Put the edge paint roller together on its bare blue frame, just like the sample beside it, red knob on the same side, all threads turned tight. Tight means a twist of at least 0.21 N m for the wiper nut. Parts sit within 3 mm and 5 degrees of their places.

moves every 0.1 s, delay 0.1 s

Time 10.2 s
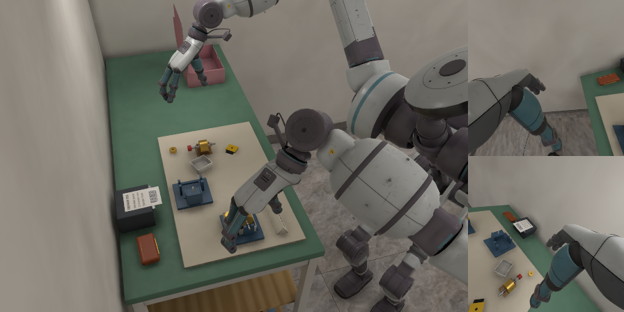C543 R462687528501600500421500439119t521486652i530630654m506630655e583606586 L510676380500600500578501562119t522514652i530370654m506370654e619654329

hold
R500501499500498500500t500503501i500497501m500496500
R501503498500495500500t500507501i500493501m500493500
R501507496500490500500t500510501i500490501m500490500
R502512494500484500500t500511500i500489500m500489500
R503517492500477500500t500510500i500490500m500489500
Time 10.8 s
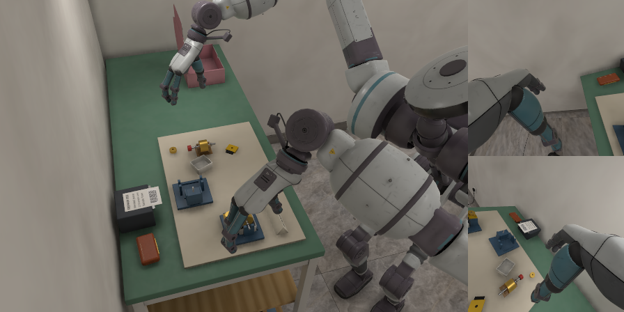C543 R462690526500600500431500428102t522497653i530619655m506620654e579613591 L510676380499600500578501562119t522514652i530370654m506370654e619654329

R504520490500471500500t500510500i500490500m500489500
R504523487500468500500t500511500i500490500m500489500e465553523
R504524486500466500500t500512500i500490500m500489500e461554516
R505525485500464499500t500512500i500489500m500489500e459551508
R505525485500464499500t500511500i500489500m500489500e458548501
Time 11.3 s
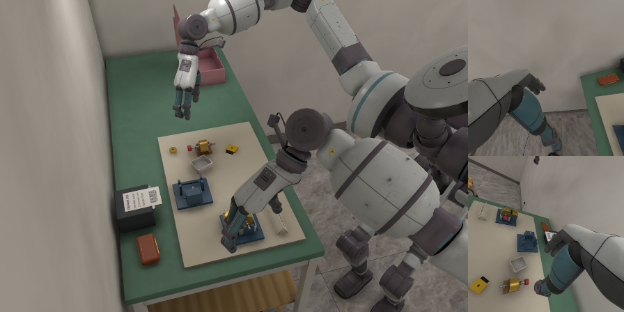C543 R465703518500600500490500400066t521515653i530601655m506601655e561639602 L510676380499600500578501562119t522514652i530370654m506370654e619654329

R505525485501464499500t500510500i500489500m500489500e458546496
R505526486501464499500t500509500i500489500m500488500e458546491
R505526487501467499500t500509500i500489500m500488500e462544489
R505527488501471500500t500509500i500489500m500489500e465547488
R504527490500476500500t500509500i500494500m500495500e473543490
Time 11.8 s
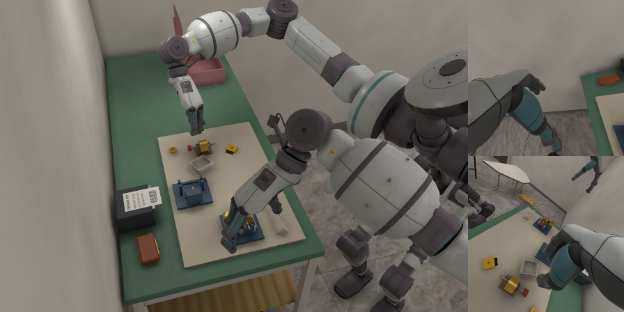C543 R467715512499600500545500410037t521527653i530585655m506585655e541663598 L510676380500600500578501562119t522514652i530370654m506370654e619654329

R503529493500482499500t500508500i500495500m500495500
R502529496501489499500t501508498i500492498m500496499
R501529498501495500500t500499500i500498500m500498500
R500529499500498500500t500501500
R500529500t500507499i500496499m500497499
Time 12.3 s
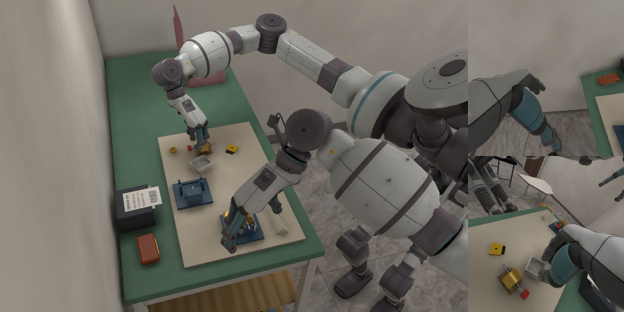C543 R468733509500600500561500421025t522534653i530580655m506580654e535673595 L510676380500600500578501562119t522514652i530370654m506370654e619654329

R500526500t502521495i500487496m500493498e499516502
R500521500t500499500i500501500m499500500
R500515500t499493502m500503501
R500510500
R500505500
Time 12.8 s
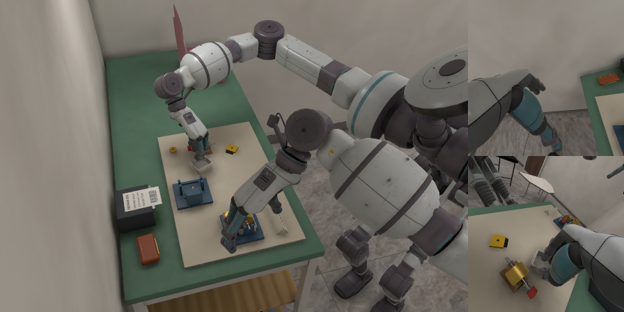C543 R468742510500600500561500421022t521537653i530579654m506580654e534678596 L510676380500600500578501562119t522514652i530370654m506370654e619654329

Rt500499500
hold
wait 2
R500501500
R499504500
R499506501500500499500
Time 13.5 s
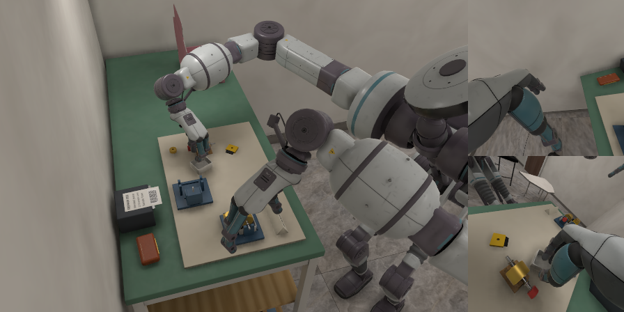C543 R468743510500600500561500421024t521536653i530580655m506580654e534679596 L510676380500600500578501562119t522514652i530370654m506370654e619654329

R499506501
R500506500500500499500
R500505500
R500505500
R499506500
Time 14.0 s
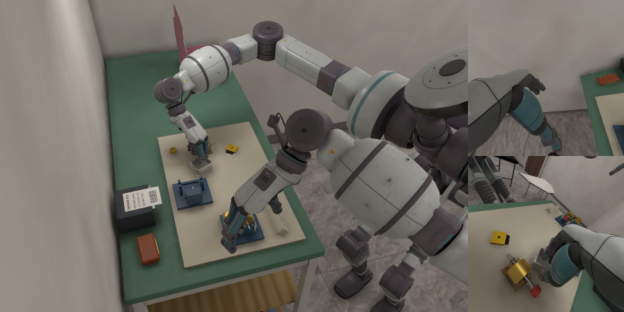C543 R468746510502600500561499421024t521536653i530580655m506580654e534679595 L510676380500600500578501562119t522514652i530370654m506370654e619654329

R500506500
R500506500
R500506500
R500505500
R500503500
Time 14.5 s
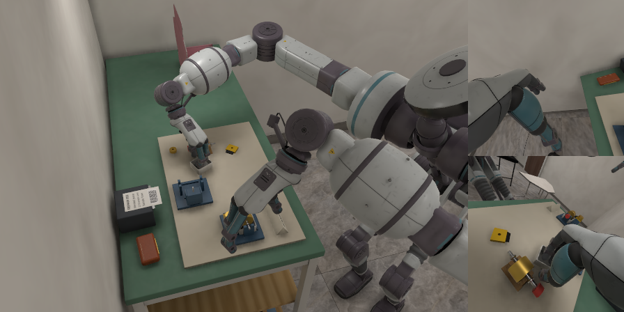C543 R468749510502600500561499421024t521536653i530580655m506580654e534680595 L510676380500600500578501562119t522514652i530370654m506370654e619654329

hold
hold
Rt500504500i500496500m500496500
Rt500505500i500495500m500495500
Ri500495500m500495500
Rt500504500i500495500m500495500
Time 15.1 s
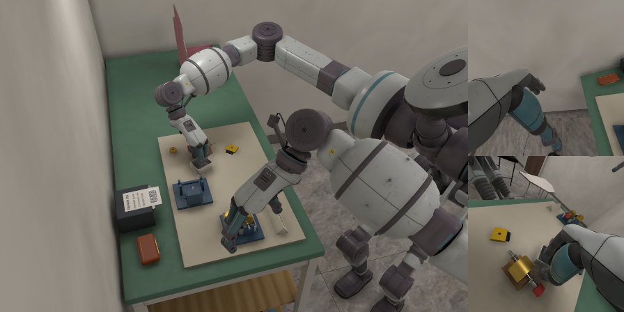C543 R468749510502600500561499421015t521540653i530575655m506576654e534680595 L510676380500600500578501562119t522514652i530370654m506370654e619654329

Rt500504500i500495500m500495500
Rt500504500i500495500m500495500
Rt500504500i500495500m500495500
Rt500504500i500495500m500495500
Rt500504500i500494500m500495500
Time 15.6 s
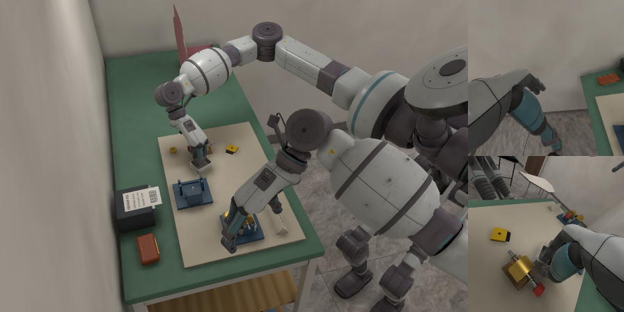C543 R468749510502600500561499421002t522545653i530568655m506568655e534680595 L510676380500600500578501562119t522514652i530370654m506370654e619654329

Rt500504500i500496500m500496500
Rt500505498i500496498m500499499
Rt501514495i500492496m500497497
Rt502522491i499487493m500494496
Rt502522491i499486493
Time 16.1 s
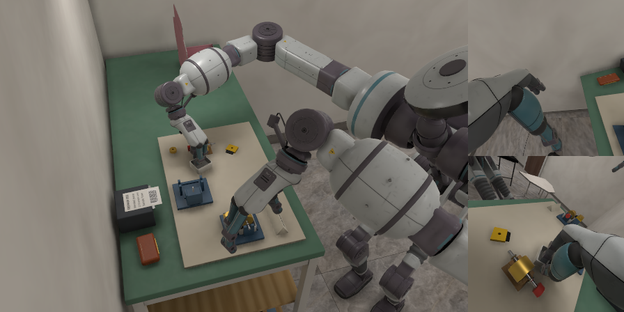C543 R468749510502600500561499421000t522548653i530566654m506567654e534680595 L510677380500600500578501562119t522514652i530370654m506370654e619654329

Ri499485494m501492497
R500499500
R500497500
R500492500
R500485500e501500501
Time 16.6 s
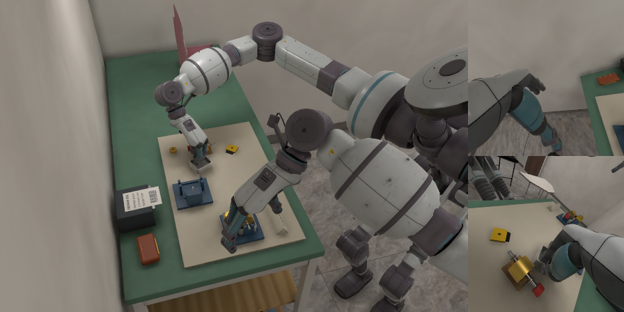C543 R468748510502600500561499421000t521548652i529566654m506566654e534679595 L510677380500600500578501562119t522514652i530370654m506370654e619654329

R500475500
R500467499
R500463495500502500500
R499464489500505500500
R498470479500508500500
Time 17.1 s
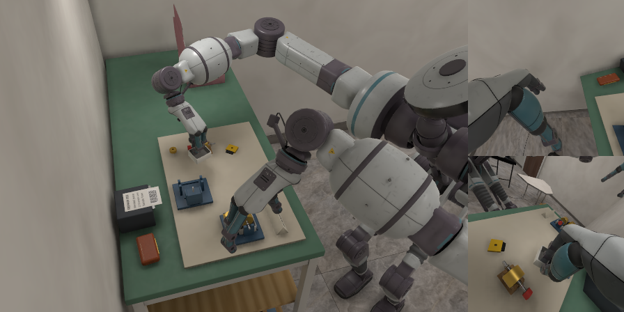C543 R468731508501600500558499419000t521548652i529566654m506566654e534672594 L510676380500600500578501562119t522514652i530370654m506370654e619654329

R496477468500512500500
R495488460500515500500
R495497454500517500500
R495505457499517500500
R495510464499514501500
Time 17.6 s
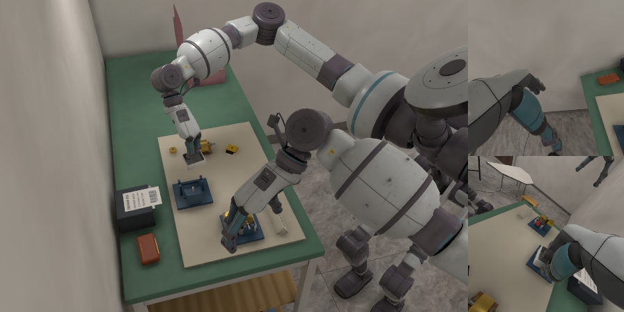C543 R465725487502600501535500406000t521548652i529566654m506566654e531656585 L510676380500600500578500562119t522514652i530370654m506370654e619654329

R497514475499510501500
R498515485499506501500
R499514494498503500500
R500510498
R500506500
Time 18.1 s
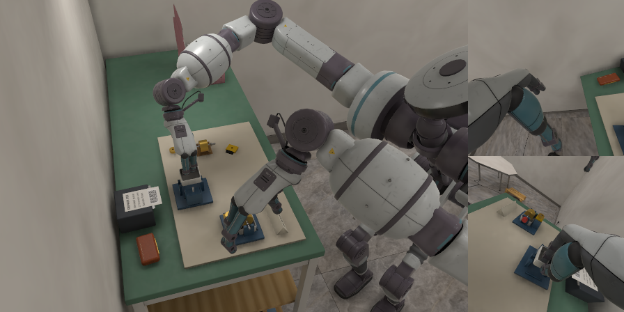C543 R464732480502600500525500403000t521548652i529566654m506566654e528654582 L510677380500600500578501562119t522514652i530370654m506370654e619654329

hold
R500501500
hold
hold
R500500501498500500500
R500501503494500499500
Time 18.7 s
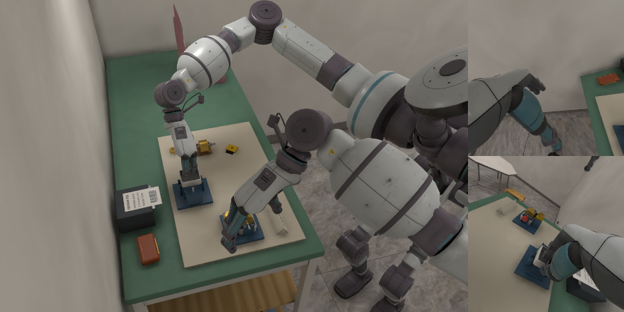C543 R464733480502600499525498403000t521548652i529566654m506566654e528655583 L510677380500600500578501562119t522514652i530370654m506370654e619654329

R500503503493500499500
R499505503
R499505501498500499500e500513505
R500505500498500499500e500511504
R500506500t503521492m500492496
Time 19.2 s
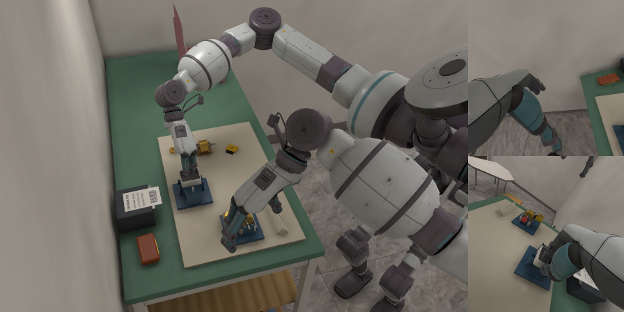C543 R464735480503600491524490404000t521548652i529566654m506566654e529664587 L510677380500600500578501562119t522514652i530370654m506370654e619654329

R500505500
R500506500
R500506500
R500505500
R500505500
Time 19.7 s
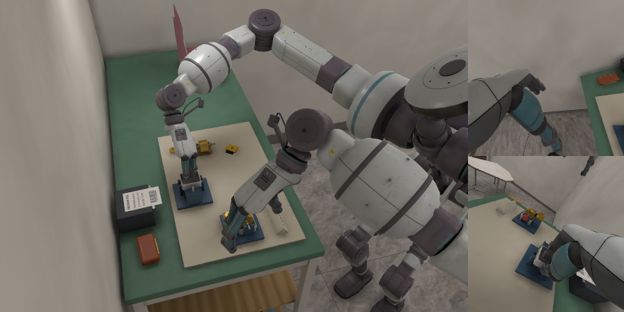C543 R463738480503600491525490404000t521548652i529566654m506566654e529664586 L510676380500600500578501562119t522514652i530370654m506370654e619654329

R500506500
R500506500
R500506500
R500506500
R500506500
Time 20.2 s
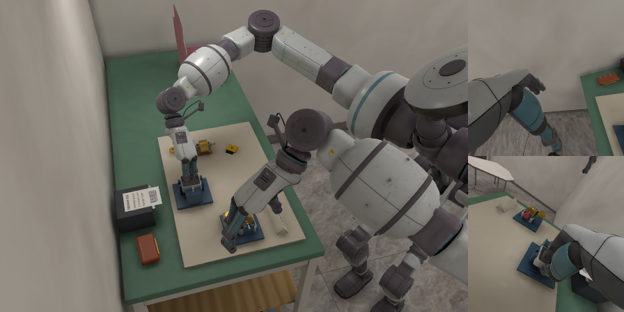C543 R463741480503600491524490404000t521548652i529566654m506566654e528665586 L510676380500600500578501562119t522514652i530370654m506370654e619654329

R500505500
R500505500
R500506500
R500506500
R500506500
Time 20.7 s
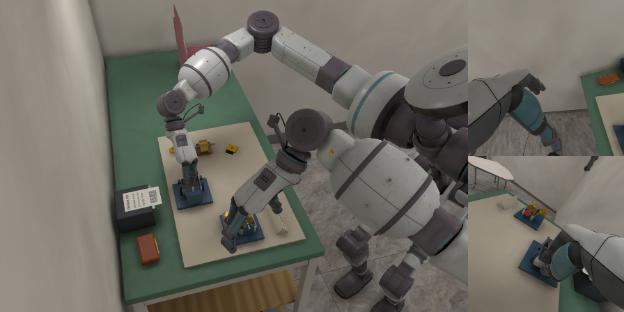C543 R463744480503600491525490404000t521548652i529566654m506566654e528666586 L510676380500600500578501562119t522514652i530370654m506370654e619654329

R500505500
R500505500
R500505500
R500506500
R500500500
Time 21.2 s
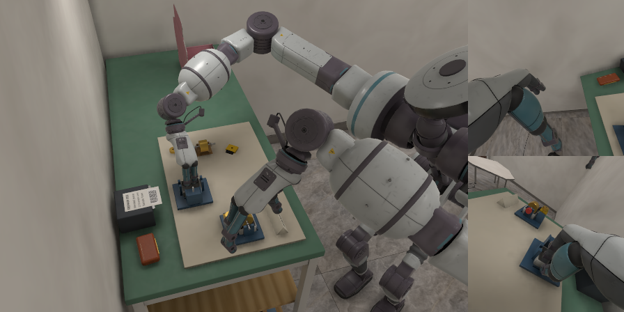C543 R463746480503600490524490404000t521548652i529565654m506566654e527666586 L510676380500600500578501562119t522514652i530370654m506370654e619654329

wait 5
Rt502515495i500490496m501495497
Rt501504499i500497499m500498499
Rt500499500i500501500m500501500
hold
Rt500499500i500501500m500501500
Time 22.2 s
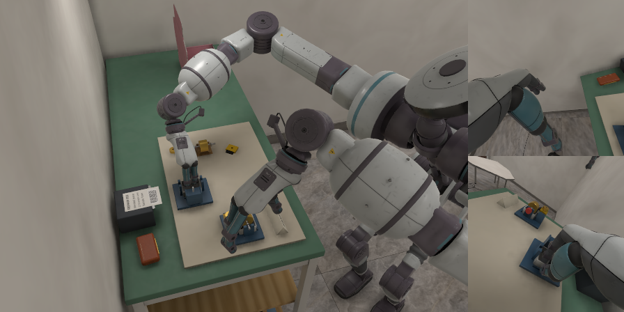C543 R463746480503600491524490404001t521546653i530567655m506568654e527666586 L510676380500600500578501562119t522514652i530370654m506370654e619654329

Rm500501500
Rt500497500i500503500m500503500
Rt500492500i500509500m500509500
Rt500492500m500508500
Rt500496500i500506500
hold
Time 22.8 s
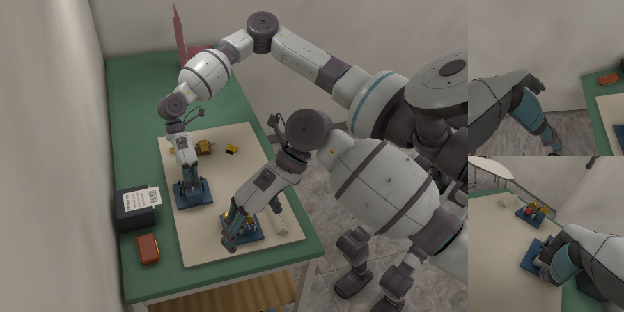C543 R463746480503600491524490404017t521538653i530576655m506576654e527666586 L510676380500600500578501562119t522514652i530370654m506370654e619654329

Rt500501500
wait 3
R500499500
R500496500
R500485500
R500474500
R501463500
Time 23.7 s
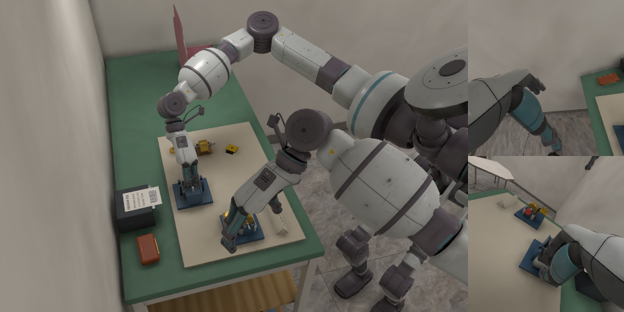C543 R463742480503599490524490404017t521539653i530576655m506576654e528664586 L510677380500600500578500562119t522514652i530370654m506370654e619654329

R501460500
R500467500
R500479500
R500491500
hold
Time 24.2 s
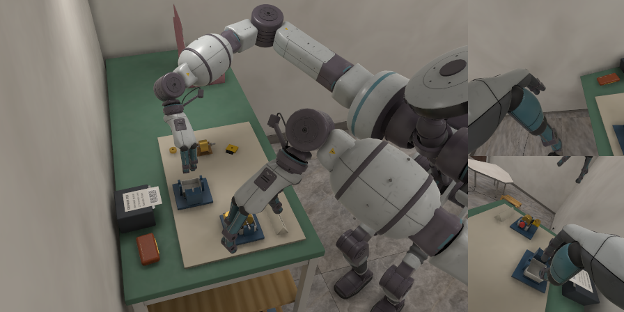C543 R464726480503600491525490404017t521539653i530576655m506576654e530659587 L510676380500600500578501562119t522514652i530370654m506370654e619654329

hold
hold
Rt500494502i500509502m501495496
Rt499477504i497527504m501482480
Rt500463502i494542501m502476458
Rt501455497i494542496m502485449
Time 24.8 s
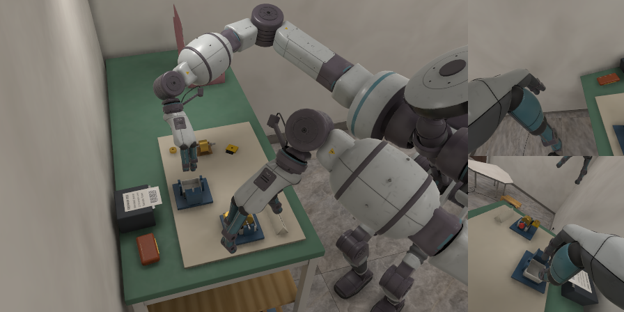C543 R464726480503600491525490404032t521526656i528594658m506564642e530659586 L510676380500600500578501562119t522514652i530370654m506370654e619654329

Rt501467495i494527494m502496460
hold
hold
Rm500500498
Ri500504499
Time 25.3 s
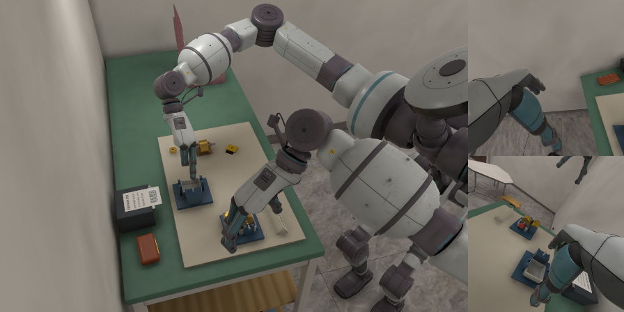C543 R464726480503600491525490404083t521487652i521626654m509554594e530659586 L510676380500600500578501562119t522514652i530370654m506370654e619654329

R500500501t500507502i500498501
R500500503500497500500t500511502i500494501
R501500506500494500500t500513501i500489501
R502499512501488501500t500512500i500490500
R503499517502482501500t500510500i500493499
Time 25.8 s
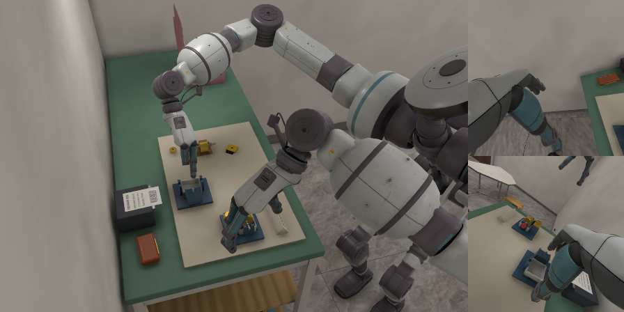C543 R464726482503600491531490405067t522499654i521617656m509554593e530660586 L510676380500600500578501562119t522514652i530370654m506370654e619654329

R504499523502476501500t500510500i500493499
R506499528502471500500t500509499i500492500e492496489
R506498531503467501500t500510493i500490496e492495488
R507498532503465501500t501511487i500490491
R507498533503464501500t502510483i502490485
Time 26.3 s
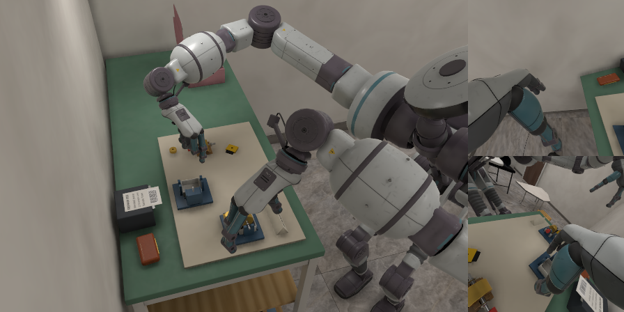C543 R467725496504600495573494432043t522515650i522603653m509554593e527659582 L510677380500600500578501562119t522514652i530370654m506370654e619654329

R507498533503464501500t502505489i503491484
R507498533503464502500t501505492i501497492
R507498533502465502500i501497495
R507500532502467502500t500506496i500499501m500500499e504489500
R507504529502470501500t500499499i500499498m499500500e507477497
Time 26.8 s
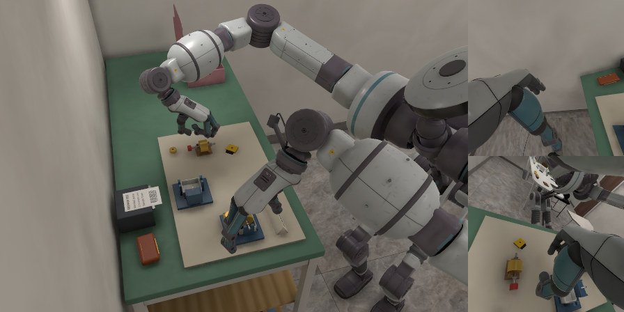C543 R471725516501600498600499495027t524526634i524592636m509554593e527656581 L510677380500600500578500562119t522514652i530370654m506370654e619654329

R505509523502476501500t500498502i500499500m499500500e507474495
R504515517502482501500t500503502i501494498m500500498e505480495
R502521511501488501500t500499500i500500499m501500500e502484493
R501524506501493501500t500503498i500498499e499487491
R500523503t500499498i500502500e497495493
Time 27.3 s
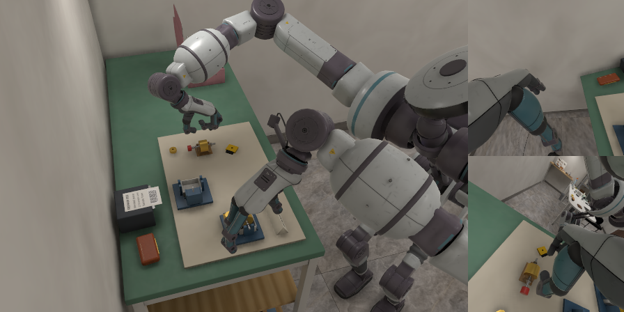C543 R473732524500600499597500524025t524526634i525589635m508554592e529647579 L510677380500600500578500562119t522514652i530370654m506370654e619654329

R500519501m500500501
R500513500500500500500t500499500
R500508500
hold
hold
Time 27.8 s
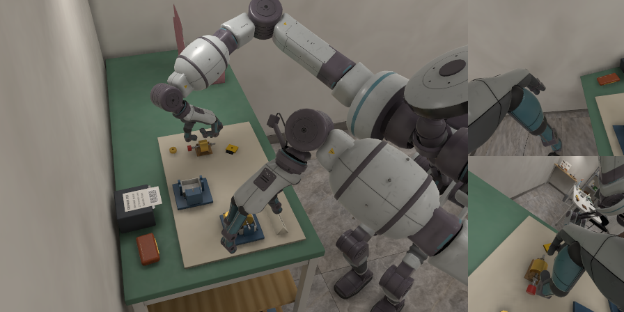C543 R473740524500600500597500526026t524526633i525590635m509554593e528648578 L510676380500600500578501562119t522514652i530370654m506370654e619654329

hold
R500502500
R499504500500500499500
R499505501
R499505501
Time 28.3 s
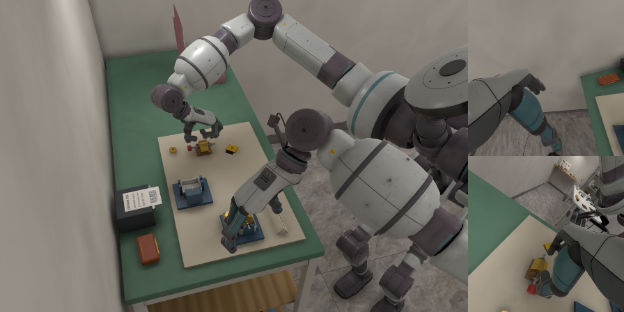C543 R473741524500600500597500526026t524526633i525590635m509554593e527648577 L510676380500600500578501562119t522514652i530370654m506370654e619654329

R499506501
R499506500
R500506500
R500506500
R500506500
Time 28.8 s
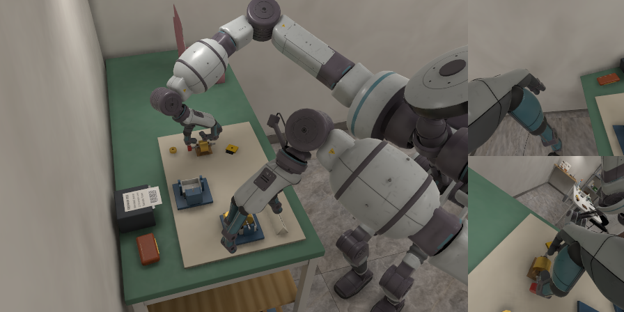C543 R473744525501600500597499526026t524526633i525590635m509554593e526650577 L510676380500600500578501562119t522514652i530370654m506370654e619654329

R500506500
R500506500
R500504500
R500502500
Rt500501500i500499500
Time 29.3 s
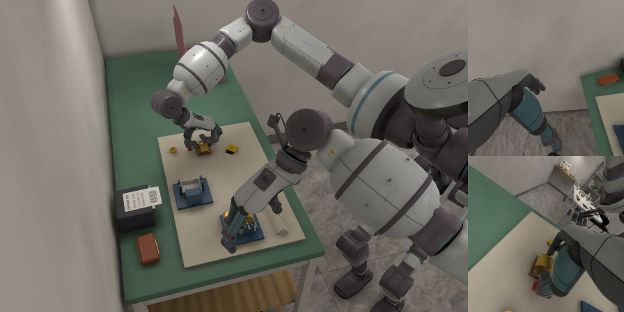C543 R473747525501600500597499526026t524526633i525590635m509554593e526650577 L510676380500600500578501562119t522514652i530370654m506370654e619654329

Rt500505500i500495500
hold
Rt500504500i500495500
Rt500503500i500495500
Ri500495500
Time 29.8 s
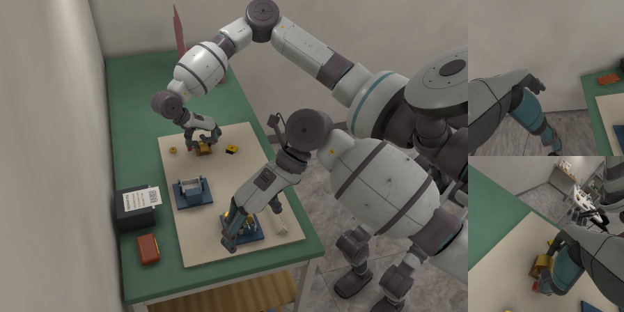C543 R473747525501600500597499526018t524531633i525584635m509554593e526650577 L510676380500600500578501562119t522514652i530370654m506370654e619654329

Rt500502500i500495500
Rt500502500i500501500
Rt500503500i500501500
Rt500500499i500498499
Rt501505498i502491497m500500497
Rt501511496i502486495m500499496
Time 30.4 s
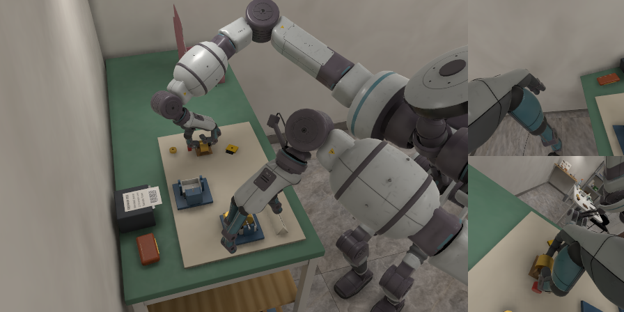C543 R473747525501600500597499526013t524534633i526581635m509554593e526650577 L510677380500600500578501562119t522514652i530370654m506370654e619654329

Rt502514495i503485494
Rt501515495m500500496
Ri502485494m500500496
Rm500500496
Ri502485493m500500496
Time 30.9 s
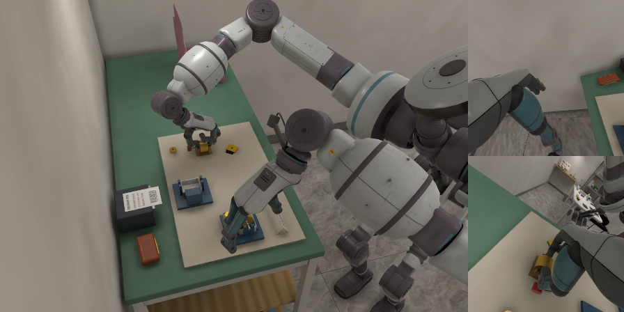C543 R473747525501600500597499526011t524535633i526580635m509554586e526650577 L510676380500600500578501562119t522514652i530370654m506370654e619654329

hold
R500499500i503485493m500500496
R500496500
R500489500m500501497
R500480500500500500500
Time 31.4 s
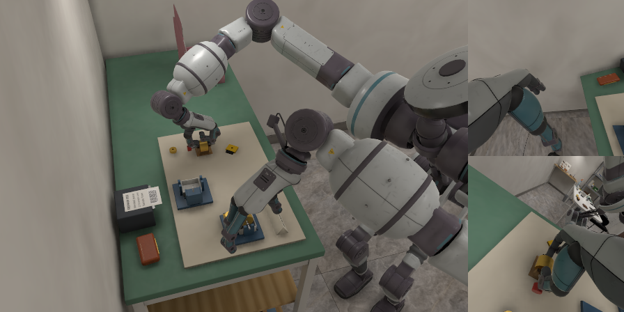C543 R473745525501600500597499526011t524535633i526580636m509554581e526650577 L510677380500600500578500562119t522514652i530370654m506370654e619654329

R501470500e506485499
R501462499m500501498e509471492
R500457494e508467487
R499458489e505474486
R497467479
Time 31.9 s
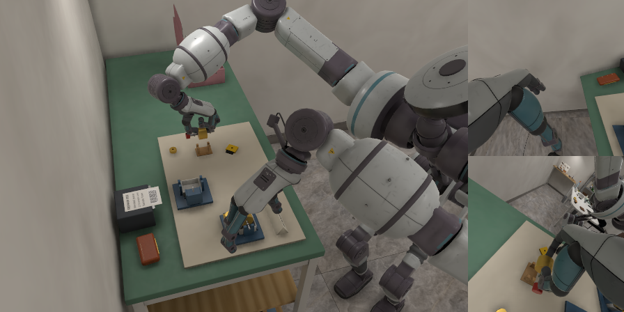C543 R472726522500600500597500525012t524535633i526580636m509556578e530637573 L510676380500600500578501562119t522514652i530370654m506370654e619654329

R496477469
R494486458
R493492449
R493497444
R493499443
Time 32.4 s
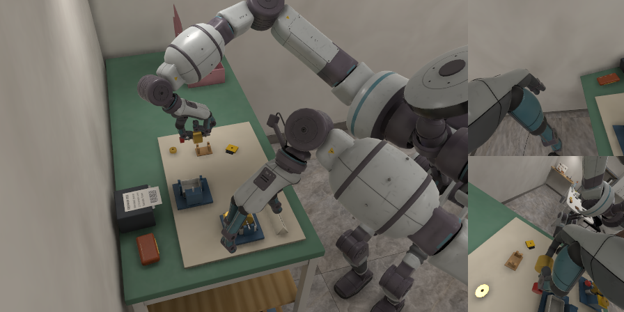C543 R468719496501600501597499526012t524535633i526580636m509556578e523630554 L510677380500600500578501562119t522514652i530370654m506370654e619654329

R492501446499501500500e482500457
R493503450e483505462
R494509460e487506469
R496514470e490506475
R498520481e491508484
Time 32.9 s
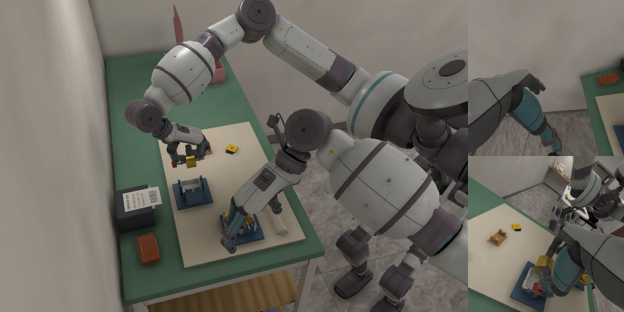C543 R465723476501600501597498525012t524535633i526580636m509556578e515631534 L510677380500600500578500562119t522514652i530370654m506370654e619654329

R499524491
R499524498
R500520500
R500514500
R500509500
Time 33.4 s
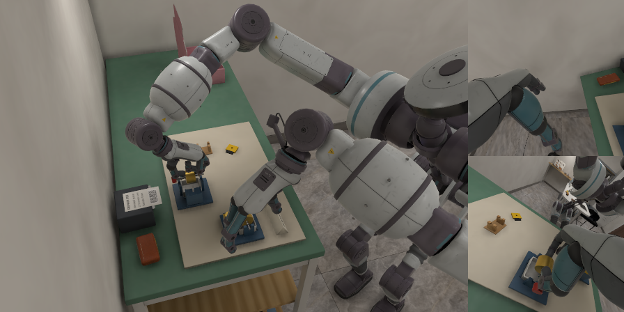C543 R464735473501600500597499525012t524535633i526580636m509556578e511636530 L510677380500600500578500562119t522514652i530370654m506370654e619654329

R500503500
hold
hold
hold
R501499500
R500501501500501500500
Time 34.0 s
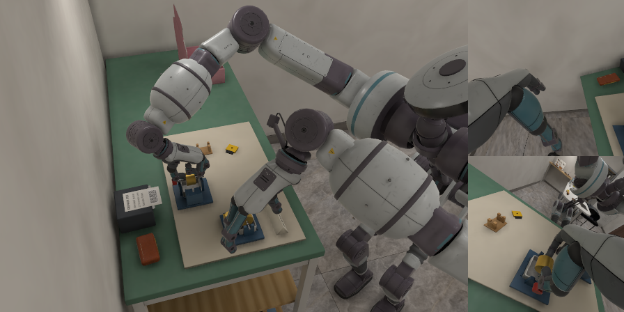C543 R464736473501600500597499525012t524535633i526580636m509556578e511636530 L510677380500600500578501562119t522514652i530370654m506370654e619654329

R500503502500502500500t503514494
R500504502500502499500
R500504501
R500505500
R500505500
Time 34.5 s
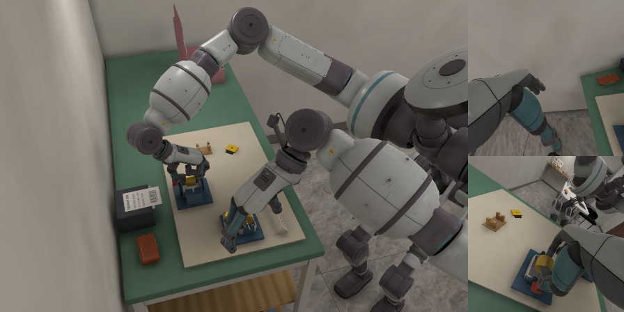C543 R464739473502600500597498522012t525535633i526580636m509556578e510638530 L510677380500600500578501562119t522514652i530370654m506370654e619654329

R500504500
R500504500
R500505500
R500505500
R500499500
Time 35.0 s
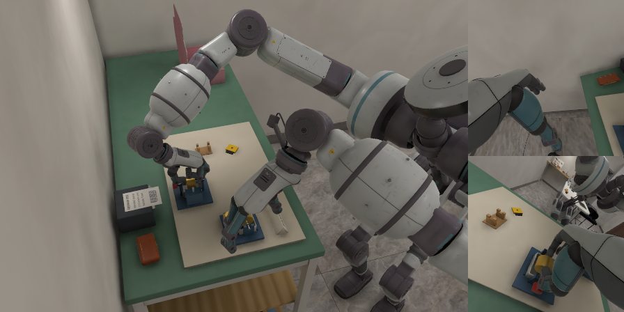C543 R464742473502600500597498523012t525535633i526580636m509556578e509639530 L510676380500600500578501562119t522514652i530370654m506370654e619654329

hold
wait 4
Rt501513495
R500500500t501506498i501493497
Rt500499500i500499500
Ri500501500
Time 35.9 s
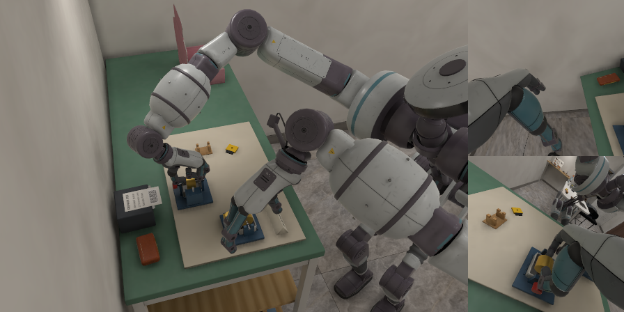C543 R464741473502600500597498523013t525534633i526580636m509556578e510639530 L510676380500600500578501562119t522514652i530370654m506370654e619654329

Rt500499500
Rt500499500i500501500
Rt500498500i500501500
Rt500494501i499506499m500500502
Rt500494501i499507499m500499507
Rt500497499i499505499
Rt500501499i500501500m500500507
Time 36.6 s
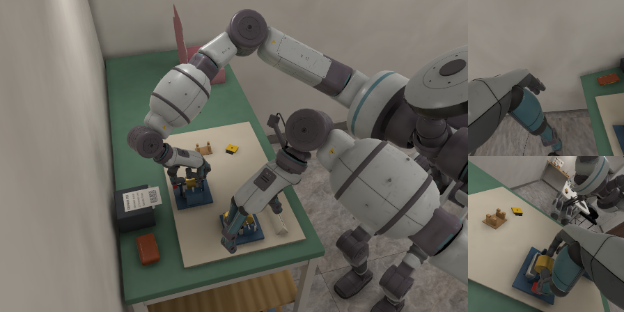C543 R464741473502600500597498522023t524528634i525587635m509555582e510639530 L510676380500600500578501562119t522514652i530370654m506370654e619654329

Ri500499500m500500507
Rm500500507
hold
R500499500
R500492500m500500501
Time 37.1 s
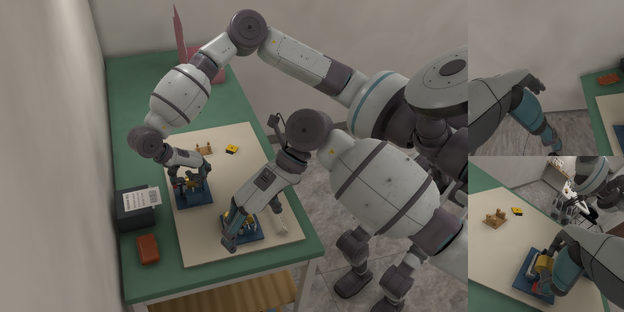C543 R464741473502600500597498522021t524529633i525587635m509555592e510639530 L510676380500600500578501562119t522514652i530370654m506370654e619654329

R500481500
R500470500
R501462501
R500464500
R500474500
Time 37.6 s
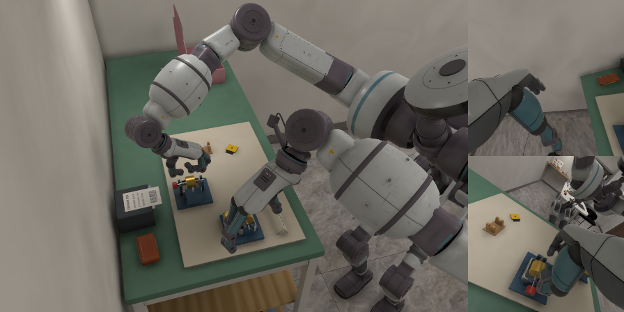C543 R464728474501600500597499522021t524530633i525587635m509555593e513633532 L510676380500600500578500562119t522514652i530370654m506370654e619654329

R500486500
hold
hold
hold
hold
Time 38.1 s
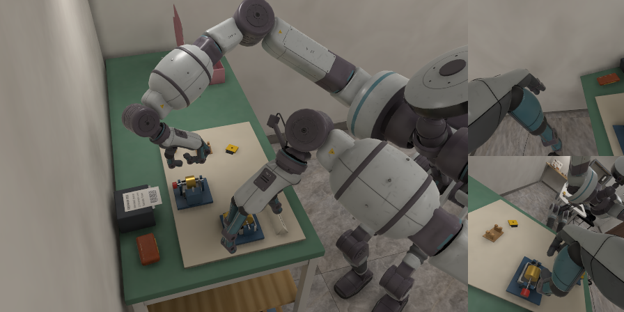C543 R464722474502600500597498522021t524530633i525587635m509555593e514631532 L510677380500600500578500562119t522514652i530370654m506370654e619654329

B495500500
B482500500
B467500500
R504496503 B460500500
B465500500
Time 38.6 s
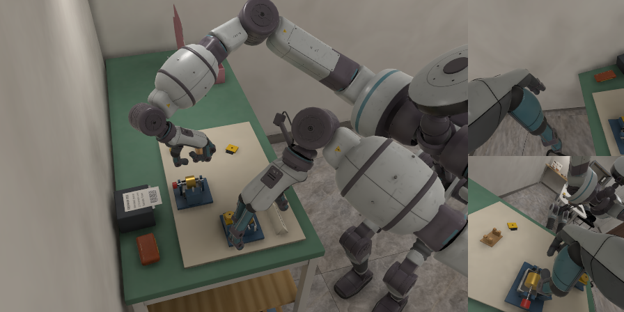C543 R473723480502600500597498523021t524530633i525587635m509555593e523631539 L518677387500600500578500562119t522514652i530370654m506370654e628654336

B480500500
hold
hold
hold
hold
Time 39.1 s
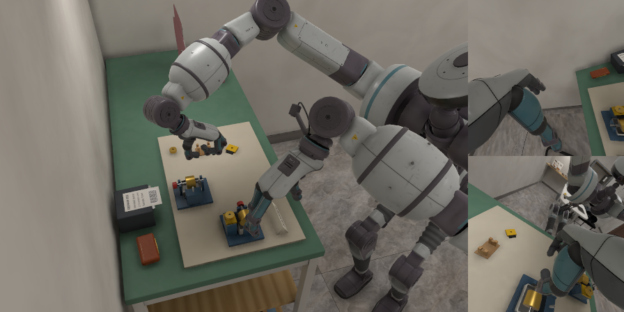C543 R476723483502600500597498523021t524530633i525587635m509555593e527631542 L521678389500600500578500562119t522514652i530370654m506370654e632654339

hold
hold
hold
hold
hold
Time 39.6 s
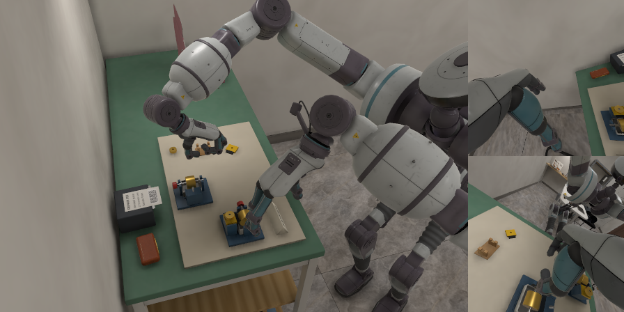C543 R477723483502600500597498523021t524530633i525587635m509555593e527631542 L522677390500600500578500562119t522514652i530370654m506370654e632654339

R502499503500497500500t500499500i500501500
R503499506500492500500t500495500i499504500
R505500509500486500500t500494501i499506501
R506501512500480500500
R508501517500473501500
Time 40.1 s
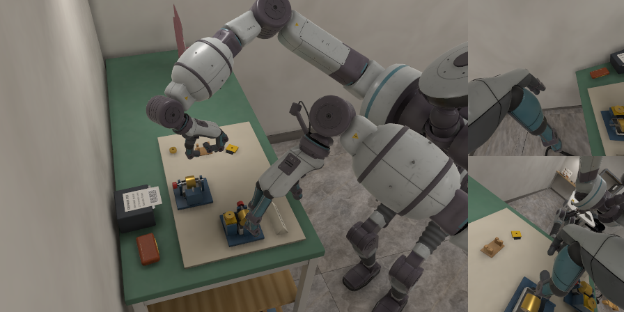C543 R479723487502600500591498541029t524524634i524592636m509555593e528630544 L523677390500600500578501562119t522514652i530370654m506370654e632654339

R510500521500468501500
R511499523501464501500
R512500524501463501500
R512500524501463500500
R511501524501462500500
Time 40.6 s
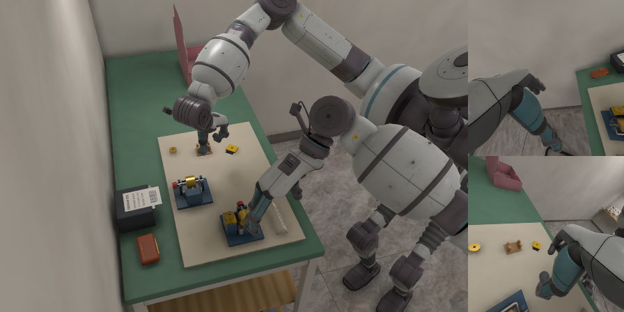C543 R485723499501600500548499588029t524524634i524593636m509555593e534627556 L523676390500600500578500562119t522514652i530370654m506370654e632654339

R511500524501462501500e521489530
R512500524500463501500e524490534
R513499524500463501500e524500544
R512500525501463500500
R510501522501467500500
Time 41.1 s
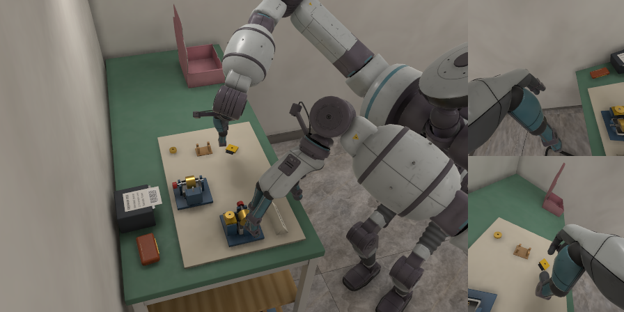C543 R492723513501600501473500596029t524524634i524593636m509555593e546627578 L523676390499600500578500562119t522514652i530370654m506370654e632654339

R509501519500472501500
R508500517500474501500e525518543
R508500516500474500500e531502533
R509500516500475500500e539483523
R509502516500475500500e543479520
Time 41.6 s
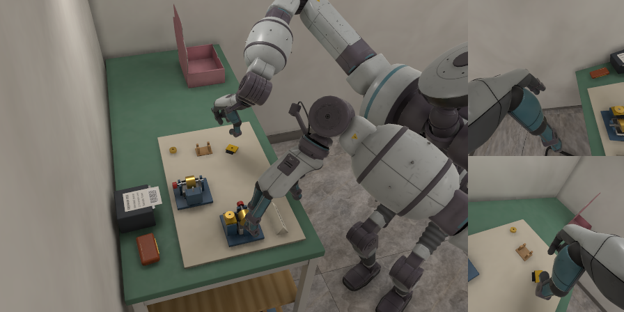C543 R496723522500600500431500572030t524524634i524593636m509555593e562630598 L523676390500600500578500562119t522514652i530370654m506370654e632654339

R509507517500474500500e541491524
R508514516500476500500
R506523513500482501500
R503531509500488501500
R501537504500494500500
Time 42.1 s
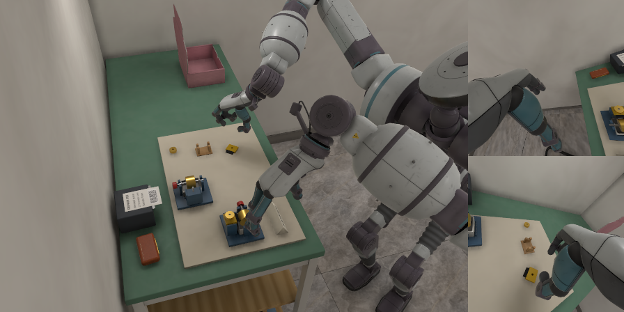C543 R500733528500600500411500546030t524524634i524593636m509555593e576630607 L523676390499600500578501562119t522514652i530370654m506370654e632654339

R500539501500498500500
R500535500
R500527500
R500518500
R500510500
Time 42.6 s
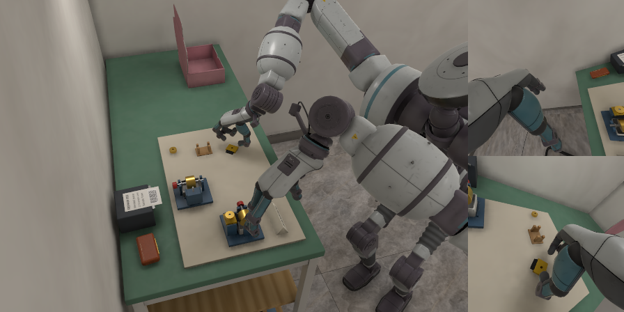C543 R500749528500600500410500544030t524524634i524593636m509555593e568638608 L523676390500600500578501562119t522514652i530370654m506370654e632654339

hold
hold
hold
R500501500
R500503501
R499505501
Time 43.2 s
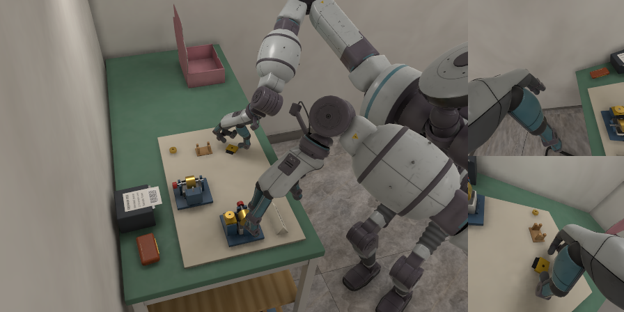C543 R500751529500600500410500544030t524524634i524593636m509555593e567639608 L523676390500600500578501562119t522514652i530370654m506370654e632654339

R499506501
R499506500
R500505500
R500505500
R500506500
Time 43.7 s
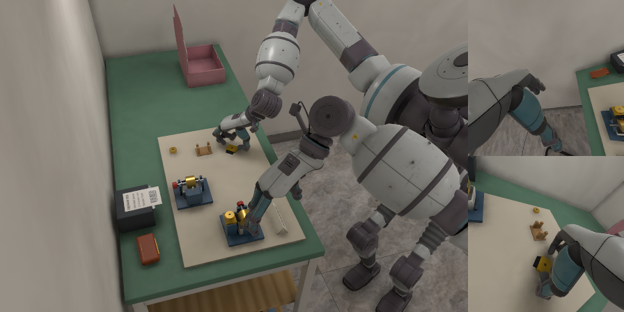C543 R500754529500600500410500544030t524524634i524593636m509555593e566641608 L523676390500600500578501562119t522514652i530370654m506370654e632654339

R500506500
R500506500
R500506500
R500506500
R500500500
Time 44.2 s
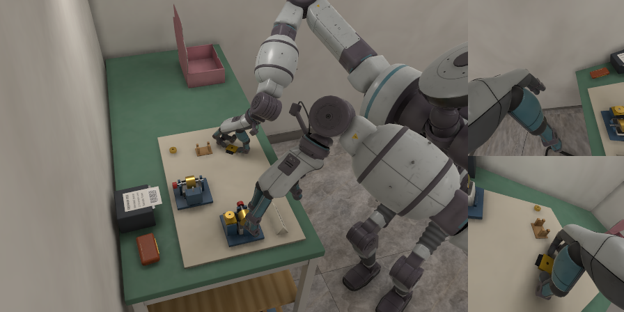C543 R499756529499600500410499544029t524524634i524593635m509555593e564643608 L523676390500600500578501562119t522514652i530370654m506370654e632654339

hold
R500500500
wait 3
Rt500500499i500499499
Rt500504499i501496499
Ri501495499
Rt500504500i501495500
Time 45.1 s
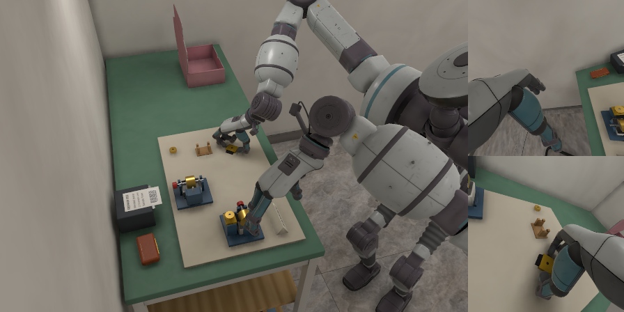C543 R499756529500600500410500544027t524525633i525591635m509555593e564643608 L523676390500600500578501562119t522514652i530370654m506370654e632654339

Rt499504500i500495500
Rt500503500i500495500
Rt500503500i500495500
Rt500499500i500499500
Rt500501499i500498499m500500498
Rt501503498i501497498m500499496
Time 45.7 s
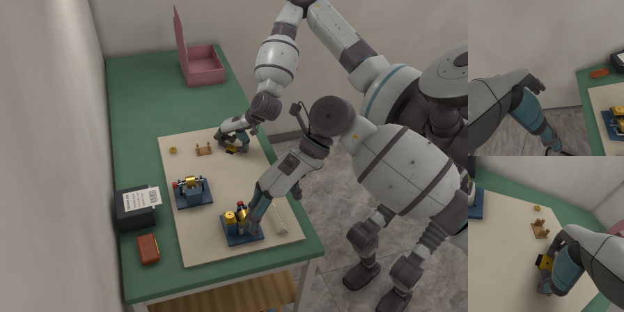C543 R499756529500600500410500544021t524528633i525585635m509555592e565642608 L523676390500600500578501562119t522514652i530370654m506370654e632654339

Rt501505498i501496498
Rt500503499i500496499m500500496
Ri500496499m500500496
Rt500503499i501495499m500500496
Rt500504499m500500496
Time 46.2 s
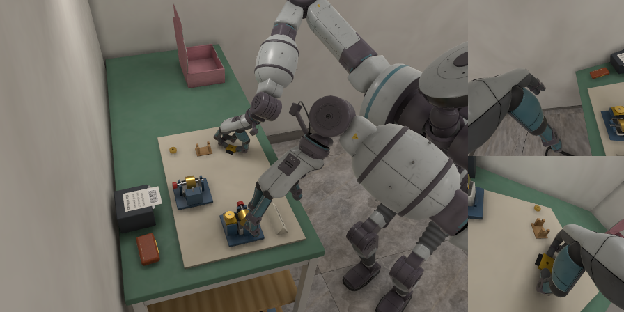C543 R499756529500600500410500544019t525530633i525585635m509554586e565642608 L523676390500600500578501562119t522514652i530370654m506370654e632654339

hold
R500499500i501494498m500500496
R500497500
R500491500
R501485500m500501498
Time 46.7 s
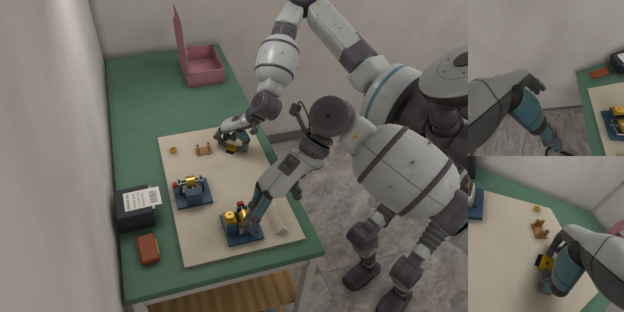C543 R499754529500600500410500544019t525530634i526585635m509554581e565641607 L523677390500600500578500562119t522514652i530370654m506370654e632654339

R501475500
R500467500
R498462497500503500500
R497463494500507499500
R494469488500513499500
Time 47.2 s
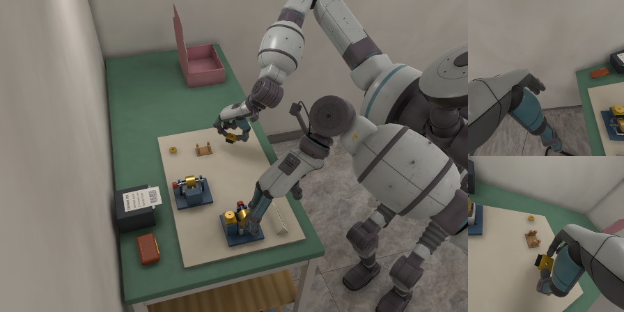C543 R499737527500600500412500548019t525530634i526585635m509555579e572632606 L523676390500600500578501562119t522514652i530370654m506370654e632654339

R491476482499518500500
R490487479499520500500e462523486
R490495480500520499500e459526484
R491500482500519499500e464515478
R492500483500519499500e470499471
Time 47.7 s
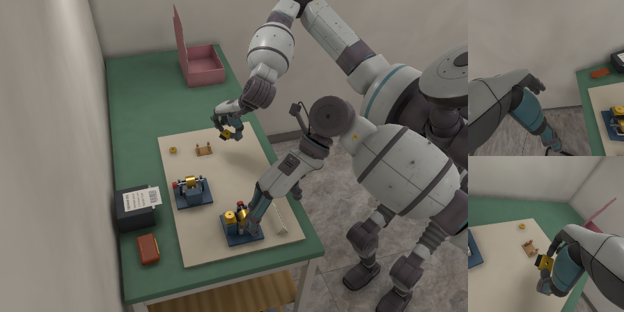C543 R494730518500600499434501575019t525530634i526585635m509555579e555640598 L523677390500600500578501562119t522514652i530370654m506370654e632654339

R492499481500520500500e476477459
R491499478499522500500e482460447
R490500476499523500500e483463443
R487500473499527500500e480476443
R485501469499532499500
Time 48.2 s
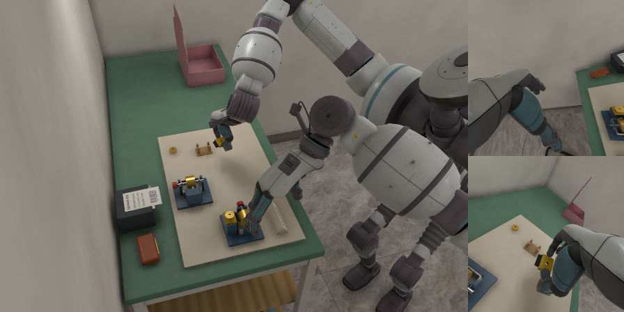C543 R489730506499600498472501596019t525530634i526585635m509555579e543625571 L523676390500600500578501562119t522514652i530370654m506370654e632654339

R484501466499535499500e473499446
R484500464498536500500e474506450
R484501465498536500500
R485500465499536500500
R484500465499536500500
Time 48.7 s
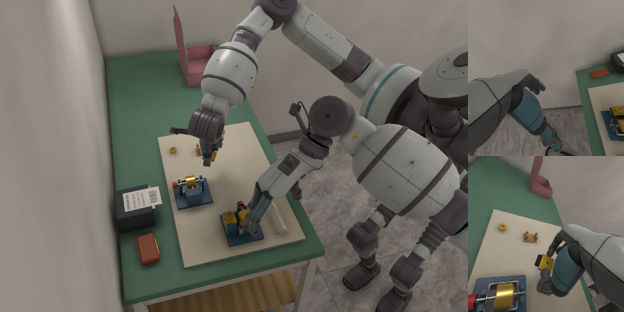C543 R479730485498600498544503590019t525530634i526585635m509555579e530626543 L523676390500600500578501562119t522514652i530370654m506370654e632654339

R484500465499536501500e484515465
R484500466499536501500e484519471
R484500467498536501500e483525479
R485502469498533501500e485525485
R487505474499529501500e489520486
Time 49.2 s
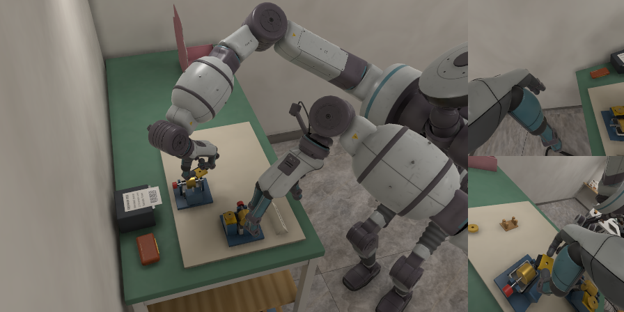C543 R472731469495600500587504550019t525530634i526585635m509555579e522637527 L523677390500600500578501562119t522514652i530370654m506370654e632654339

R489506480499523501500e491517490
R492507486499517501500e492518499
R495507492499510500500e495514504
R498506498499504500500e497508504
R499504500
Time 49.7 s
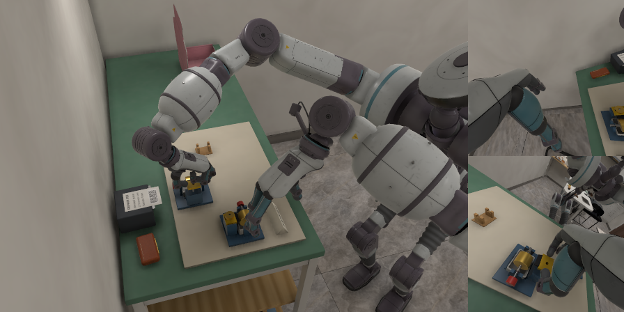C543 R468734462495600501597505524019t525530634i526585635m509555579e518644524 L523676390500600500578501562119t522514652i530370654m506370654e632654339

hold
hold
hold
hold
R500500501501500500500
R499501501503500500500
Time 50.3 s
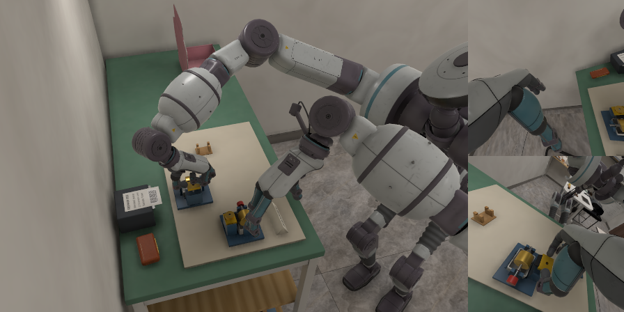C543 R468734462495600501597505524019t525530634i526585635m509555579e518645524 L523676390500600500578501562119t522514652i530370654m506370654e632654339

R499503500
R499505500
R499506500
R500506501
R500506500
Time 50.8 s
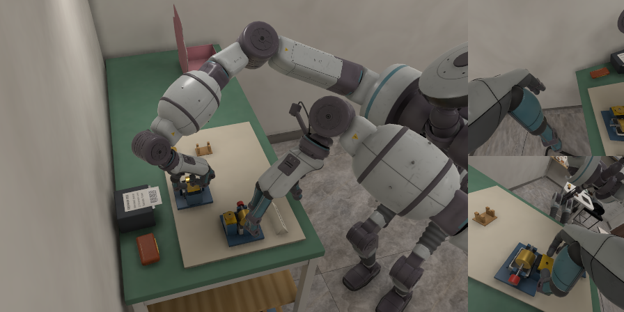C543 R467737462495600503597504525019t525530634i526585635m509555579e517646523 L523676390500600500578501562119t522514652i530370654m506370654e632654339

R500506500
R500506500
R500506500
R500506500
R500506500
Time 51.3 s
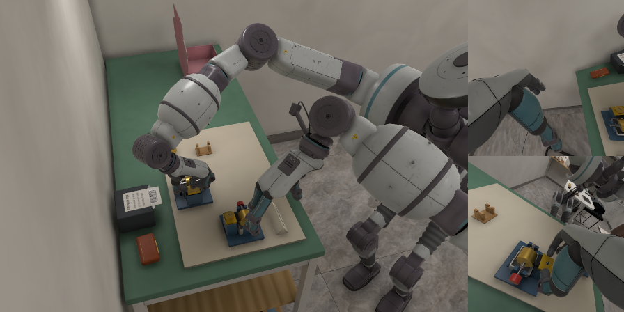C543 R467740462495600503597504525019t525530634i526585635m509555579e517647522 L523676390500600500578501562119t522514652i530370654m506370654e632654339

R500506500
R500500500
hold
hold
hold
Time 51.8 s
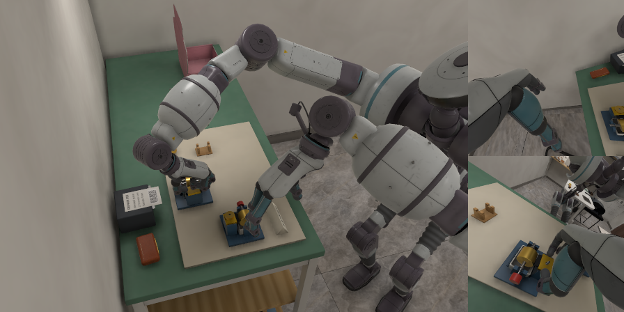C543 R467740462495600503597504525019t525530634i526584635m509555579e517647522 L523677390500600500578501562119t522514652i530370654m506370654e632654339

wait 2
Rt500503498i500497499
Rt500501500i500499500
Rt500499500i500501500
R500500500
Rt500498500i500502500
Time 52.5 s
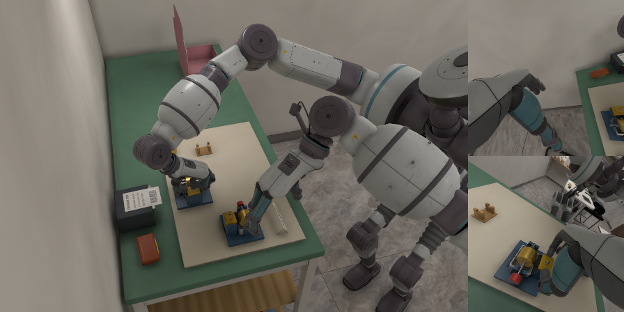C543 R467740462495600503597504525020t525530634i526584635m509555579e517647522 L523676390500600500578501562119t522514652i530370654m506370654e632654339

Rt500498500
Rt500496500i499504500
Rt500495499i499508500m500499505
Ri499509500m500499508
Ri499507501m500498509
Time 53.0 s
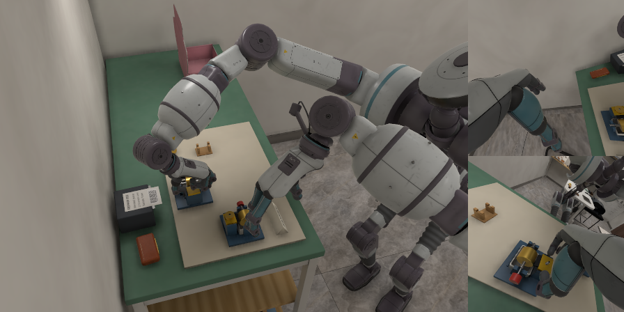C543 R467740462495600503597504525029t525524633i525592634m509554584e517647522 L523676390500600500578501562119t522514652i530370654m506370654e632654339

Ri499501500m500500508
Ri500498500
R500499500m500501504
R500497500
R500491500
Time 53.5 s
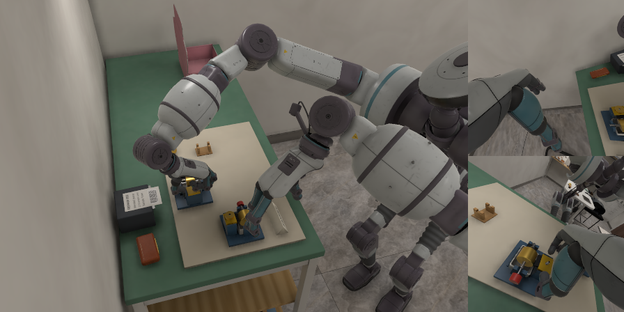C543 R467740462495600503597504525030t525523633i525593635m509554593e517647522 L523676390500600500578501562119t522514652i530370654m506370654e632654339

R500478500
R500468500
R500469500501500500500
R500478500
R500489500
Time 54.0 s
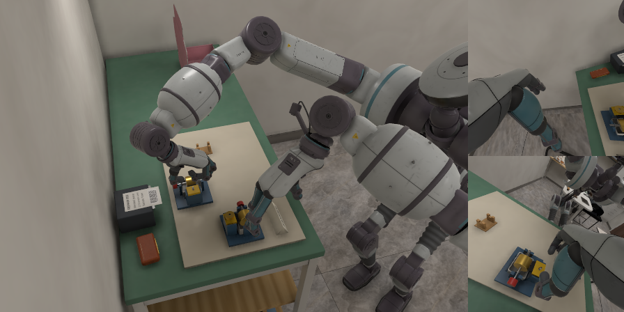C543 R467727462494600504597504525030t525523633i525593635m509554593e519641523 L523676390500600500578501562119t522514652i530370654m506370654e632654339

hold
hold
hold
Ri500500501
Rt500497507i500506509m499500508
Rt501486517i502519518m498509531
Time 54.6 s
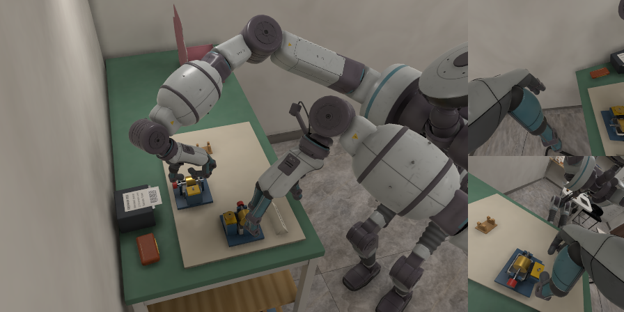C543 R467726462495600504597504525031t525523634i525594637m509554594e519641523 L523676390500600500578501562119t522514652i530370654m506370654e632654339

Rt501473519i506530517m498539554
Rt497469512i507528509m500567551
Rt498477503i507513503m500561530
Rt497489499i504503501m503538507
Rt498496499i502502500m502518500
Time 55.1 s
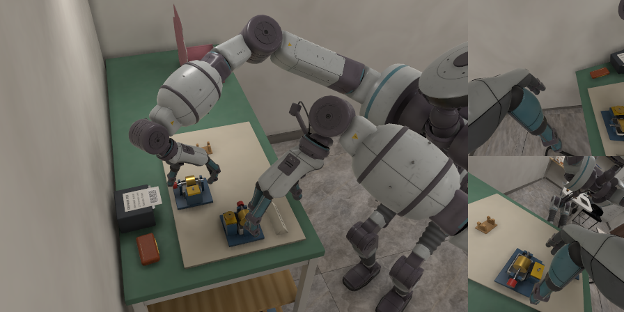C543 R467726462495600504597504525116t523488652i533627655m507621655e519641523 L523676390500600500578501562119t522514652i530370654m506370654e632654339

Ri501503499
hold
Rt500502501i500497501m500496500
R499500503t500505501i500493501m500491500
R497500509499499500500t500508501i500490501m500488500
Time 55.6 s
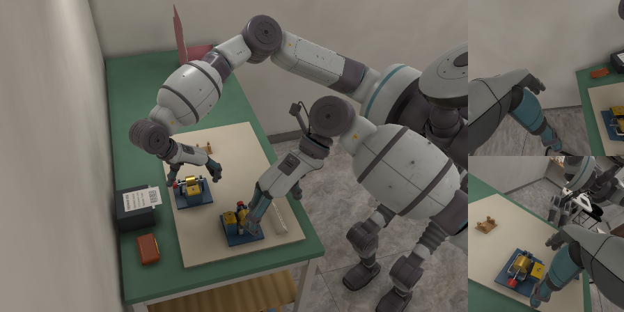C543 R467726463495600504597504525117t521488652i533626655m509625655e519641523 L523676390500600500578501562119t522514652i530370654m506370654e632654339

R494500516499497499500t500511501i500490500m500489500
R491499522500495499500t500511500i500491499m500489500
R488499529500494499500t500508500i500490499m500489500
R486499534500494499500i500490500m500489500e500505520
R484498538500493499500t500502498i500490500m500489500
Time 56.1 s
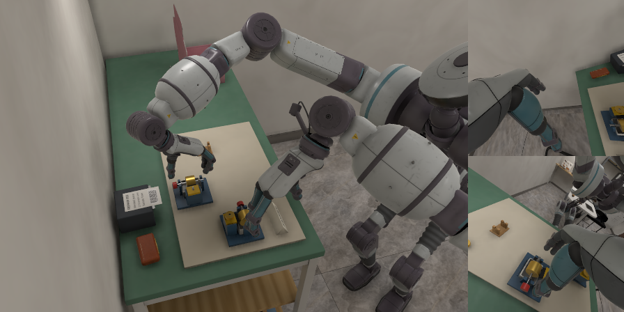C543 R463726475496600502594503533086t521502654i533609654m509608655e519642531 L523677390500600500578501562119t522514652i530370654m506370654e632654339

R483498540500492500500t500505500i500489500m500489500
R484498540500492500500t500508500i500489500m500489500
R484498540500493499500t500510500i500489500m500489500
R484498540500493499500t500511500i500489500m500495500
R483499539500492499500t500511500i500495500m500495500
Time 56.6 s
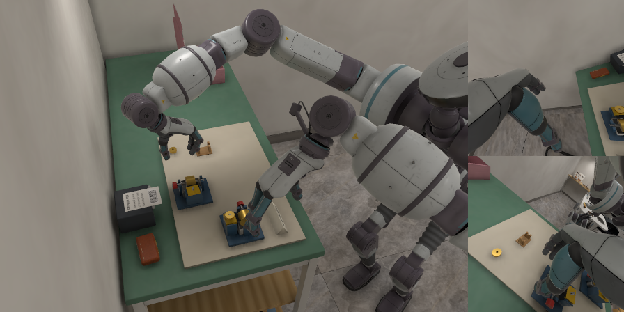C543 R454725497498600500589502546059t521513653i533592655m509592655e520644541 L523676390499600500578501562119t522514652i530370654m506370654e632654339

R483499539501492499500t500511500i500495500m500496500
R484499538501492500500t500511500e503499511
R485500537501493500500t500501500m500499500e504496508
R486502535501494500500t500499500m500499500
R488507528500495500500t500501500
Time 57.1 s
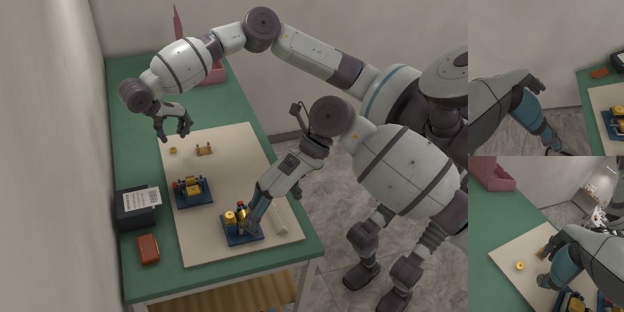C543 R446725517500600500582500557045t521522653i533587655m509588655e521644547 L523676390499600500578501562119t522514652i530370654m506370654e632654339

R491514521500496500500t500501500
R494521513501497500500t500505499i500498499m500498499
R496525508501498500500t500503500i501500500m501500500
R499527503t500502500
R500527501t500504500i500499500m500499500
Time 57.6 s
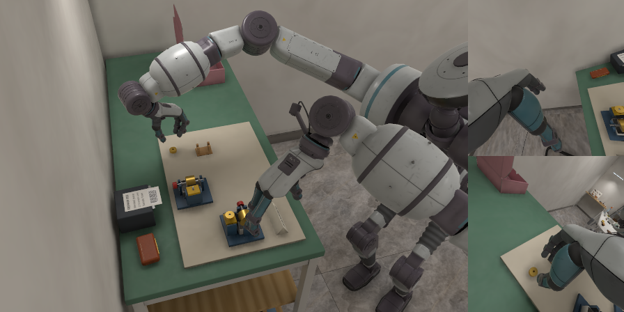C543 R444736524500600500579500561040t522526653i534587654m509587654e520649548 L523677390500600500578501562119t522514652i530370654m506370654e632654339

R500523500t500501500i500501500m500501500
R500518500t500501500
R500511500
R500507500
hold
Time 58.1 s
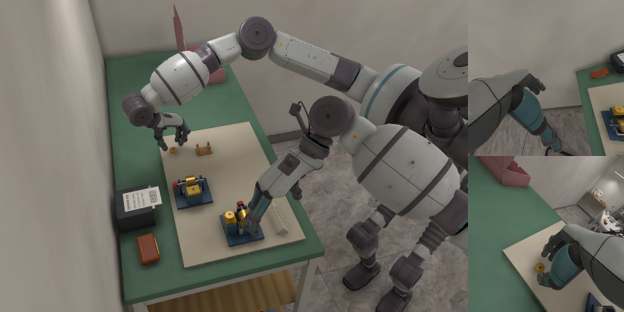C543 R444744524500600500579500561039t522528653i534588654m509588654e518653547 L523676390500600500578501562119t522514652i530370654m506370654e632654339

hold
hold
hold
R500501500
R500503501
R499505502
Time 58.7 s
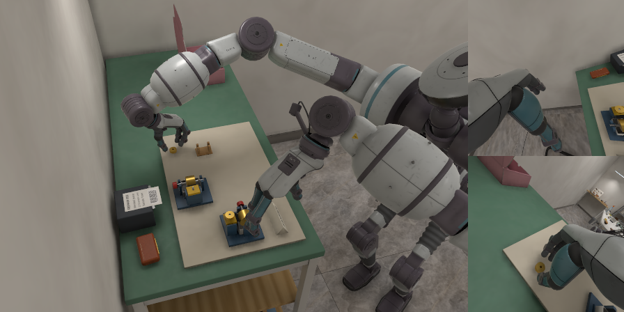C543 R444745525500600500579500561039t522528653i534588654m509588654e518653547 L523676390500600500578501562119t522514652i530370654m506370654e632654339

R499506502500500501500
R500506501
R500505500
R500505500
R500506500
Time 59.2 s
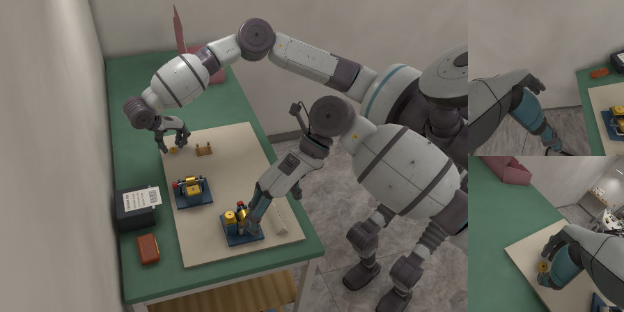C543 R443748525499600500579501561039t522528653i534588654m509588654e518654547 L523676390500600500578501562119t522514652i530370654m506370654e632654339

R500507500
R500506500
R500505500
hold
hold
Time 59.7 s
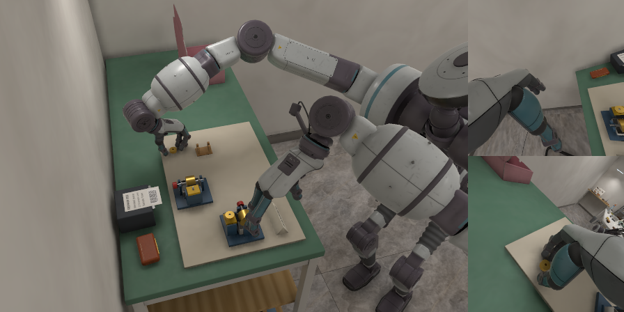C543 R443751525499600500579500561039t522528653i534588654m509588654e518655547 L523676390500600500578501562119t522514652i530370654m506370654e632654339

Rt500502500i500499500m500498500
Rt500505500i500496500m500495500
hold
Rt500504500i500496500m500495500
Rt500504500i500496500m500495500
Ri500496500m500495500
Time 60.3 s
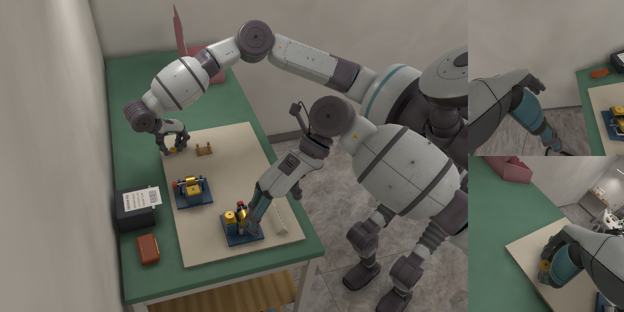C543 R443751525499600500579501561029t522533653i534583654m509582654e518655547 L523676390500600500578501562119t522514652i530370654m506370654e632654339

Rt499504500i500496500m500495500
Rt499504500i500496500m500495500
Rt500504500i500496500m500498500
Rt500499500i500495500m500500499
Rt500501499i499500500m500498499
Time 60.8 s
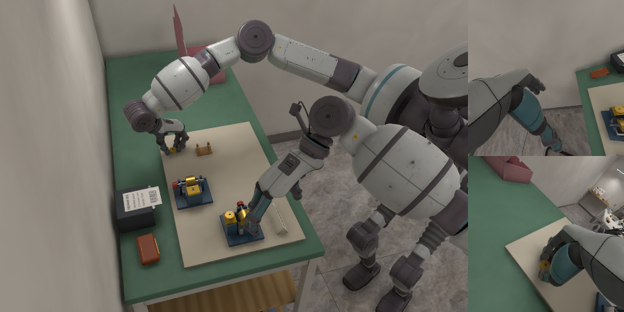C543 R443750525499600500579501561021t522536654i534578655m509577655e518655547 L523676390500600500578501562119t522514652i530370654m506370654e632654339

Rt500505499i499499500m500496499
Rt501510498i499499499m499495499
Rt501509498i500498499
Rt500508498i500497499
hold
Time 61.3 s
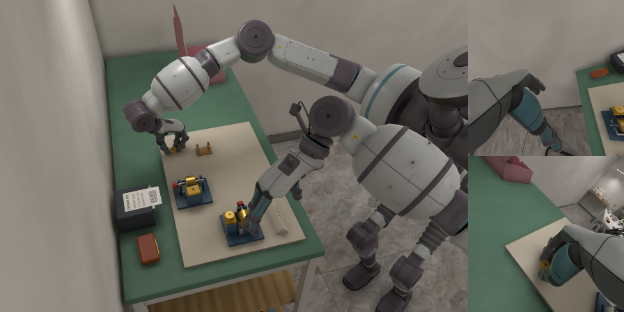C543 R443751525499600500579501561020t522537653i534578654m509577655e518655547 L523676390500600500578501562119t522514652i530370654m506370654e632654339

hold
R500499500
R500496500
R500490500t500508498i499496499
R500483500m500495498
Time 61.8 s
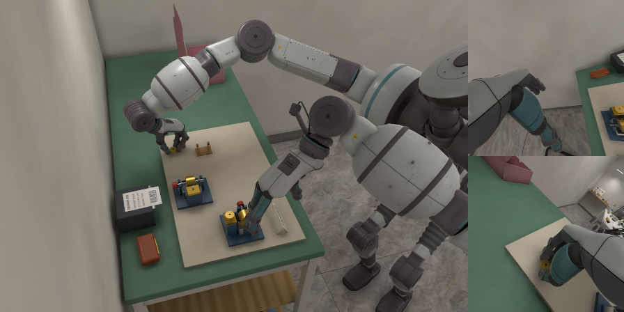C543 R443749525499600500579500561019t522537653i534578655m509577655e518654547 L523677390500600500578500562119t522514652i530370654m506370654e632654339

R500474500
R500468499501499500500e505489503
R502464495501496500500
R504466490500493500500t500509498
R508471481500487500500
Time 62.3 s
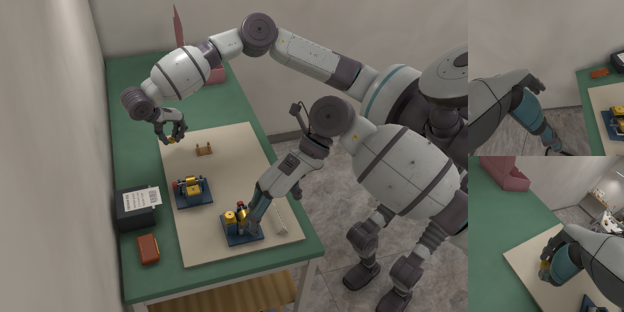C543 R444734524499600501577500564019t522537653i533577655m509577655e521647549 L523677390500600500578500562119t522514652i530370654m506370654e632654339

R511478474500481499500
R514486465500474499500
R517493458501470500500
R519498454501467500500
R519499452500465500500e506486494
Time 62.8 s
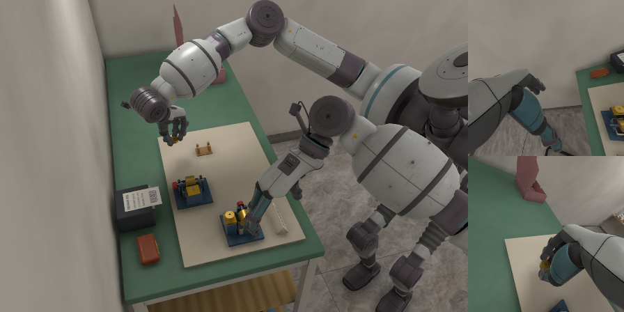C543 R451726506499600501542500591019t522537653i533577655m509577655e525636545 L523677390500600500578500562119t522514652i530370654m506370654e632654339

R520499453499465499500
R520499453499465499500
R519499453500465500500
R519500453500466500500
R518501456499469500500
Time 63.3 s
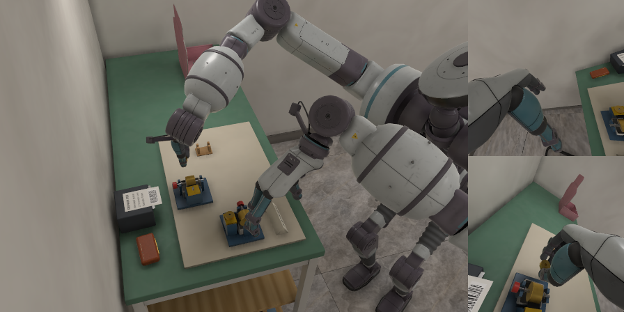C543 R460726481500600501478499597019t522537653i533577655m509577655e528629539 L523676390500600500578500562119t522514652i530370654m506370654e632654339

R516502462499472500500e498504502
R512503471499477500500e494512507
R508505479499484500500e495510505
R505505487499491500500t499509498i500495499e497505502
R503504493499495500500
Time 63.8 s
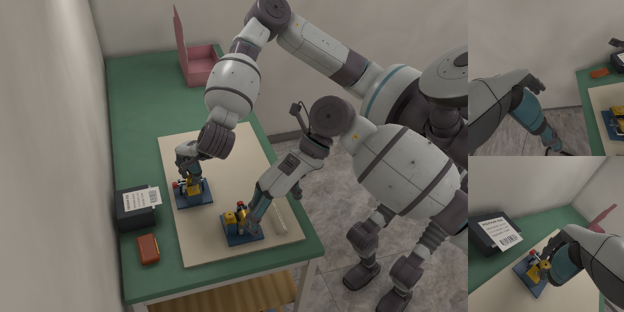C543 R467727464500600501439499579019t522537653i533577655m509577655e526632539 L523676390500600500578501562119t522514652i530370654m506370654e632654339

hold
R500500500
hold
hold
hold
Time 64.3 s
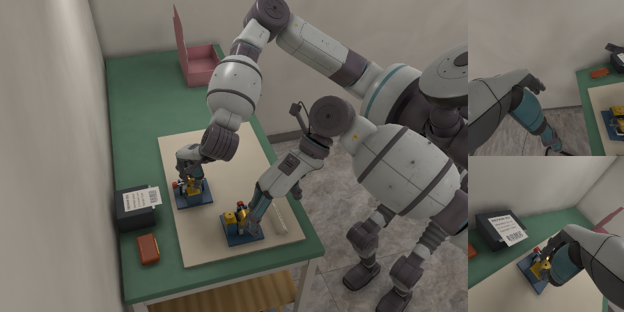C543 R467728463500600500437500578019t521537653i534576655m509577655e526632540 L523677390500600500578501562119t522514652i530370654m506370654e632654339

R500501500
R500503500
R500504500
R500505500
R500506500
R500506500
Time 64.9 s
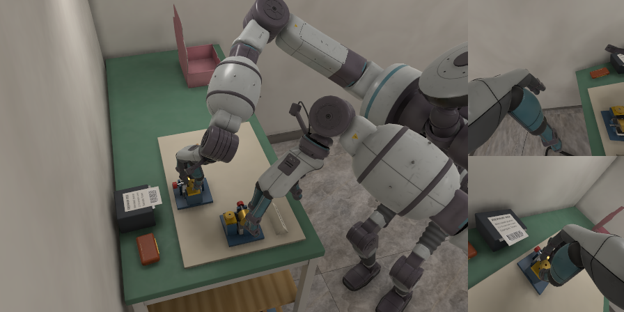C543 R467730463500600500437500578019t521537653i534576655m509577655e525633539 L523676390500600500578501562119t522514652i530370654m506370654e632654339

R500506500
R500506500
R500506500
R500505500
R500505500
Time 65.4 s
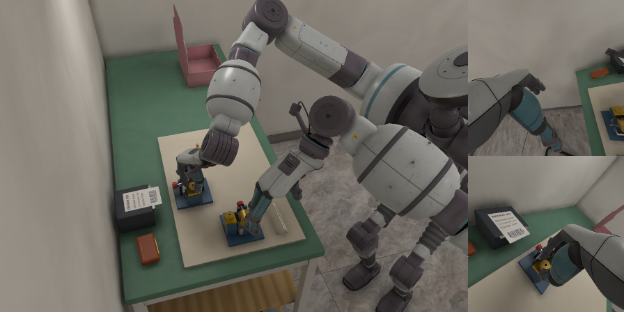C543 R467733463500600500437500578019t521537653i534577655m509577655e525634539 L523676390500600500578501562119t522514652i530370654m506370654e632654339

hold
R500499500
hold
hold
hold
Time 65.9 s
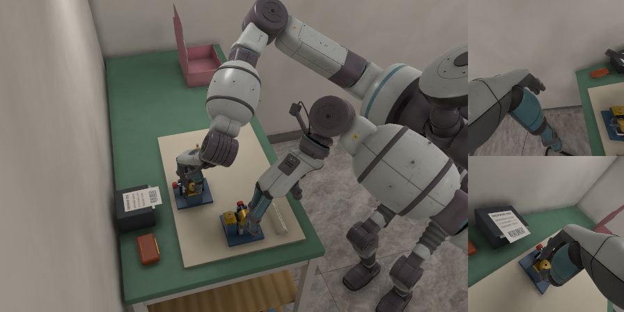C543 R467733463500600500437500578019t521537653i534576655m509577655e525634538 L523676390500600500578501562119t522514652i530370654m506370654e632654339

hold
Rt501510498
R500500499500513499500
R500500497500537499500
R500501496500554499500
R500501496500560499500e490514459
R500501498500561499500e489520469
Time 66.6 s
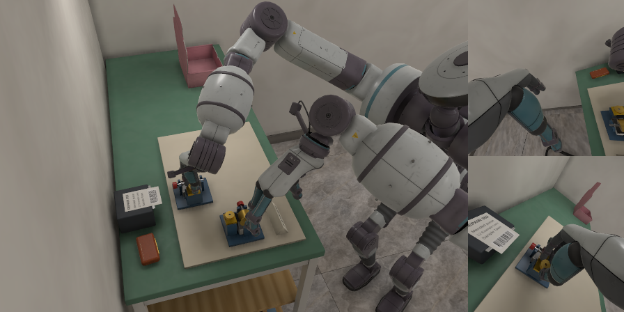C543 R467733462500600499489501599019t521539653i534578655m509578655e522636524 L523676390500600500578501562119t522514652i530370654m506370654e632654339

R500501499501561499500t502507498i498494498m500493498
R500501499500561499500
R500501499500560499500
R500501499500560499500e493517513
R499501500499561499500
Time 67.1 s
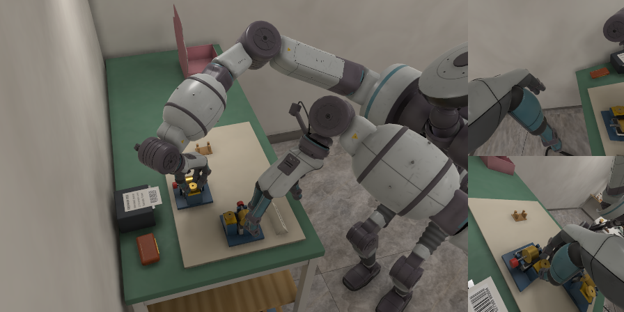C543 R467733462500600501585500553019t523538653i534578655m509576655e517645520 L523676390500600500578501562119t522514652i530370654m506370654e632654339

R499501501499561499500
R500501501499560500500t499509498m500498499
R501500501499560500500
R501500501498561500500e514493563
R501500501498560500500
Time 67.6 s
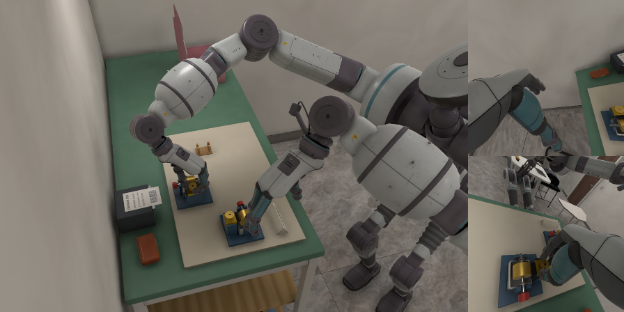C543 R467733462500600502578501437018t520537653i534577654m509574654e521644543 L523677390500600500578500562119t522514652i530370654m506370654e632654339

R502500501498559500500
R503500500498558501500
R503500499498557501500t504510498
R503499499498547501500t503506499i500498500m500499500
R502495499499524501500t501501500i500501500m500499500
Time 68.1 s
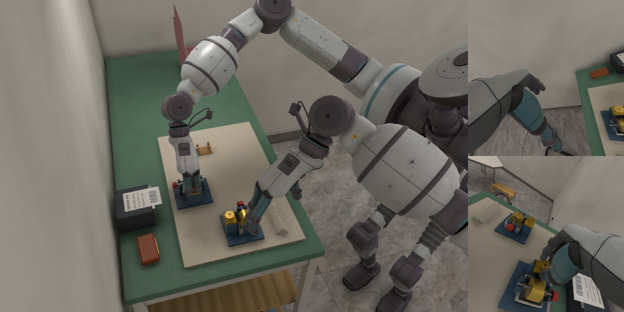C543 R467734462501600501494501400018t519537653i533575654m509575654e535627560 L523676390500600500578500562119t522514652i530370654m506370654e632654339

R501493499500496501500t501500500m500501500
R500494499500468501500t500500499i500502500
R499497501500450501500i500502500
R497500502500443500500t500499500i500503500m500502500
R498501500500441500500t500496500i500505500m500506500
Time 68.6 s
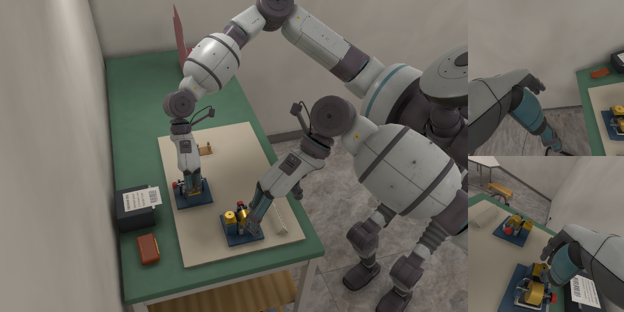C543 R467731462500600500531500405020t519536653i533577654m509576654e527639557 L523676390499600500578501562119t522514652i530370654m506370654e632654339

R500501499500440500500t501494500i500507500m500509500
R500500498501439500500t502496500
R500501499501439500500
R500501499502438500500e489508444
R500501499502438500500
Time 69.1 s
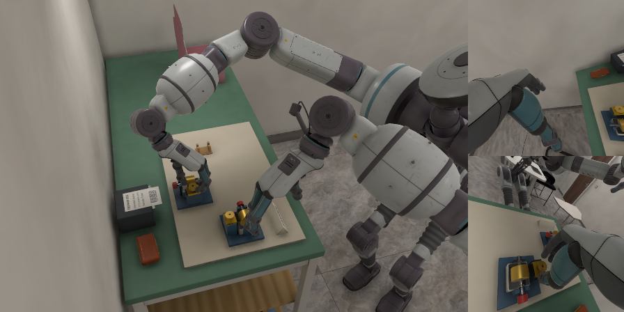C543 R467731462500600498600500495034t521530653i533584654m509585654e518646530 L523677390500600500578501562119t522514652i530370654m506370654e632654339

R500501498502439500500
R501500498502439500500
R501499499502439501500
R501499500501438501500e507484499
R501500500501438501500
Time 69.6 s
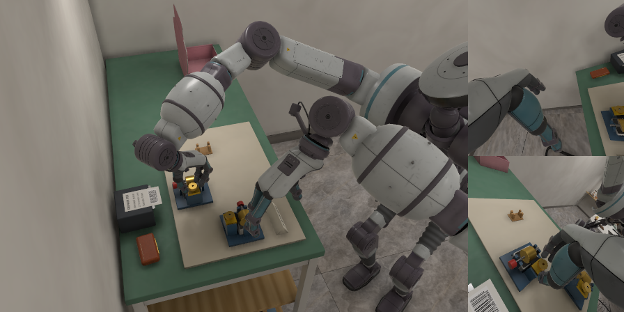C543 R467731461501600499558500581034t521530653i533585654m509585654e519641519 L523677390500600500578500562119t522514652i530370654m506370654e632654339

R501501501501439501500
R501503500501439501500t500503500m500498500e509485531
R501504500500439501500t500506500i500497500m500495500
R501504500500444501500
R501502501500465501500t500505500m500501500
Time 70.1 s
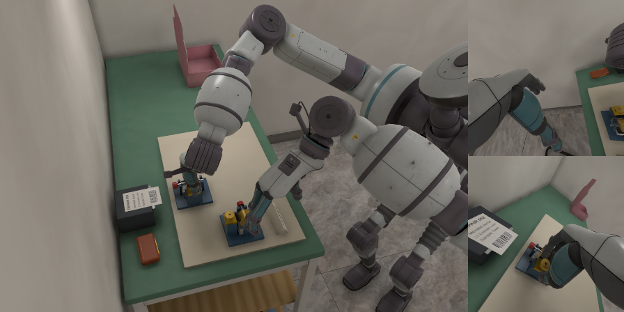C543 R467733461501600500454501589029t521534653i533583654m509583654e524635535 L523677390500600500578500562119t522514652i530370654m506370654e632654339

R501501500500487501500t500504500i500497501m500502500
Rt500504500i500497500m500502500
Rt500504500i500499500
Rt500504500i500501500
Rt500504500
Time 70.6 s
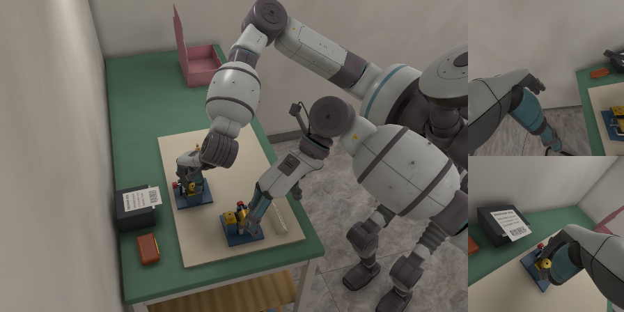C543 R468734461501600500437500578022t521540653i534581655m509584655e524634538 L523677390500600500578500562119t522514652i530370654m506370654e632654339

Rt500504500
R500500500500505500500t500501499i500498499m500499499
R499500501500527500500t500504498i500496499m500497499e495503478
R498501501500549500500t501508497i499495499m500495499
R498501500500559500500i499496499m500497499
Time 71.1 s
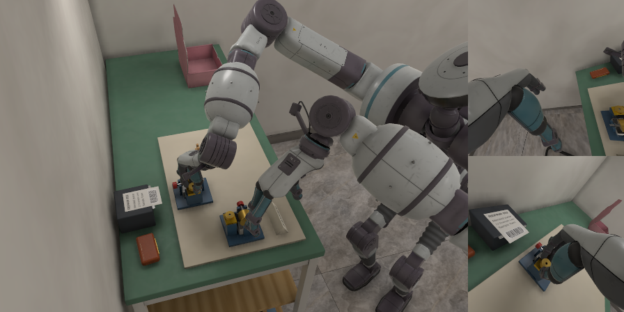C543 R468733462500600499459501591020t521541653i534581654m509583654e522636530 L523676390500600500578501562119t522514652i530370654m506370654e632654339

R499501500501561499500m500498499e490517466
R500501501500561499500
R500501501500560499500i499495499
R500501501500560499500t500508498m500499500
R501501501499560499500e493517510
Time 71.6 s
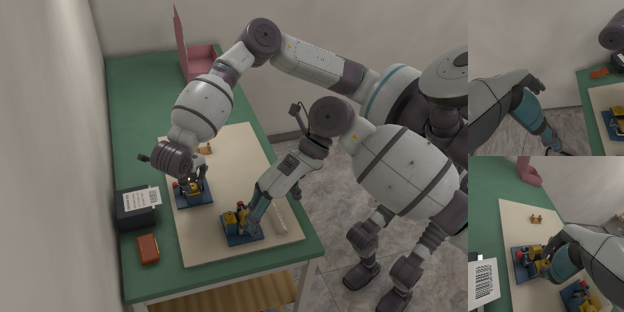C543 R467733462499600500564501576019t522542653i534581654m509581653e518644519 L523677390500600500578501562119t522514652i530370654m506370654e632654339

R501501501499560499500
R501501502499560499500
R501500503498561499500
R502500502498561499500e506500555
R503500502498561499500t503510497i500497499
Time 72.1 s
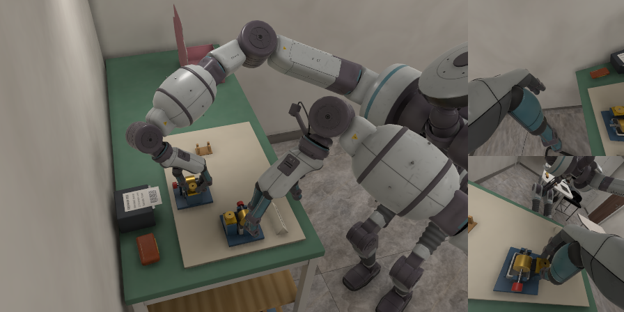C543 R466733462499600501597501475019t520540653i533580654m509580653e518647536 L523677390500600500578500562119t521514652i530370654m506370654e632654339

R503500502498560500500
R503500501498559500500
R504500500497558501500t504510498
R505500499497557501500
R505499498498554501500t504509498
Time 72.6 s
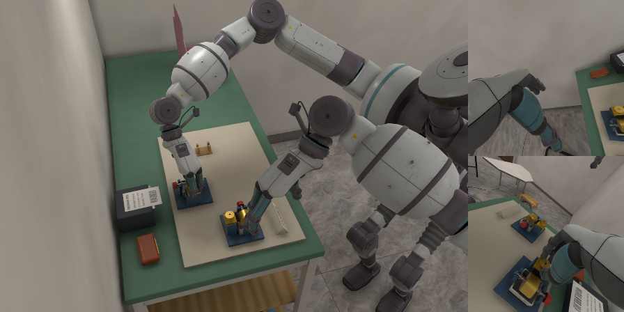C543 R466734463500600501522501403020t519540653i534580654m509580653e531636562 L523677390500600500578500562119t521514652i530370654m506370654e632654339

R503497498498535501500t502504499i500499500
R502494498499510501500t500501500i500501500e509489505
R500494497500481501500t500500499m500501500
R498495499500457501500t500501499i500502500m500502500
R498499501500446500500t500500499i500502500
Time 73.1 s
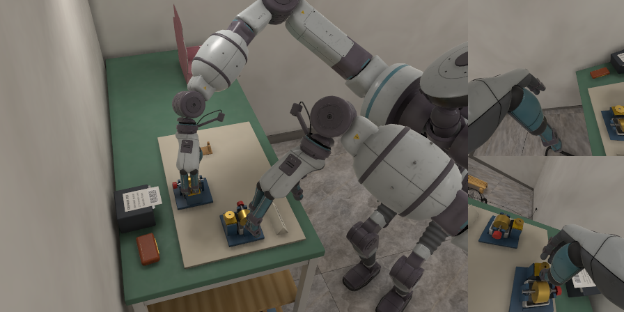C543 R468731462500600501511501401021t520539653i534580654m509581653e532635563 L523676390499600500578501562119t522514652i530370654m506370654e632654339

R498500501500444500500t500497500i500503500m500503500
R499500499500442500500t501493501i500505501m500505501
R500500498500440500500
R500501498501439500500t501495500i500502500m500502501
R500502499501439500500
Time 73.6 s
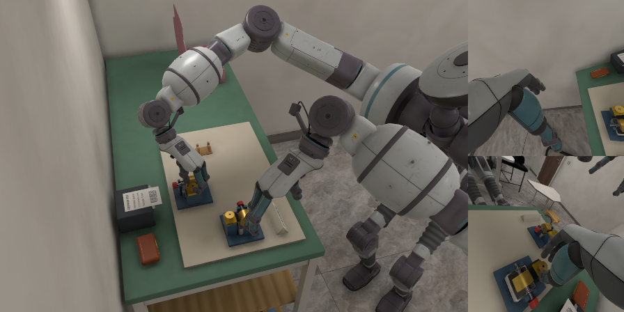C543 R467730462499600499587500451032t520533653i534585655m509586654e519646540 L523676390500600500578501562119t522514652i530370654m506370654e632654339

R500502499502439500500t501499500e493504448
R500501498502439501500m500499500
R501500498502439501500
R501499499502439501500
R501499499501438501500e506486493
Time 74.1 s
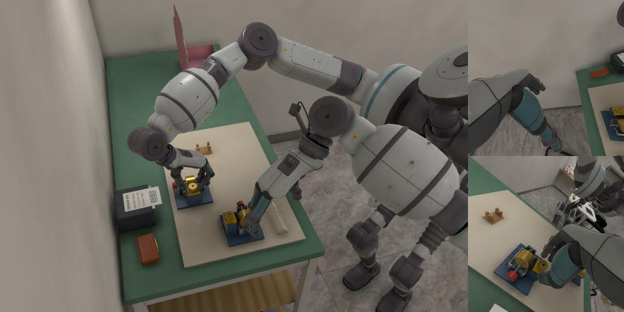C543 R467731462500600499576501565034t521531653i534585654m509585654e518644520 L523677390500600500578500562119t522514652i530370654m506370654e632654339

R501499499501438501500
R500501500501439501500
R501502500501439501500e508485525
R501504501501439502500t500504500i500498500m500497500
R501505501500438502500t500506500i500496500m500496500
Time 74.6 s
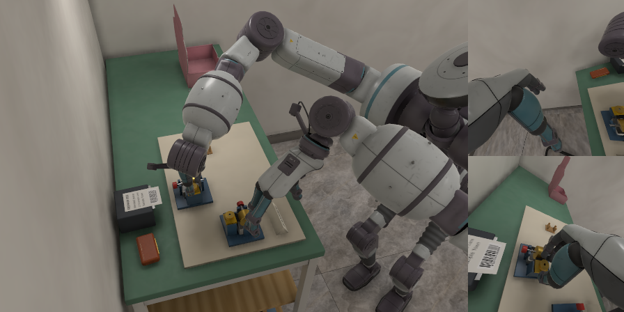C543 R467732462501600500476501597033t521532653i534585654m509585654e522637529 L523677390500600500578500562119t521514652i530370654m506370654e632654339

R502504500500451501500m500496500
R502501500500475501500t500505500i500496500m500496500
Rt500504500i500496500m500496500
Rt500504500i500501500m500495500
Rt500505500m500501500
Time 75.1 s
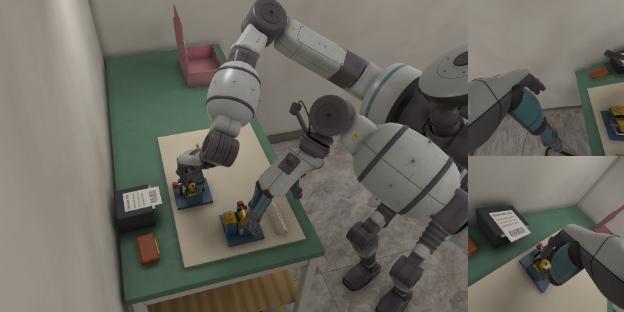C543 R468733462500600500437500578021t521539653i534580654m509580655e524635539 L523676390500600500578501562119t522514652i530370654m506370654e632654339

Rt500500499i499500500m500499500
Rt500503499i499497500m500497499
R499501499500513500500t500506498i499495499m500495498e496504489
R499501499500537499500i500496499
R498501498500554499500
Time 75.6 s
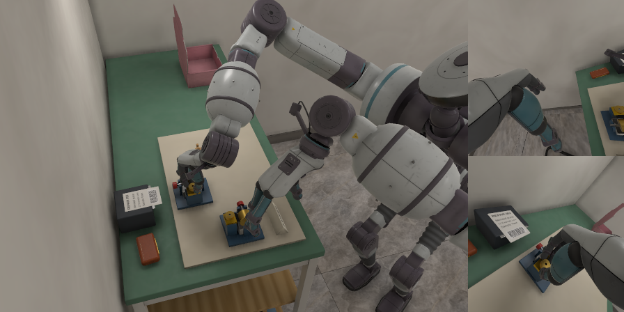C543 R467733462500600499449500586019t521540653i533580654m509579654e522637534 L523676390500600500578501562119t522514652i530370654m506370654e632654339

R499501498500560499500t501507498m500496499
R499501499500561499500t502508498i499497499e490518468
R499501500500561499500i499496499m500494498
R500501500500561499500i499495499
R500501500500561499500t500507498e492518500
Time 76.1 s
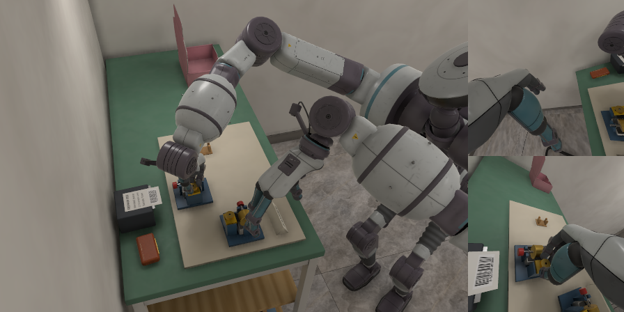C543 R467733462499600500563501578018t523541653i534580654m509578654e518644520 L523677390500600500578501562119t522514652i530370654m506370654e632654339

R500501501500561499500m500496499
R500501501499560499500
R501501501498560499500
R501501500498561499500e504503549
R501501500498561499500
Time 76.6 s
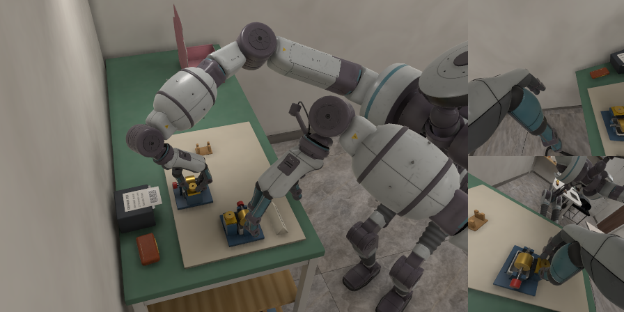C543 R466733462499600501599501489018t523540653i534579654m509577654e517648534 L523677390500600500578501562119t522514652i530370654m506370654e632654339

R501500500498561499500
R502500500498560500500
R502500500498558500500e524488559
R502500499498556501500
R502500498498555501500
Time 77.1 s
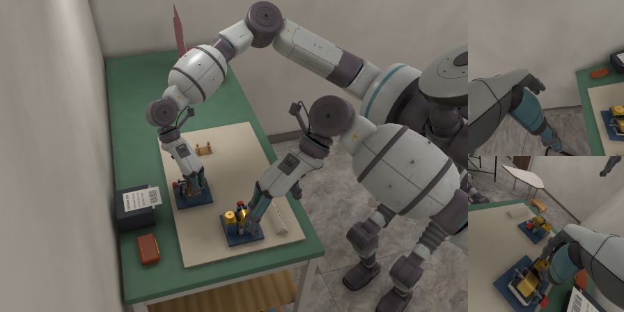C543 R467734463501600502536502407018t521539653i534578654m509577654e528641561 L523676390500600500578501562119t521514652i530370654m506370654e632654339

R503499498498550501500t500507499i500499500m500499500
R502496499498529501500t500502500m499500500
R501494498499502501500t501500500i500501500m500501500
R499495498499474501500i500502500
R498496500500455500500t502501499m501501500
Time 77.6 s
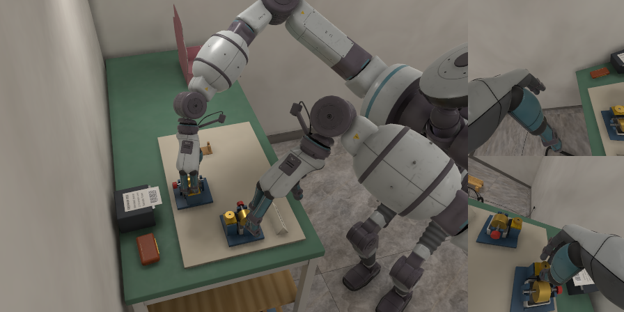C543 R468732462500600501490501401021t520536654i534578654m509577654e534633564 L523676390499600500578501562119t522514652i530370654m506370654e632654339

R497499502500447500500t501500499i500502500m500502500
R498500500500445500500t500496500i500504500m500505500
R500500498500443499500t500494500i500506500m500507500
R500500498501440499500
R500501498501439500500i500502500
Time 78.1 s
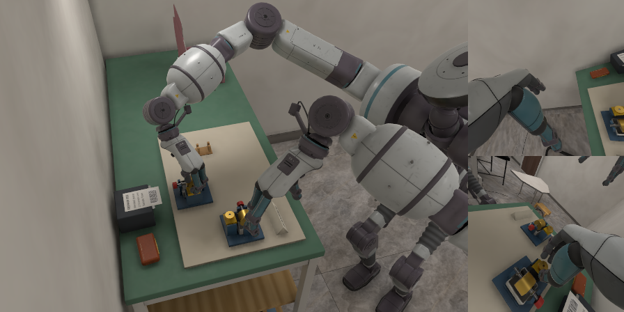C543 R467731462499600499577500436030t521533653i534584654m509583654e520647545 L523676390500600500578501562119t522514652i530370654m506370654e632654339

R500501498501439500500t500498500e487507442
R500500498502439500500
R500500498502439500500
R501500498502439501500
R501500499502439501500e504489482
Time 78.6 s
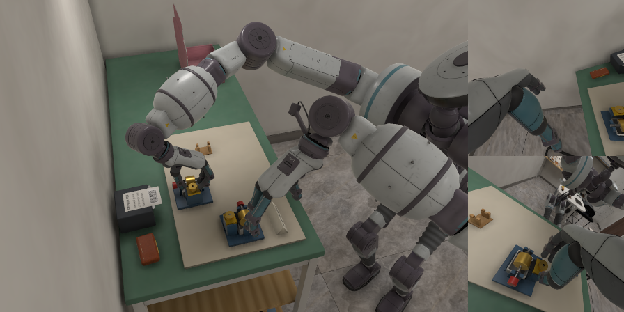C543 R467731462500600498591500541034t521531653i534585654m509585654e517646522 L523677390500600500578500562119t522514652i530370654m506370654e632654339

R501499499502439501500
R501499499501439501500
R501500499501439501500e508483516
R501502500501440501500t501500500i500501500
R501504500501440501500t501504500i500498500m500497500
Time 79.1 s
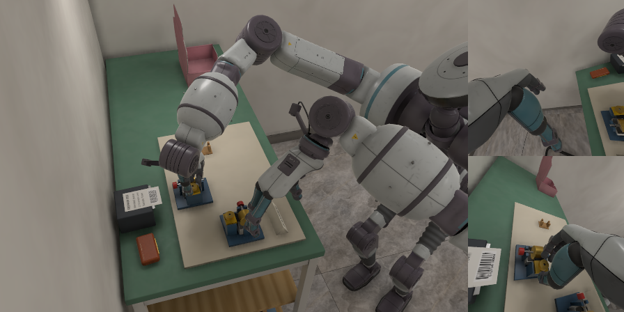C543 R467732461501600499504501600034t521531653i534585654m509585654e520639526 L523676390500600500578500562119t522514652i530370654m506370654e632654339

R501505501500440501500t500505500i500497500m500496500e508494546
R502503500500456501500m500496500e506499539
R501501500500480501500t500504500i500497500m500501500
Rt500503500i500497500m500502500
Rt500503500i500497500
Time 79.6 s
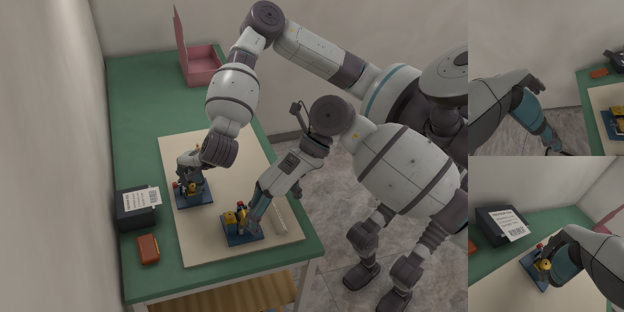C543 R468733462500600500437500578025t521536653i534582654m509582654e523637540 L523676391500600500578501562119t522514652i530370654m506370654e632654339

Rt500503500i500497500
Rt500503500i500497500
R501500501t500503500i500501500
Rt500503500
R500500500499518500500t500500499i500499500
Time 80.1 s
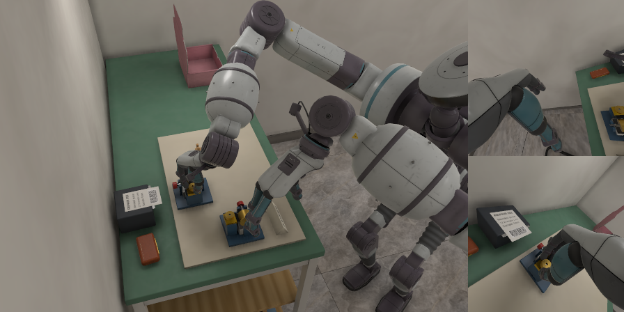C543 R468734462500600500437500578021t522540653i534580654m509584654e523637540 L523676390500600500578501562119t522514652i530370654m506370654e632654339

R499500501499542500500t500502499i499497499m500498499
R499501500500556500500i499496499e491508457
R499502499501560499500t501505499
R499502500500561498500t501505499i499497500m499498500e490518470
R499500500500561499500t501505499i499496500
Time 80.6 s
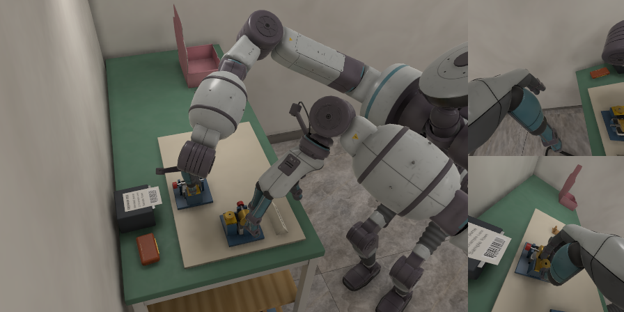C543 R467734462499600499516501599020t521541653i534580654m509582653e519642523 L523677390500600500578500562119t522514652i530370654m506370654e632654339

R500500501500560499500t501505499i499495499e492519492
R500501501500560499500t501506499m500498500
R500501501499560499500t500507498
R501501501499560499500t500508498i499495499e497511528
R501500501498560499500
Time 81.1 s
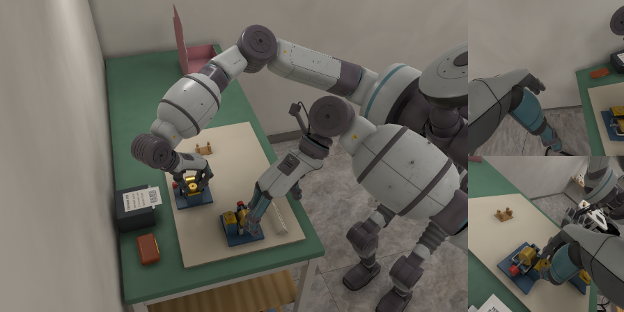C543 R466734462499600501596501529019t522540653i534579654m509580654e516649526 L523677390500600500578501562119t522514652i530370654m506370654e632654339

R501500501498560499500
R502500501498561500500
R502500500498561500500e516495565
R502500500498559500500
R502500499497557500500
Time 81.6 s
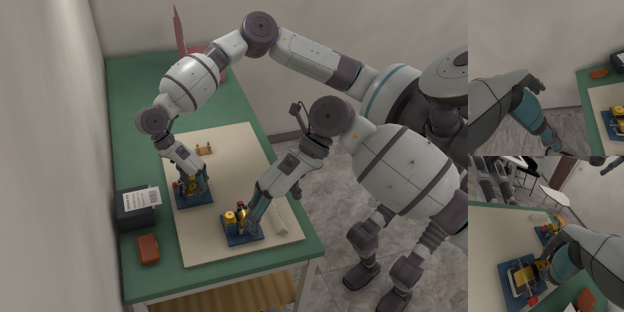C543 R467734463500600502568501426019t521539653i534578654m509580654e523647554 L523676390500600500578501562119t521514652i530370654m506370654e632654339

R502500499498555501500
R502500498498553501500
R502499498498545502500t501506499i500498500
R502496498498524502500t501502500i500499500
R501494498499499502500t501500500i500501500
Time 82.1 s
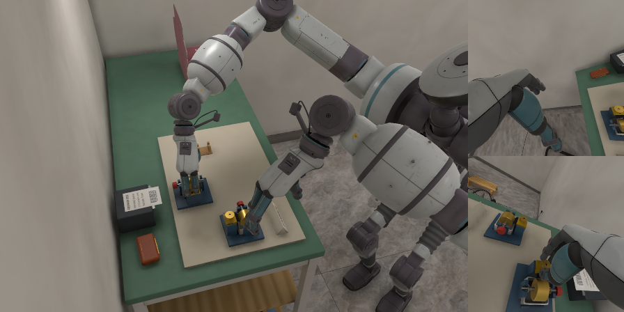C543 R467733463501600500483501401020t520538653i533577655m509580654e536630565 L523676390500600500578501562119t522514652i530370654m506370654e632654339

R499495499500473501500i500502500m500501500
R498497500500455501500t500501499i500503500m500502500
R497500501500447500500t500499500i500503500
R498500500500444500500t500496500i500504500m500504500
R500500499501442500500t500493500i500506500m500505500e475518448
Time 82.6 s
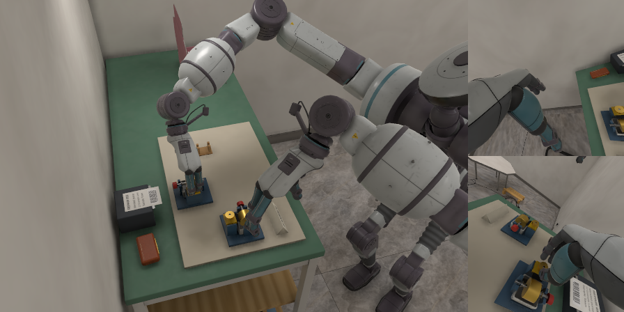C543 R467731463500600500544500410023t521537653i533580654m509581654e524646558 L522677391500600499578501562119t522514652i530370654m506370654e632654339

R501501498501440500500m500504501
R500502498501439500500
R499501498501439500500m500500501
R500501499502439501500t501499500e493501449
R501500499502438501500
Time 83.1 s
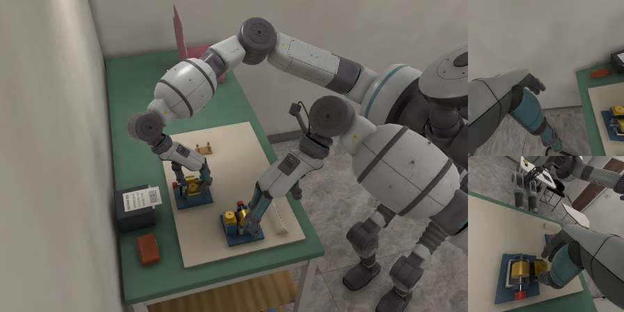C543 R467731462500600498600500497034t521531653i533585654m509586655e516649530 L523677390500600500578501562119t522514652i530370654m506370654e632654339

R501500499502438501500
R501500499502439501500
R500500499502439501500e506486494
R500499500501438501500
R501500500501438501500
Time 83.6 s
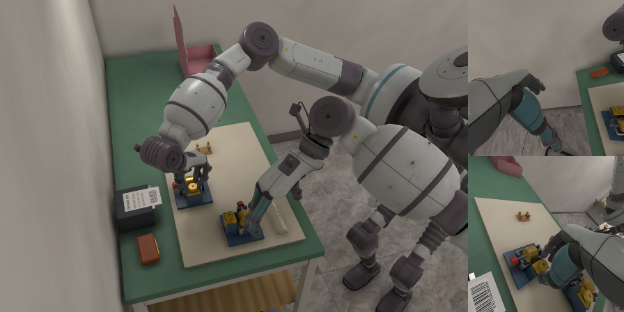C543 R467732462501600499547501588034t521531653i533585654m509585655e518643523 L523677390500600500578500562119t522514652i530370654m506370654e632654339

R501502500501439502500m500499500e508485526
R501504500501439502500t500504500i500496500m500495500
R501505500500439501500t500505500e508495545
R501504500500456501500i500496500m500495500e506500538
R501501500500480501500t500504500i500496500m500499500
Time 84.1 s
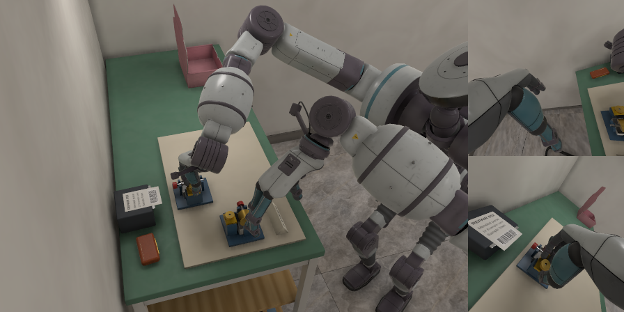C543 R467734462501600500444501583027t522534653i533582654m509581655e522639540 L523677390500600500578500562119t521514652i530370654m506370654e632654339

R501500499500494501500t500503500i500496500m500501500
Rt500503500i500495500
R500500499t500504500i500501500
Rt500504500i500501500
Rt500504500
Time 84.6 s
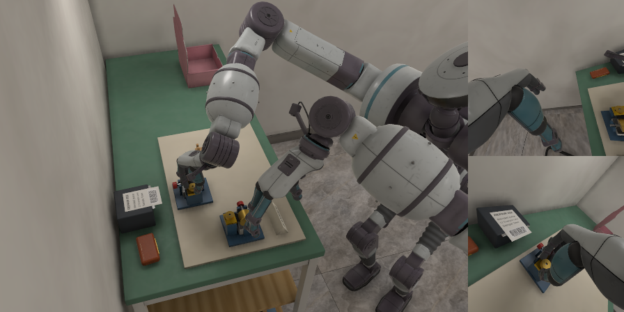C543 R468734462500600500437500577021t522539653i534580655m509582655e523639541 L523677390500600500578500562119t522514652i530370654m506370654e632654339

R500500500500501500500t499504500
R499500500500518500500t500501499i500497499m500497499
R499501500500542500500t500504498i499495499m500495498
R499501499500556499500t501508497i499494498m500495498e491508457
R499501499500560499500i499495499
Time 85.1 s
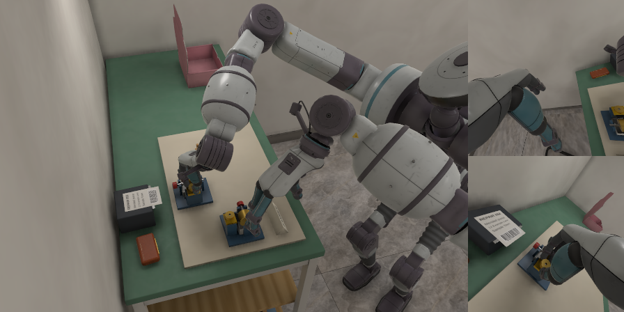C543 R467734462499600499472500596019t521540653i534579655m509580654e520640530 L523676390500600500578501562119t522514652i530370654m506370654e632654339

R499501500500561499500
R500501500500561499500e491519480
R500501500500561499500
R500501501499560498500
R501501501499560499500e495514516
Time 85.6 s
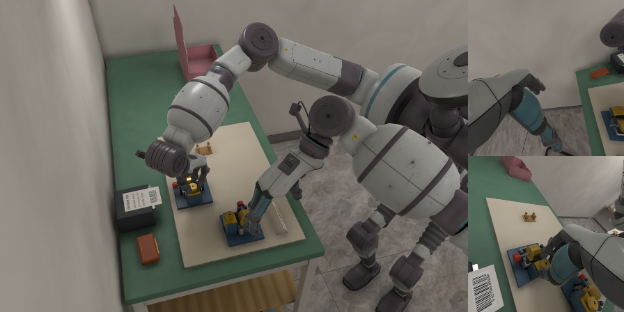C543 R467734462499600500574501567018t522541653i534579655m509579653e516648522 L523677390500600500578501562119t522514652i530370654m506370654e632654339

R501501501499561499500
R501500501499561499500m500499500
R501500501498561499500e505502551
R502500500498561500500
R502500500498560500500
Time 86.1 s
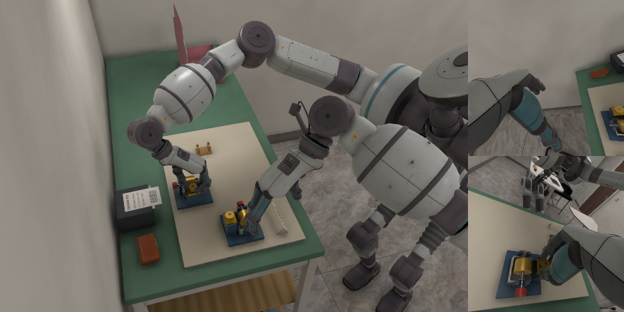C543 R466734463499600502593501463018t522540653i534578655m509578653e518650543 L523676390500600500578501562119t521514652i530370654m506370654e632654339

R502500500497559500500e520495564
R502500499497557500500
R502500499498555501500
R502500498498552501500
R502499498498545501500t501507498i499498499m500501500
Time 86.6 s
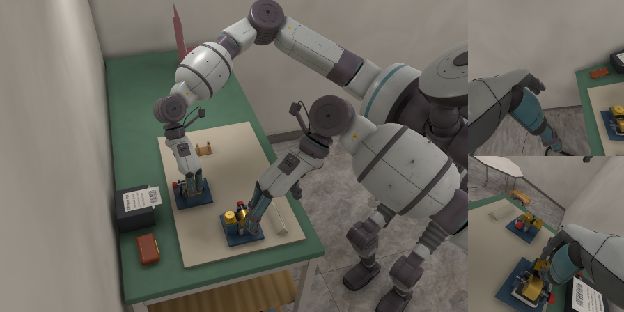C543 R467734463501600501504501400018t521539653i534577654m509578653e531640566 L523676391500600500578501562119t522514652i530370654m506370654e632654339

R502496498498525501500t500502500i500499500m500501500
R501494498499502501500t501500500i500501500
R499495499500477501500t501500500
R498496500500458501500i500503500m500501500
R497499501500449501500t500499500
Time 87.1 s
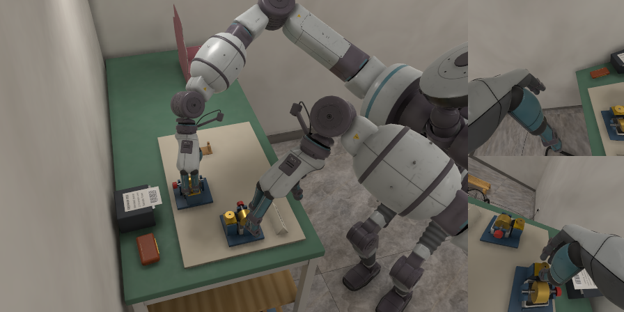C543 R468732462500600501504501400020t521538653i534578654m509579654e530641567 L523676390499600500578501562119t521514652i530370654m506370654e632654339

R498500500500446500500t500496500i500505500m500504500
R500500498500443500500t500494500i500506500m500506500e474518450
R500500498501441500500m500505501
R499501499501440500500t500496500
R500501498501439500500t500498500
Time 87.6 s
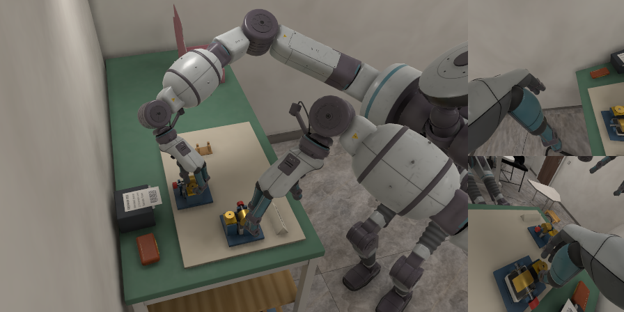C543 R467731462499600499592500461033t521532653i534585654m509585654e518650542 L523676390500600500578501562119t522514652i530370654m506370654e632654339

R500501498502439500500e492502445
R500500498502439501500
R500500499502439501500
R501499499502438501500e503489478
R501500499502438501500
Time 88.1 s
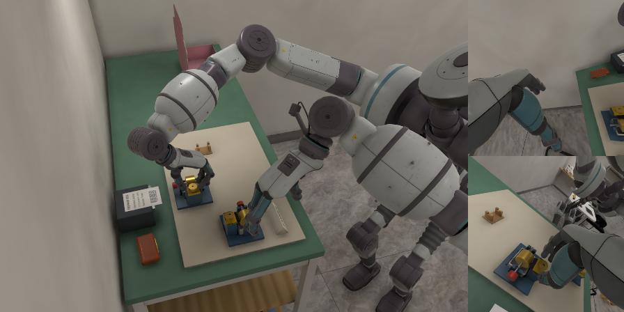C543 R467731462500600498583501556034t521531653i534585654m509585655e516648523 L523677390500600500578500562119t522514652i530370654m506370654e632654339

R501500499502439501500
R501500499501439501500e507484514
R501502500501439501500
R501504501501439502500t500504500i500498500m500497500
R501505501500439502500t500505500i500496500m500495500e508494544
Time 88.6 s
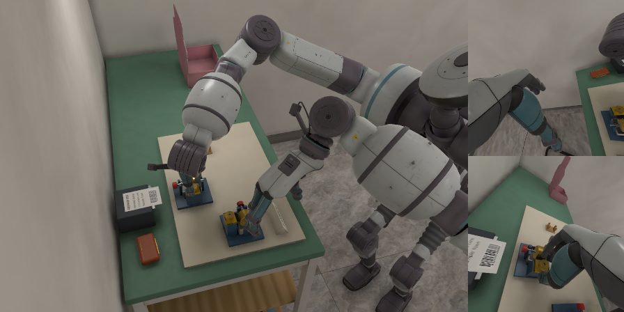C543 R467732462501600500487501599034t521531653i534585654m509585655e520640531 L523676390500600500578500562119t522514652i530370654m506370654e632654339

R502504500500452501500t500505500e506500541
R501501500500475501500t500504500i500496500m500495500
R500500499t500504500i500496500m500495500
Rt500504500i500496500m501500500
Rt500504500i500496500
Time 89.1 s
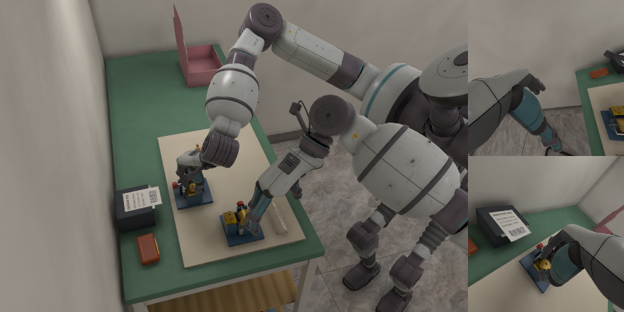C543 R467734462500600500437500578020t521538653i534579654m509580655e522640542 L523677390500600500578501562119t522514652i530370654m506370654e632654339

Rt500504500i500501500m500501499
Rt500500499i500499500m500498499
R500501499500513500500t500503499i499498499m500496499
R499501499500537499500t501506498i499495499m500494498
R499501499500554499500t501508498e491507458
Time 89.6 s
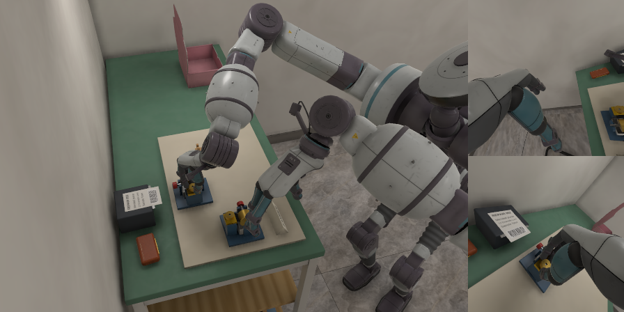C543 R467734462500600499449500586019t521540653i534579655m509580654e521640535 L523676390500600500578501562119t522514652i530370654m506370654e632654339

R499501499500560499500t501508498i499495499
R499501500500561499500
R500501500500561499500e491519477
R500501500500561499500
R500501500500561498500
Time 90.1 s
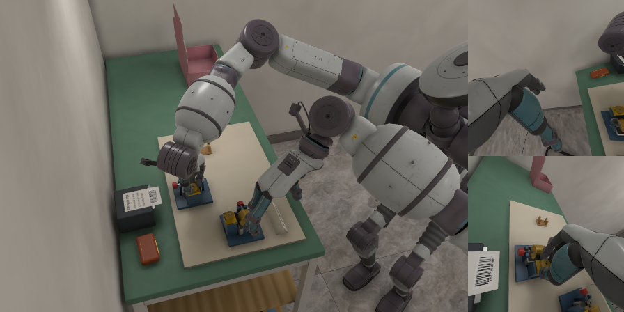C543 R467734462499600500553501585018t522541653i534579655m509579654e516648522 L523677390500600500578501562119t522514652i530370654m506370654e632654339

R501501500499561498500
R501501500499561499500e497512526
R501500500499561499500
R501500500498561499500
R501500500498561499500e509501558
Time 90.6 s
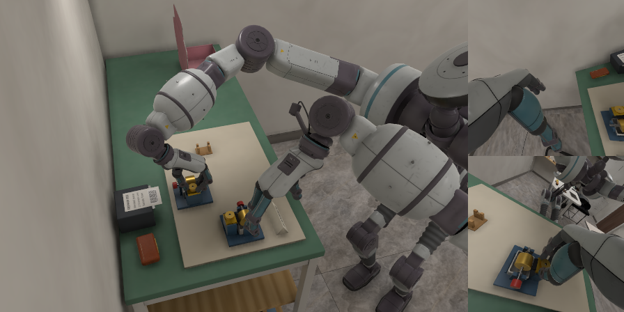C543 R466734462499600501599501489018t523540653i534578655m509578654e516651536 L523676390500600500578501562119t522514652i530370654m506370654e632654339

R501500500498560500500t498508498m500499500
R502500500498559500500
R502500499498557500500
R501500499498555500500e525488550
R501500499498551500500
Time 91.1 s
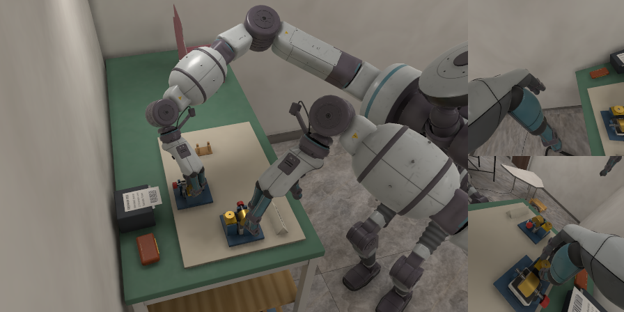C543 R467734463500600502526502404018t521538653i533577654m509578654e527646565 L523676390500600500578501562119t522514652i530370654m506370654e632654339

R501500498498547501500i500498499
R501497498498530501500t501504499i500499500
R501494499499509501500t501500500i500501500m500501500
R499495499500483501500
R498497500500462501500t501500500i500502500m500502500
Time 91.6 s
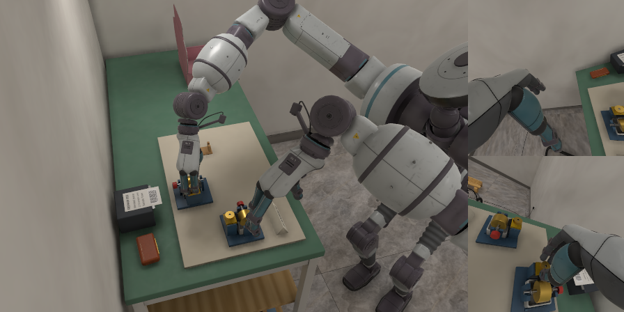C543 R468732462500600500485500401020t520537653i533576654m509578654e533639569 L523676390499600500578501562119t522514652i530370654m506370654e632654339

R497500502501451500500t500499500i500502500
R497500501501446500500t500497500i500503500m500503500
R499500499501444500500t500494500i500507500m500506500
R500500498501441500500
R500500498501439499500t501496500e480509437
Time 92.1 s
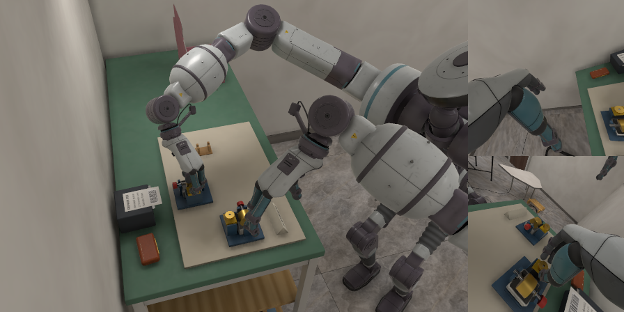C543 R467731463499600499569500428029t521533653i533582654m509583654e520650551 L523677390500600500578501562119t522514652i530370654m506370654e632654339

R499501498502439499500
R499502499502439500500m500500501
R500501499502438500500
R501499499502438500500e499495462
R501499499503439501500
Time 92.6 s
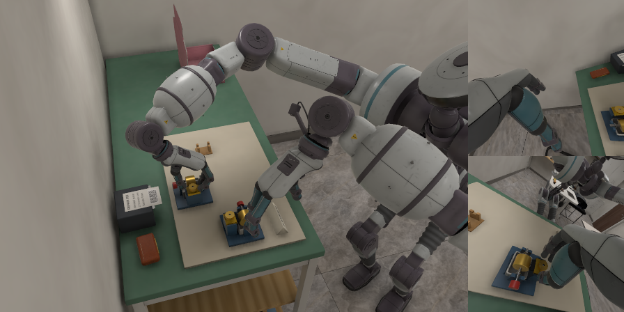C543 R467732462500600498595501530034t521531653i533585654m509585655e516650526 L523677390500600500578500562119t522514652i530370654m506370654e632654339

R501499499502439501500
R501499499502439501500e505486498
R501500500502439501500
R500502500502439501500
R501503500502439501500t500503500i500499501m500497500e507489530
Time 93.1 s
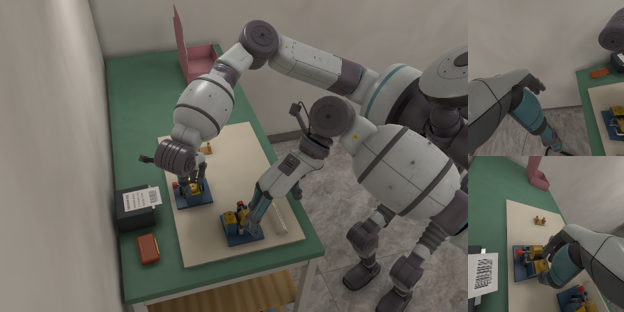C543 R467732461500600498515502599034t521531653i533585654m509585655e519643527 L523677390500600500578500562119t522514652i530370654m506370654e632654339

R501504501501439501500t500506500i500497501m500494500
R501504501501446501500i500496500
R501502501501468501500t500505500i500494500m500500499
Rt500504500i500494500
Rt500504500i500499500
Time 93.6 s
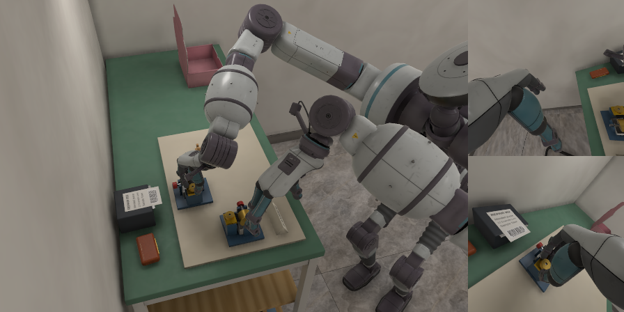C543 R468734462500600500437500578024t522537653i534581655m509581654e522641542 L523676391500600500578501562119t522514652i530370654m506370654e632654339

R500501499500500500500t500504500m500501500
R500500500t500504500
Rt500504500
Rt500501499i500497499
Rt500505498i500496499m500498499
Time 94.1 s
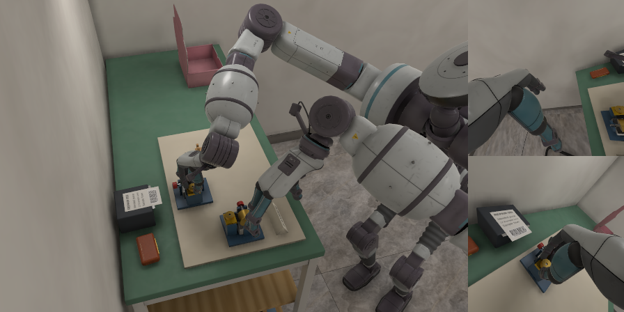C543 R468734462500600500437500578021t522541654i534581655m509583654e522641542 L523676390500600500578501562119t522514652i530370654m506370654e632654339

R500500500500516500500t500508497i499494499m500496499e496504487
R499500500500538500500t500509498
R499501500500552499500t500507498i499496499
R499501499500555499500t501508498e492510463
R500501500500555499500
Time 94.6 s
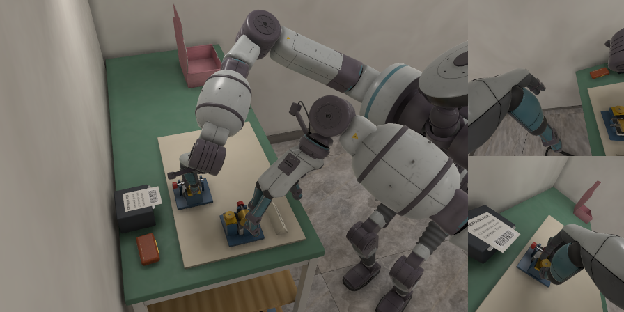C543 R467734461500600499489501599018t522542653i534579655m509581654e518644528 L523677390500600500578501562119t522514652i530370654m506370654e632654339

R500501501500554499500i499495499
R500501501500554499500e493517489
R501501501500555499500
R501501501500555499500
R501501501499555499500
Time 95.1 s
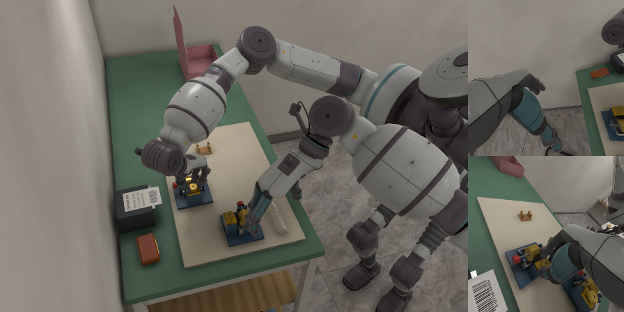C543 R466734462499600500579501562018t523541653i534579655m509580654e515651523 L522677390500600500578501562119t522514652i530370654m506370654e632654339

R502501501499555499500e498510528
R502501500498555499500
R502501500498555500500
R502500500498555500500t498509498i499497499e509500554
R502500499498555500500
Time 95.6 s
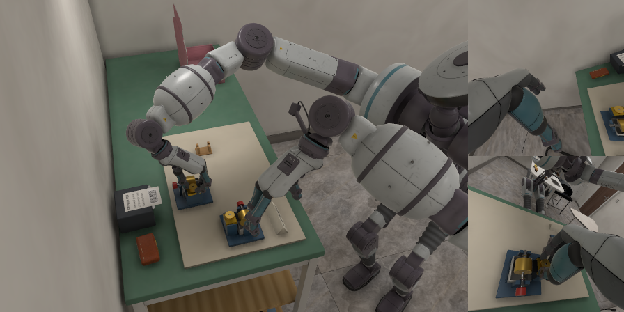C543 R466734463499600502594501465018t523540653i534578655m509580653e517652543 L523677391500600500578501562119t522514652i530370654m506370654e632654339

R502500499498555500500
R502500499497554501500e521495558
R501500498497553501500
R501500498497539501500
R502500498498518501500t504511497
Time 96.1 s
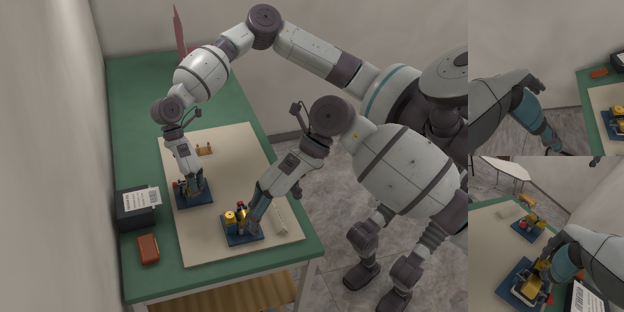C543 R467734463501600501524501403019t518539654i534578655m509580653e528648567 L523676391500600500578501562119t522514652i530370654m506370654e632654339

hold
Rt507511497
R501500498t506511497
R501498498499498501500t503505499i500499500 L500501503499502500500
R502496498500496501500t499500500i499500500 L498503507499504500500
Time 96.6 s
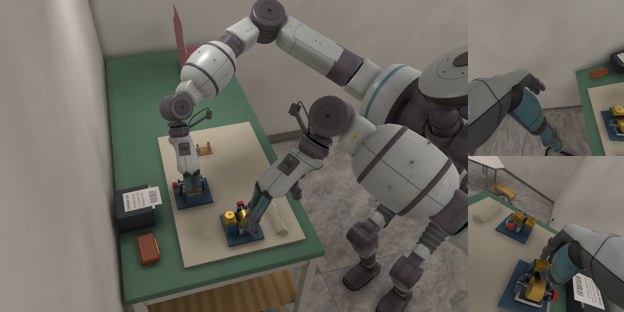C543 R467734463501600500515500401020t518538653i534577654m509579653e528647569 L523676390500600500579501562119t521514652i530370654m506370654e632654339

R501494498500487501500t499500500i500501500m500501500 L495506516497508500500
R501493498500474501500t499500500 L493509525495513500500
R500497500500466501500t500499500i501502500m500502500 L490514537493518500500e485500510
R499501500500463500500t501497500i500503500m500504500 L487518546491523500500
R498502500501463500500t503493500i500507500m500507501e484509464 L485520553490527502500
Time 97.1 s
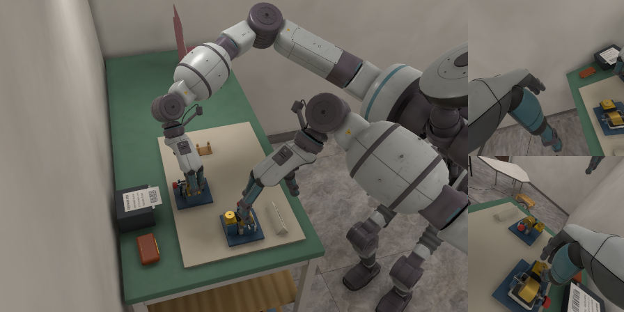C543 R467731462500600500552500414023t517536654i534579654m509581653e523650559 L519681403499600490591505542119t521514652i530370654m506370654e625655343

R499502499501463500500 L485521555491528503500
R500501499501463501500t503496500i500504500 L486522555491528504500e479510513
R500500499501462501500m500501500 L487522556491529505500e479511514
R500502500501462500500t501500500m500499500 L487521556492529507500e480514513
R500506500501463500500m500498500 L486522555493529507500e481519511
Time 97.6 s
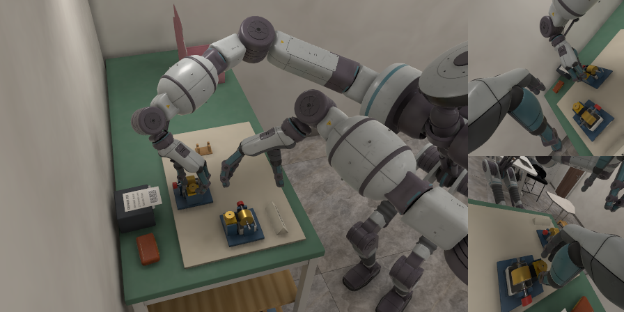C543 R467731462500600499594500465035t521530654i534585654m509587654e516653539 L511692432483596476598514489119t522514652i530370654m506370654e613660351

R499506499501463501500 L486522554493529508500e482519511
R499507499501463501500 L487523554494530509500
R500504499501472501500 L487521554496530510500e484524510
R500503500501486500500 L486521553497529510500e484524511
L486522553497529511500e484526512
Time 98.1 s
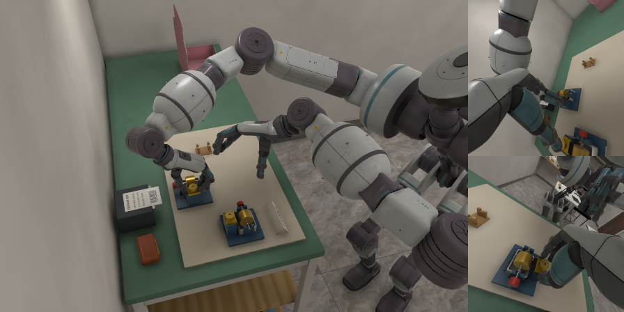C543 R467734462500600500598500521035t521530654i534585654m509585654e515653527 L503703462457588480575523439119t521514652i530370654m506370654e603670359

L486524553498529511500e484527513
R499499500 L485523551500529511500e485524514
L485523550501529511500e485519516
L484522544502526510500e485509519
L483523538503523509500e486495521
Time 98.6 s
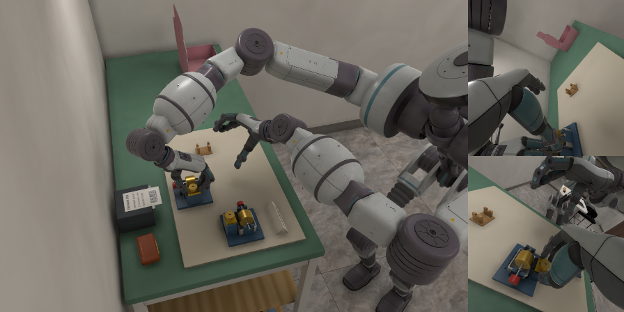C543 R467734462500600500597500523035t521530654i534585654m509585654e515653527 L494716493436576509524532408119t522514652i530370654m506370654e595679368

L481523528503518507500e487493521
L480522518503512505500e488512517
L479522510502508503500e489543513
L479526503501505502500e492561510
L478527498501503501500e495556510
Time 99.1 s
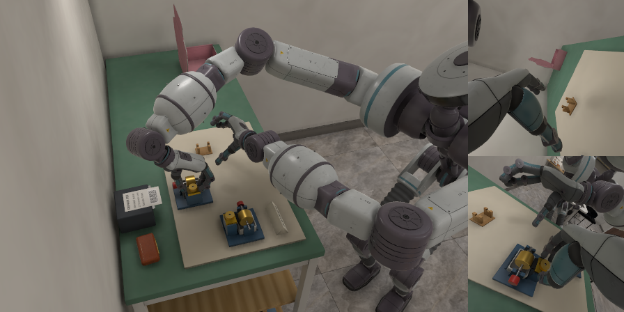C543 R467734462500600500597500523035t521530654i534585654m509585654e515653527 L485727504434570526502536407119t522514652i530370654m506370654e589693377

L480523496e497539510
L484518497e498526509
L489513497e499516506
L493509498
hold
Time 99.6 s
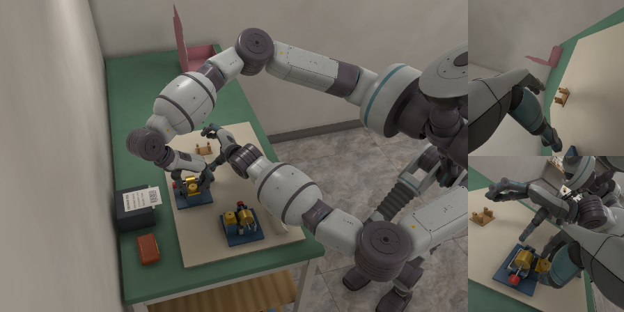C543 R467734462500600500597500523035t521530654i534585654m509585654e515653527 L477738502434570527500536407119t522514652i530370654m506370654e588707381

hold
hold
L500500499
hold
hold
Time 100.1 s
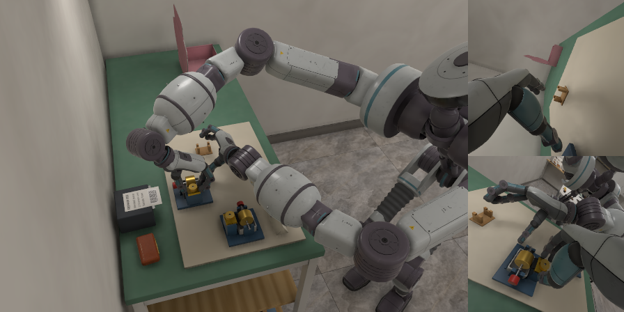C543 R467734462500600500597500523035t521530654i534585654m509585654e515653527 L476738502433570527500536407119t522514652i530370654m506370654e588707381

R499501501 L499502500
R499501503t501503499i500499500m500499500 L499503500
Rt501506499i500496500m500495500 L500506500
Rt500506500 L500508500
R500500500500500501500i500496500m500501500 L500508500
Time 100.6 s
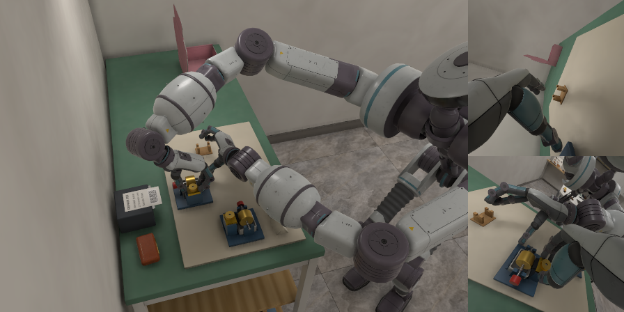C543 R467734463500600500597500523029t521534653i534583654m509584655e515653528 L476740502434570527500536407119t522514652i530370654m506370654e588709381

Rt500503500i500496500m500501499 L500507500
Rt500504500i500496500 L500506500
Rt500505500i500496500 L500506500
Rt500503499i500499499m500499500 L499507499
Rt501506498i500498499m500497499 Lt504501500
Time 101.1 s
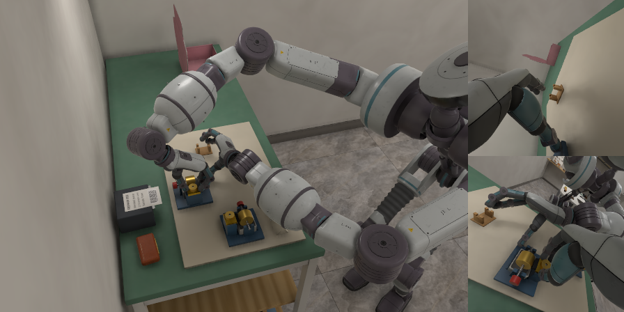C543 R467734463499600500597501523023t521537654i534578655m509585654e515653528 L476742502433570527500536407119t518513652i530370654m506370654e588710382

Rt501509497i499496499m500495499 Lt506501500
Rm500495499 L499505500t507502500
Rt501510498i499495499 Lt508502500
Rt501510498m500498500
Rt501512497 Lt509502500
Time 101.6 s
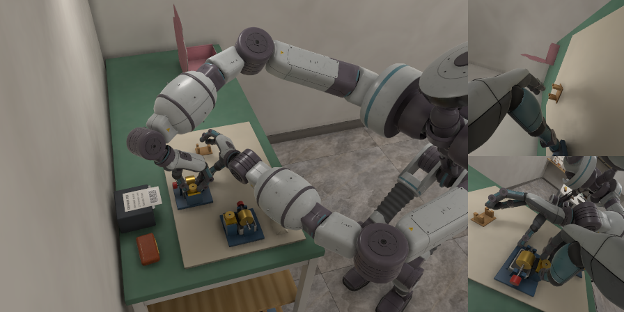C543 R467734463499600500597500523019t521539653i533577654m509580653e515653528 L476743502433570526500534406119t518513652i530370654m506370654e588709382

Ri499494498m500497499 Lt510502500
R500501499500501500500t501514496i499493498 Lt511502500
R500501500500507499500m500496499 Lt511503500
R500501500500513499500t501515496i499493498 Lt511503500
R500501500499516499500t502516495i499493498 Lt512503500
R500500499499517500500t503517495i499493498m499495498
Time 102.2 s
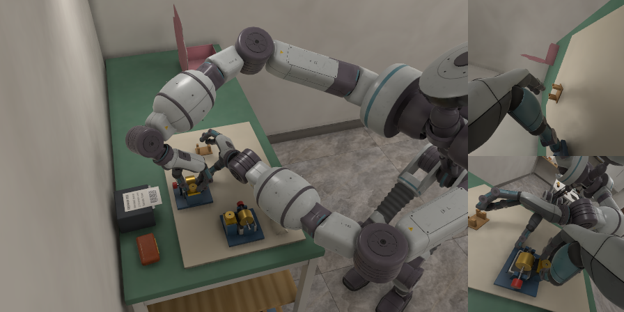C543 R467734463500600500600500507018t520539653i534576654m509580654e515654530 L476743502433570526500534406119t519513652i530370654m506370654e588709382

R500501499500517500500t503518495i499493498m499494498 Lt513503500
R500501499500517500500t504518495i499492498m499492497
R500500499499517499500t504519494e501503516 Lt514503500
R500500499499516499500
R500500499499516500500t506520494i498492497m500492497 Lt514504499
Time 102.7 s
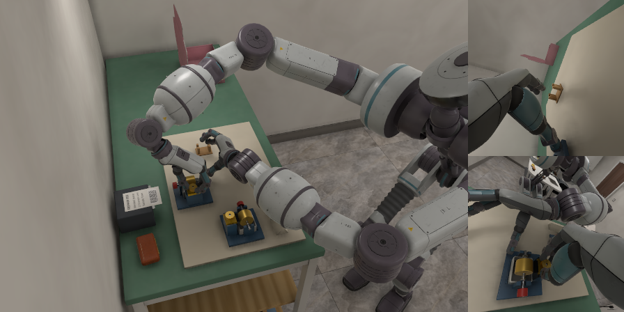C543 R466735463501600500597499477016t518541652i535575654m508579653e516654537 L476743502433570526499534406119t519513652i530370654m506370654e588709382

R500500499500517500500t507521493i497491497 Lt515504499
R500500499500517500500
R500500499499517500500t508522493i497490497m500491496 Lt515504499
R500500498499513500500t509523492m500490496 Lt516503499
R500500498499508500500
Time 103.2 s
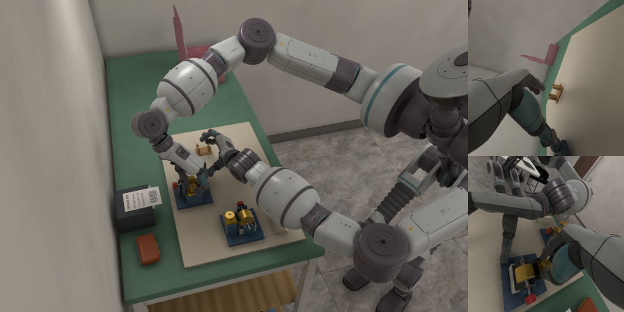C543 R467735463500600500587500450015t518541652i534575654m509579653e518653545 L476742502433569526499534406119t520514652i530370654m506370654e588710382

R500500498500506500500t509525491i498489496 Lt516503499
R500500498500506500500t509526491m499489495 Lt518503499
R500500498499506500500t510527490i497488495m499488495 Lt516503499
R500500498499506500500 Lt517503499
R500500499500506500500t510529489i497487495e501503508
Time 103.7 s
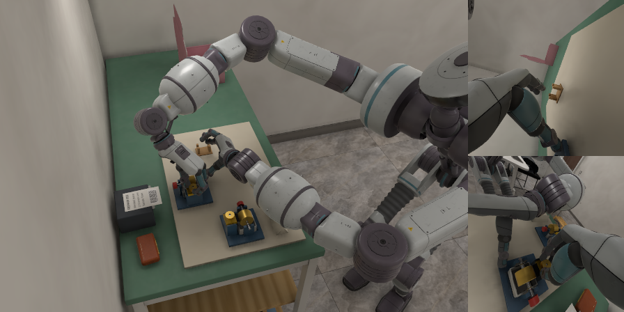C543 R467735463500600500582500442015t519541652i534575654m508578653e519653548 L476742502433570526499533406119t520514652i530370654m506370654e588709382

R499500498500506500500 Lt516503499
R499500498499506500500t510530488m500487494 Lt515503499
R500500498499506500500 Lt514503499
R500500498500506500500t510532487i496485495 Lt513503499
R500500498500506500500 Lt512503499
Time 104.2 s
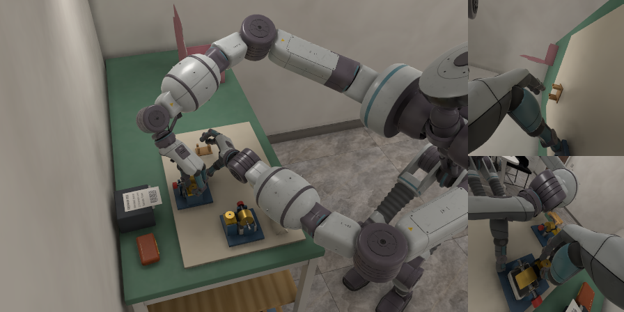C543 R467735463500600500576500435014t520541652i535575654m509578653e519653551 L476742502433570526499533406119t520514652i530370654m506370654e588709382

R500500498500506500500t510533486i496484494m499486493 Lt510503499
R499500499499507500500t511534486m499485494 Lt509502499
R499500498499507500500t511535485m499485493 Lt507502499
R499501499500498500500 L499500499500500500500t510502499
R499501499501495500500 Lt503502499
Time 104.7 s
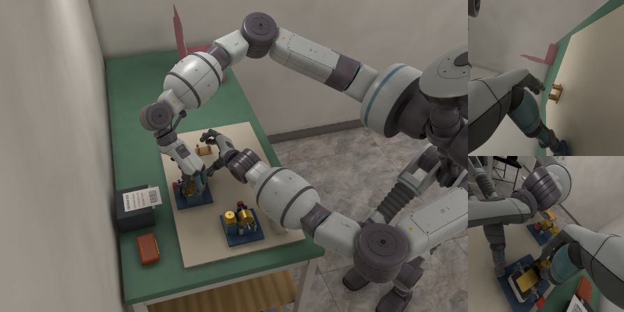C543 R467735464501600500572499430014t520542652i534575654m508578653e520653553 L476743502433570525499533405119t521514651i530370654m506370654e588709382

Lt503501499
Lt495500500
Lt502500500
L500502500t498499500
R500500499499500501500 L500503500t504499501
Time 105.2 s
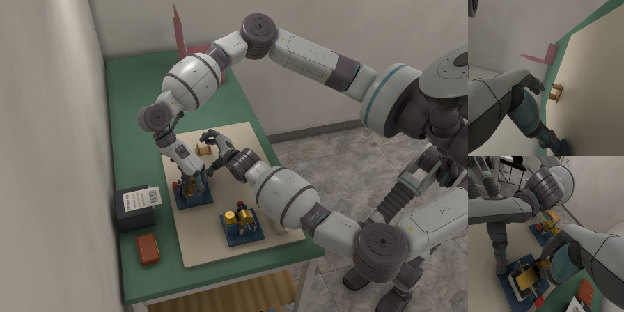C543 R467735463501600501573500432014t520542652i534575654m508578653e520653552 L476743501433570525499533406119t520515650i530370654m506370654e588709382

L500505500t505499501
L499505500t503499501
R500500499500502500500 L499506500t506498501
R500500499500504500500 Lt505498501
R500500499500505500500 Lt508498501
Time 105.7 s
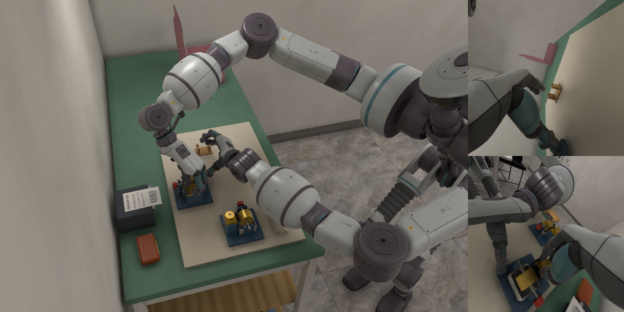C543 R467735463500600500571500430014t520542652i534575654m508578653e520653553 L476743501433570524499532405119t518514651i530370654m506370654e587708382

R500500499500505500500 Lt508498501
R500500499499505500500 Lt508497501
R500500499499505500500t512535485i496483493
R499500499500505500500 Lt508496501
R499500499500504501500 Lt508496501
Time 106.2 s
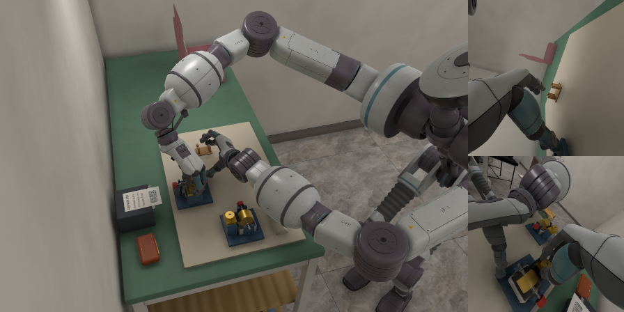C543 R467735463500600500566500425014t520542652i534575654m508578653e521653556 L476743501433570524499532405119t518512651i530370654m506370654e587708382

R500500499500503501500
Lt508498500
R499500499
hold
hold
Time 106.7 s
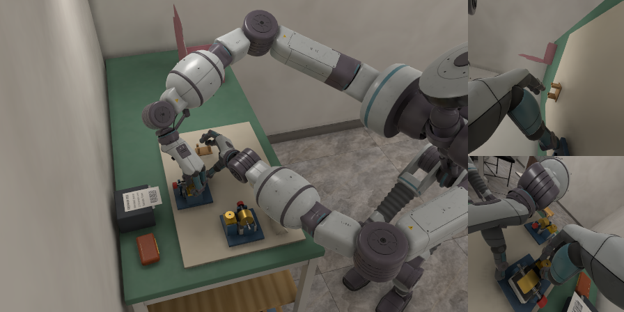C543 R467735463500600500565500424014t520541652i534575654m508578653e521652556 L476743501433570524499532405119t518510651i530370654m506370654e587708382

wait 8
Rt513535485m499484493
hold
hold
hold
hold
R499501500500500500500
hold
hold
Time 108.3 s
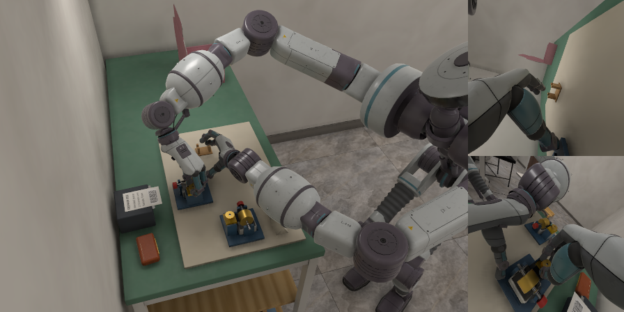C543 R467735464500600500566500425015t522541653i534575654m507578653e521652556 L476743501433570524499532405119t518510651i530370654m506370654e587708382

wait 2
Rt506518494i498491497m500492497
Rt500499500i500499500m500499500
Ri500501500m500501500
hold
R499501500t501500500i500501500m500501500
Ri500501500m500501500
Rt501496500i500505500m500505500
Rt501491500i499509500m501509501
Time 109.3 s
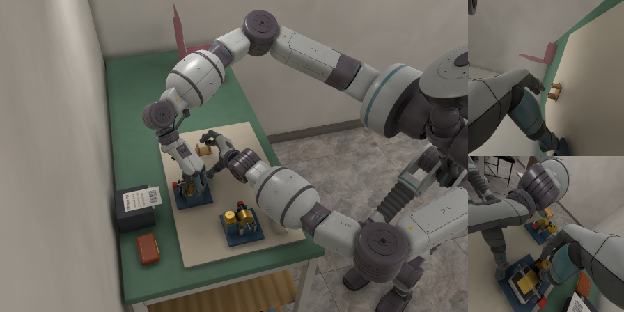C543 R467735463500600500565501424020t521538653i534577654m507580653e521652556 L476743501433570524499532405119t518510651i530370654m506370654e587709382

Ri499510500 Lt509499501
Rt500495500i499508500m501504501
Rt500499500i500503500m501500500
Ri500499500m501498500
Ri500497500m501497500 L500502501
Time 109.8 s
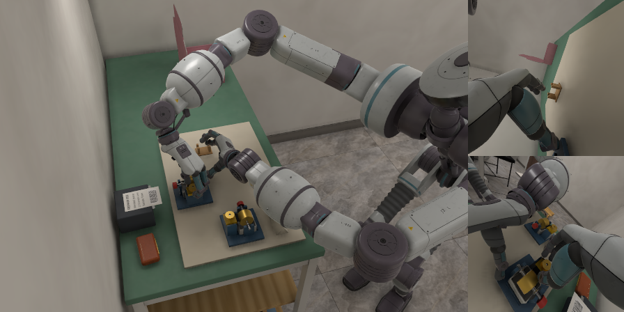C543 R467735463499600500565501424036t522531653i533588654m509588654e521652556 L476743501433570524499532405119t518511651i530370654m506370654e587709382

R499500500500501500500t499500501 L500498501
R499498499i500499501 L503492502
R499494500499501500500m500499500 L508485503
R499489502 L512477503t500501501e502479491
R499483505 L517471504t496503501e502470490
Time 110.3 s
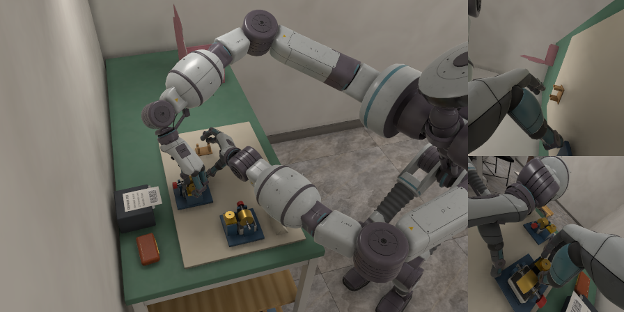C543 R466733463500600500564500423034t521531654i533585655m509585654e522651557 L478739502433570525499533406119t527510652i530370654m506370654e588704380

R497478510t500497499i500502499m500503500 L522468505t495504500e503465489
R494474515t500494499i500506499m500506500 L525468506e505464488
R491473520t500491500i500509500m500509501 L524471506e504468492
R490472524m500507500 L520476505e504474494
R490475524 L515482503
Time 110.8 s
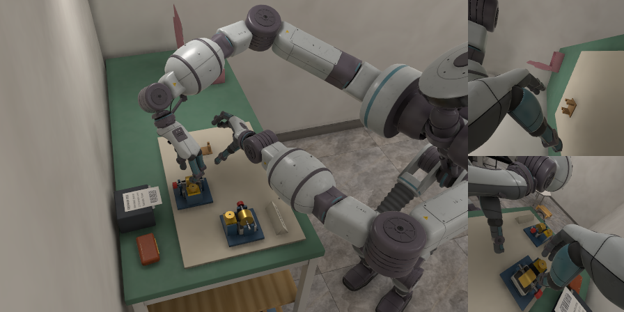C543 R464720471499600499564500423047t521524653i533592654m509592655e525649562 L489722505433569526499534406119t522514652i530370654m506370654e590686374

R491480521 L510489503
R492485516 L505494502
R495491510
R497495506
R499498502501500500500
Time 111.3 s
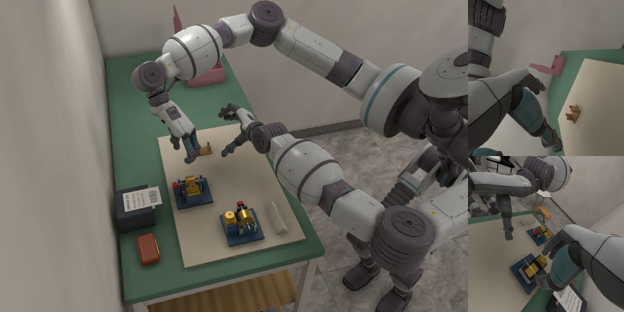C543 R460712480500600499564499423052t521522654i533594655m509594654e527648565 L493718506433570526499534406119t522514652i530370654m506370654e591683374

hold
hold
hold
R500500500 L500500500
hold
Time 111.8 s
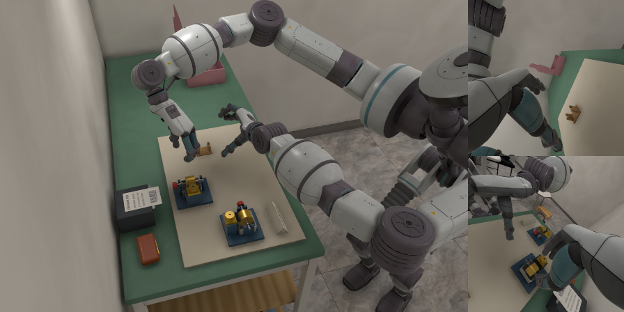C543 R460711480500600500564500423052t521522654i533594655m509595654e527647565 L493718506433570526499534406119t522514652i530370654m506370654e591683374

hold
hold
hold
hold
hold
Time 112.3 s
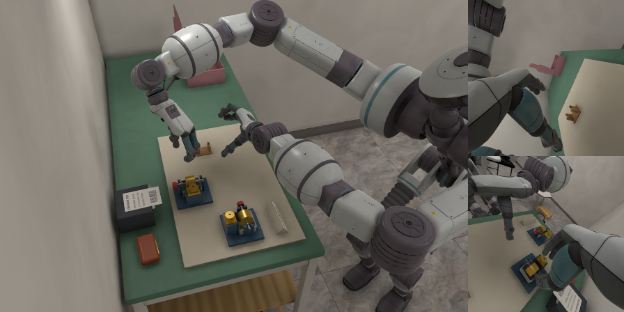C543 R460711480500600500564500423052t521522654i533594655m509595654e527647565 L493718506433570526499534406119t522514652i530370654m506370654e591683374

done
